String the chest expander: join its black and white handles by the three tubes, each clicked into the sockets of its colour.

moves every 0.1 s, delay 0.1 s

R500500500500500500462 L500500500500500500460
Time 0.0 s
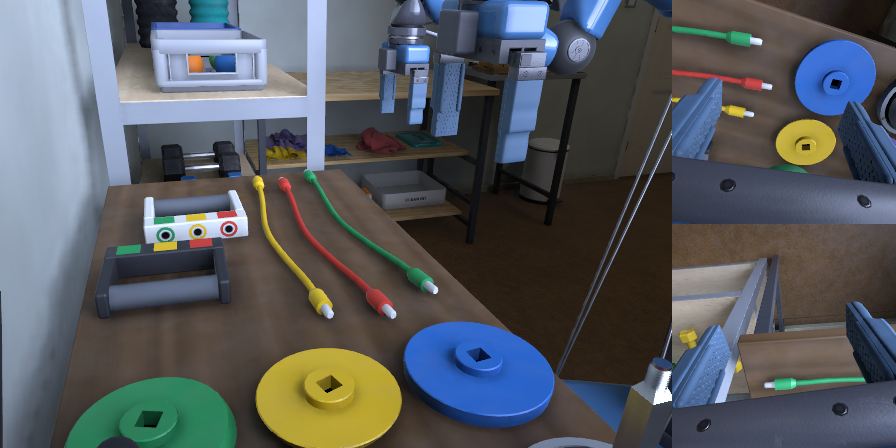C524 R534553501500600500540500408094e609520507 L536534379500600500540500408094e612494395

R500501492 L501500503500503501460
R500502480499501501500 L503500508501506502460
R501503467499502502500 L505500514502510503460
R502505456498503503500 L507500518502515504463
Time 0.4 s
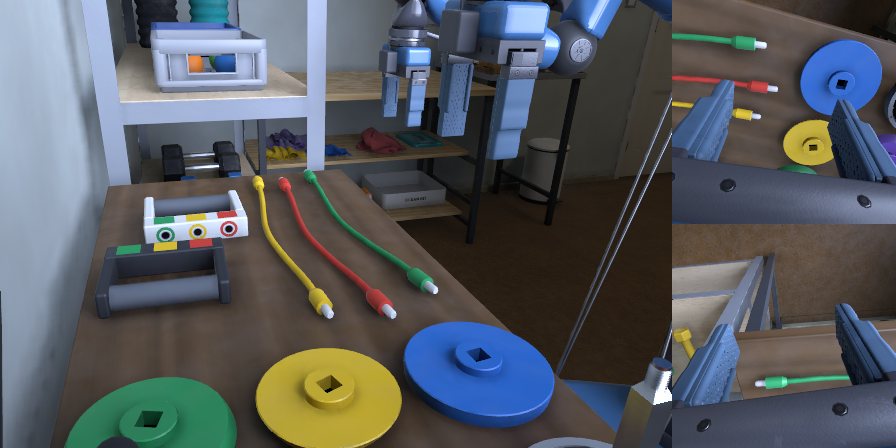C524 R533554497499600500540500408078e609520506 L537534380499600501536501407076e614495396

R501506450498503503500 L508501521502517504500
R501506448498503503500 L509501522502517504500
R500505448497503503500 L508501522502517504500
R500505450497503503500 L508501522502517504500
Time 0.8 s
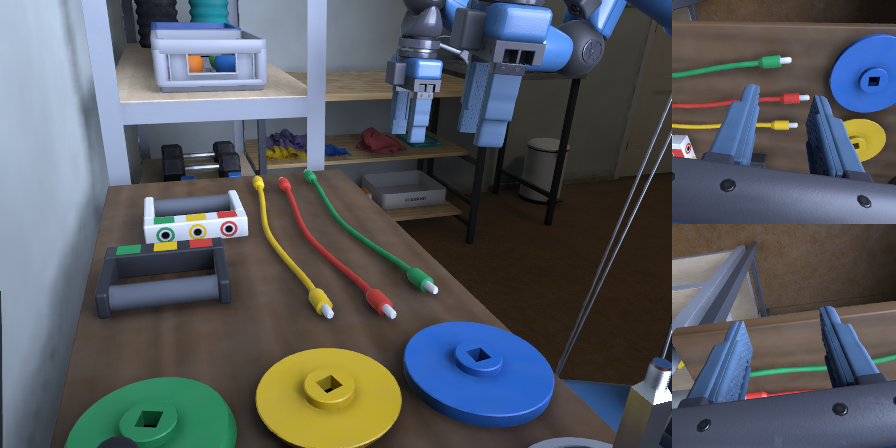C524 R534557476495600498535500406056e610520501 L540535389493600505512505401039e619501400

R500505459498502503500 L508501523502517504500
R501504470498501502500 L508501523503517505500
R501501482499501501500 L508501523503517505500
L508501523502517504500
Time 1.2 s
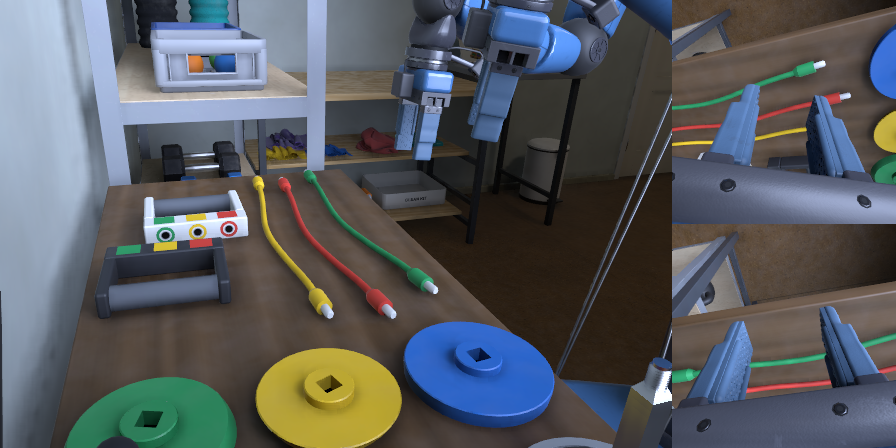C524 R534559457491599495532498405056e609519496 L544535400487599511482509402039e625506403

L508501522502517504500
R500500501499500500500 L508500522502517504500
L509501523502517504500
L509501523503517504500
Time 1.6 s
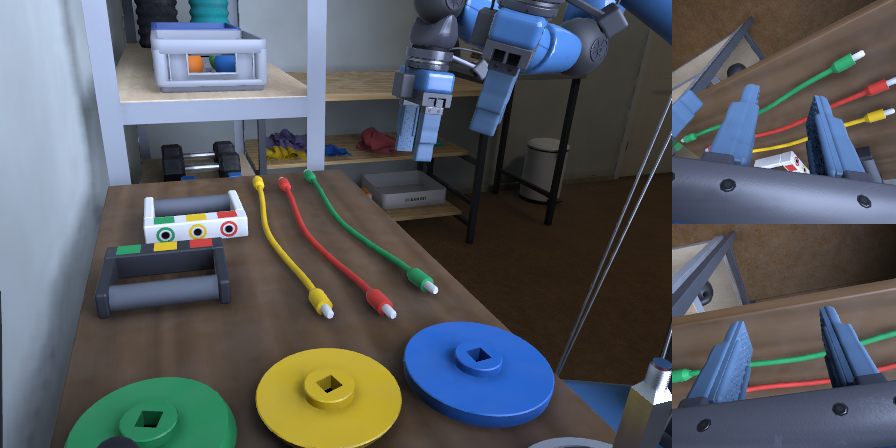C524 R534559456491599495532498405056e608519495 L547536409485597517460510409039e629509406

L509501522503517505500
L509500522502517505500
L509500523502517504500
L508500523503517504500
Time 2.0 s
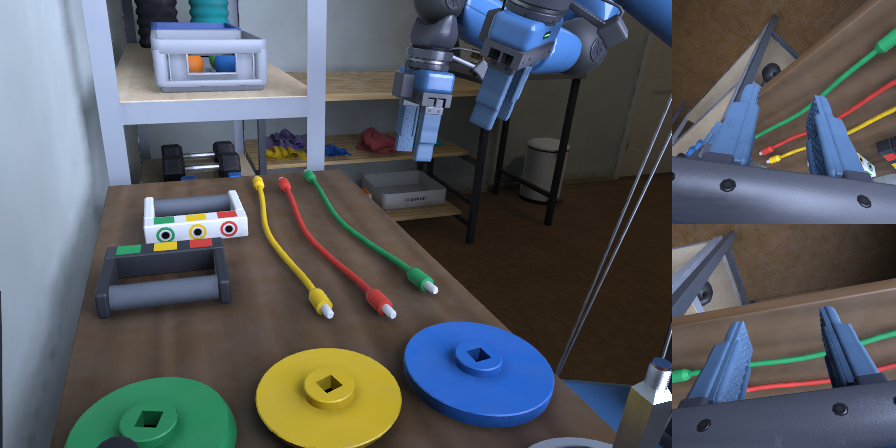C524 R534559456490599495532498405056e608519495 L552536420484595525434508425039e634512408

L509501523503517504500
L509501522502517504500
L509501522502517505500
L510501522503518505500
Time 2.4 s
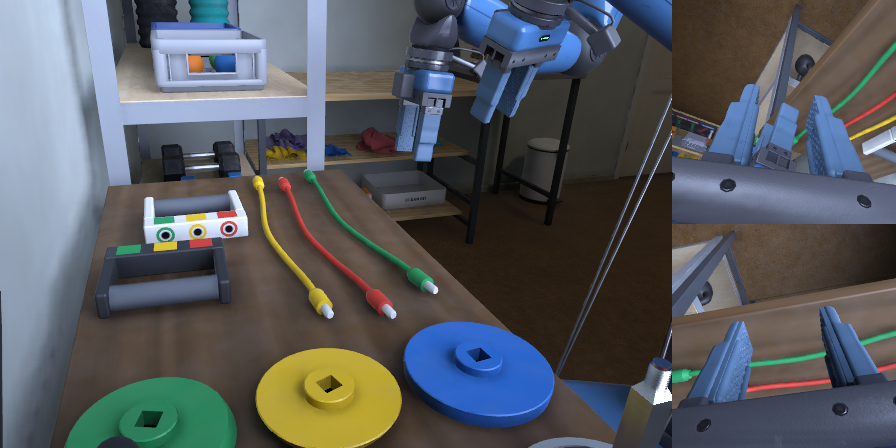C524 R534559457491599495532498405056e608519495 L555536430485593533416506446039e637514410

L510500522502517504500
L509500522502516504500
L507500517502513503500
L505500513502510502500
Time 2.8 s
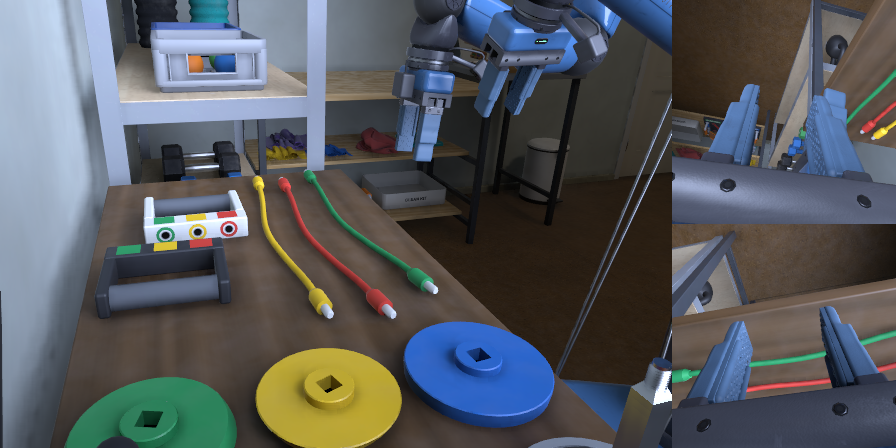C524 R534559456490599495532498405056e608519495 L560537440488591539405501468039e639515412

L503500507501506502500
hold
L501500500
hold
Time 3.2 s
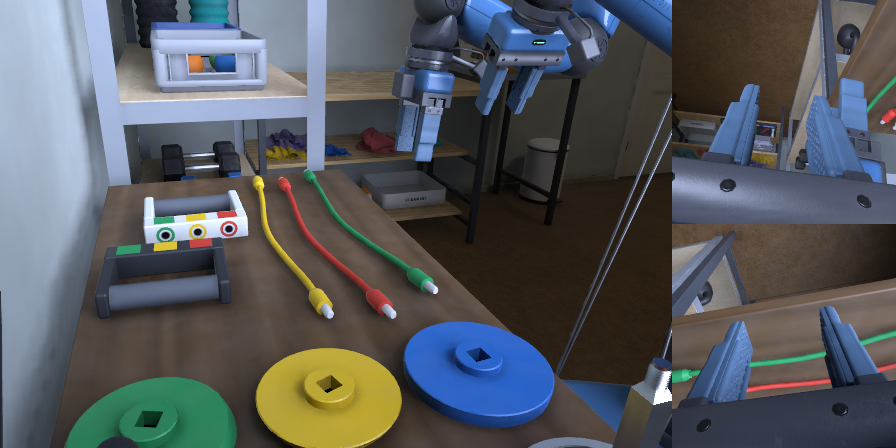C524 R534559456491599495532498405056e608519495 L561537442489591541403500476039e640516413

hold
B501500500
B504499500
B508497500
B512496500
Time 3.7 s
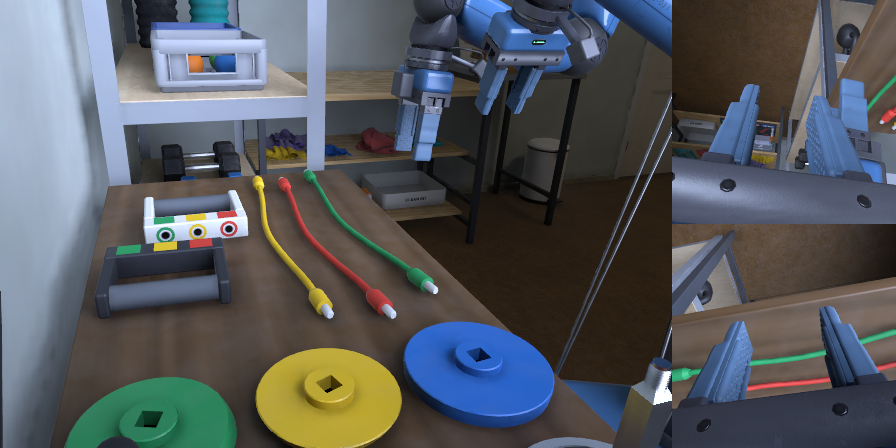C524 R533559456490599494532498405056e608519495 L561537442489591541403500475039e640516413

B515495499
B519494499
B522493499
B525493499
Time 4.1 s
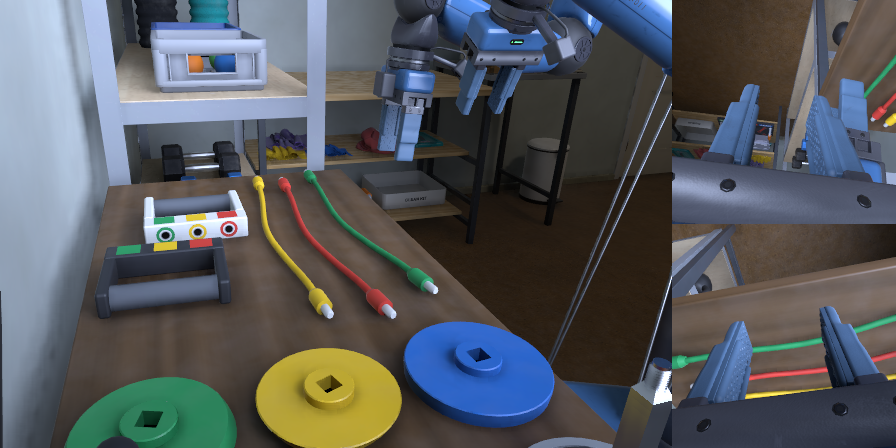C524 R525559456490599495532498405056e601519494 L552537442489591541403500476039e633516412

B528492499
B530491500
B532490500
B533490499
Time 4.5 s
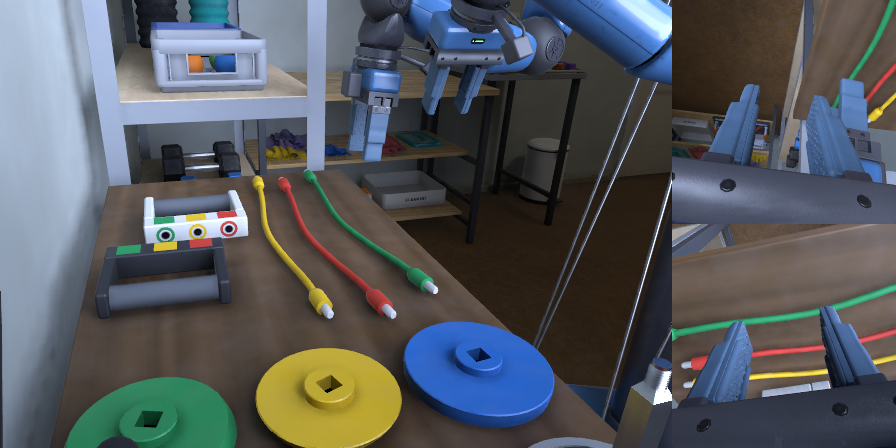C524 R514559455490599495531498405056e589519493 L541537440489591541403500476039e620516411

B535489498
B536489499
B536489499
B536489499
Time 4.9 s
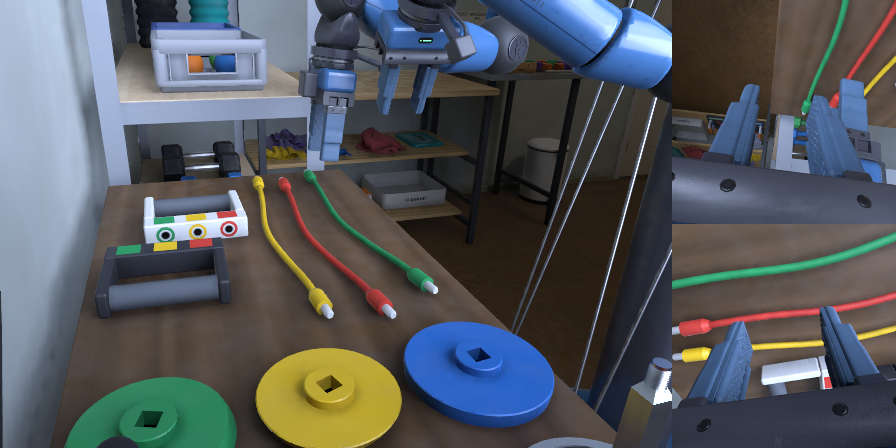C524 R496559453490599495531498405056e573519492 L523537439490591541403500476039e604516409

B535489499
B535489499
B534490499
B532490499
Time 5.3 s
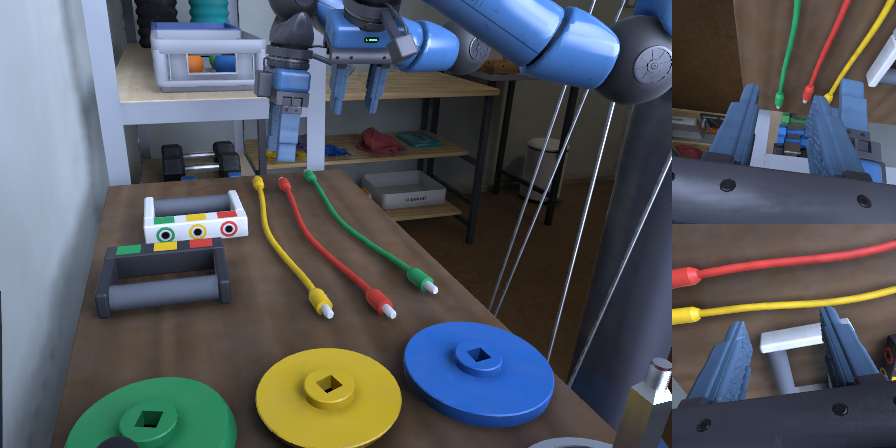C524 R479559452490599495531498405056e556519490 L506537437490591541403500476039e587516408

B530491499
B527492499
B525493499
B522493499
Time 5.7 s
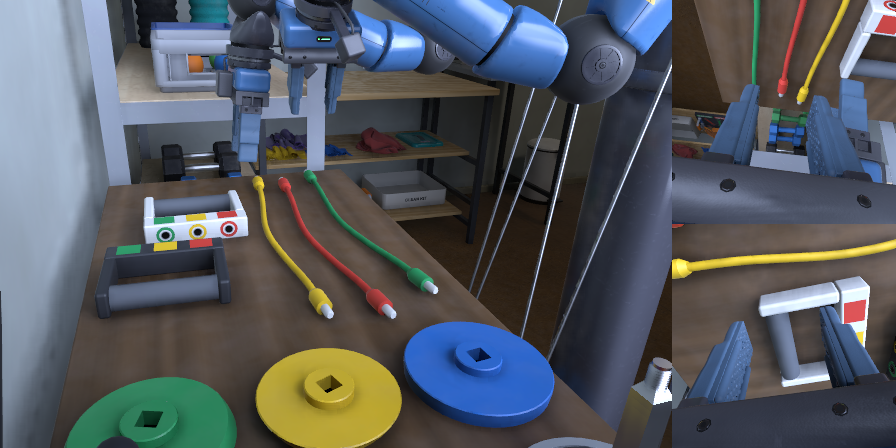C524 R466559451491599495530498405056e542519489 L492537436490591541403500477039e573516406

B519494500
B515495500
B512496499
B508498499
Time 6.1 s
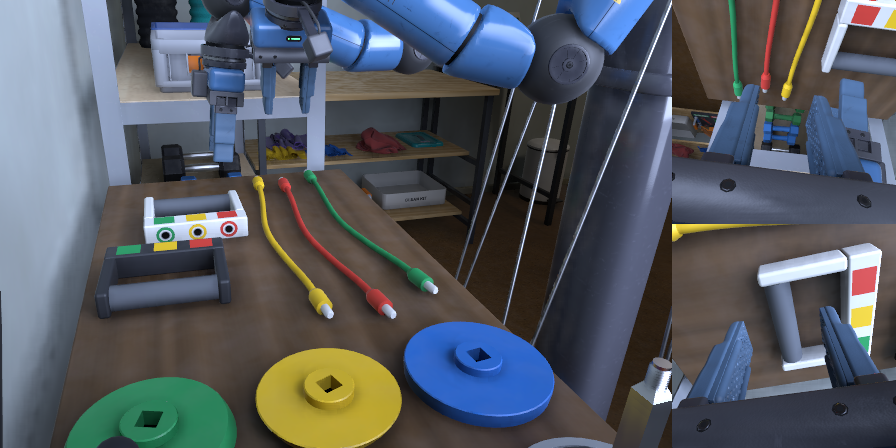C524 R457559450491599495530498405056e534519488 L484537436490591541403500477039e564516405

B504499500
hold
hold
hold
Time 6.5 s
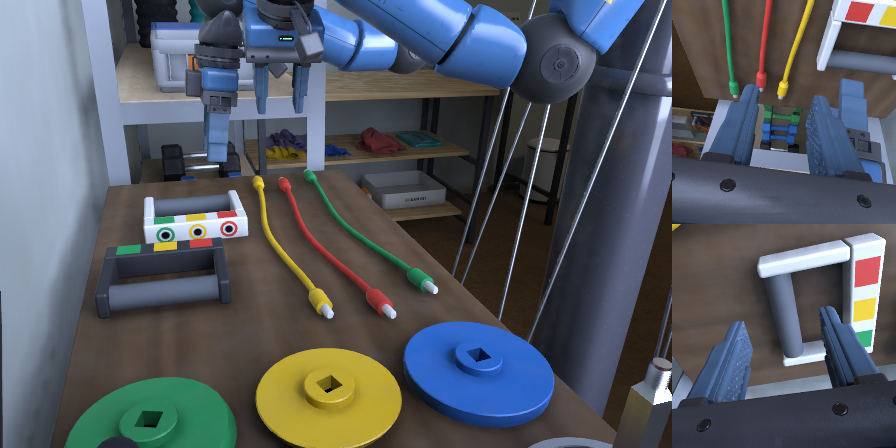C524 R456559450491599495530498405056e531519488 L483537436490591541403500477039e562516405

hold
hold
R493511498
R486522496
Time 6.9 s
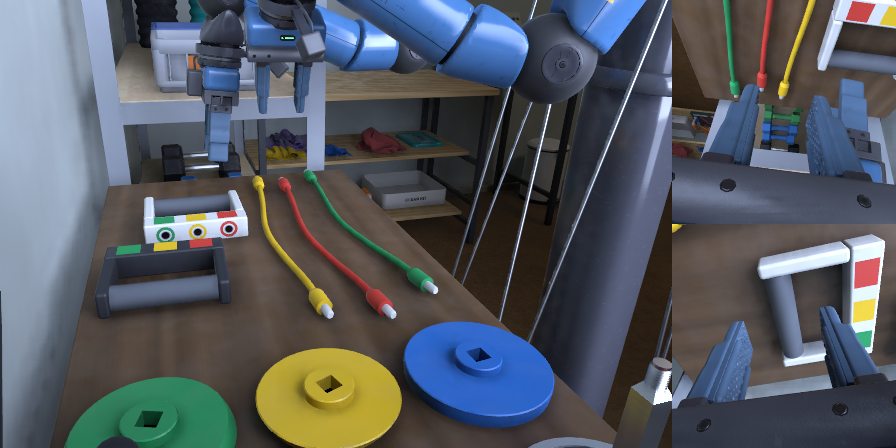C524 R456559450490599495530498405056e531519488 L483537436490591541403500477039e562516405

R481530494
R479533494
R485530496
R492525497
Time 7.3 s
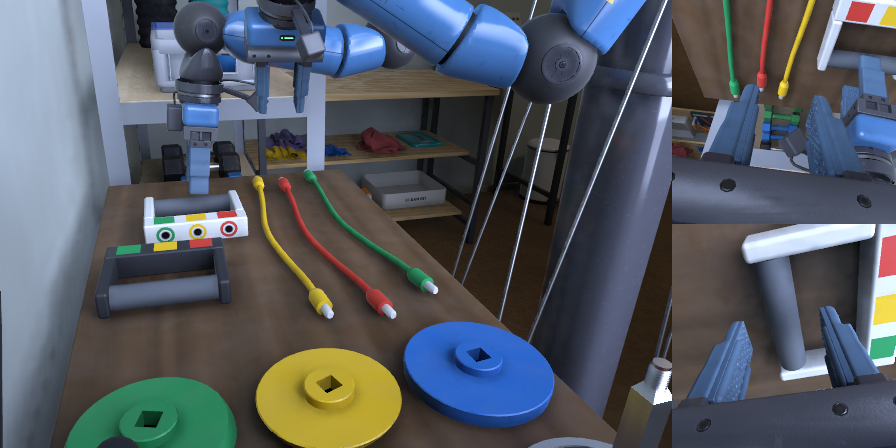C524 R447573448491599495530498405056e526517486 L483537436490591541403500477039e562516405

R496521498
R498518499
R500511500
hold
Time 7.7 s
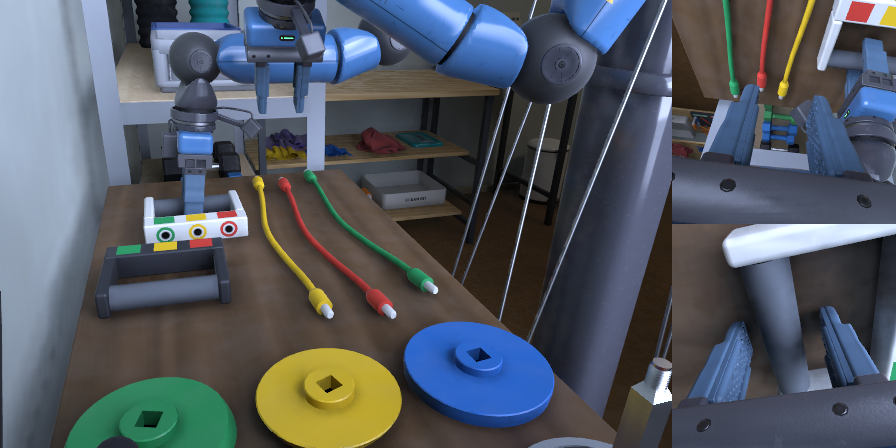C524 R446581447491599495530498405056e523515484 L483537436490591541403500477039e562516405

hold
R500499500500500500460
R500500500500500500460
R500500500500500500460
R500499500500500500460
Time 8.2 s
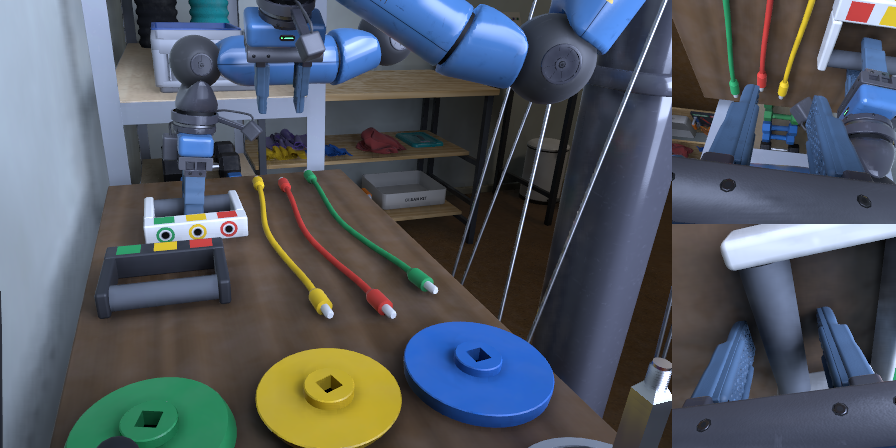C524 R446582447490599495530498405045e523515484 L483537436490591541403500477039e562516405

R500499500500500500463
hold
R500497501
R499488503500499500500
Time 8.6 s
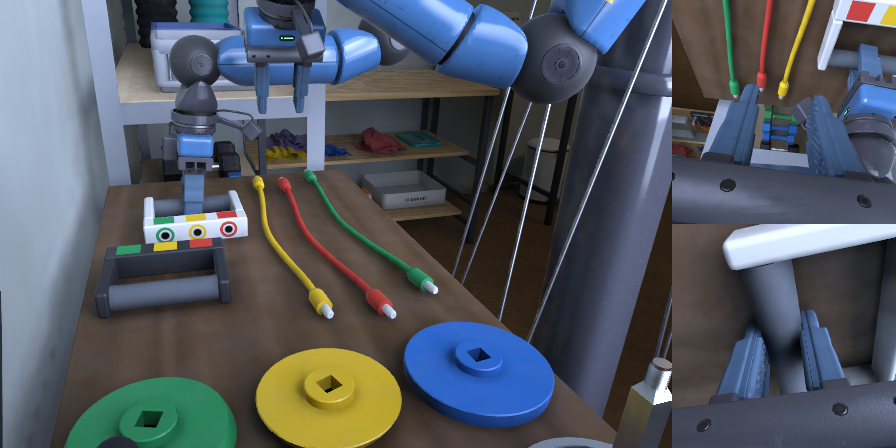C524 R446582447491599495530498405028e523515484 L483537436490591541403500477039e562516405

R496479506500497500500 L500500502
R489473514500492500500 L497503511
R482473523500488500500 L492507523
R478484530500486500500 L488513534
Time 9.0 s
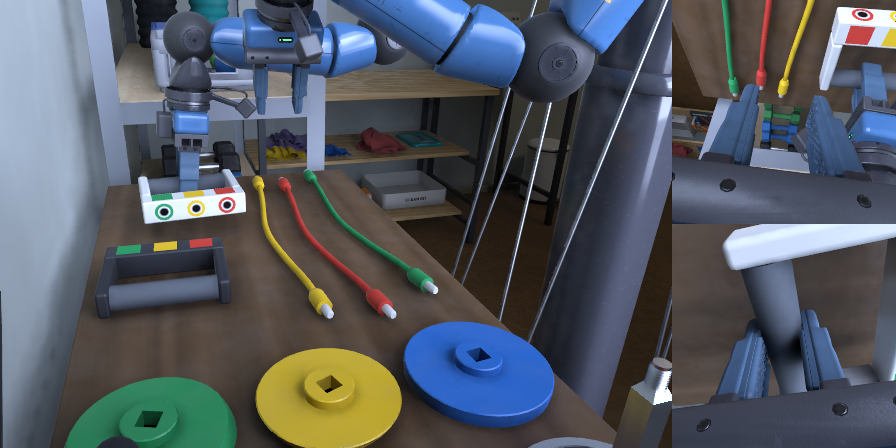C524 R442573452491599494539498408028e522515486 L482538439490591541403500477039e561515406

R476495533500484500500 L485519541
R476501533499483500500 L485525542
R477501530499485500500 L486530540
R483501523500489500500 L488534536
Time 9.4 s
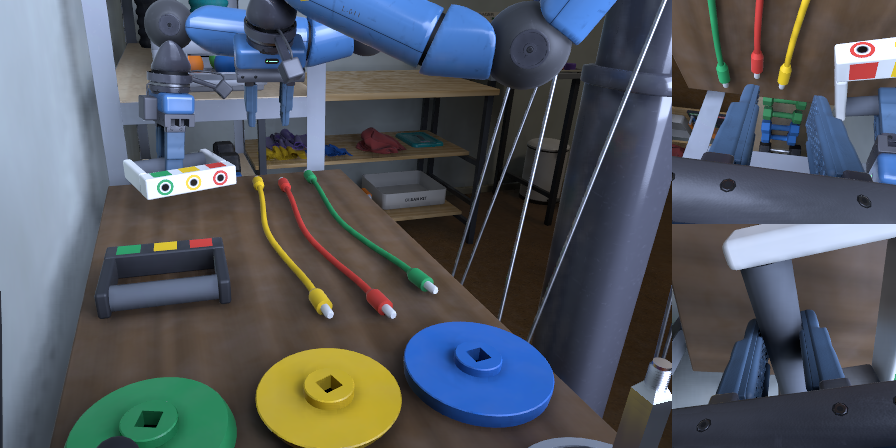C524 R433571464493599492558498418028e515512490 L476546454491591541403500477039e557513412

R489500515501492500500 L489537533
R495499507 L490539530
R499498502500499500500 L490538527
L493530520
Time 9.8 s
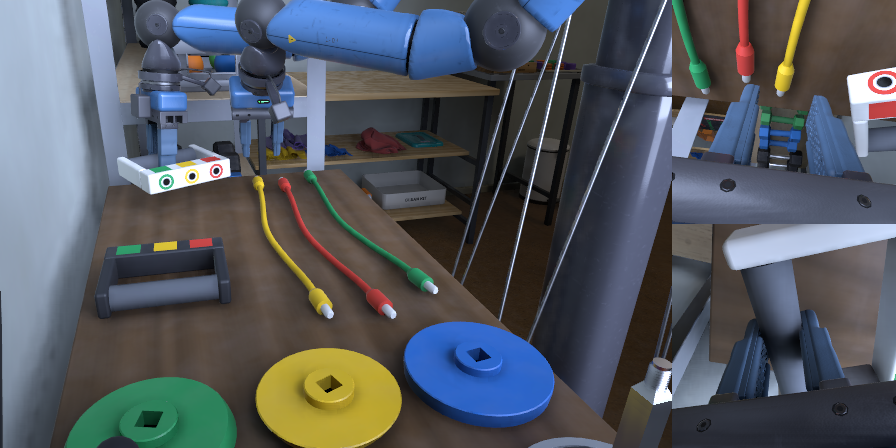C524 R428572472494599492567498426028e510509492 L471564471491591541403500477039e552508419

L495520514
L497510507
hold
hold
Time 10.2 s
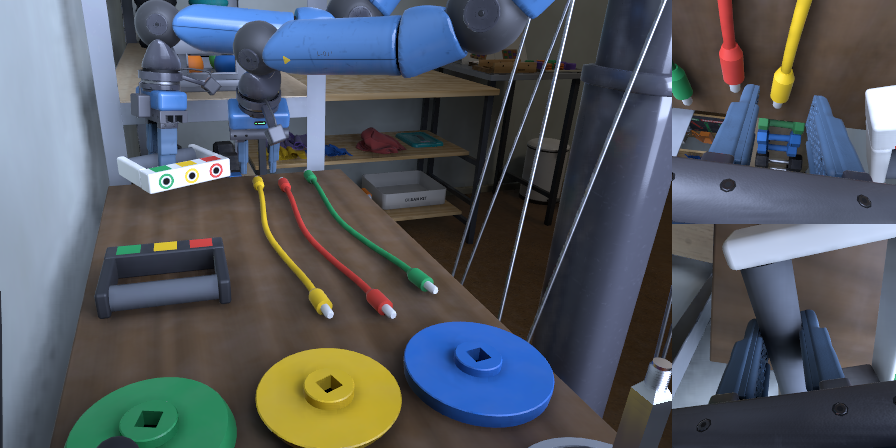C524 R428571472494599491568498426028e510509492 L468572476490591541403500477039e547504423

hold
hold
hold
L500506503
L499512506
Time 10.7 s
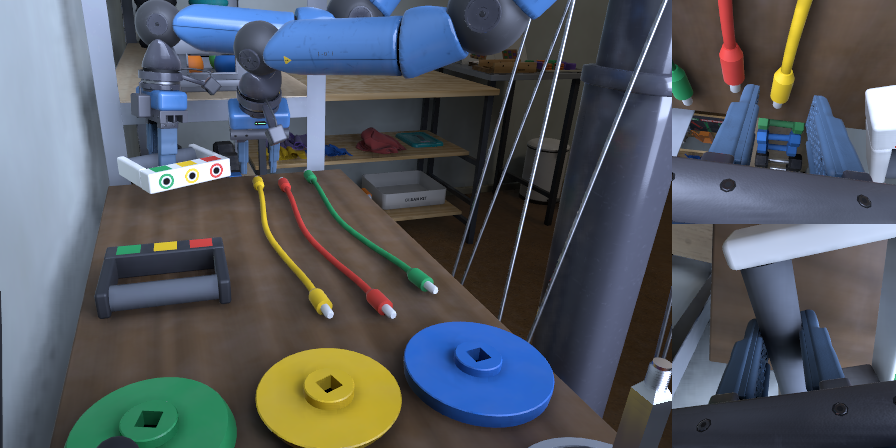C524 R428571472494599491567498426028e510509492 L469572476490591541403500477039e548504423

L499514508
L499515508
L498514507
L498511505
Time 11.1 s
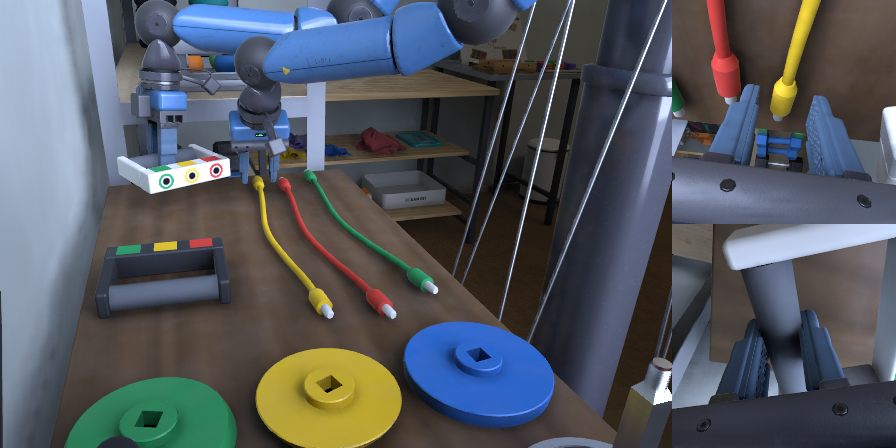C524 R428571472494599491567498426028e510509492 L468578479490591541403500477039e544501426

L499506503
hold
L501499500
L501499499500500500460
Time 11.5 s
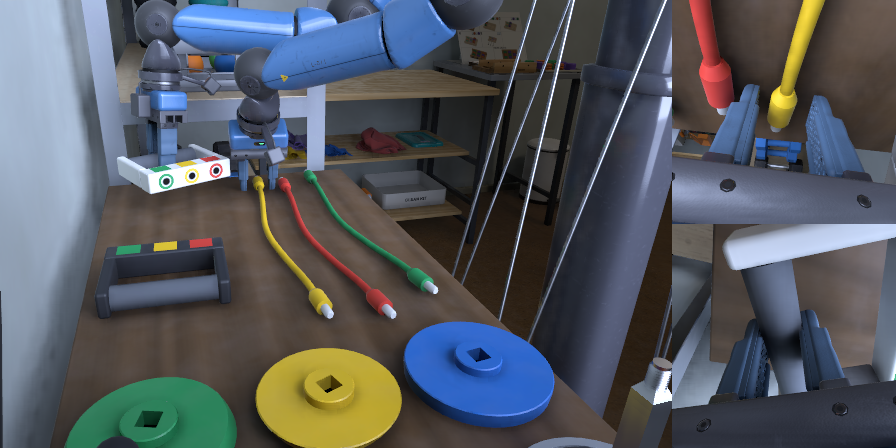C524 R428571472494599491567498426028e510509492 L467582481490591541403500477039e541497427

hold
hold
hold
hold
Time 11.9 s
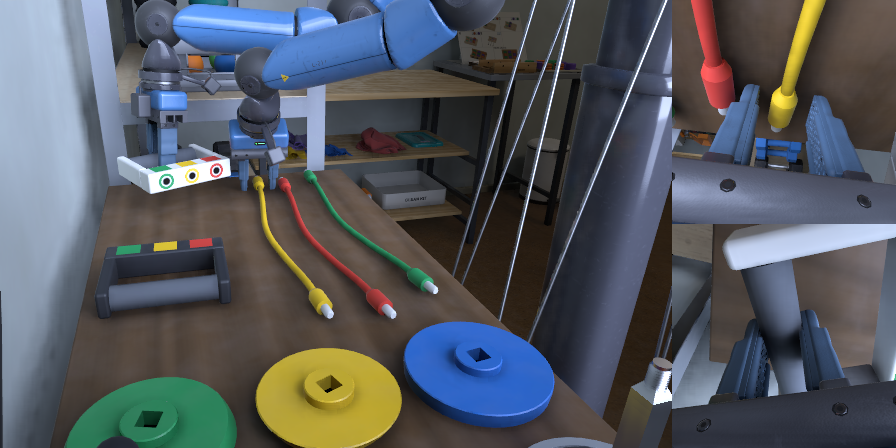C524 R428571472494599491567498426028e510509492 L467581480490591541403500477035e541498427

hold
L501498500
L501488498
L503478493500498500500
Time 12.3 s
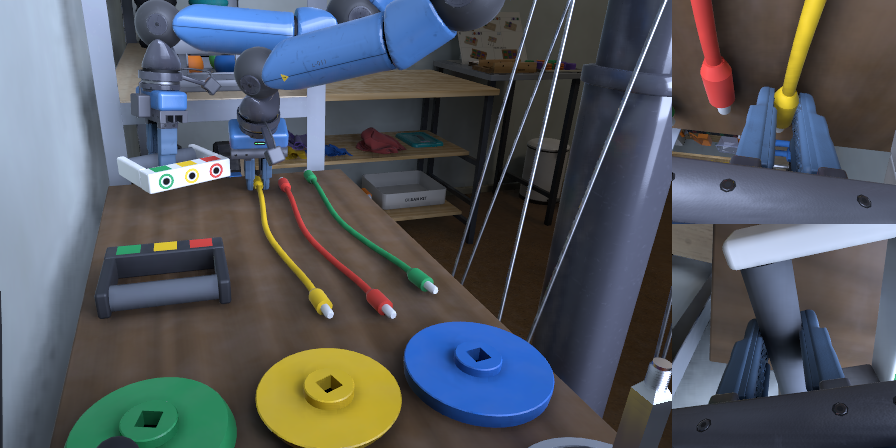C524 R428571472494599491567498426028e510509492 L467581481490591541403500477017e542498427

L507477480500493500500
L512481468500489500500
L511484459500486499500
L506487454499483499500
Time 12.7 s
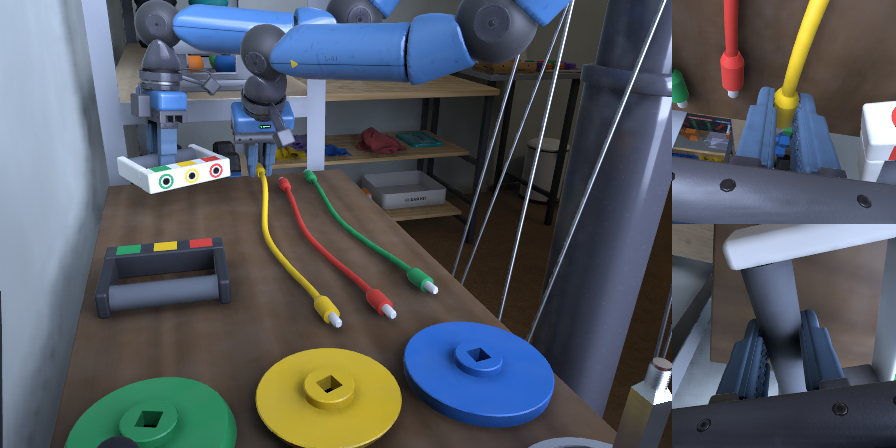C524 R428572472494599491567498426028e510509492 L470572473486591540405499468017e552508420

L492492454499482499500
L477496457499483499500
L467499463499484499500
L466502471499486500500
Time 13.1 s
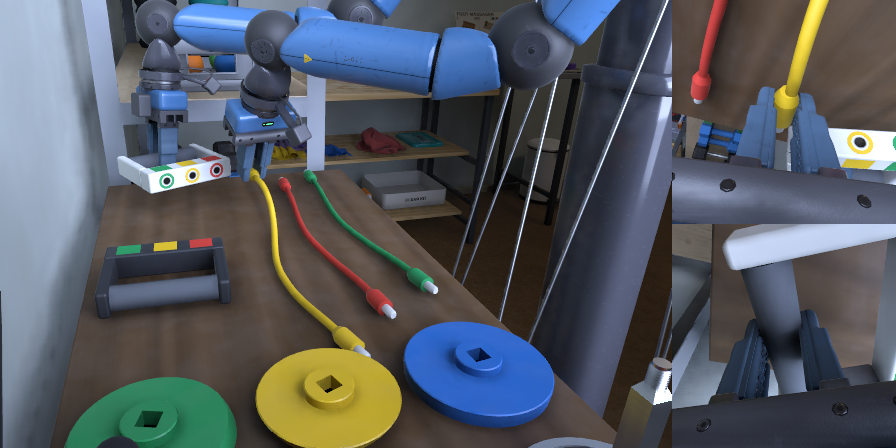C524 R428571472494599491567498426028e510509492 L467568453478591535417500445017e557513413

L471502483499490500500
L478501494500494500500
L487500500
L496499501
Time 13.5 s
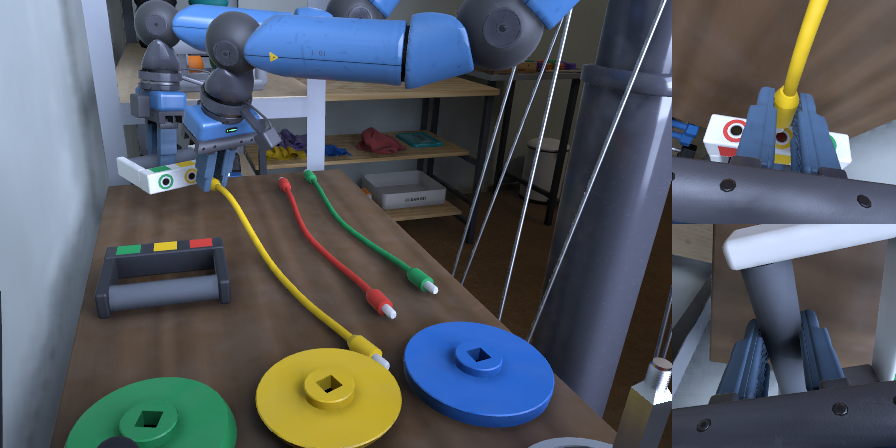C524 R427572472494599491567498426028e510509492 L454569445473592530426501432017e548507412

hold
hold
hold
hold
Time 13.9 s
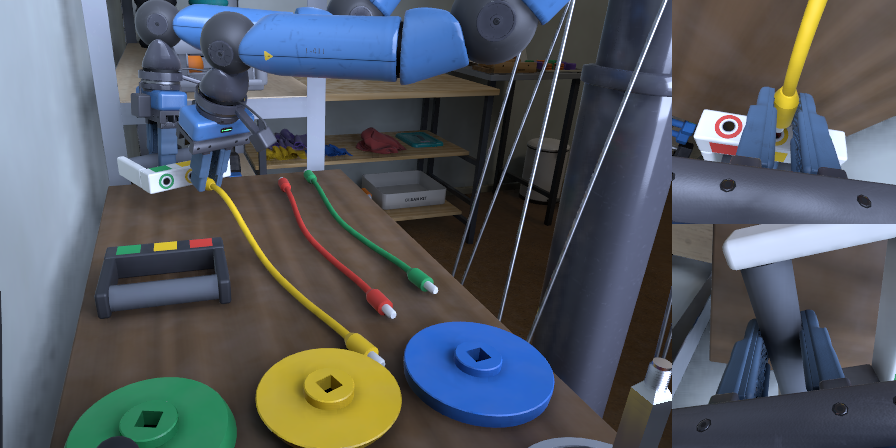C524 R428571472494599491567498426028e510509492 L453569445473591530427501432017e546506412

L498500503
L497499505499501500500
L496499505
L496500505
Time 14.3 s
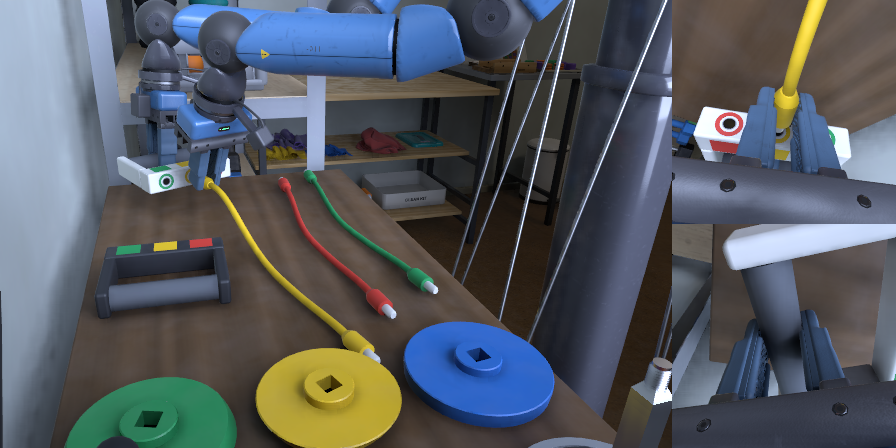C524 R428571472494599491567498426028e510509492 L451569446473592530426500433017e545505413

R501500499 L495499505
R502500498499500500500 L495498506501500501500
R503500497499499499500 L494498507
R505500495 L493497509501500502500
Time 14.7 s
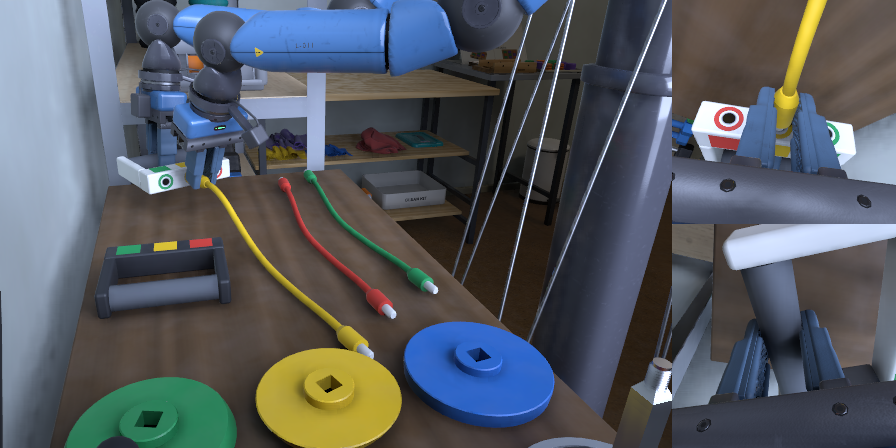C524 R427572472493599492567498426028e510509492 L450569448473592529426500433017e543503414

R507500493498499497500 L490495511502500503500
R509501492497499497500 L490494511503500503500
R511502488496499496500 L488493513503500504500
R513503486 L487492515504500505500
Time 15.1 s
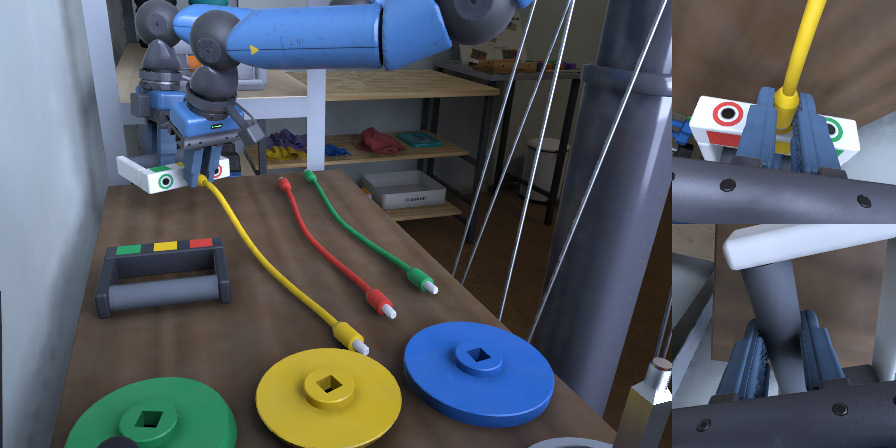C524 R427571472493599492567499426028e510509492 L448569449474592529426500433017e541501415

R514503486496498495500 L486491516
R513503487 L487491515
hold
R513503487 L488492514
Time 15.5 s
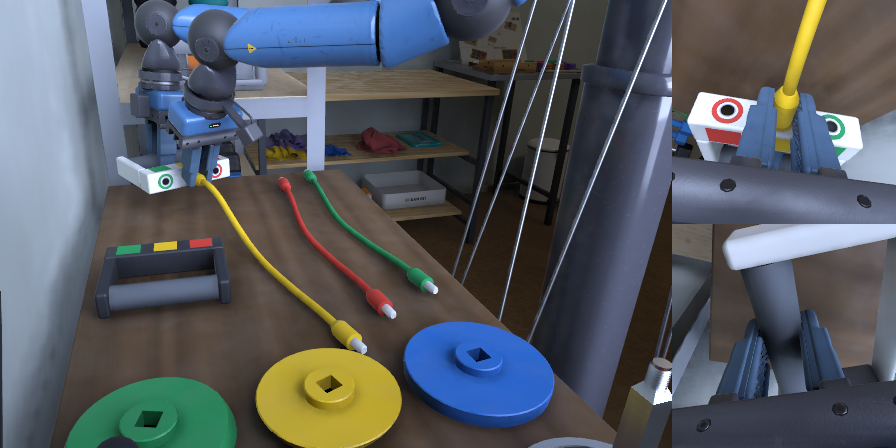C524 R427571472494599491568498426028e510509492 L448569450474592529426500433017e540500416

R510502491497499497500 L492495510503500504500
R506501496499499499500 L497497505502500503500
R502499500500500500500 L501500501501500501500
R498498503 L503501498500500500500
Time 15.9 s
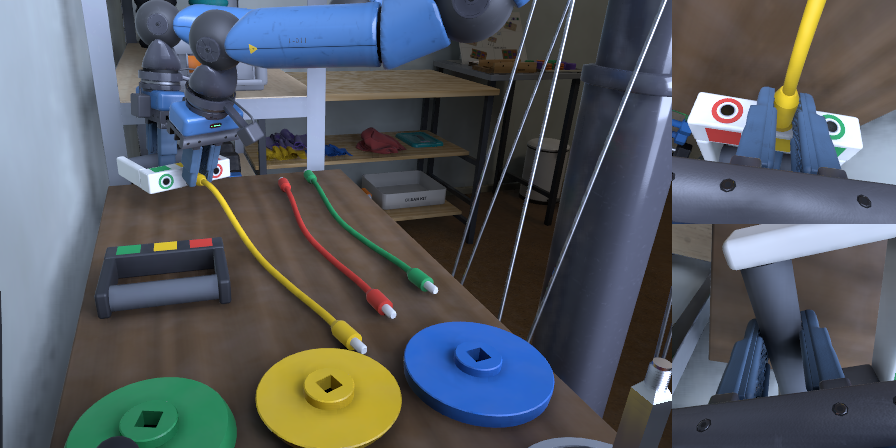C524 R428571472493599491568498426028e510509492 L448569450473592529426500433017e540500416

R497498504500500500500 L503501497
L503502497
hold
hold
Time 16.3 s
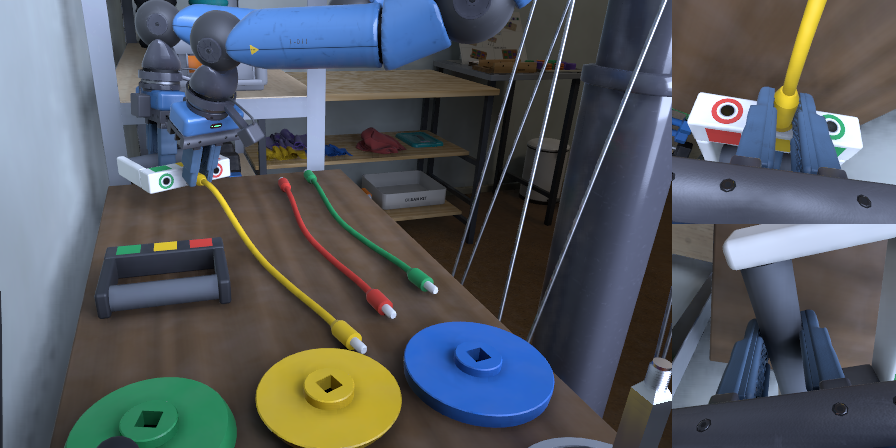C524 R427571472494599491568498426028e510509492 L448569450473592530426500433017e541500415

R499499501 L502500498
R501499500500500500500 L501500499500500500523
L500499500
hold
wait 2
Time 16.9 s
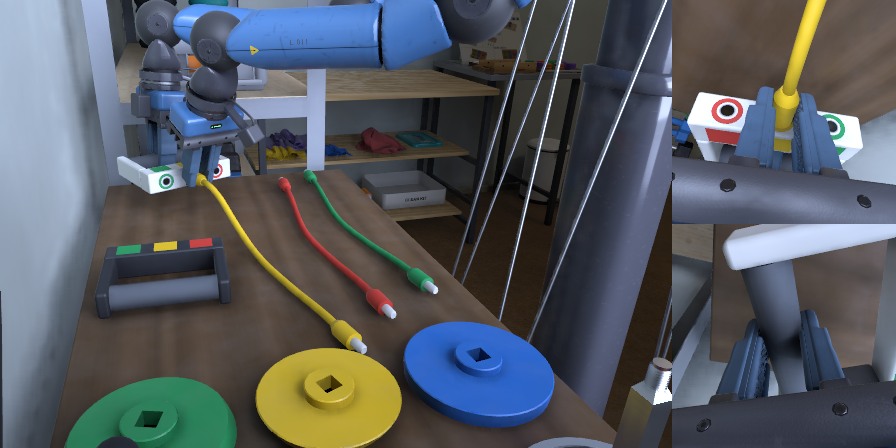C524 R428571472493599491568498426028e510509492 L448569450473592530426500433026e541500415

hold
L501498500
L504490498
L509482497500501500500
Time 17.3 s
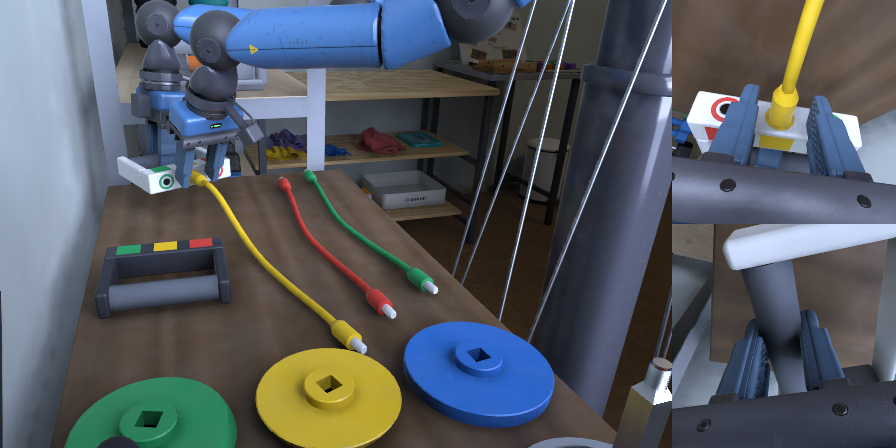C524 R428572472493599492568498426028e510509492 L448569450473592530426500433040e541501415

L519480504500505500500
L529483515501510500500
L534492525501513500500
L535502531501514500500
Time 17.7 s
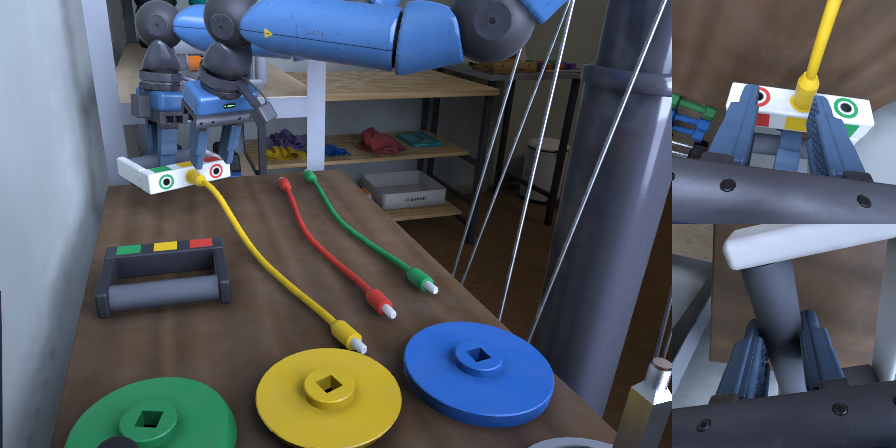C524 R428572472493599492568498426028e510509492 L454562451474591531423500437040e548507415

L535511532501515500500
L534516531501515500500
L531519529500514501500
L528519525500512501500
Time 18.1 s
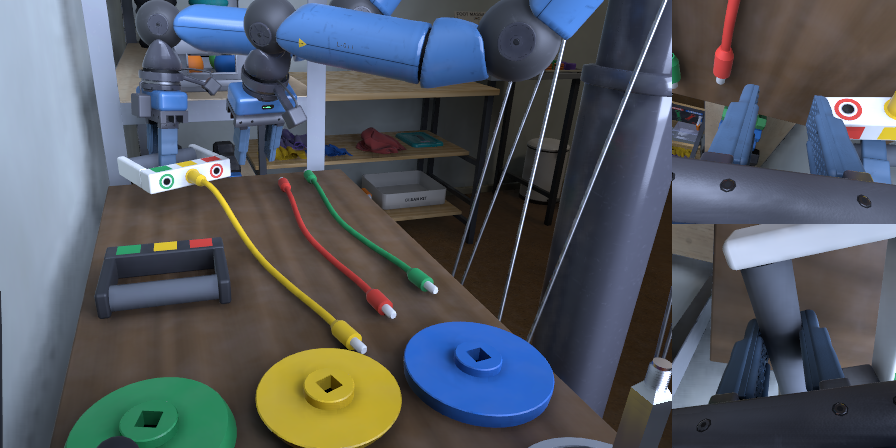C524 R428572472493599492568498426028e510509492 L471565466482591538410500457040e557512417

L521515519501509500500
L515511513501507500500
L507505507
hold
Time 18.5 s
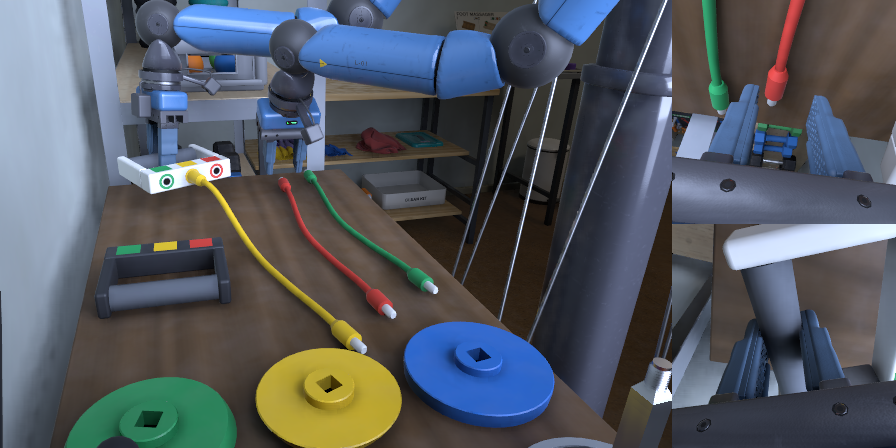C524 R428571472493599492568498426028e510509492 L480572474487591540404499471040e561514419

hold
hold
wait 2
R501498500 L501499500
hold
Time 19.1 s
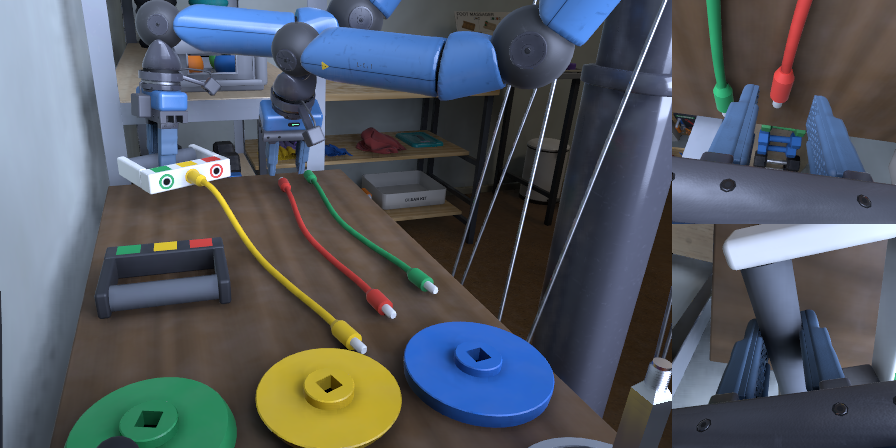C524 R428571472493599492568498426028e510509492 L481572475488591541404499472040e561514419

L501499500
hold
hold
L500506503
L499512506
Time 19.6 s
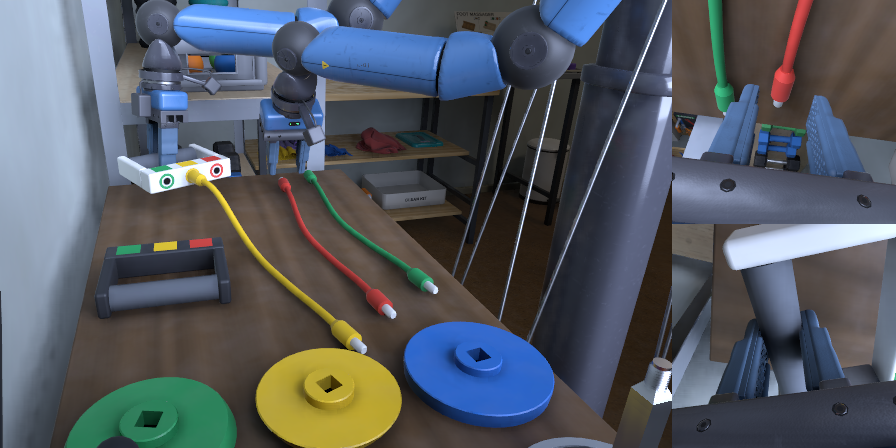C524 R428571472493599492568498426028e510510492 L481572475488591541404499472040e561514419

L498515507500501500500
L498515507
L498514506
L499511505
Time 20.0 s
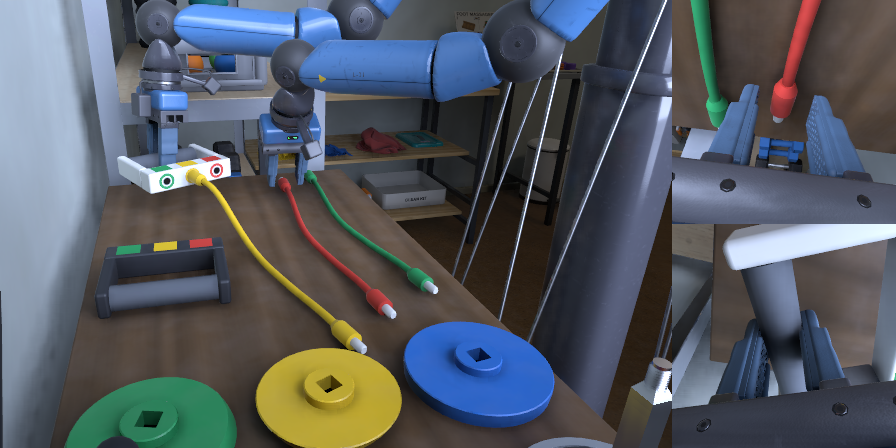C524 R428571472493599492568498426028e510510492 L480578478488591541404500473040e559512421

L500506503
hold
hold
L500499500500500500460
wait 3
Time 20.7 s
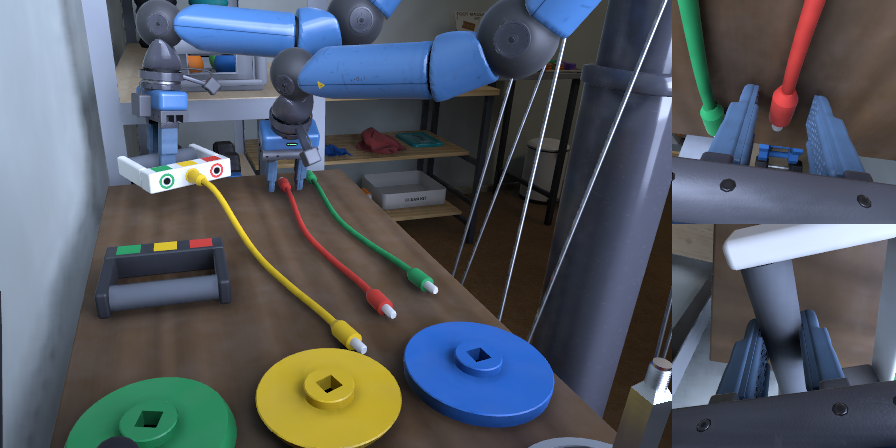C524 R428571472493599492568498426028e510509492 L480581479488591541404500473040e558511422

hold
L501500500
hold
hold
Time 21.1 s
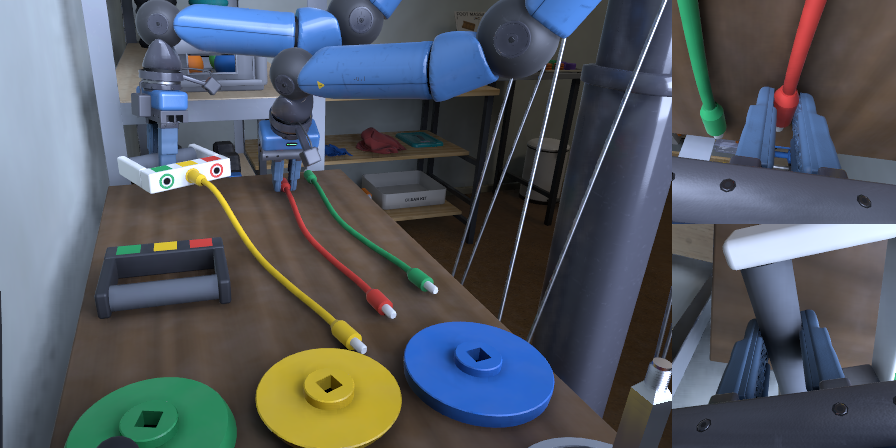C524 R428571472493599492568498426028e510509492 L480581479488591541404500473017e558511422

L500498500
L500490499
L499481495500498500500
L498477483500493500500
L495478471499488499500
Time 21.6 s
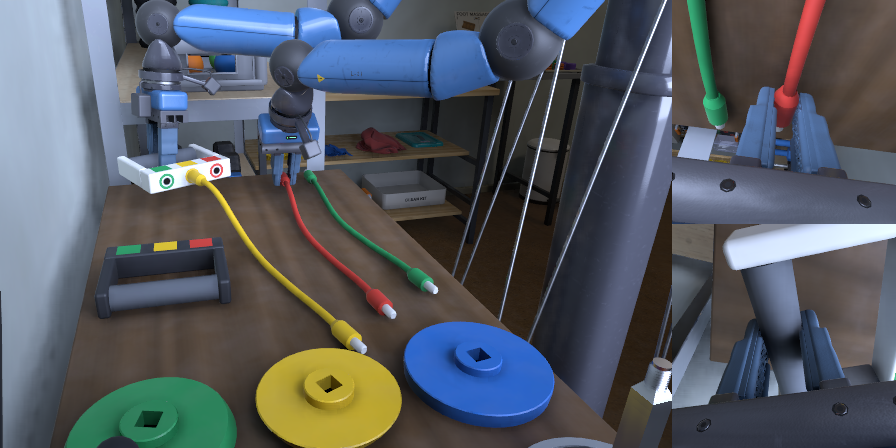C524 R428571472493599491568498426028e510509492 L479577478488591541404500472017e559512421

L492482464499485499500
R501499499 L489486462500484500500
L483492464499484500500
L477495469499484500500
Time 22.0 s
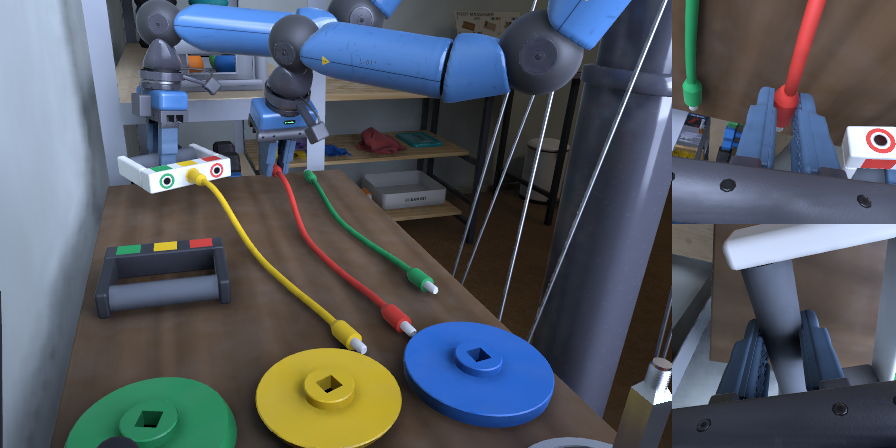C524 R428571472493599491568498426028e510510492 L477570466481591537411500455017e563515415

L474499475499486500500
L474501482499489500500
L478502492499493500500
L484501499500496500500
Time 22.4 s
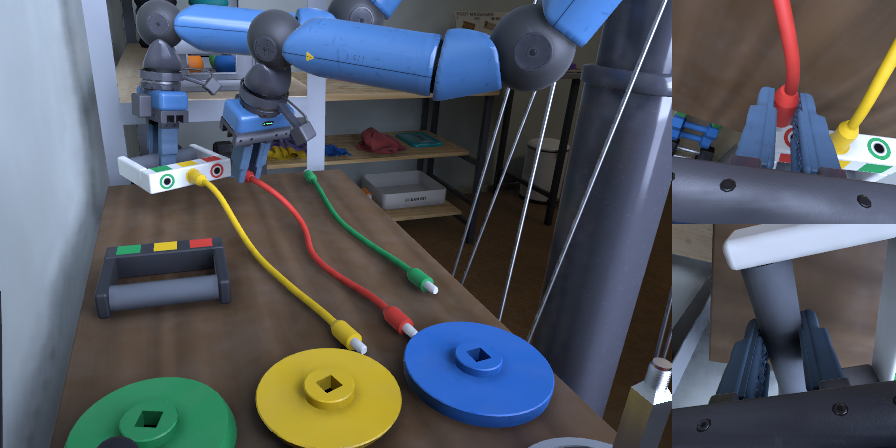C524 R428571472493599492568498426028e510510492 L465568453473591531424500435017e558513414

L492500502
hold
hold
hold
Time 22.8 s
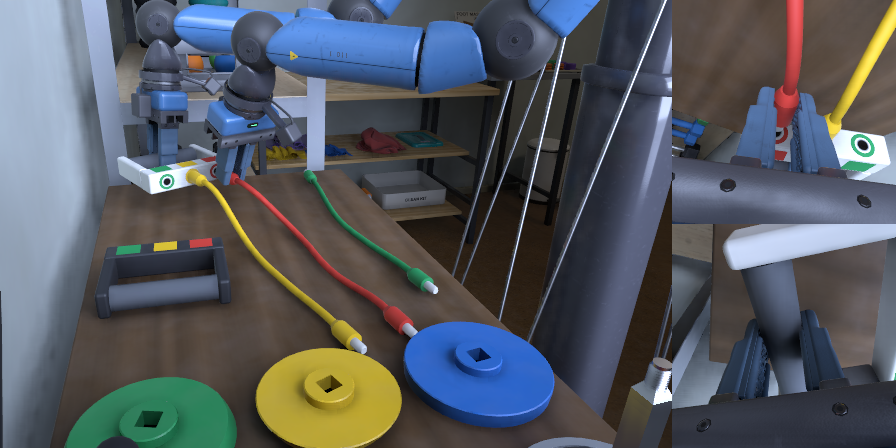C524 R428571472493599492568498426028e510510492 L460569453472591530427500432017e554511414

hold
L499500502
L498500504500501500500
L497500504
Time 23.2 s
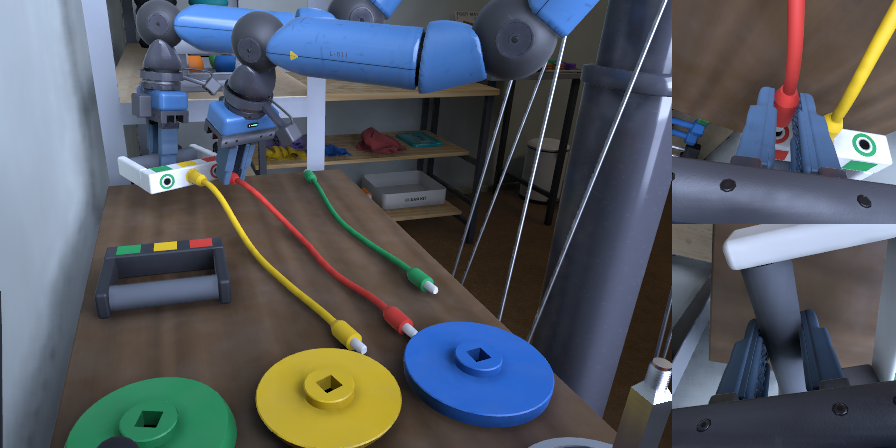C524 R428571472493599492568498426028e510510492 L460569453472591530427500432017e554510415

L497500504
R501499499499500499500 L496499505
R502499499499501499500 L494498507500500501500
R503499497 L494498508
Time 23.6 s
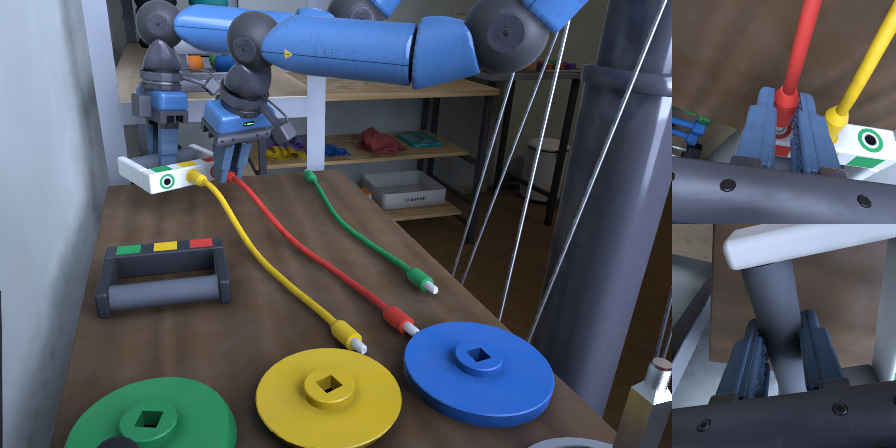C524 R428571472493599491568498427028e510510492 L459569455473591530426500433017e552509416

R504500496498502498500 L493497508501500502500
R505500495 L493497509502500502500
R508501492498503497500 L491495511503500503500
R510501490497504496500 L490493512
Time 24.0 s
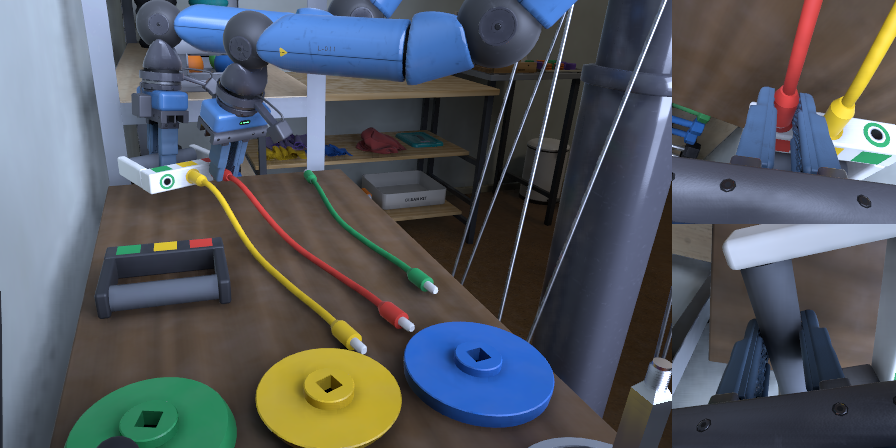C524 R428571471494599491568498426028e510510492 L457569457472591530426500432017e550507417

R511502489497505496500 L489492513503501504500
R512502489497505496500 L488492514504501505500
R513503488 L487492515
R513503488496505495500
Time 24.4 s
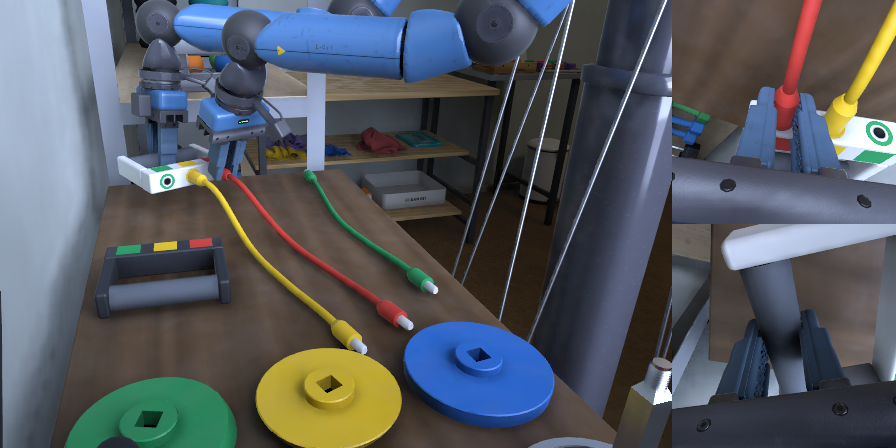C524 R428571471493599491567498426028e510510492 L456569457473592529426500432017e549507417

R512503488496504495500 L488492513
R509502492497503497500 L492494509503501504500
R505501497499501498500 L496497505502501503500
R501500502500500500500 L500500501501501501500
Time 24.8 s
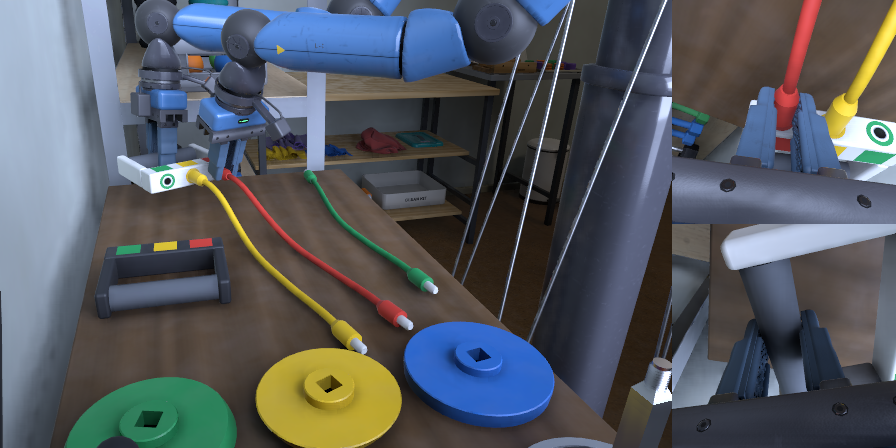C524 R428571471494599491567498426028e510509492 L456569458473592529427500432017e549506418

R498499504500499501500 L503502497500501500500
R497499504 L503502496
R497498504501499501500
R497498503 L504501496
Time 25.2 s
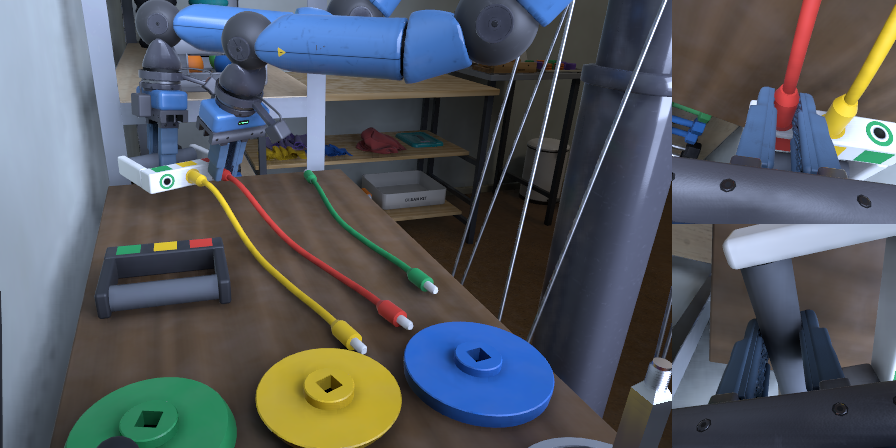C524 R428571472494599491567497426028e510509492 L456569458472591530426499433017e549507417

hold
hold
hold
R499498502500499501500 L502500499
R500499500 L501499500500500500523
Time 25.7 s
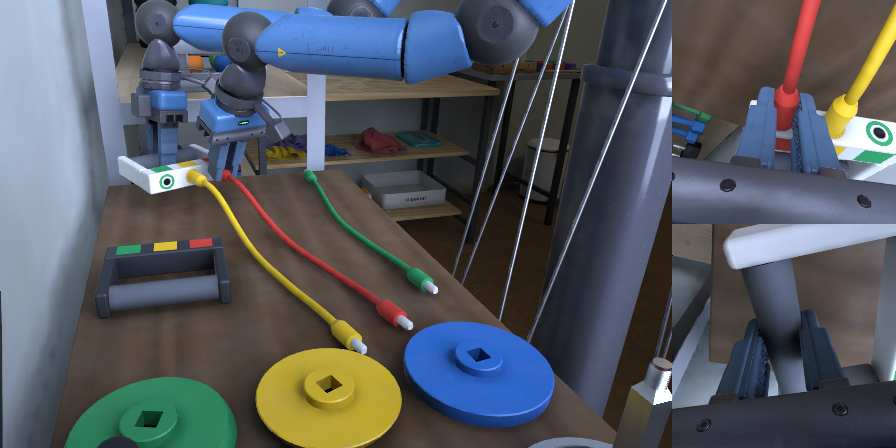C524 R428571472494599491567497426028e510509492 L456569457472591530426499433017e549507417

R501499500500499500500 L501499500
hold
R500499500
hold
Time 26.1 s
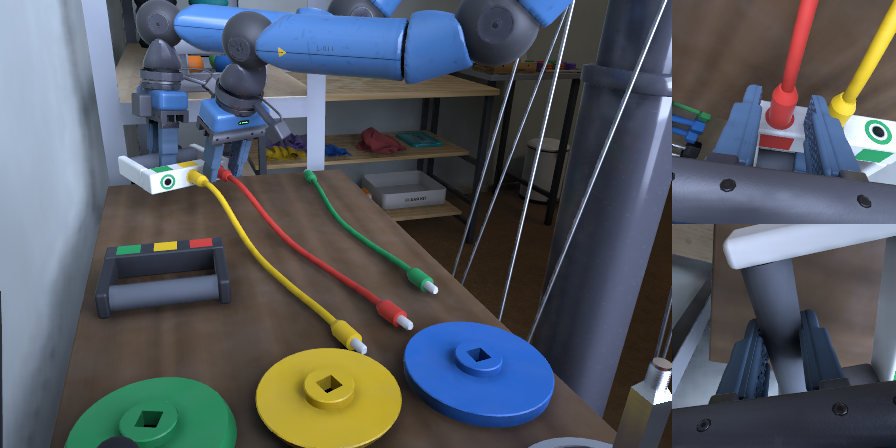C524 R428571472494599491568498427028e510510492 L456569458472591530426499433040e549507417

hold
L501498500
L504489497
L511480496500501500500
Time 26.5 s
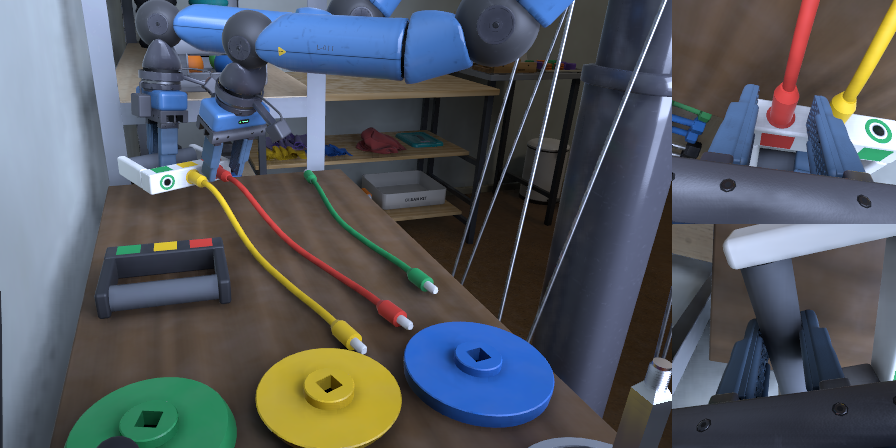C524 R428571472494599491568498427028e510509492 L457568457472591530426500433040e549507417

L525479503500505500500
L537484514501509499500
L542494524501512499500
L542504531501513500500
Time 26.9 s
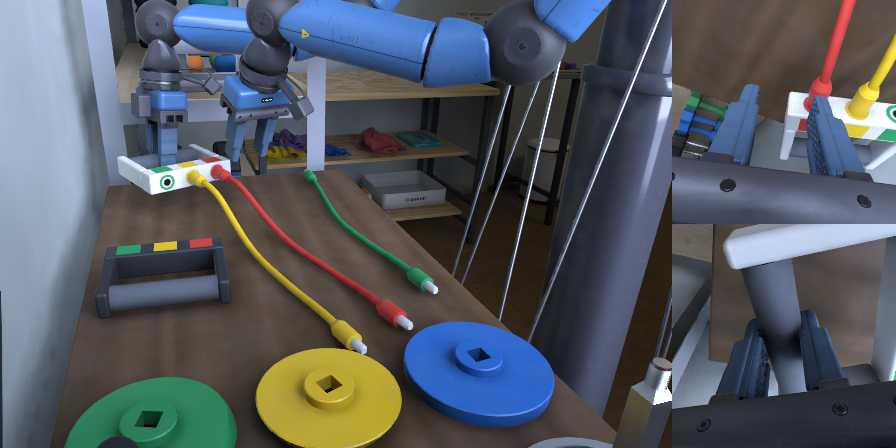C524 R428571472494599491568498427028e510509492 L466561459475591532421500438040e557512416

L538512536501514500500
L533516538501514499500
L529518538501513499500
L525518536501512500500
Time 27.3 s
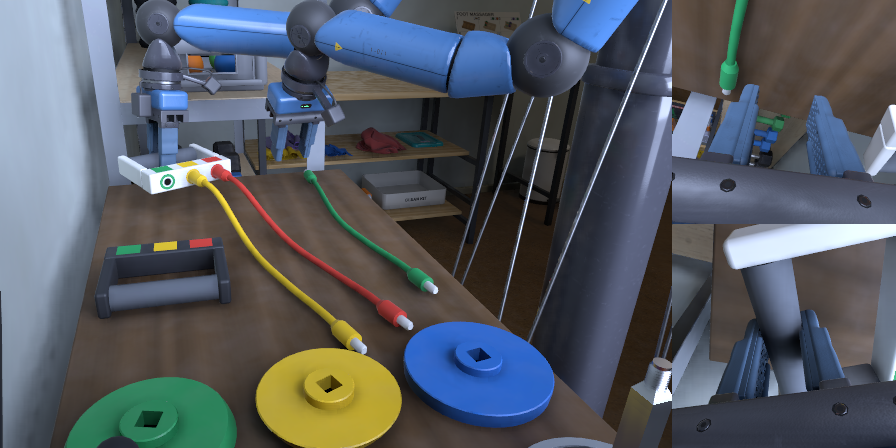C524 R428571472493599491568498427028e510509492 L484566476483591538409501458040e566516418

L519515529501509500500
R501499500 L513509519500506500500
L507504509500503500500
L503501503
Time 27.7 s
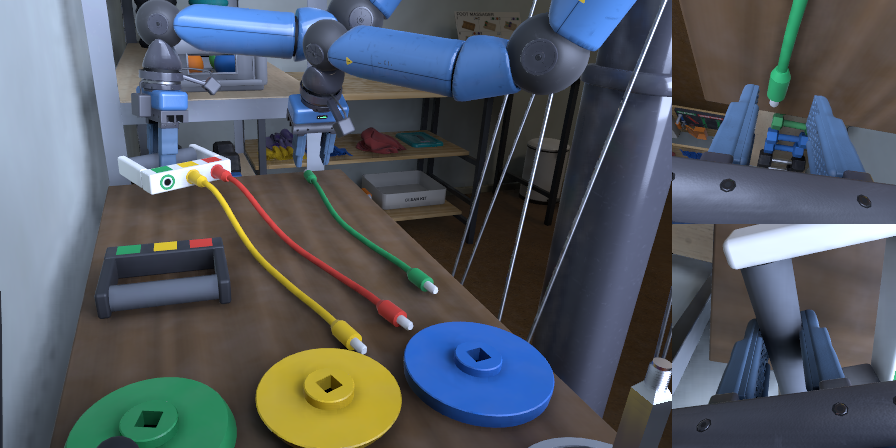C524 R428571472494599491568498427028e510509492 L491571487488591540405501469040e567516422

hold
hold
L499506502
L498512506
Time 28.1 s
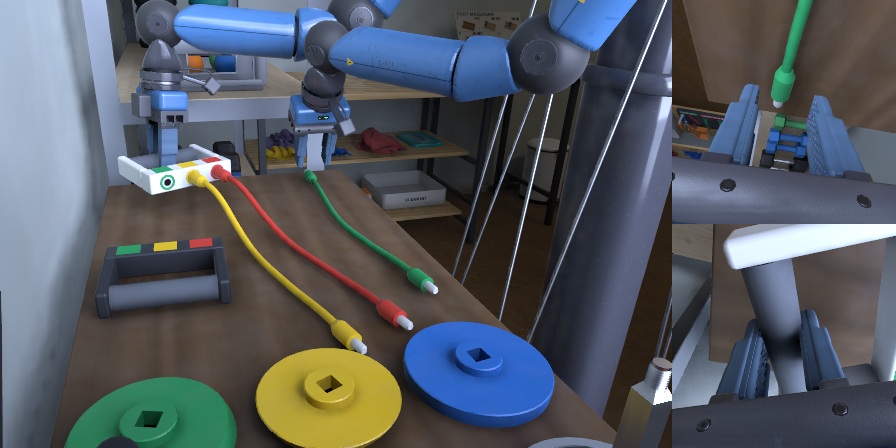C524 R428571472494599491568498427028e510510492 L492572488488591541405501469040e567516422

L498515508500501500500
L499515507
L499513506
L499511505
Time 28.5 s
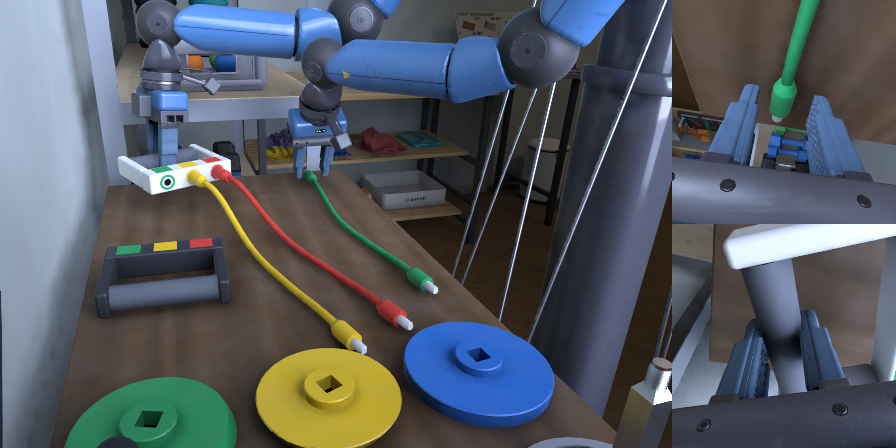C524 R428571472493599491568498427028e510510492 L491578490489591541405502470040e565514424

L500506503
hold
hold
L500500500500500500460
hold
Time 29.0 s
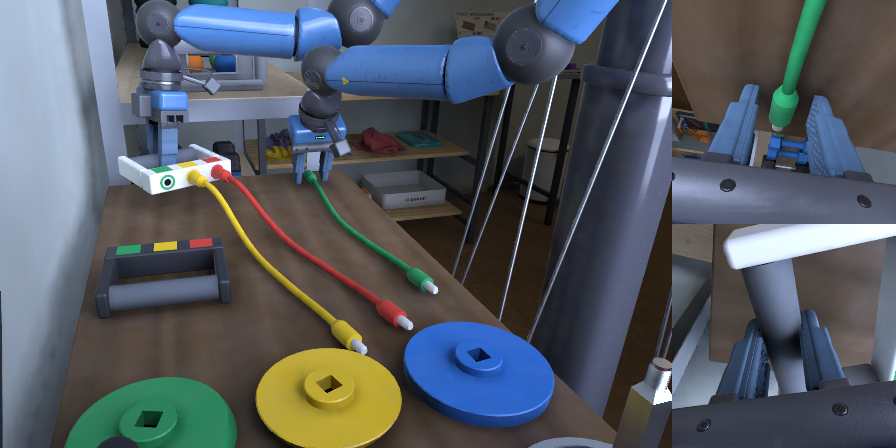C524 R428571472494599491568498427028e510509492 L491581492489591541405502470040e564513425

hold
hold
hold
hold
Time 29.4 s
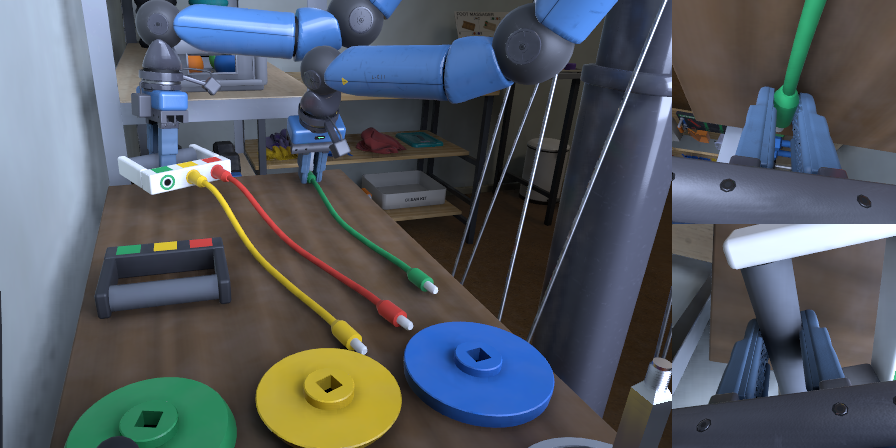C524 R428571472494599491568498427028e510509492 L491581492489591541405502470017e564513426

L501497500
L500488498
L498477494500499500500
L492471481500496500500
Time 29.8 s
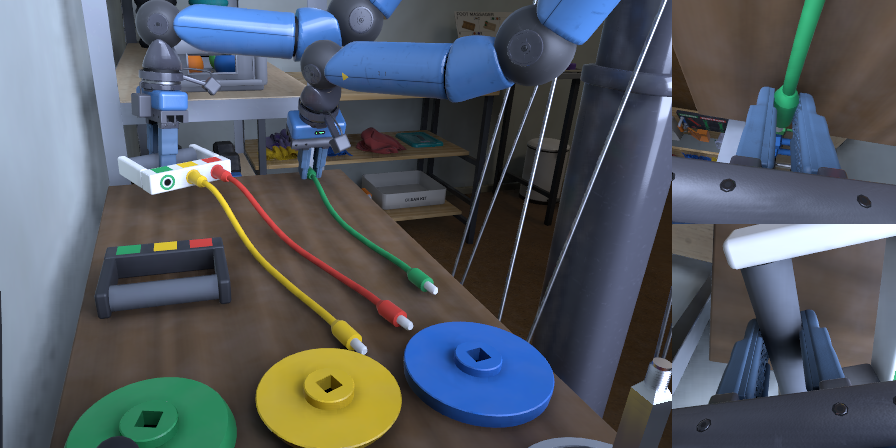C524 R428571472494599491568498427028e510510492 L491578491489591541405502470017e564514425

L487471467499493500500
L484473459499491500500
L480476457499491500500
L475482457499491500500
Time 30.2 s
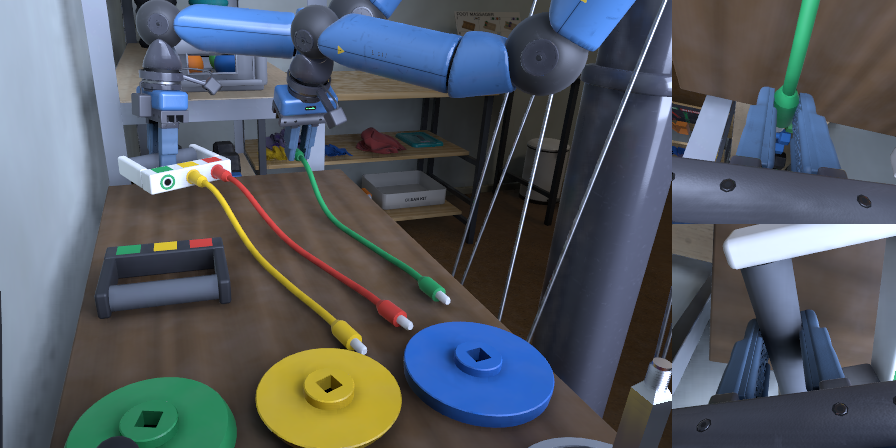C524 R428571472493599491568498427028e510509492 L485565477484591539409501460017e566516420

L470487459499490501500
L465493461499490501500
L462498462499491500500
L461499463499491501500
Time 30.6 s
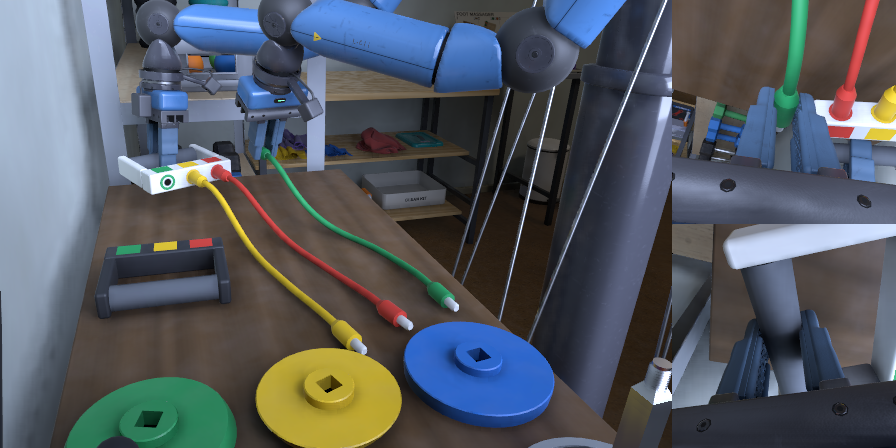C524 R428571472493599491568498427028e510510492 L470561459478591535415500447017e561514415

L461499463499491501500
L462499464499491501500
L465500466499492501500
L472507476499494501500
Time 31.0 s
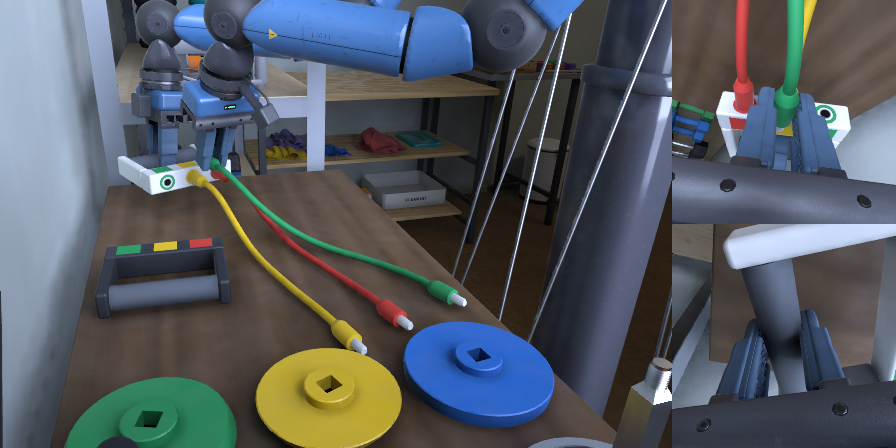C524 R428571472493599491568498427028e510510492 L453561443473591531423499436017e549508411

L480513486499496500500
L488517495499497500500
L494516501
L499510502500500501500
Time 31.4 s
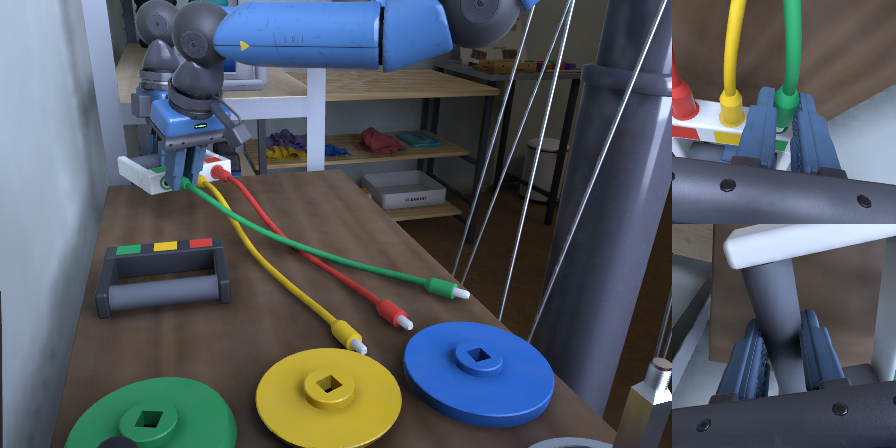C524 R428571472494599491568498427028e510510492 L445567437472592528427499432017e540501410

hold
L501499500
hold
hold
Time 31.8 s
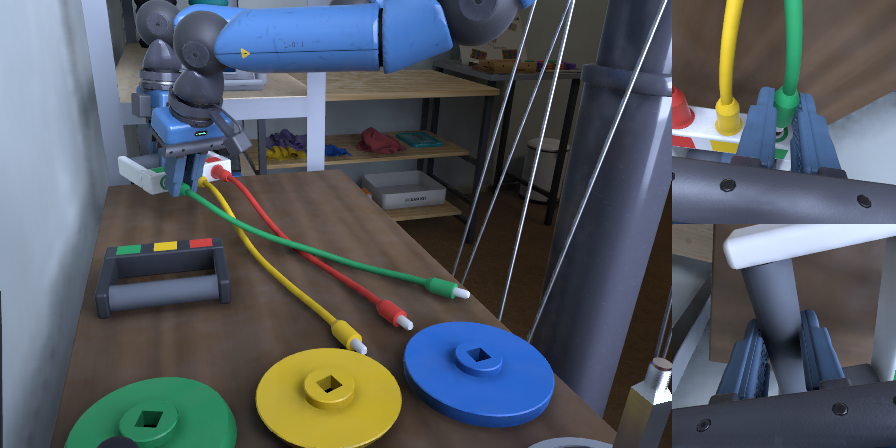C524 R428571472494599491568498427028e510509492 L445569438471591529427498432017e540501410

L500502502
L499503503501501501500
L498501503
L497500503
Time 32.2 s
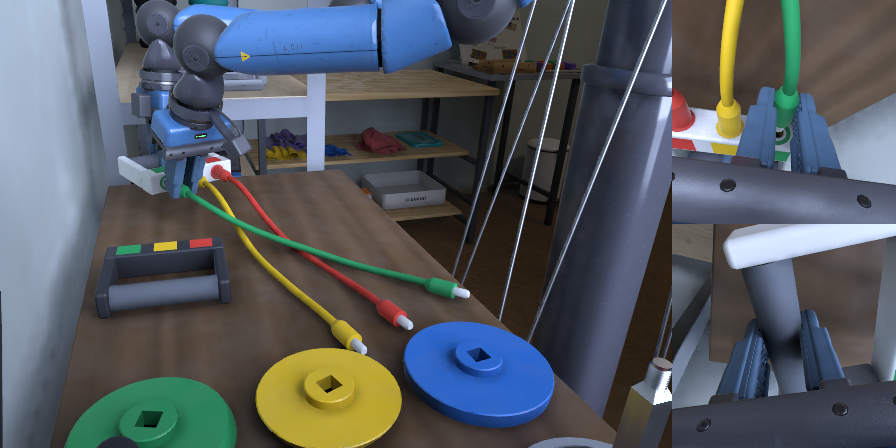C524 R428571472494599491568498427028e510509492 L444570438471591530426498432017e539500410

L497499504
L496499504
R501499499499500499500 L496499505
R502499498 L494498507501500501500
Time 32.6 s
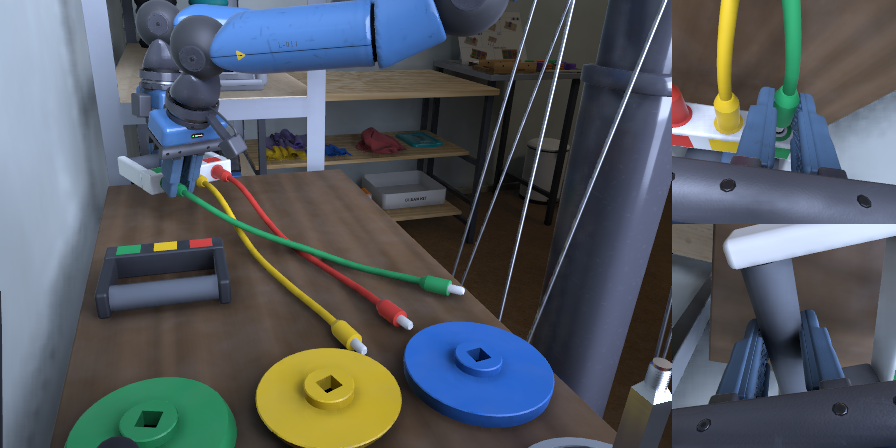C524 R428571472493599492568498427028e510509492 L443570440471591530426498432017e537498411

R503499497499499499500 L494498508
R505500495498498499500 L493497509
R506500494498497498500 L492496509501500502500
R508501491497495497500 L491494511502500503500
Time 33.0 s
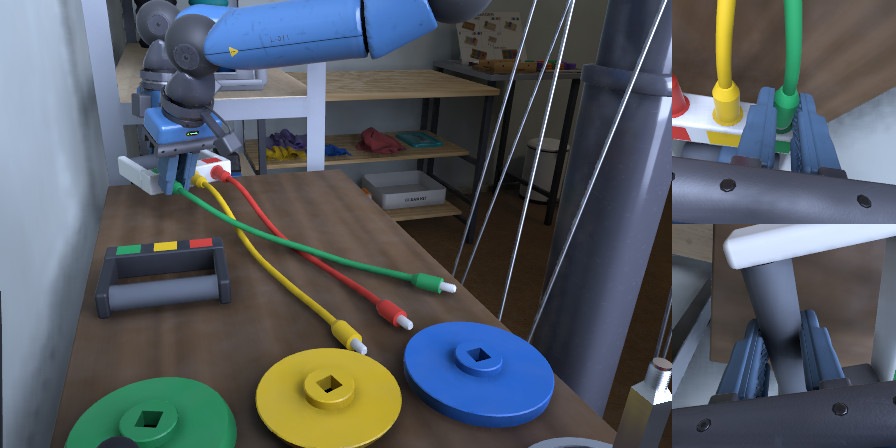C524 R428571472493599492567498426028e510510492 L441570442471591529426498432017e534495412

R511502489497493497500 L489493513503500504500
R512502488497493496500 L488492514504500505500
R513503486 L488491515
L487490515
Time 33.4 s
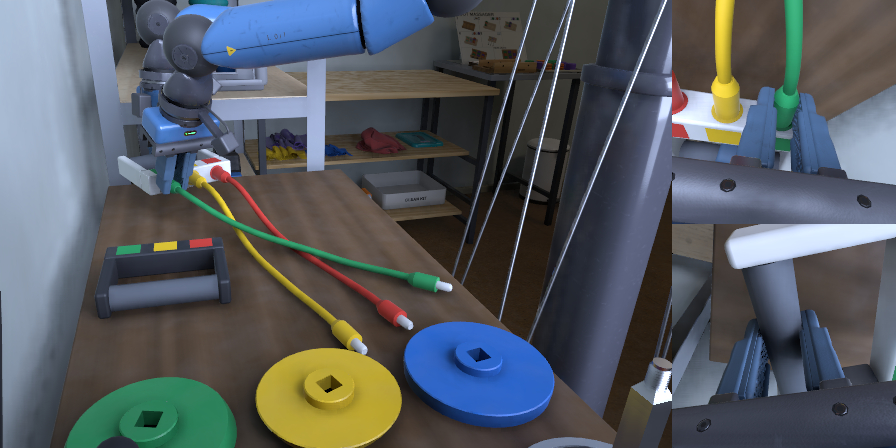C524 R428571472493599492568498427028e510510492 L440570443470591530426498432017e533493413

R514503486496492496500
R513503486 L489491515504500505500
R510502490498495497500 L493494511503500504500
R505501495499498498500 L498497506502500502500
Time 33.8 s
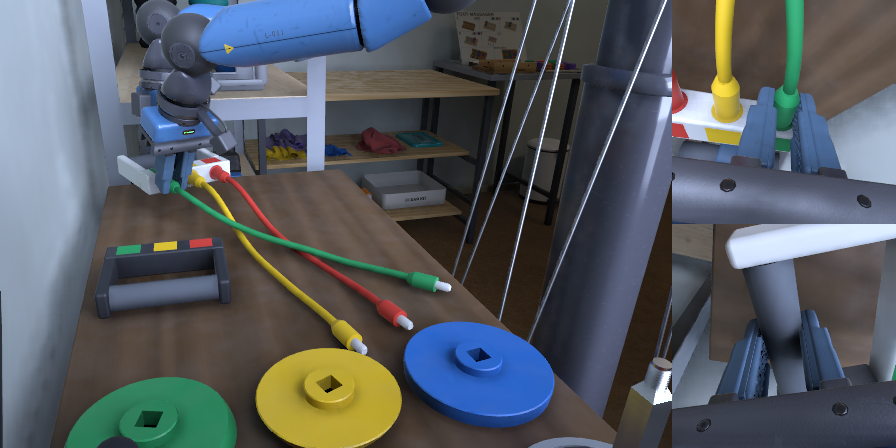C524 R428571472493599491568498427028e510510492 L439569443471591529426498433017e532492413

R501500499499500499500 L502500502501500501500
R498499503500502500500 L505501499500500500500
R497498504 L505502498500500499500
hold
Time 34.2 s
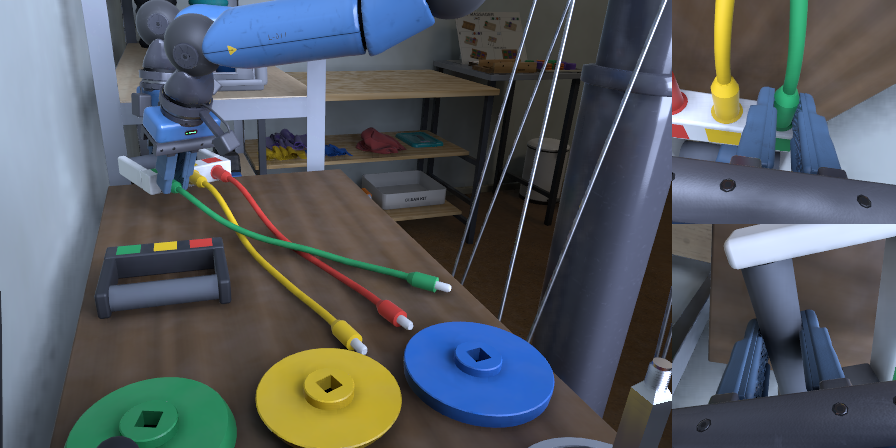C524 R428571472494599491568497427028e510510492 L440569443470591529426498432017e533494413

hold
hold
hold
R498498501500502501500 L502500499
R500499500500501500500 L501499500500500500523
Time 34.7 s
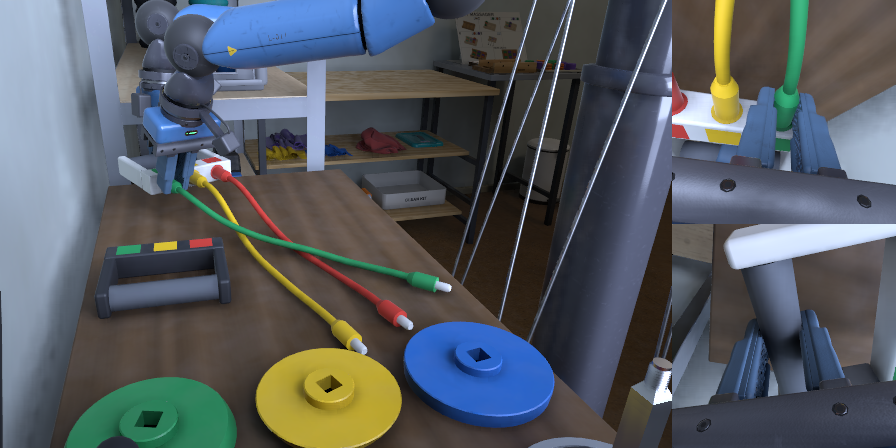C524 R428571472494599491568497427028e510509492 L440570443470591530426498432017e533494413

L501499501
hold
hold
hold
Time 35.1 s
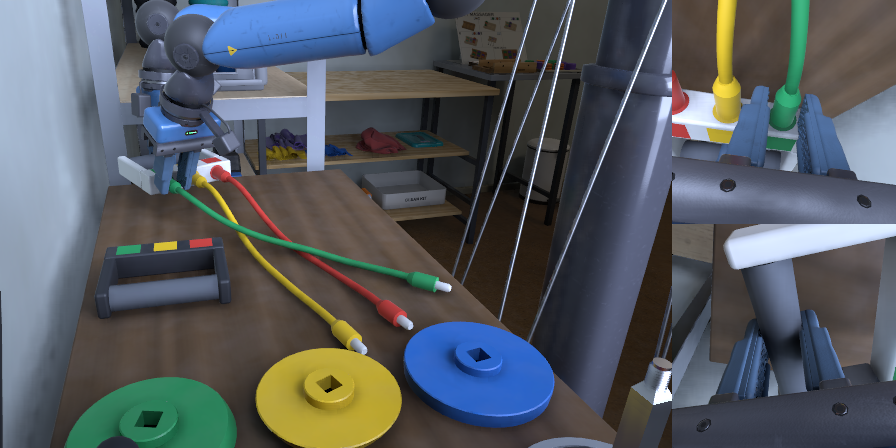C524 R428571472494599491568498426028e510509492 L440569443470591530427498432033e533494413

R501498499
L501498499
L504489496
L507480491500499500516
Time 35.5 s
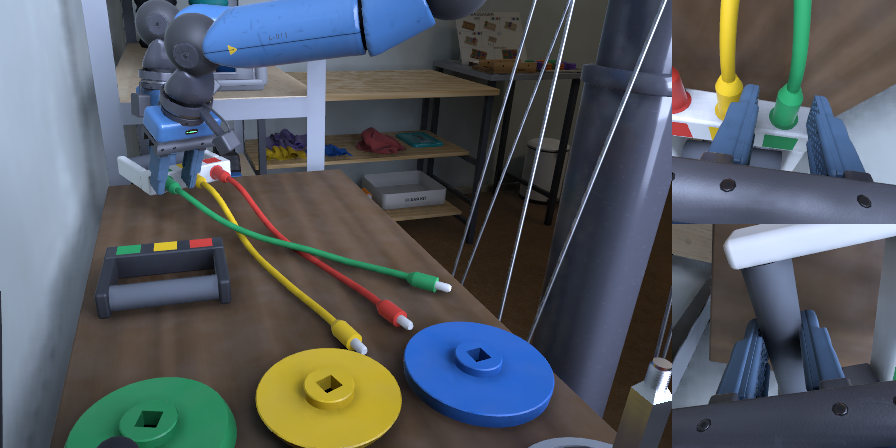C524 R428571472494599491567498426028e510509492 L440569443470591530426498432040e534494413

L511478480500494498500
R500500500 L514480470500488497500
R499508499 L513489466499484496500
R497516498499499499500 L510497467499483496500
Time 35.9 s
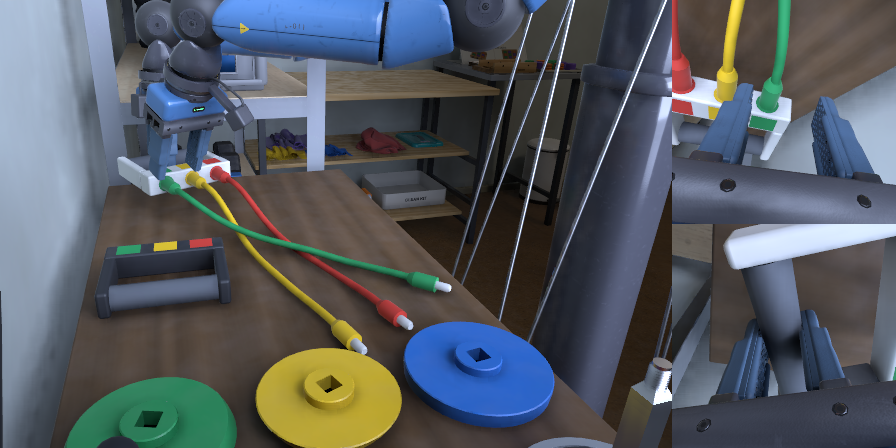C524 R428572472494599491567498426028e510509492 L444560435470591527433500426049e541502409

R496519497 L508501467499483496500
R496518497499500499500 L509502467499483495500
R498514498499500499500 L509501468499482495500
R500509499499500500518 L510500468499482496500
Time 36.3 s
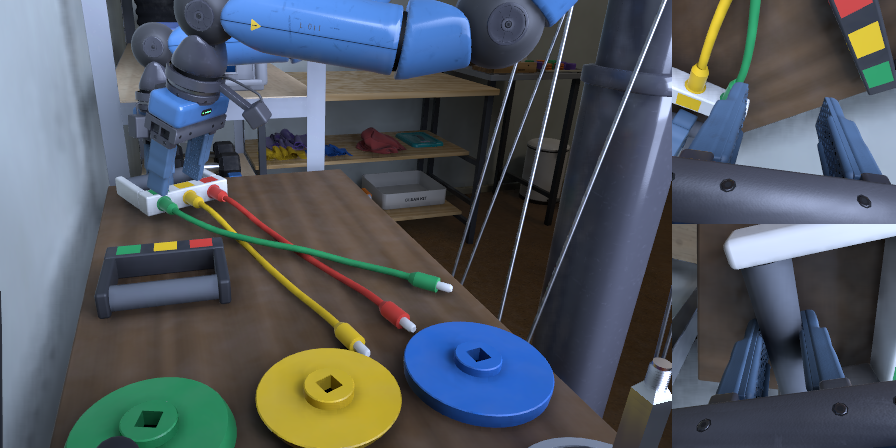C524 R426581471495599491568497427028e506507491 L449560418470594516458502409056e546506405

R501504500 L511501467499483496500
R501501500500500500500 L510501468499483496500
L509502468499483496500
R500500500 L509504469499483496500
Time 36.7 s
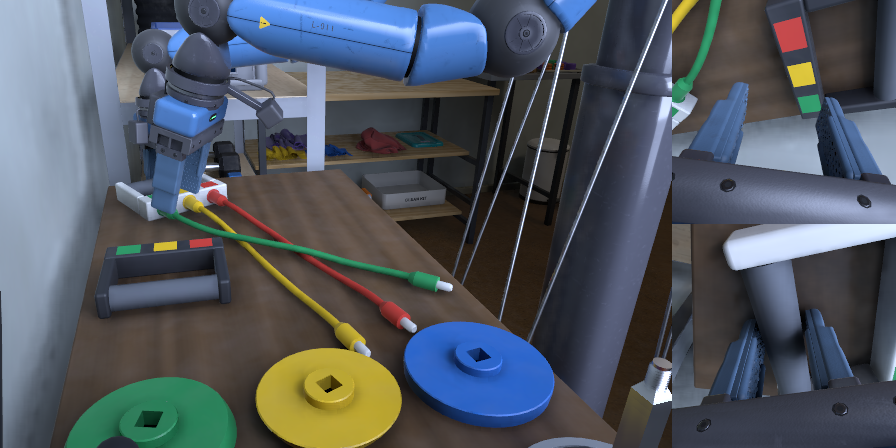C524 R426582471495599490568496427042e505506491 L453560404473596507484503401056e549508401

L509505469499482496500
R500498501 L509506470499482496500
R501489501 L509509472499484496500
R502479502 L508511474499485496500
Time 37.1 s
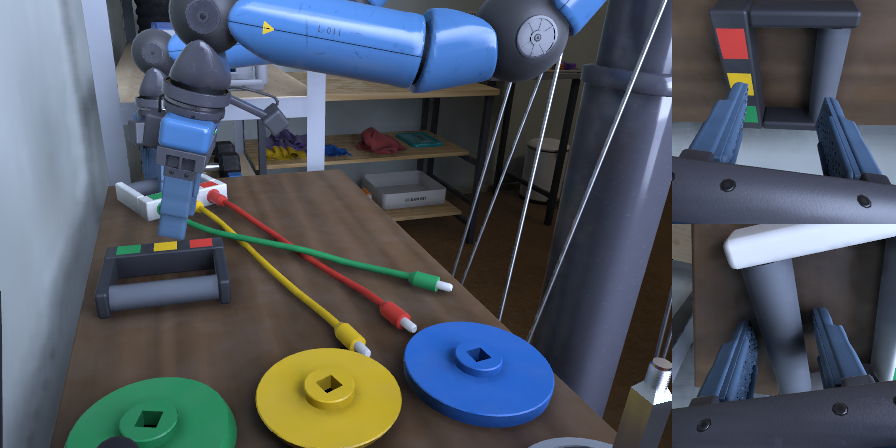C524 R426582471495599490568496427046e505506491 L456563392477597501508502400056e550509398

R502471503 L507509480499488497500
R502467504 L505506487499492498500
R501471503 L503504494500496499500
R501480502
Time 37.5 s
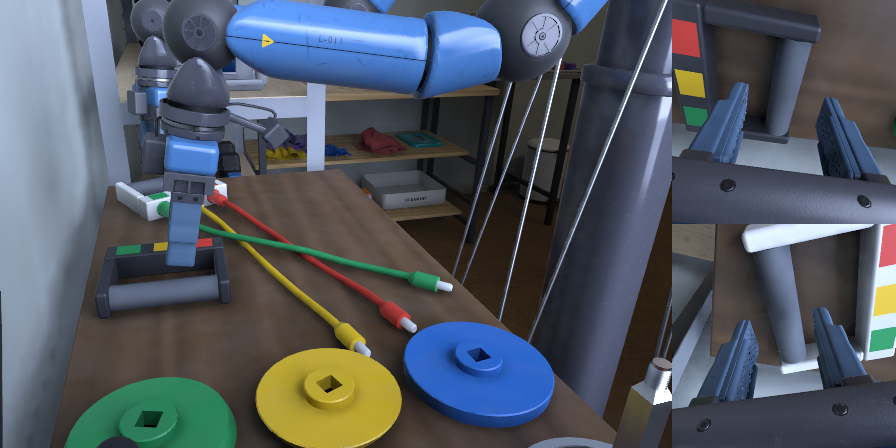C524 R426569472495599490568497427046e508508492 L459567383482598495527500404056e549508395

R501490501
hold
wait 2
R500499500
R504499497499497500494 L498505499
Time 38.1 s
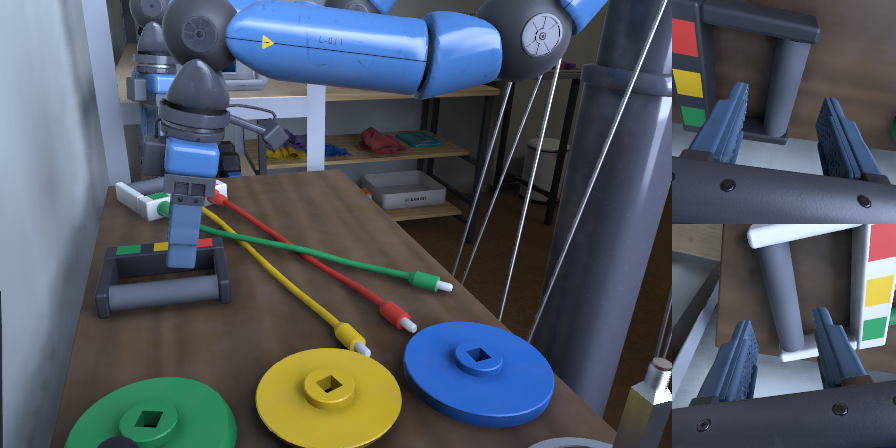C524 R427565472495599490568496427046e508508492 L459567383482598496527501404056e549508395

R511498491499493500500 L493514498
R520498484498489500500 L490521497
R527496478497485500500 L489523496
R531496475496483499500 L492523497
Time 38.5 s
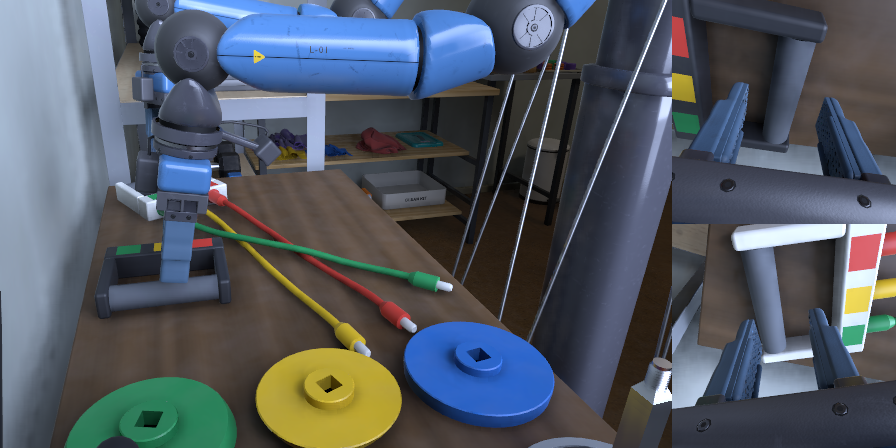C524 R431564469496599488575495434040e512511492 L457573382483598496527501404056e546506395

R532496474496482499500 L495519498
R533497474496482499500 L497513499500500500460
R533497474496482500500 L499505500500500500460
R532496475496481500500 L500501500499500500460
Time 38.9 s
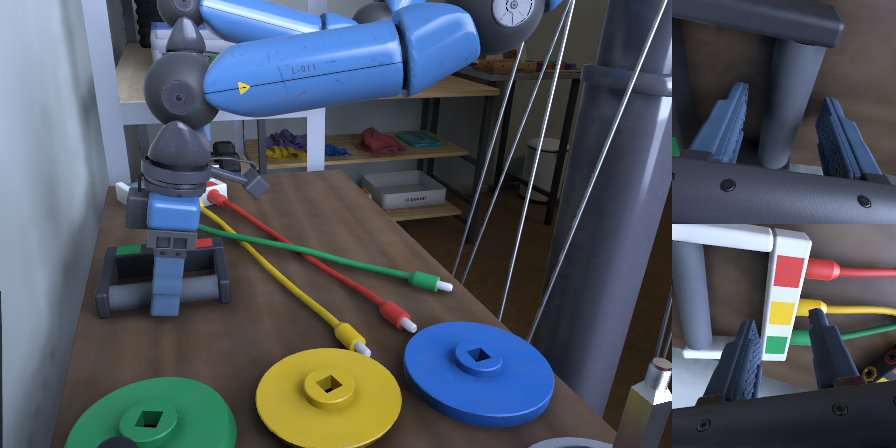C524 R445563457501598482590491457040e521515490 L454581381483598496527501404056e540501394

R533497475496481499500 L501500500499500500460
R533498474496482499500 L500499500500500500462
R532499474496482500500
R532499475496482500500
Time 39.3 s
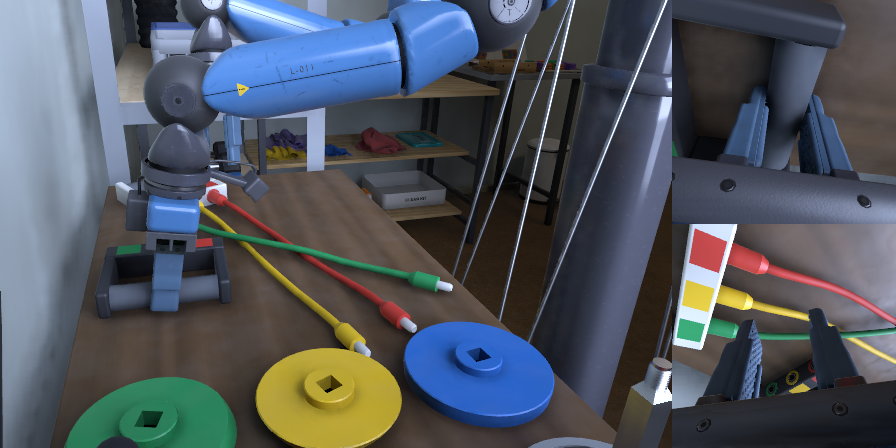C524 R458562447506597478598490481040e528518489 L454582381483598495527500404028e540501394

R532500475496482499500
R533501475496482499500
R532501475496482500500
R532502476496482500500 L502493498
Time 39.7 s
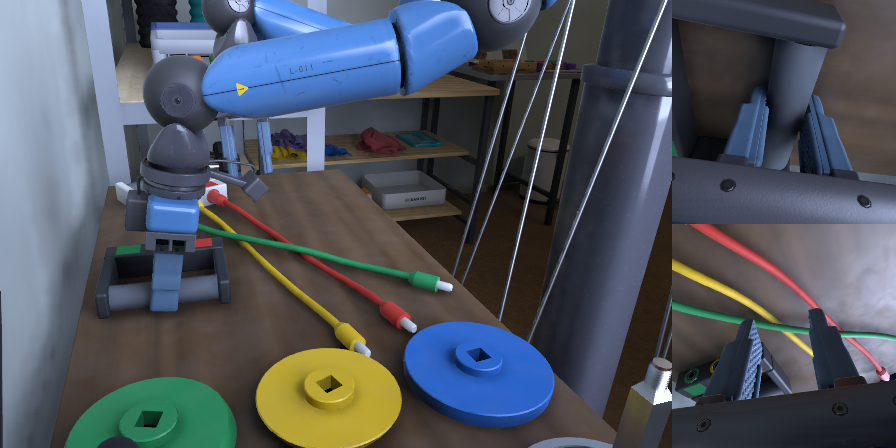C524 R474562434514596475599489513040e534520488 L454582381483598495527500404028e540501394

R532502476496482499500 L503482494501501500500
R533503476496482499500 L507473485501502500500
R533505476496482500500 L513468474500503500500
R533506476496482500500 L519475464500505500500
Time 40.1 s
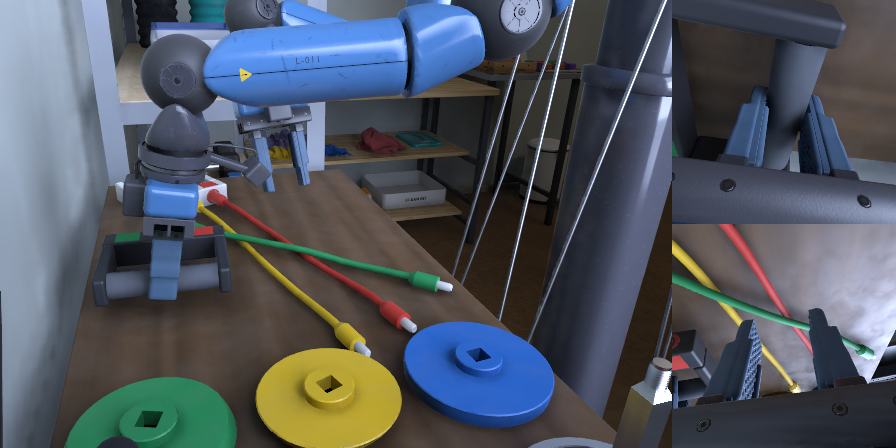C524 R488563424522594474591490540040e538521486 L455575377483598496525500403028e543504393

R533506476496482500500 L522488456500506500500
R532506475496482499500 L523498452500506500500
R531507476496482499500 L523502451500506500500
R531508477496482500500 L522502452500505500500
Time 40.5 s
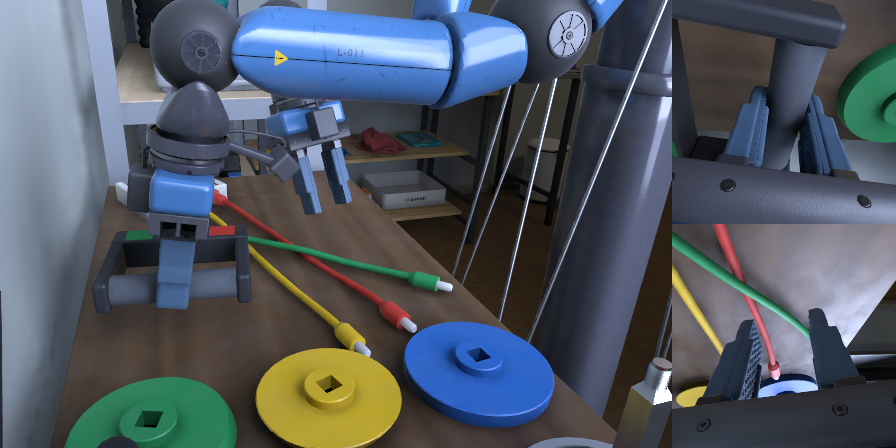C524 R502566413529593476576493564040e541521483 L465569359483598497517500401028e551508386

R532508477496482500500 L522501454500505500500
R532507477496482500500 L520500461500505500500
R531506478497483500500 L515500471500504500500
R526506481497485500500 L509500483
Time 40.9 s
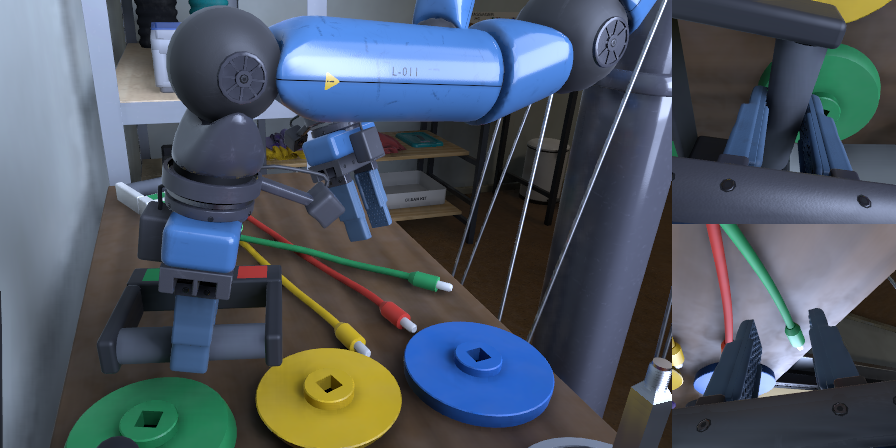C524 R515569403534592479558496581040e543520479 L473570341482598499510500400028e555508377

R519505486497489499500 L503499493
R511502492498494499500
hold
hold
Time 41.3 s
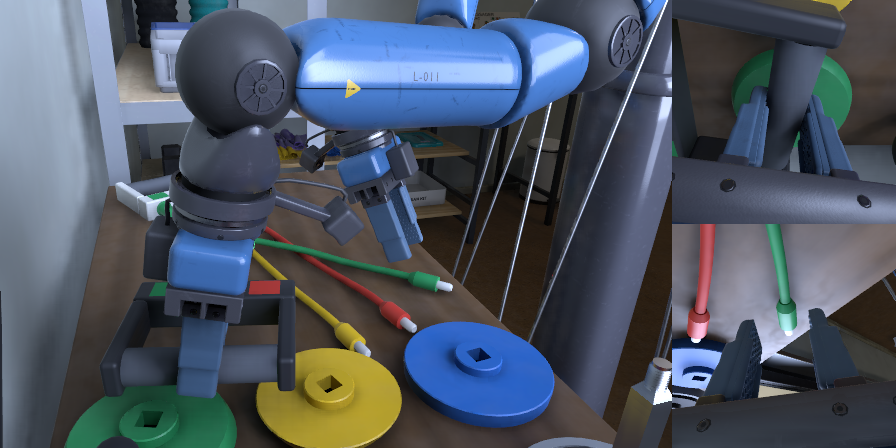C524 R525572396539591483541500591040e543519474 L476570334482598499507500400028e555508375

R500500501500500500500
hold
R503502499500501500500
R508507498500504500500
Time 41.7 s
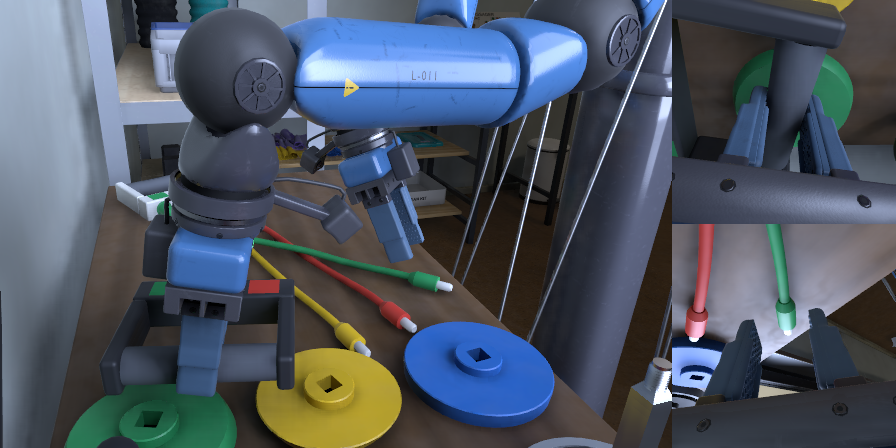C524 R525572396539591483540500592040e543519474 L476570335482598499507500400028e555508375

R511513498500506500500
R512516497500506500500
R510515497500504500500
R508514497
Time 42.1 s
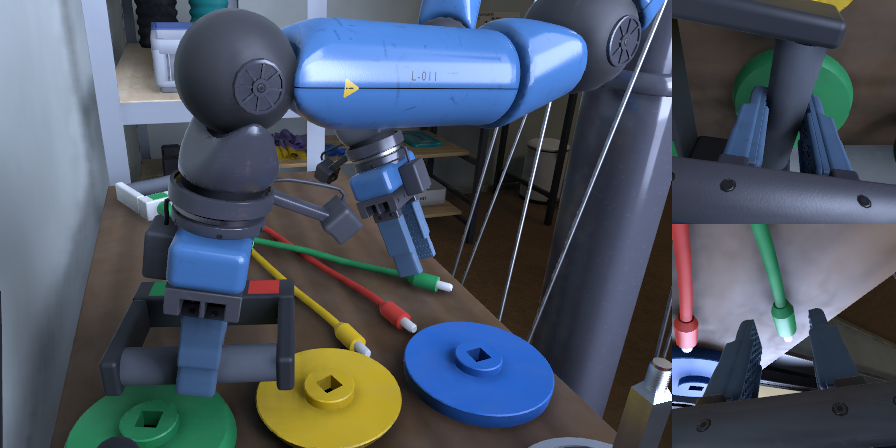C524 R529577394538591481546500589040e545520476 L476570335483598499507500400028e555508375

R505510498
R502504499
hold
hold
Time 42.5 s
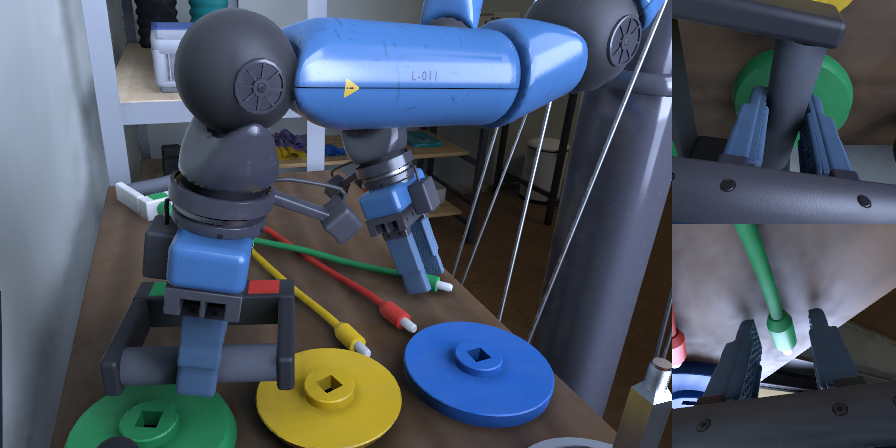C524 R532581393538591480547500588040e546520476 L476570334482598499507500400028e555508375

R500499500500500500460
hold
hold
hold
hold
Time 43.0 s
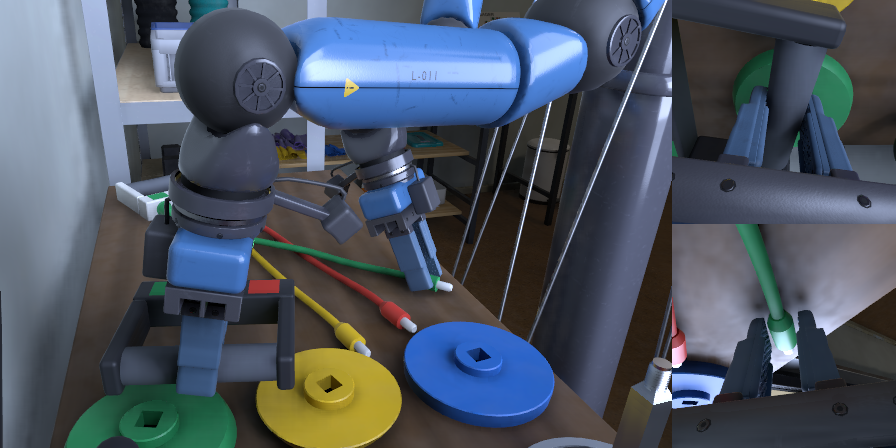C524 R532581393538591480547500588018e546520476 L476570335482598499507500400028e555508375

hold
R499494500499501501500
R496482499499502501500
R486479496500507500500
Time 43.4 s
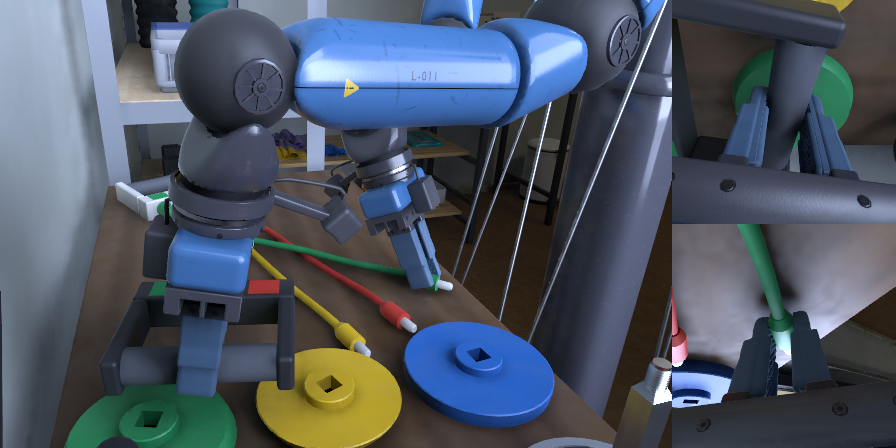C524 R531580393537591480548500588017e546520476 L476570335483598499507500400028e555508375

R471484491500513501500
R461490488500516501500
R457493487499518502500
R456494487499519502500
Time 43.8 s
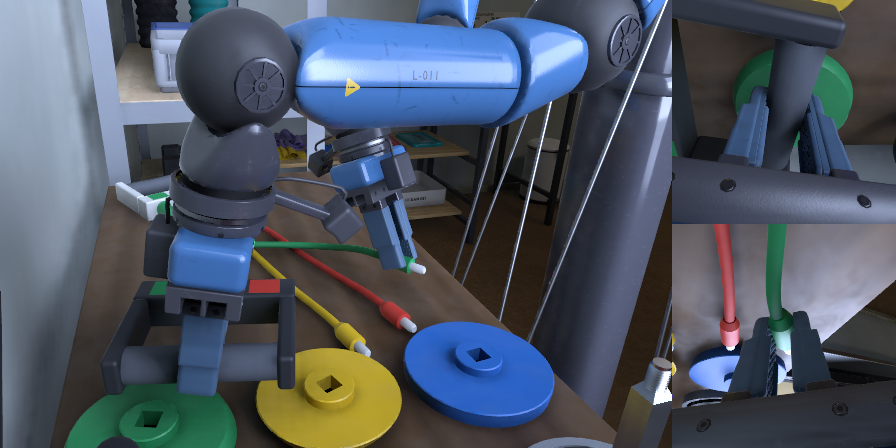C524 R520573390532591473562501579017e542519474 L476570335482598499507500400028e555508375

R457495487499519502500
R458495488499518502500
R458495488500518503500
R457494488500518503500
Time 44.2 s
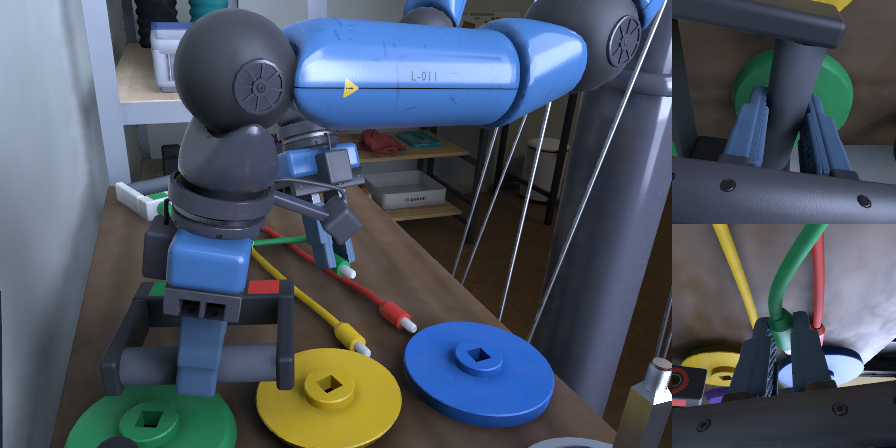C524 R501571384521591464582504558017e536515469 L476570335482598499507500400028e555508375

R457494488499518502500
R457495488499519502500
R457495488499519502500
R459494489499517502500
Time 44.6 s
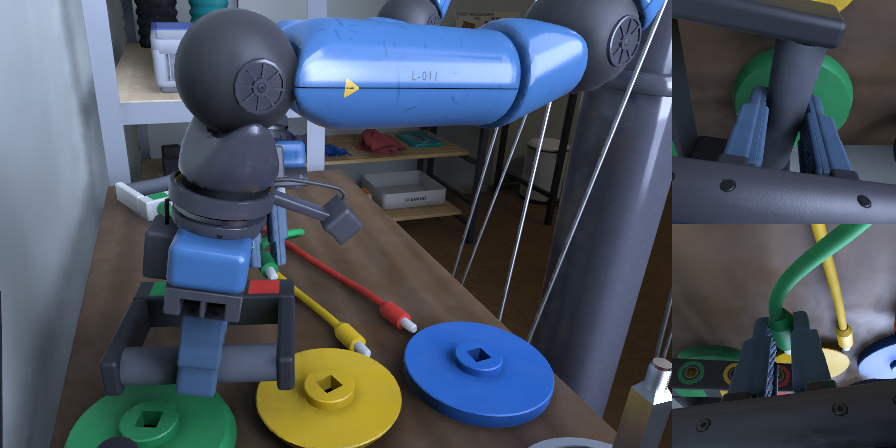C524 R482569379508591460594507533017e528510464 L476570334482598499507500400028e555508375

R463495489499516502500
R471497488500512502500
R481498486500507501500
R490499489
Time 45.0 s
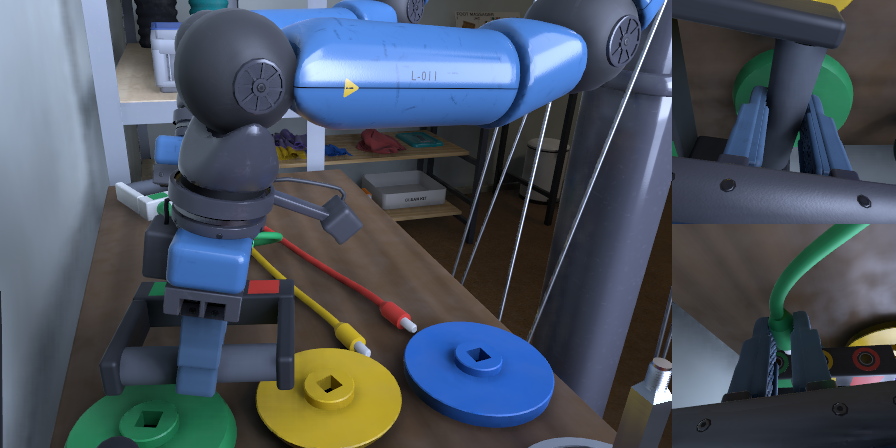C524 R465567373496591459599509510017e520503457 L476570335483598499507500400028e555508375

R498500495500501500500
hold
R501499501
hold
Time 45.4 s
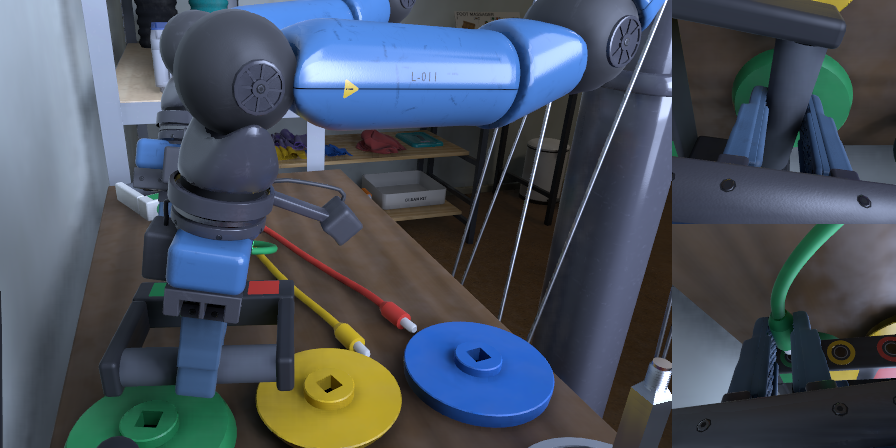C524 R463568370494591459599509507017e518499454 L476570334483598499507500400028e555508375

hold
hold
R501500497
R502501495
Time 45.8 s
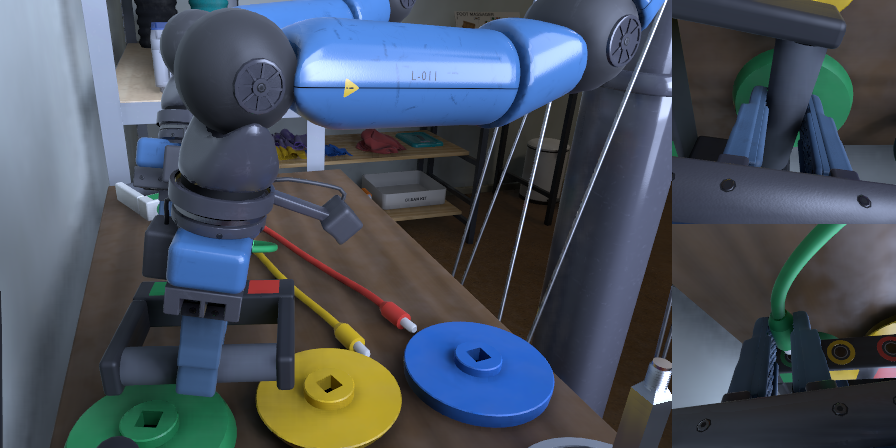C524 R463567370494591459599509507017e518499454 L476570335483598499507500400028e555508375

R502500494
R502499494
R501499493 L501499502500501500500
R501499492 L500500503501501500500
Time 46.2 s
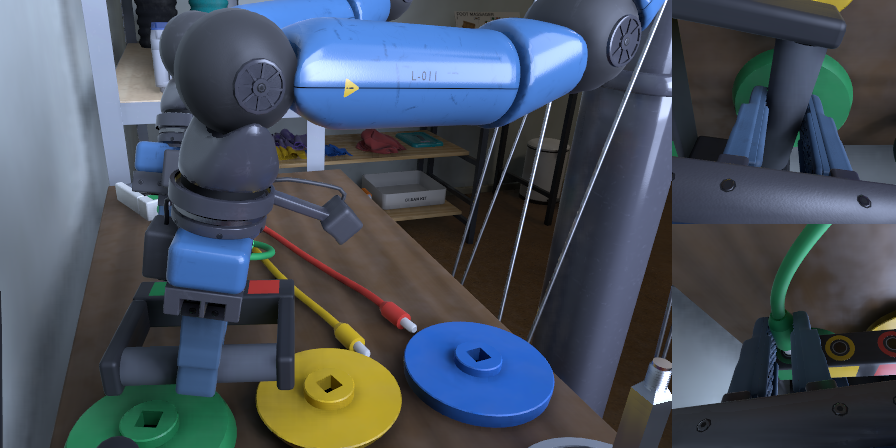C524 R464568367494591459599509507017e517497452 L476570335482598499507500400028e555508375

R501498490499499501500 L500500504502502501500
R501497489 L500499505
R501496489498500500500 L500500509502503500500
R501495487496500500500 L499500513503505500500
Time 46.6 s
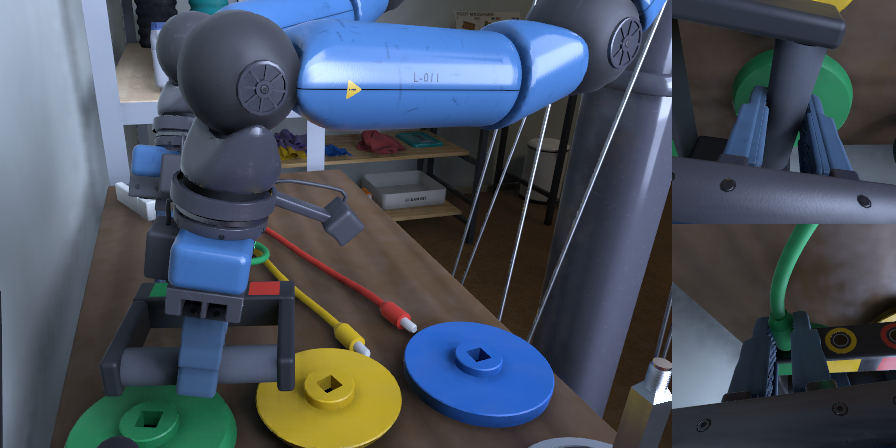C524 R464568365494591459599510508017e516494449 L476570334482598498507500400028e556508376

R502494484495500501500 L499501516504506500500
R502493483495500501500 L499502516504507499500
R502492481 L499502518505507499500
R502491480 L499503519
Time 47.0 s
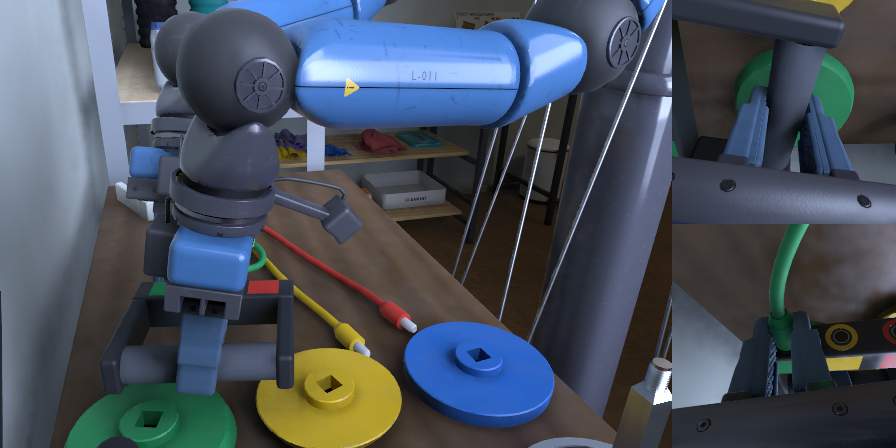C524 R463568364494591460599509508017e515492447 L476570335482598498507499400028e556508376

hold
R503492482 L499503519
R503494488494501500500 L500502513504505500500
R502496495496501500500 L500501506503503500500
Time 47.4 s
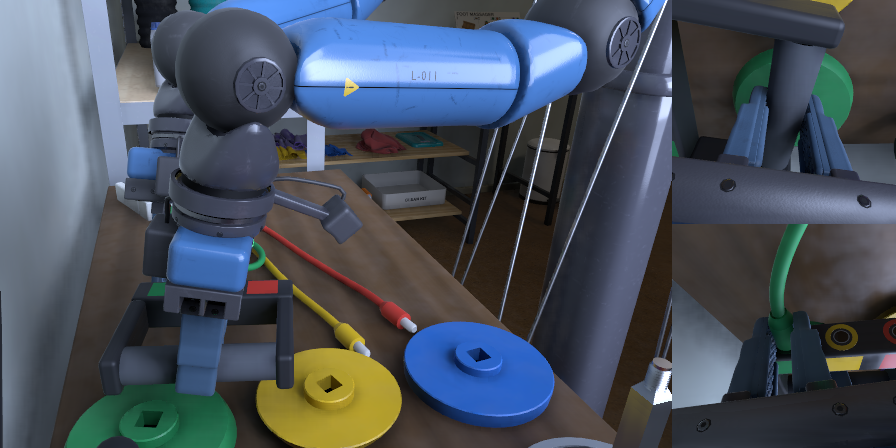C524 R463568363494592460599509508017e514490446 L476570335482598498507499400028e555508376

R502499500498500500500 L501500500501500500500
R501501505500500500500 L501499495499498500500
R501502506 L501499494
hold
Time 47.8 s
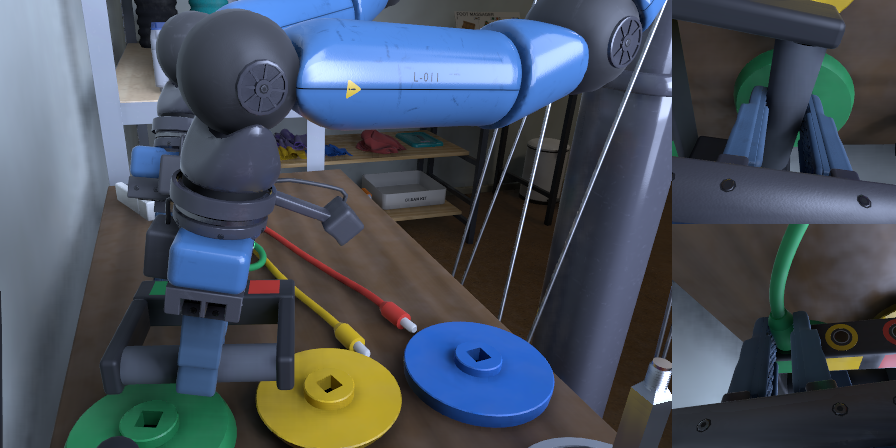C524 R464568363494591459599510507017e516492447 L476570335482598499506501400028e556508376

L501498495
R499501506
hold
R500500503 L501499497499498500500
R500500501501500500523 L501499499500499500500
L501499500
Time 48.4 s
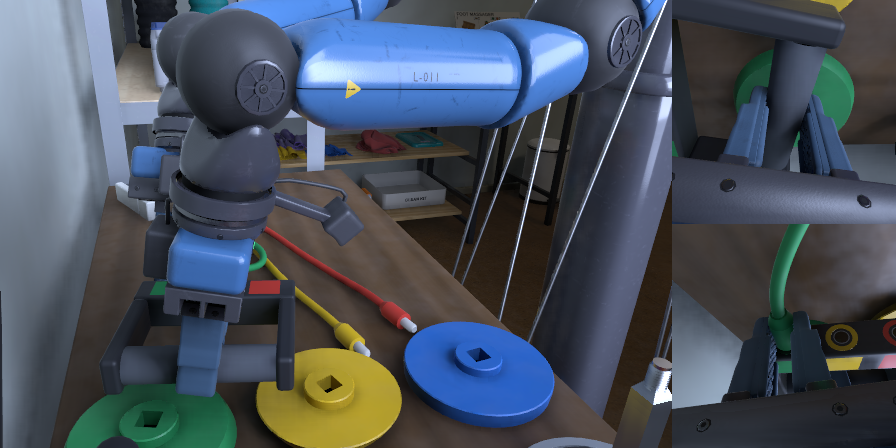C524 R464568363494591459599510508017e516493448 L476570335482598499506500400028e556508375

R500499501
R500499501 L500499500
hold
hold
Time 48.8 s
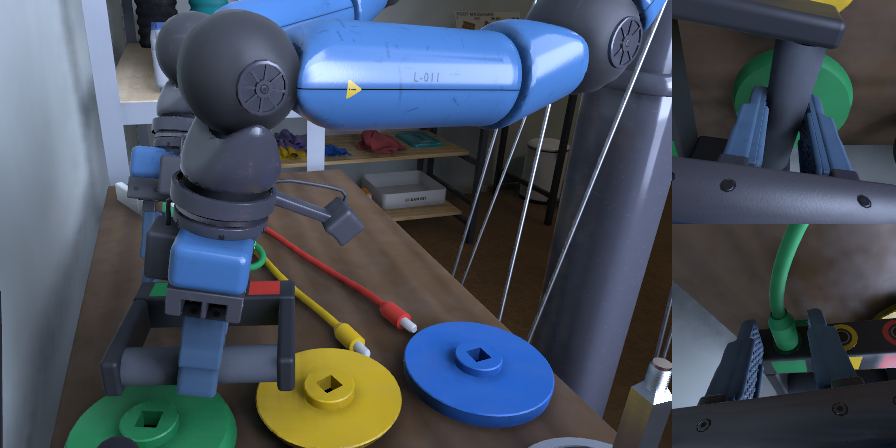C524 R464568363494591459599510508038e515492447 L476570334482598499507500400028e556508375

R500498501
R501490505
R505482511500499499500
R516480520500495499500
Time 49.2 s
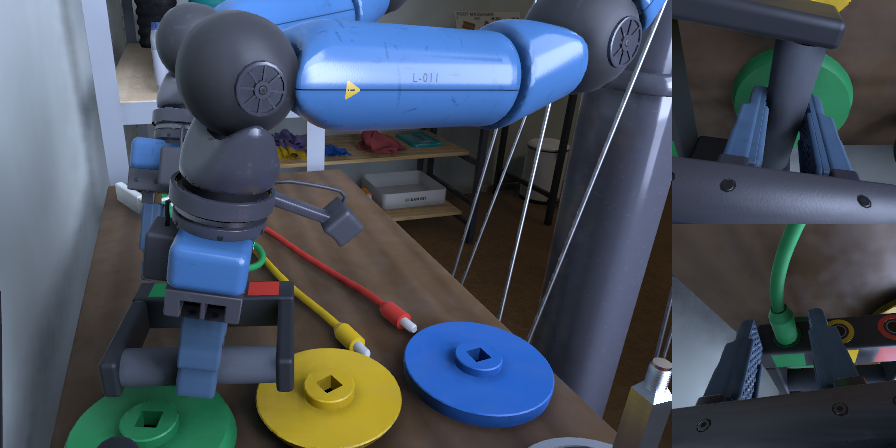C524 R464565365494591459599509508040e516494449 L476570334482598499507500400028e555508375

R527484527500491498500
R538496523500487497500
R545508514500485497500
R548515501500484497500
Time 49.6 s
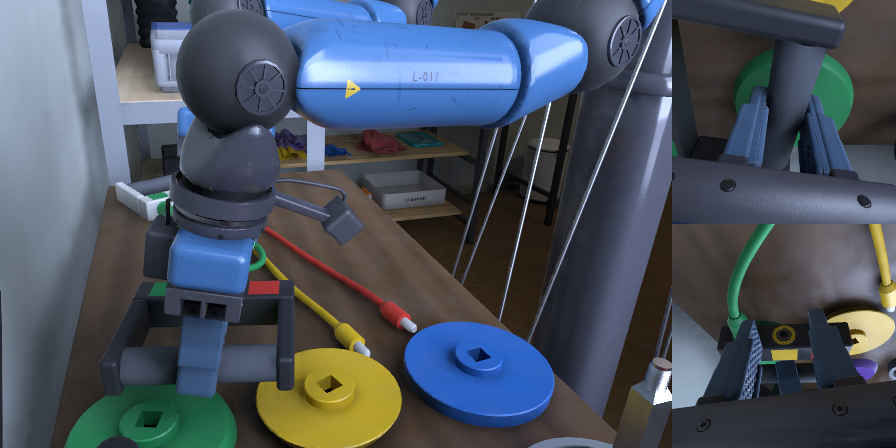C524 R477560374503591459597507523040e524506459 L476570335482598499507500400028e555508375

R547518491500484496500
R543519486501486496500
R539518485501487497500
R530512488500490498500
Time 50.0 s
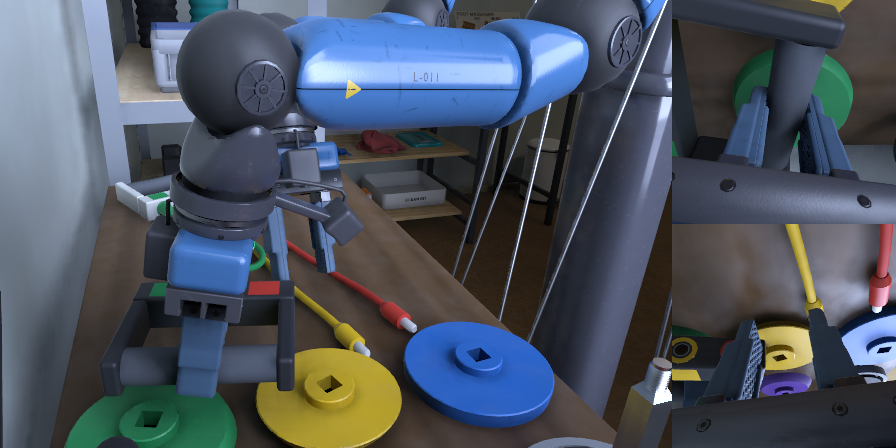C524 R497569370517591462590501544040e531509460 L476570334482598499507500400028e555508375

R521508493500494499500
R511504497500497499500
hold
hold
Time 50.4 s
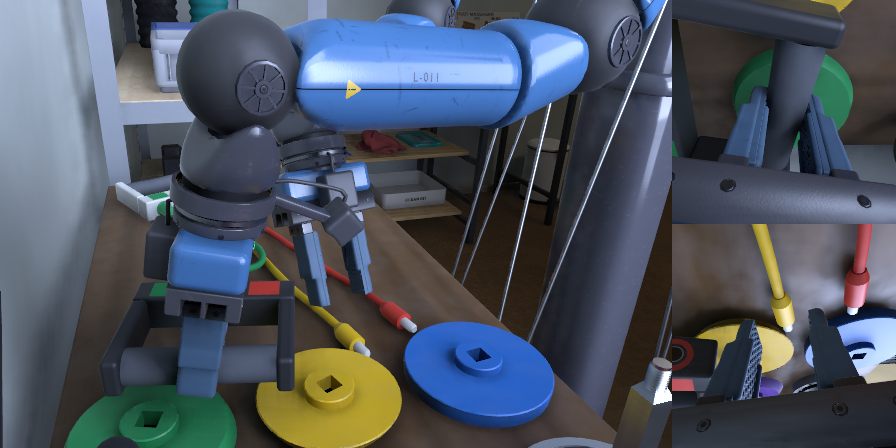C524 R505572367522591464586500551040e532508457 L476570334482598499507500400028e555508375

hold
hold
R502506498500500500488
R504512495
R505515494
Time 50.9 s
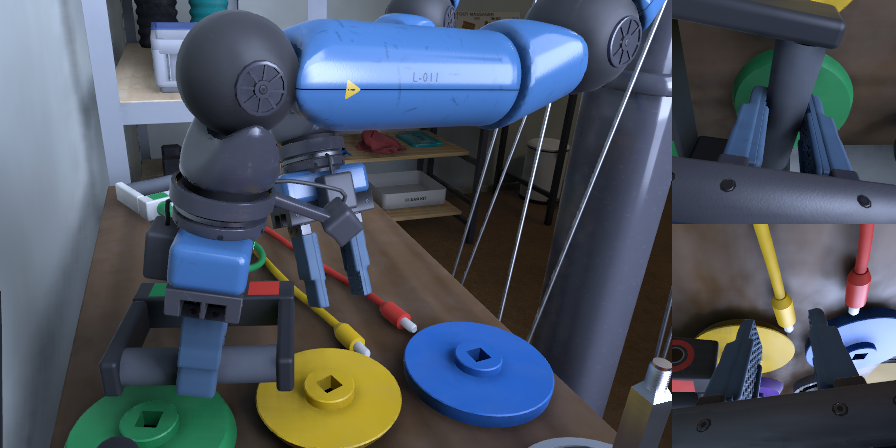C524 R505573367522591464586500551040e532508456 L476570334482598499507500400028e555508375

R504515493
R504514494
R504511495
R503506497
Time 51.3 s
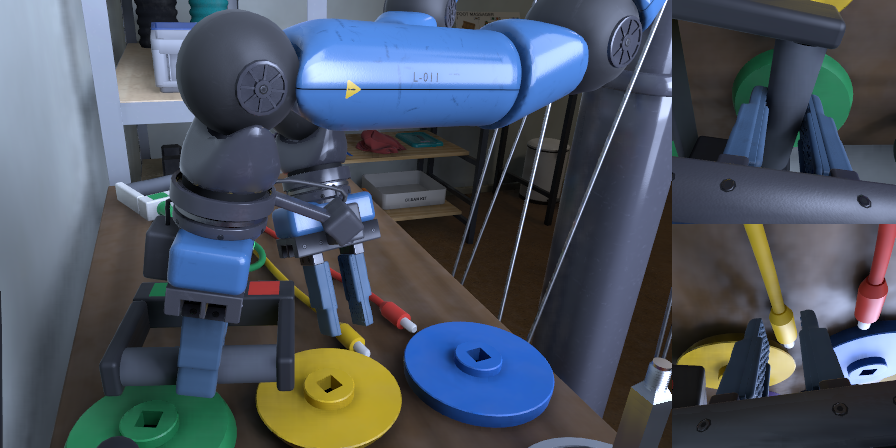C524 R506580364522591464586499551028e531505452 L476570334482598499507500400028e555508375

R501501499
hold
R500500501499500500472
hold
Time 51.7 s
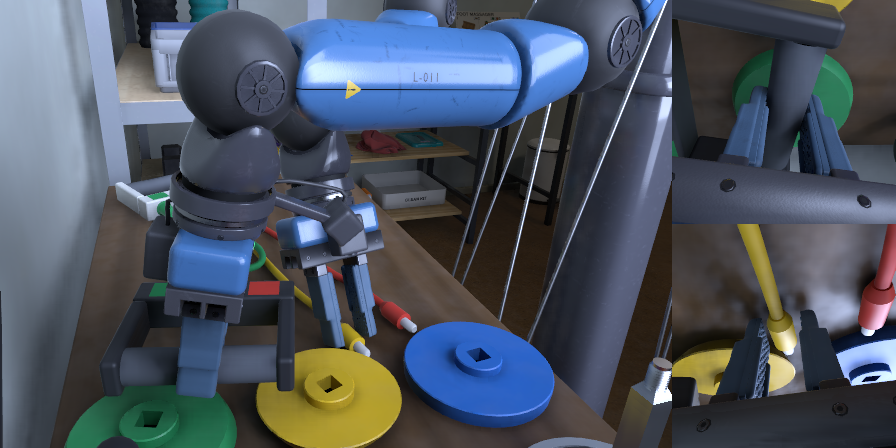C524 R507581363522591464586500551028e531504451 L476570334482598499507500400028e555508375

hold
R500499500
hold
hold
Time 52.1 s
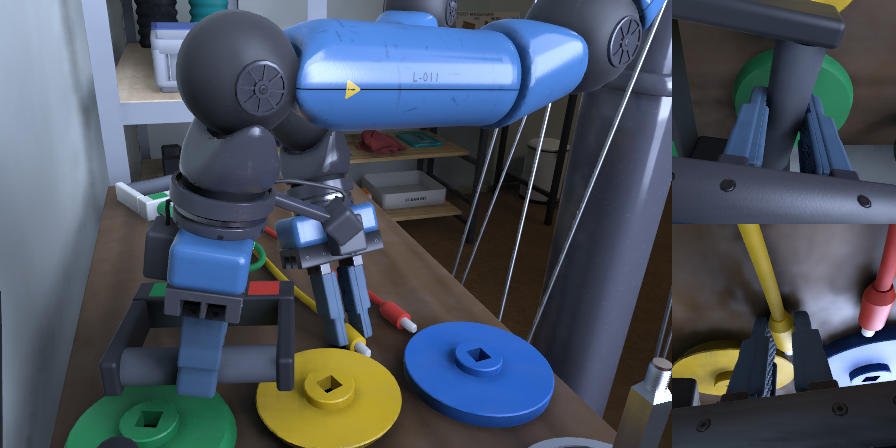C524 R507581363522590463586500551018e531504451 L476570334482598499507500400028e555508375

R500497500
R500489502
R498479506501502500500
R493474517501507500500
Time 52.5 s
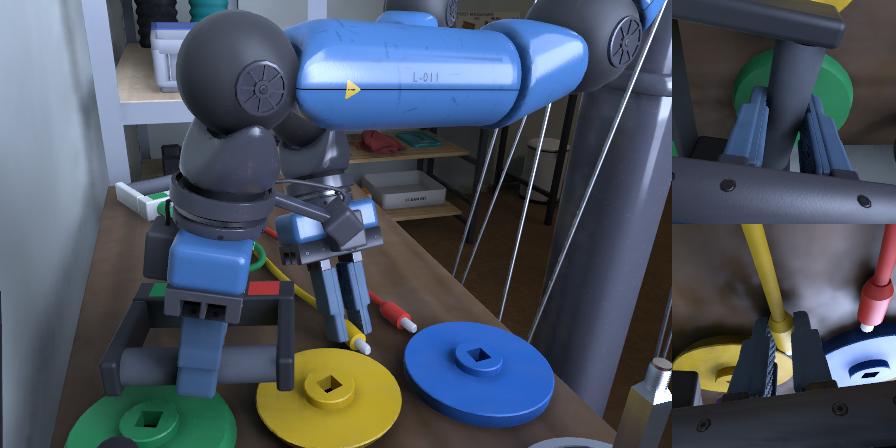C524 R507579363522590463586500551017e532505452 L476570334482598499507500400028e555508375

R486474528500511501500
R478480530500514501500
R469485524501516500500
R459492513501517500500
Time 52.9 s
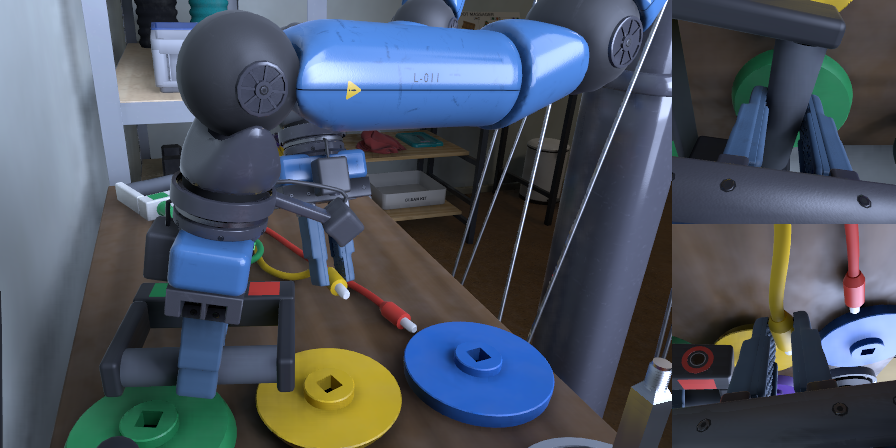C524 R501569373515591461593501538017e535512463 L476570334482598499507500400028e555508375

R454498502501516500500
R456501496501514500500
R462501493501512501500
R475501490501508501500
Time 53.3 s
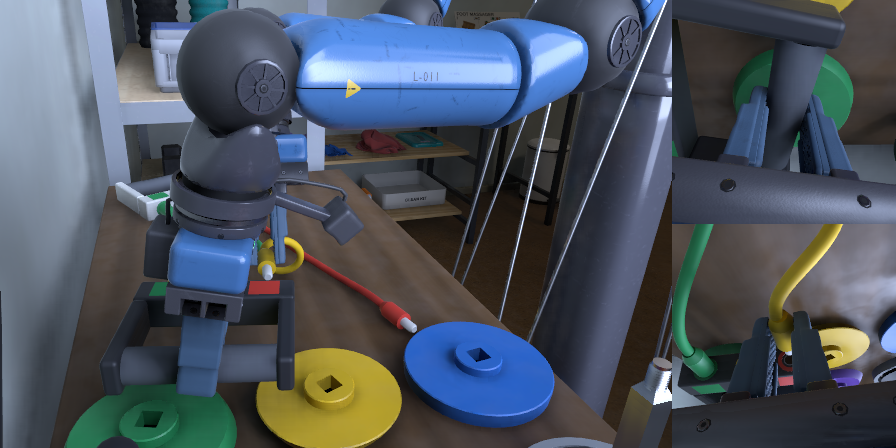C524 R482567376506591460599500515017e528509462 L476570334482598499507500400028e555508376

R488500489
R496500493500501501500
hold
hold
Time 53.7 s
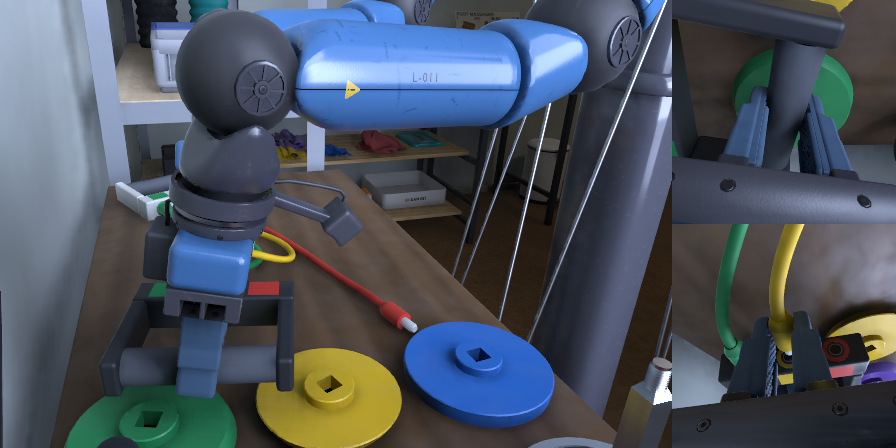C524 R475568371502592460600501507017e523504457 L476570334482598499507500400028e555508375

hold
hold
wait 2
R500500497499500500500
R499500494
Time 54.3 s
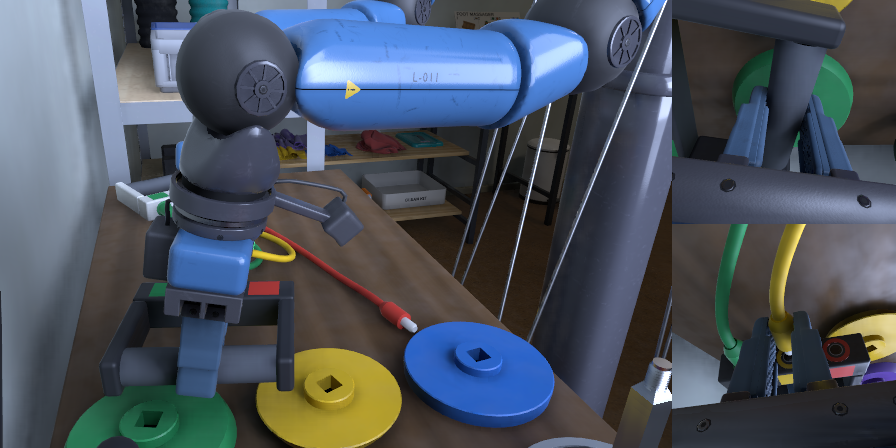C524 R475568371502592460600501507017e523504457 L476570334482598499507500400028e555508375

R499500494499500500500
R500500494
R501499493 L500499502
R501498492 L500499503501500500500
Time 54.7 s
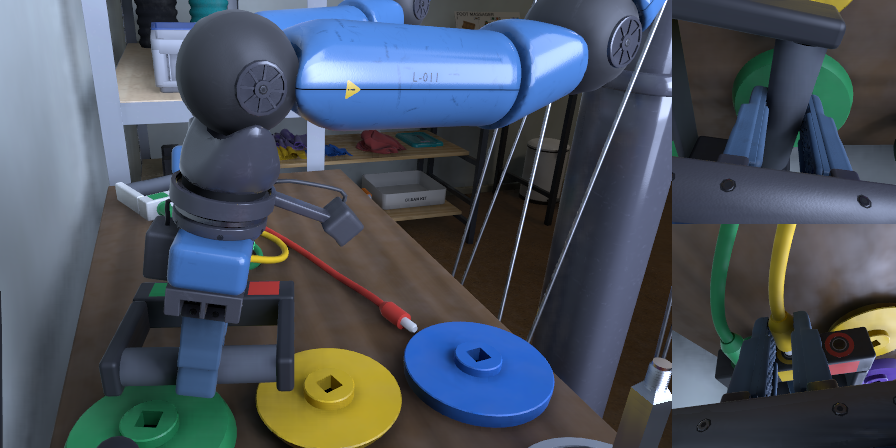C524 R474568369502591459600501507017e522502455 L476570334482598499507500400028e555508375

R501498491499500500500 L500499504
R501497489 L500500506502501500500
R502496487497500500500 L500500510503501500500
R501495486496500500500 L500501512504501500500
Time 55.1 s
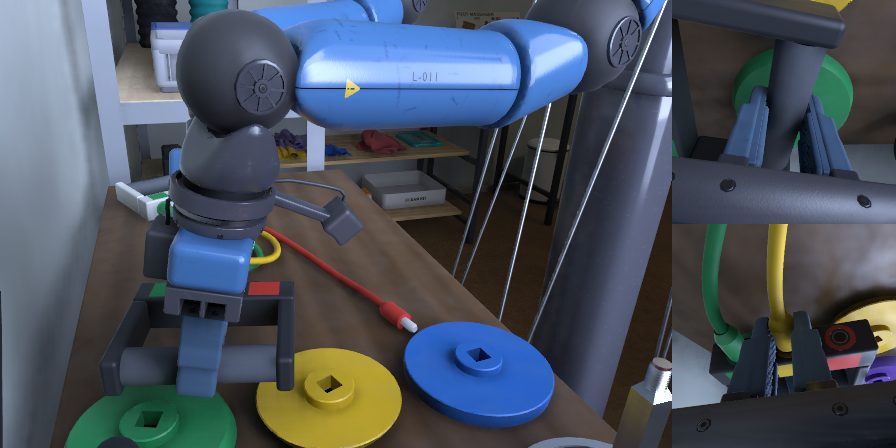C524 R475568366502591460600500507017e521500452 L476570334482598498507499400028e555508376

R502494484495500501500 L499502516505501500500
R502493481494499501500 L499502519506501500500
R503492480 L499502519
R502492481494500500500 L499502519
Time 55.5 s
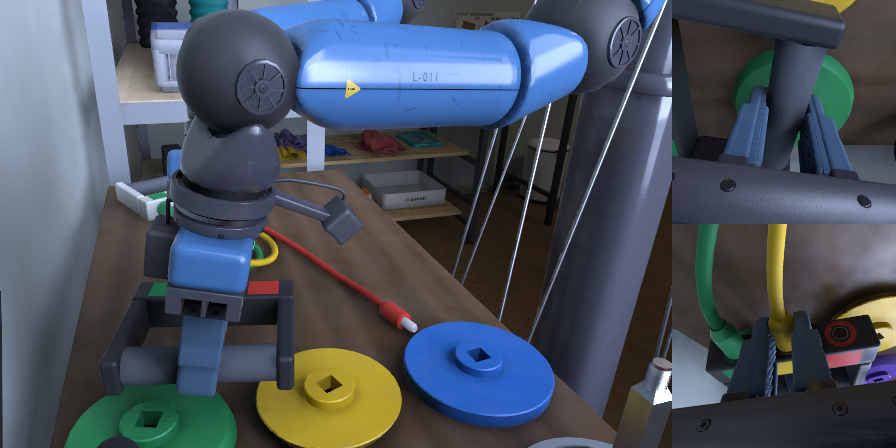C524 R475568365502591459600501507017e521499451 L476570335482598499508500400028e556508376

L499502519506502500500
R502493482 L499503518
R502495488496500501500 L500502513504502500500
R502497494497500501500 L500500507502501500500
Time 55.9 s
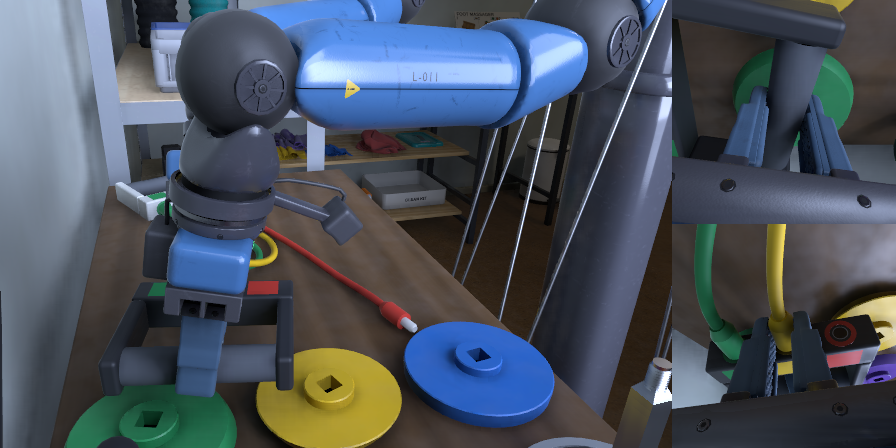C524 R474568364503591459600500507017e520498451 L476570335482598499507500400028e555508376

R501499500499499500500 L501499501500500500500
R500501504501499500500 L502498496499500500500
R500502505 L501499495
hold
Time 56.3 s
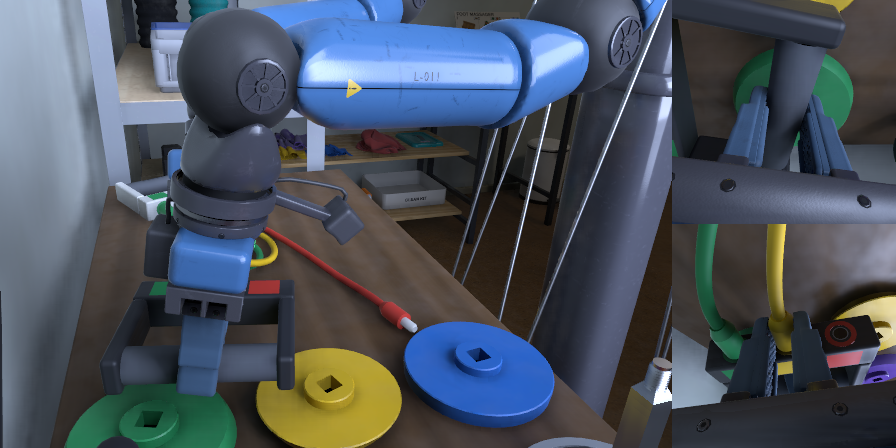C524 R475568364502591459600501508017e521499451 L476570335482598499507500400028e556508376

hold
hold
R500500504501500500500 L501498498
R500499501500500500523 L501498500500500500500
L500499500
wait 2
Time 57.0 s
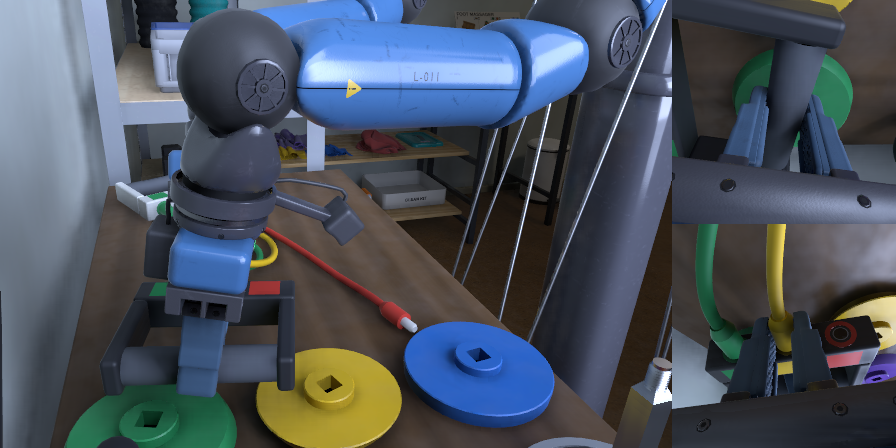C524 R475568364502591458600501508017e521499451 L476570334482598499507500400028e555508375

hold
hold
R501498501
R501490505
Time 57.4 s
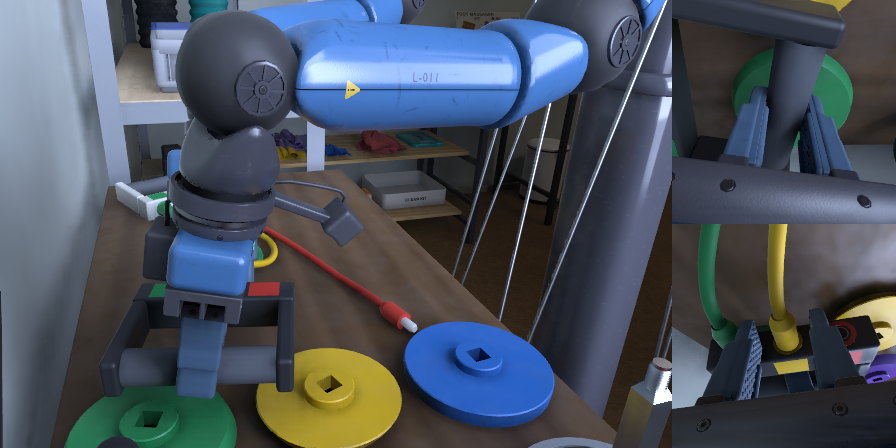C524 R475568364502591459600501507040e521499451 L476570334482598499507500400028e555508375

R504481510500499500500
R518480514500494500500
R533484516500490500500
R543493515500486499500 L501498501
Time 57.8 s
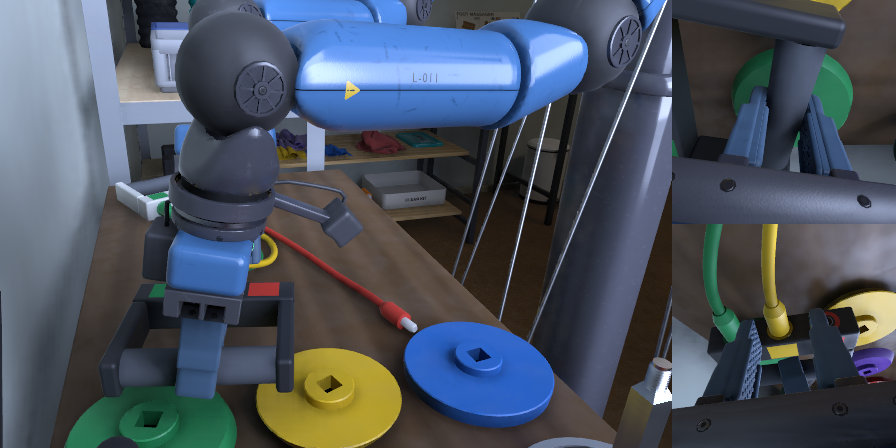C524 R478562368504591459599501511040e524504456 L476570334482598499507500400028e555508375

R549503512500484499500
R550512510499484499500
R548517510499484499500
R544520510500484500500
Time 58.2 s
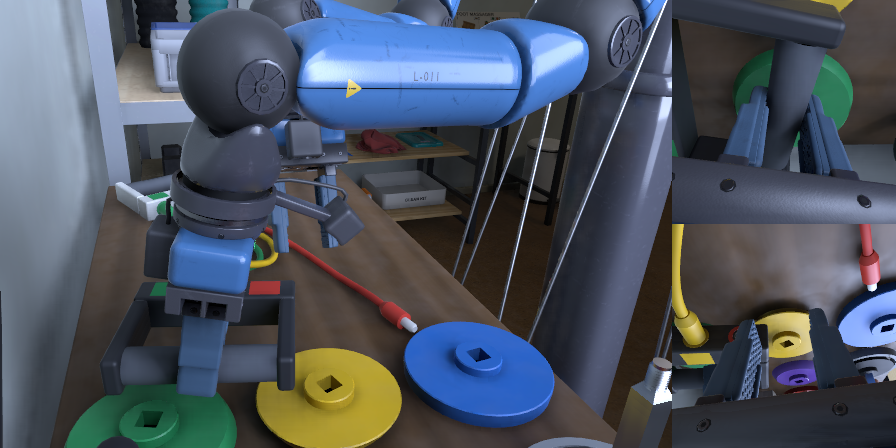C524 R498562374513591460595500533040e534512464 L476570334482598499507500400028e556508375

R539520510500486500500
R530517508500489499500
R520511505500492499500
R510505502
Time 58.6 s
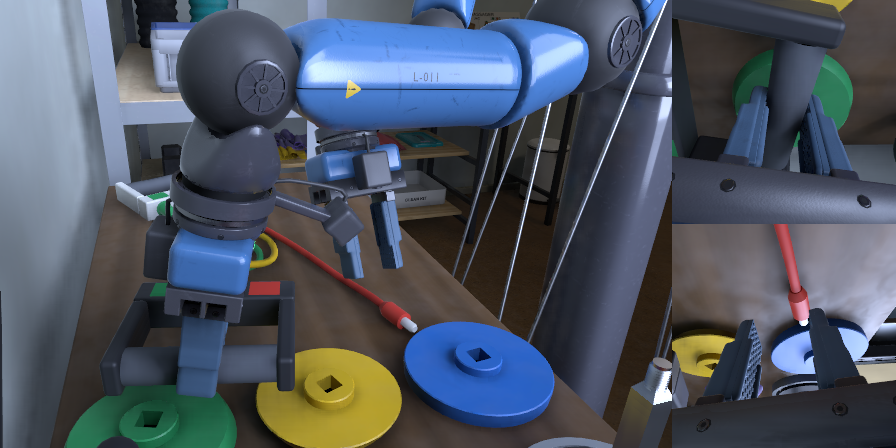C524 R513570377521591463587500550040e541516469 L476570334482598499507500400028e556508375

R503502501
hold
hold
R502505498
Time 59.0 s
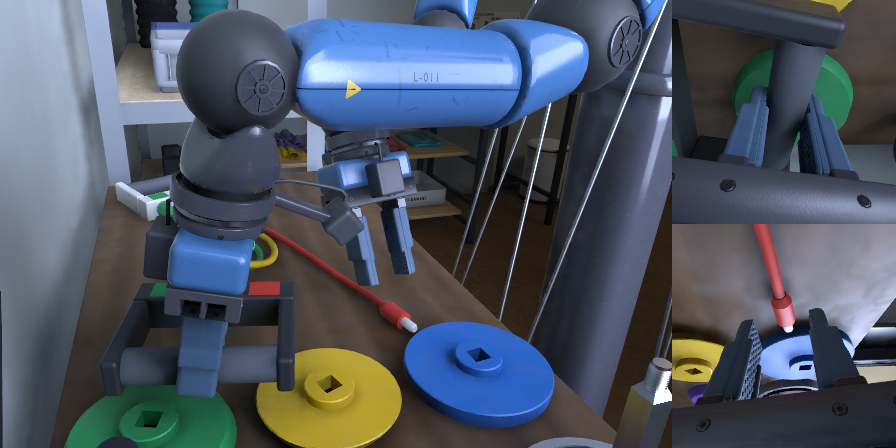C524 R517572378523591465584500554040e542517469 L476570334482598499507500400028e556508375

R504512495
R505515493
R505515493
R505514494
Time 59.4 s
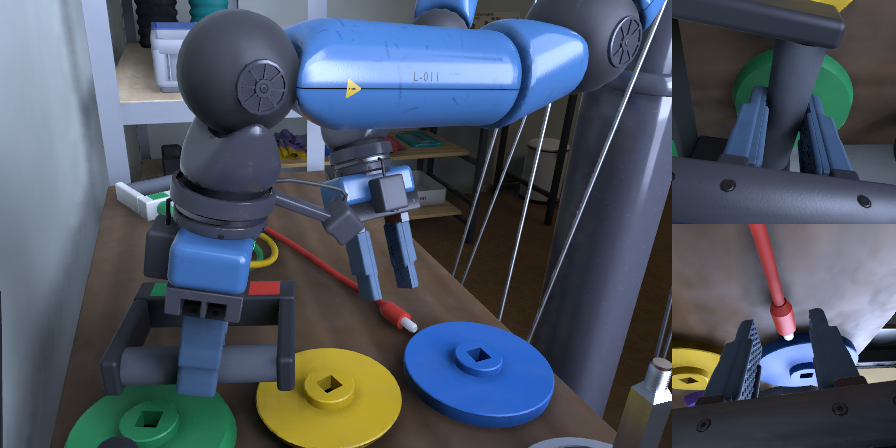C524 R518576377523591465584500554040e542516468 L476570335482598499507500400028e556508375

R504511495
R502506498
hold
hold
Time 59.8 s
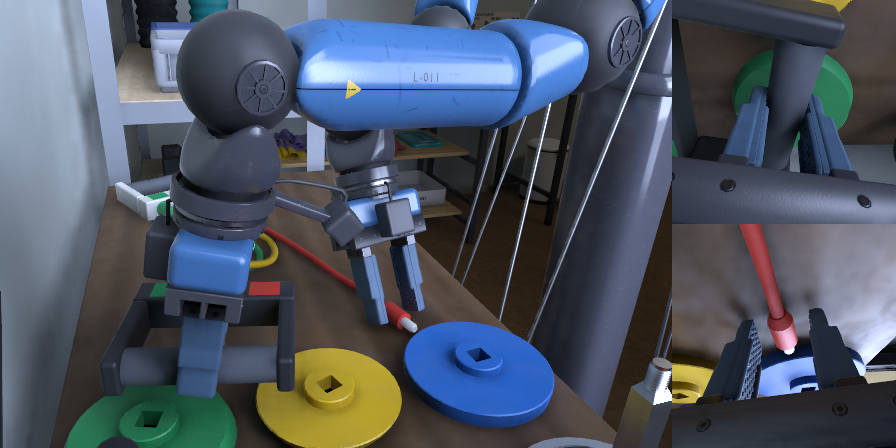C524 R520581374523591465584500554040e541515466 L476570334482598499507500400028e556508375

R500499500500499500460
hold
hold
hold
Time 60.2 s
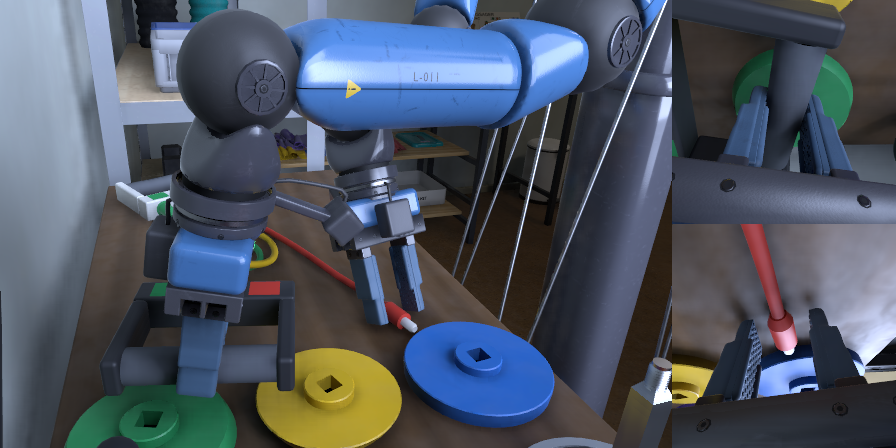C524 R520581374524591465583500555040e541515465 L476570334482598499507500400028e556508375

hold
hold
R500498501
R499489501500501500500
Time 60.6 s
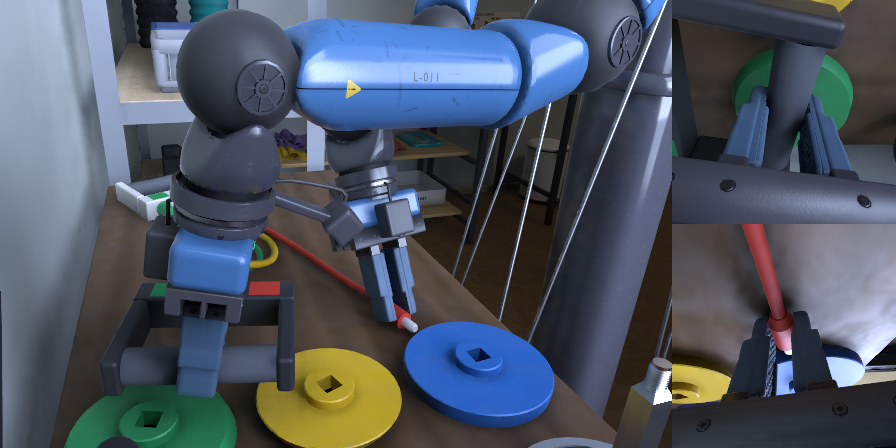C524 R520581374524591465583500555017e541515465 L476570334482598499507500400028e556508375

R495480501500503500500
R484476504500508501500
R472476507500513501500
R465480508501516500500
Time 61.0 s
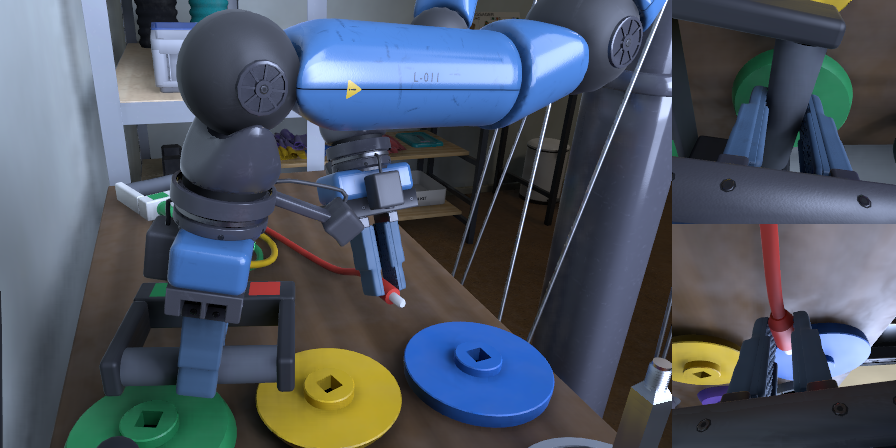C524 R515573375520591463588500547017e541516467 L476570334482598499507500400028e556508375

R463486506501516500500
R461491501501516501500
R461495498501517501500
R464499495500516501500
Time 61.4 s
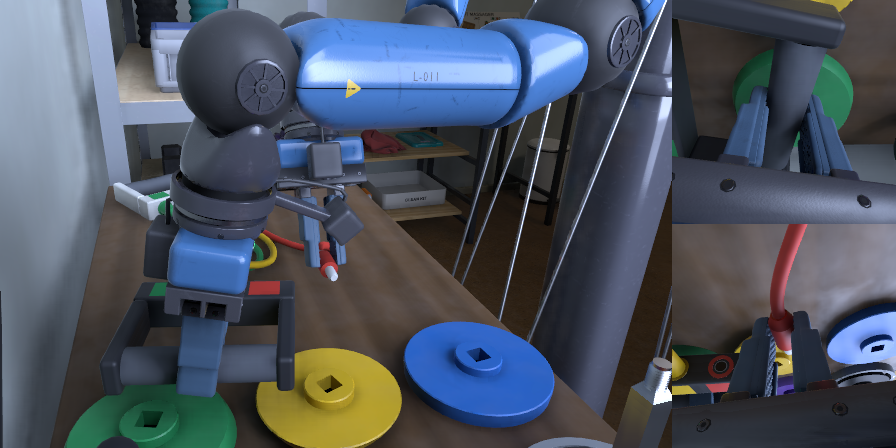C524 R498567377510591460597500524017e537515467 L476570335482598499507500400028e556508375

R469501493500513501500
R478501490500508500500
R488501489500504500500
R495501493
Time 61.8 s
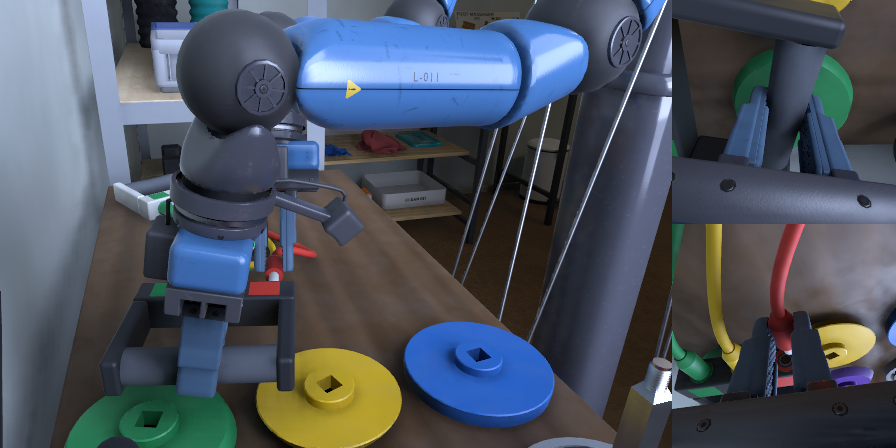C524 R486568373503591460600500508017e531511463 L476570334482598499507500400028e556508375

hold
R501499500
hold
R501499500
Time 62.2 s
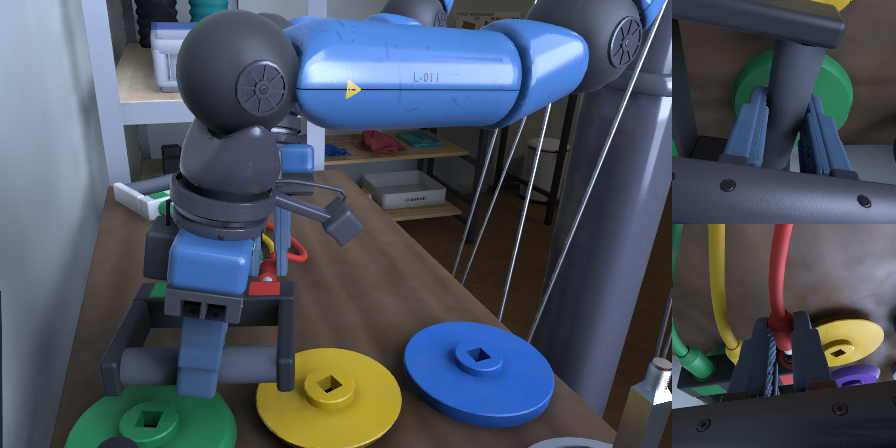C524 R485568372502591459600501507017e530510461 L476570334482598499507500400028e556508375

R501499498
R501499495500499500500
R501499494
R501499494
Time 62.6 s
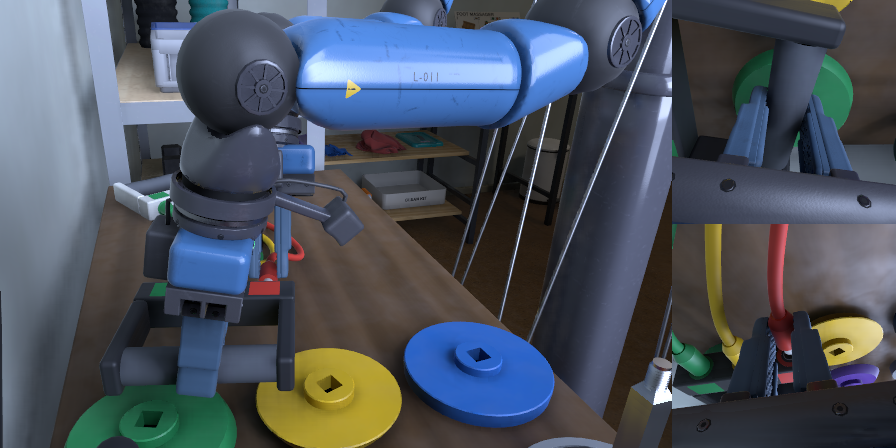C524 R486568371503591460600501508017e530509460 L476570334482598499507500400028e556508375

R501499493 L500499502
R501499492 L500499503501499500500
R502498491499500500500 L500499504
R502497489498500500500 L500500505503498500500
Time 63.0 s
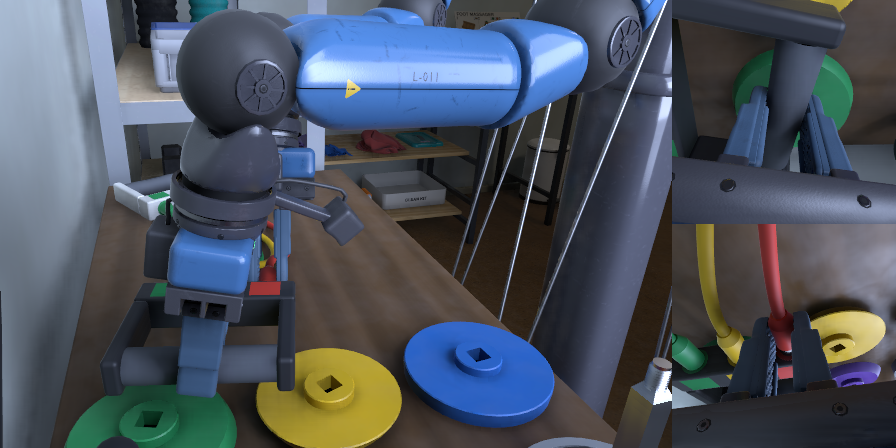C524 R486568367502592460600501508017e529507457 L476570335482598499506500400028e556508376

R502496488497500500500 L499500508503497500500
R502495487496500500500 L499501511504496500500
R502494484495500500500 L499501514505496500500
R502493483494499500500 L499501515505495500500
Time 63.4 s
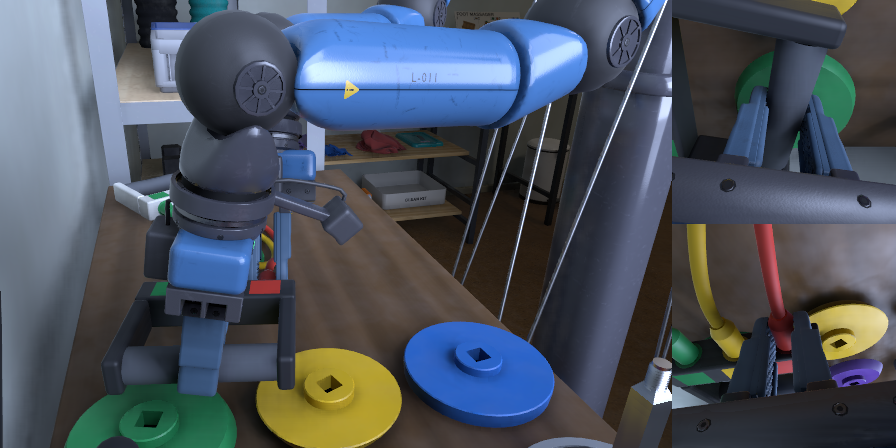C524 R486568365502591460600501507017e529506456 L476570335483598500507501400028e555508376

R503493482 L499502517
R503492481 L499502518
R502492481494499501500 L499502518506495500500
R502493483494499501500 L499502517
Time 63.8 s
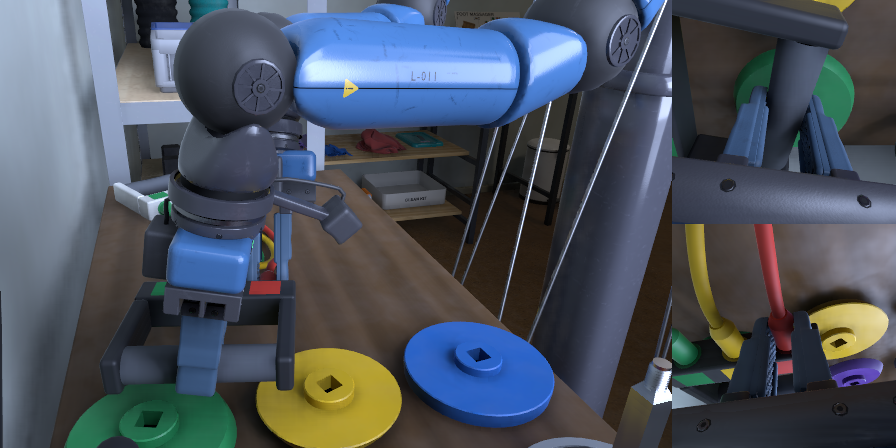C524 R486568365502592460600500507017e528505455 L476570335482598499507501400028e555508375

R502495488495499500500 L500502512504497500500
R501497494497499500500 L501500506501499500500
R501500500499499500500 L501499500500500500500
R500501504501499500500 L501499496499501500500
R500502505 L501498495498501501500
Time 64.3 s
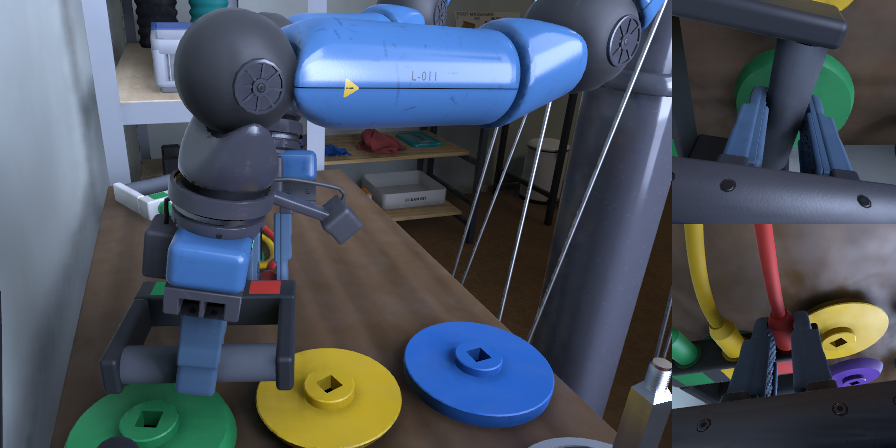C524 R486568365502591460600501507017e529506455 L476570335483598500507501400028e555508375

hold
R500501506
hold
L500498496499501500500
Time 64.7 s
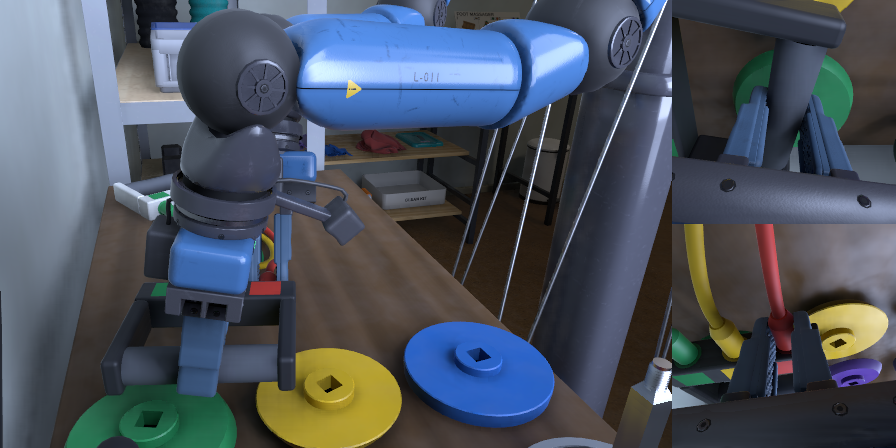C524 R486568365502591459600501508017e529506455 L476570335482598499507500400028e556508376

R500500503501500500500 L500499497
R501499501500500500523 L500499499500500500500
R501499501 L500499500
hold
hold
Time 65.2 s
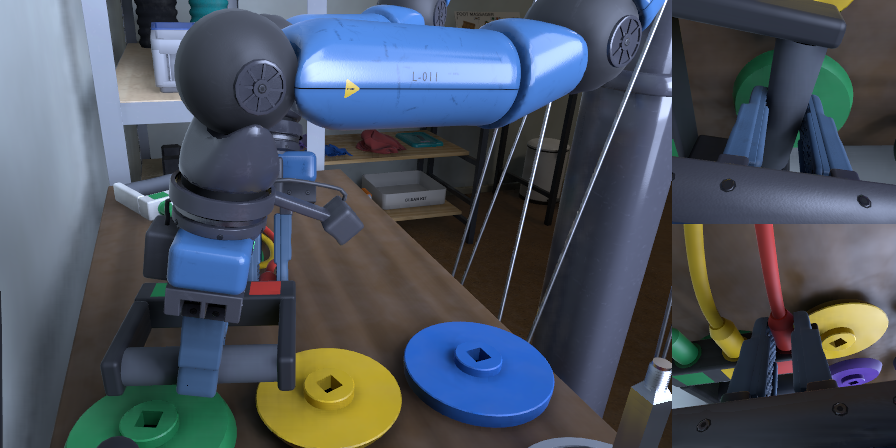C524 R486568365502591459600501507017e529506455 L476570335483598499507500400028e555508375

hold
hold
R500498501
R500490504
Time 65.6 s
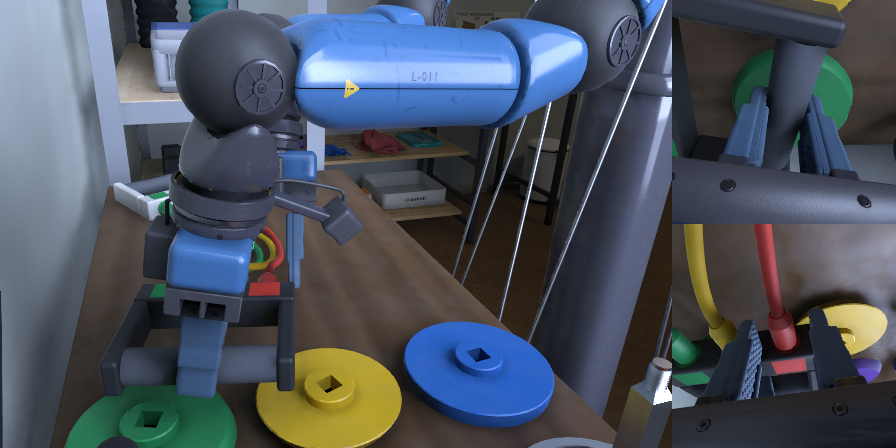C524 R486568365502591459600501508040e529506456 L476570334482598499507500400028e555508376

R500480510500500500540
R501472518
R502468527 L500498502501501500500
R503471535 L498499507501504500500
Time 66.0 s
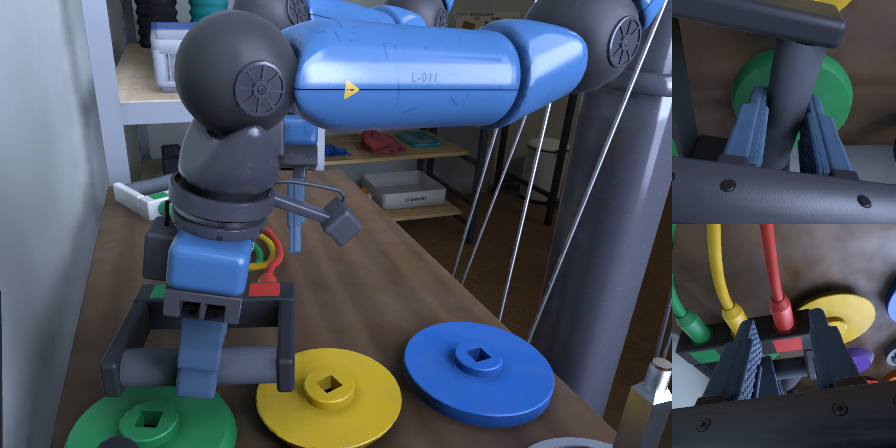C524 R486558371502591459600501508040e530509459 L476570334482598499507500400028e555508375

R504477540 L495500513500508500500
R505480541 L493501517500511501500
R505482538 L492501519501513501500
R504487530 L491501520501514500500
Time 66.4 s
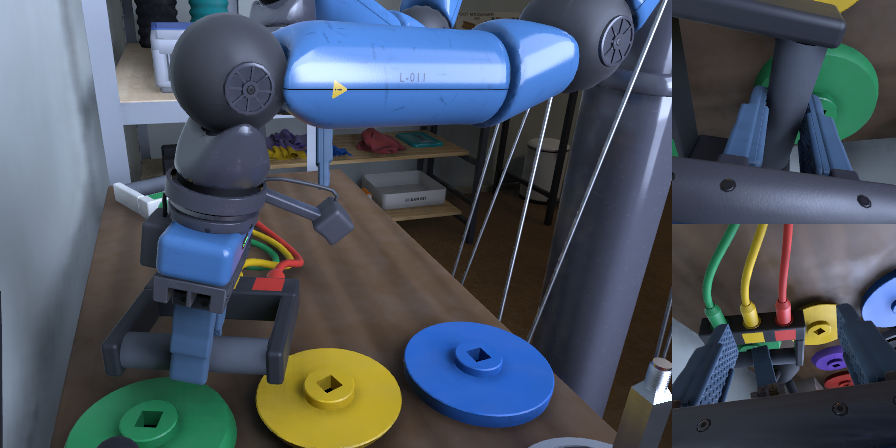C524 R488549386502591459600501507080e535515470 L474571339482598501495500400028e555508377

R503491520 L491501520501513500500
R501495510 L491502520501513500500
R501499503 L492502520501514500500
L492501519500513500500
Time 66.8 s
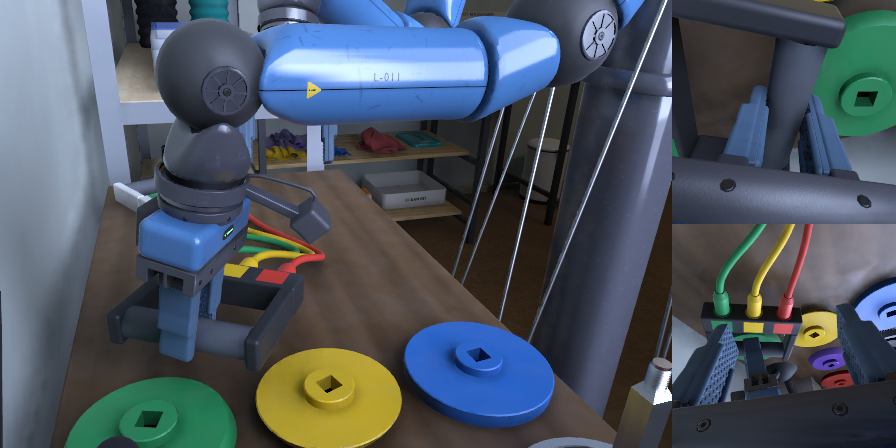C524 R489544395502591459600501508080e537518476 L470572348483598505475500403028e552507379

L492502520500513500500
L492503520501513500500
L492506519501513500500
L494513513501509500500
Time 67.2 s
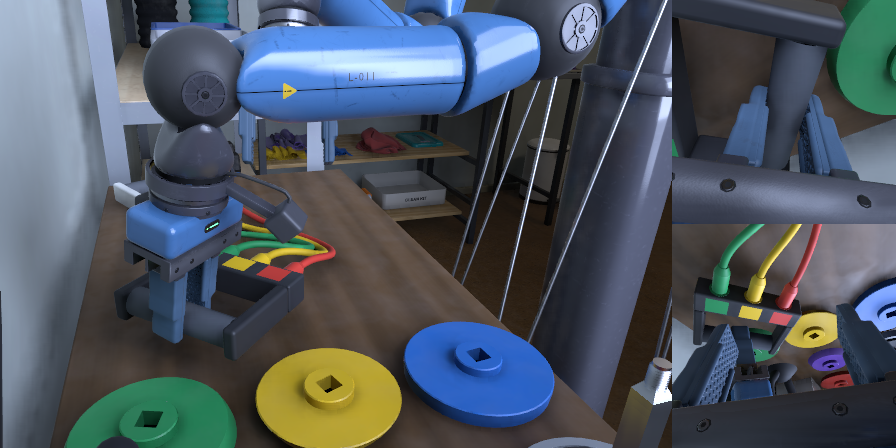C524 R489545395502591459600501508080e537518476 L466574357484598509453500412028e549506381

L497518508501505500500
L500516503
L500512501499501500518
hold
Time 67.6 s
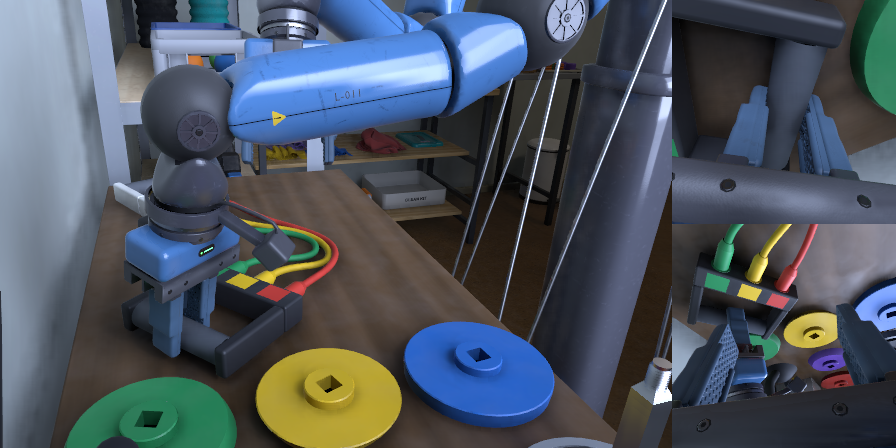C524 R489545395502591459600501508080e537518476 L464581360485598510446500416028e546504382

L501501500
hold
L501498500
L502489499
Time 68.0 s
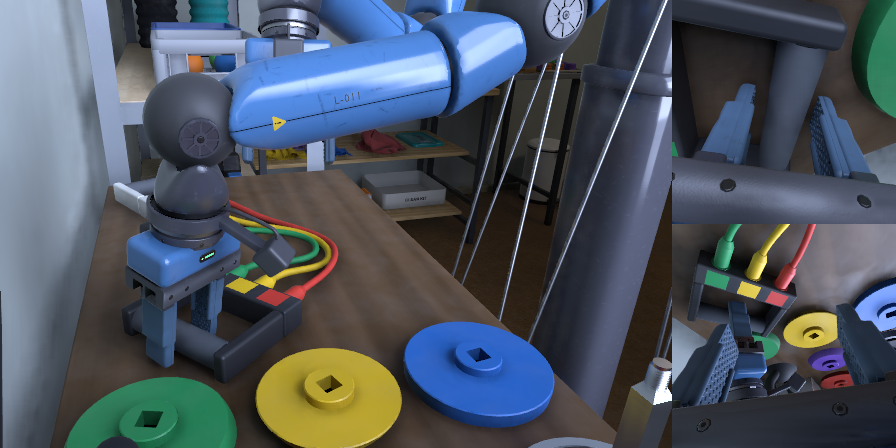C524 R489545395502591459600501508080e537518476 L465582361485598509446500416046e546503382

L503478498500500500534
L505465496
L507458496
L507455496
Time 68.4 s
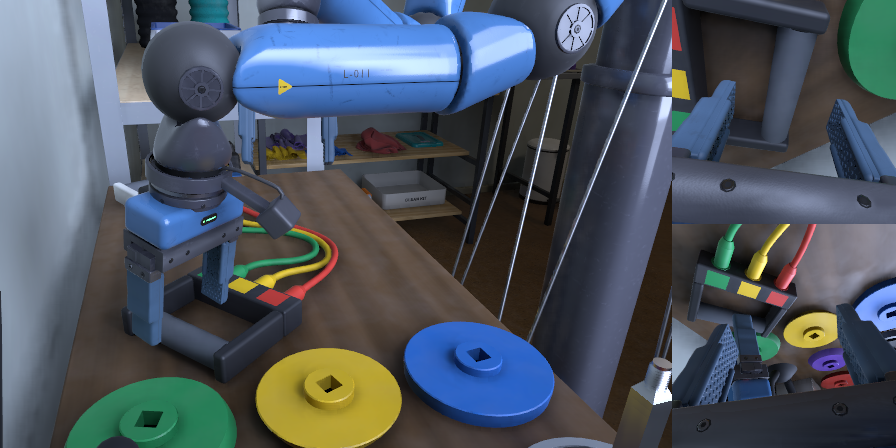C524 R489545395502591459600501508080e537518476 L466570359485598509446499416079e549506382

L507458496
L505467497
L503478498
L501488499
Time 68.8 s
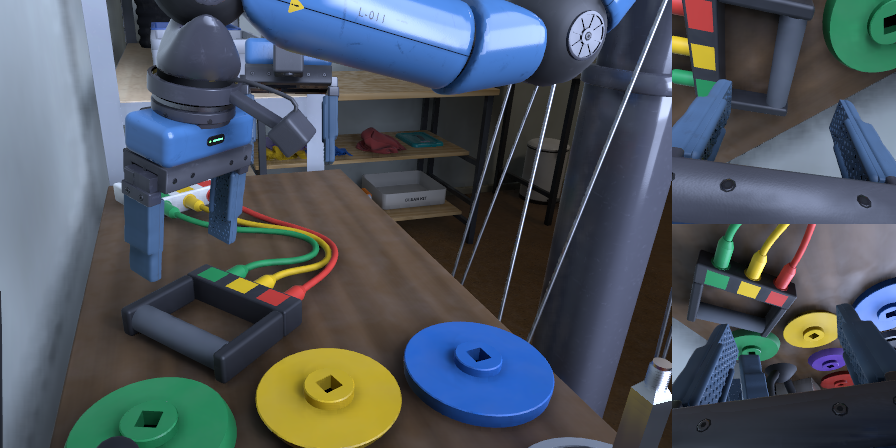C524 R489545395502591459600501508080e537518476 L469555358485598509446499416080e551507382

hold
hold
hold
hold
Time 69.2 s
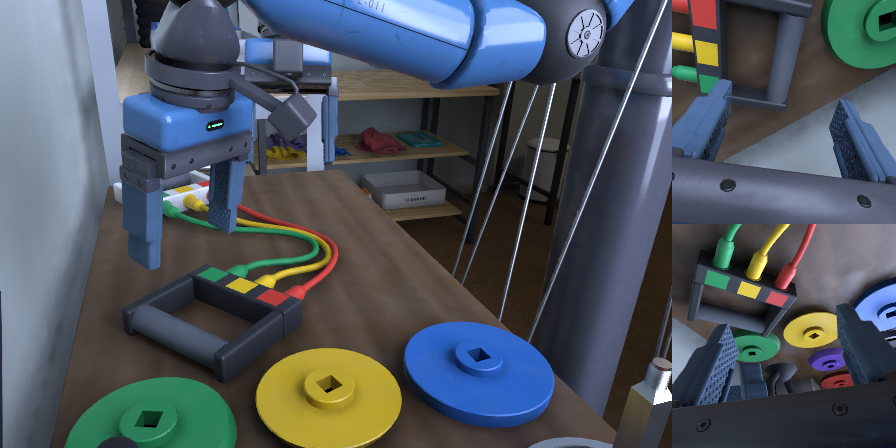C524 R489545395502591459600501508080e537518476 L469552358485598509446500416080e551507382

hold
hold
hold
hold
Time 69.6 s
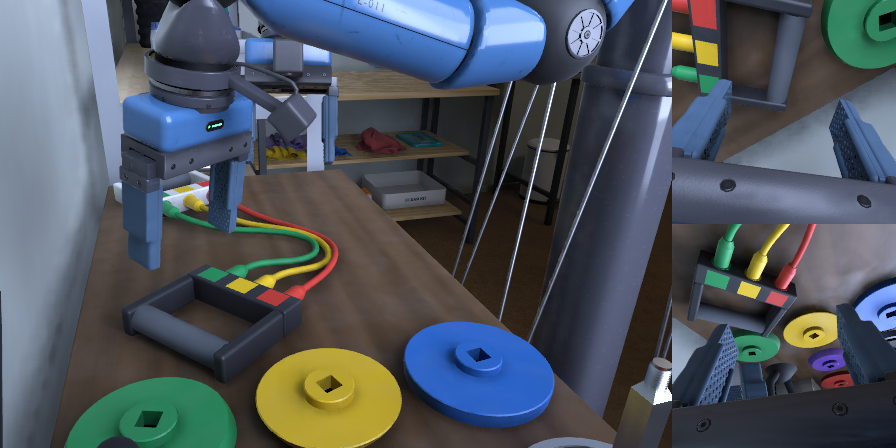C524 R489545395502591459600501508080e537518476 L469552358485598509446500416080e551507382

hold
hold
hold
hold
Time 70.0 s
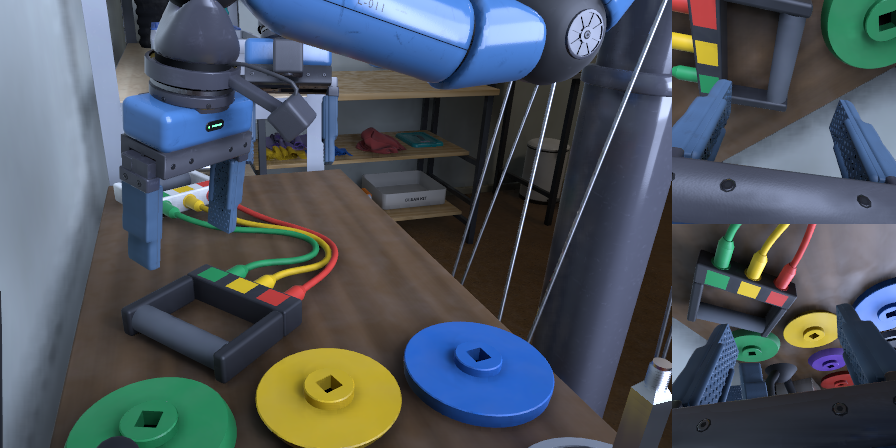C524 R489545395502591459600501508080e537518476 L469552358485598509446500416080e551507382

done
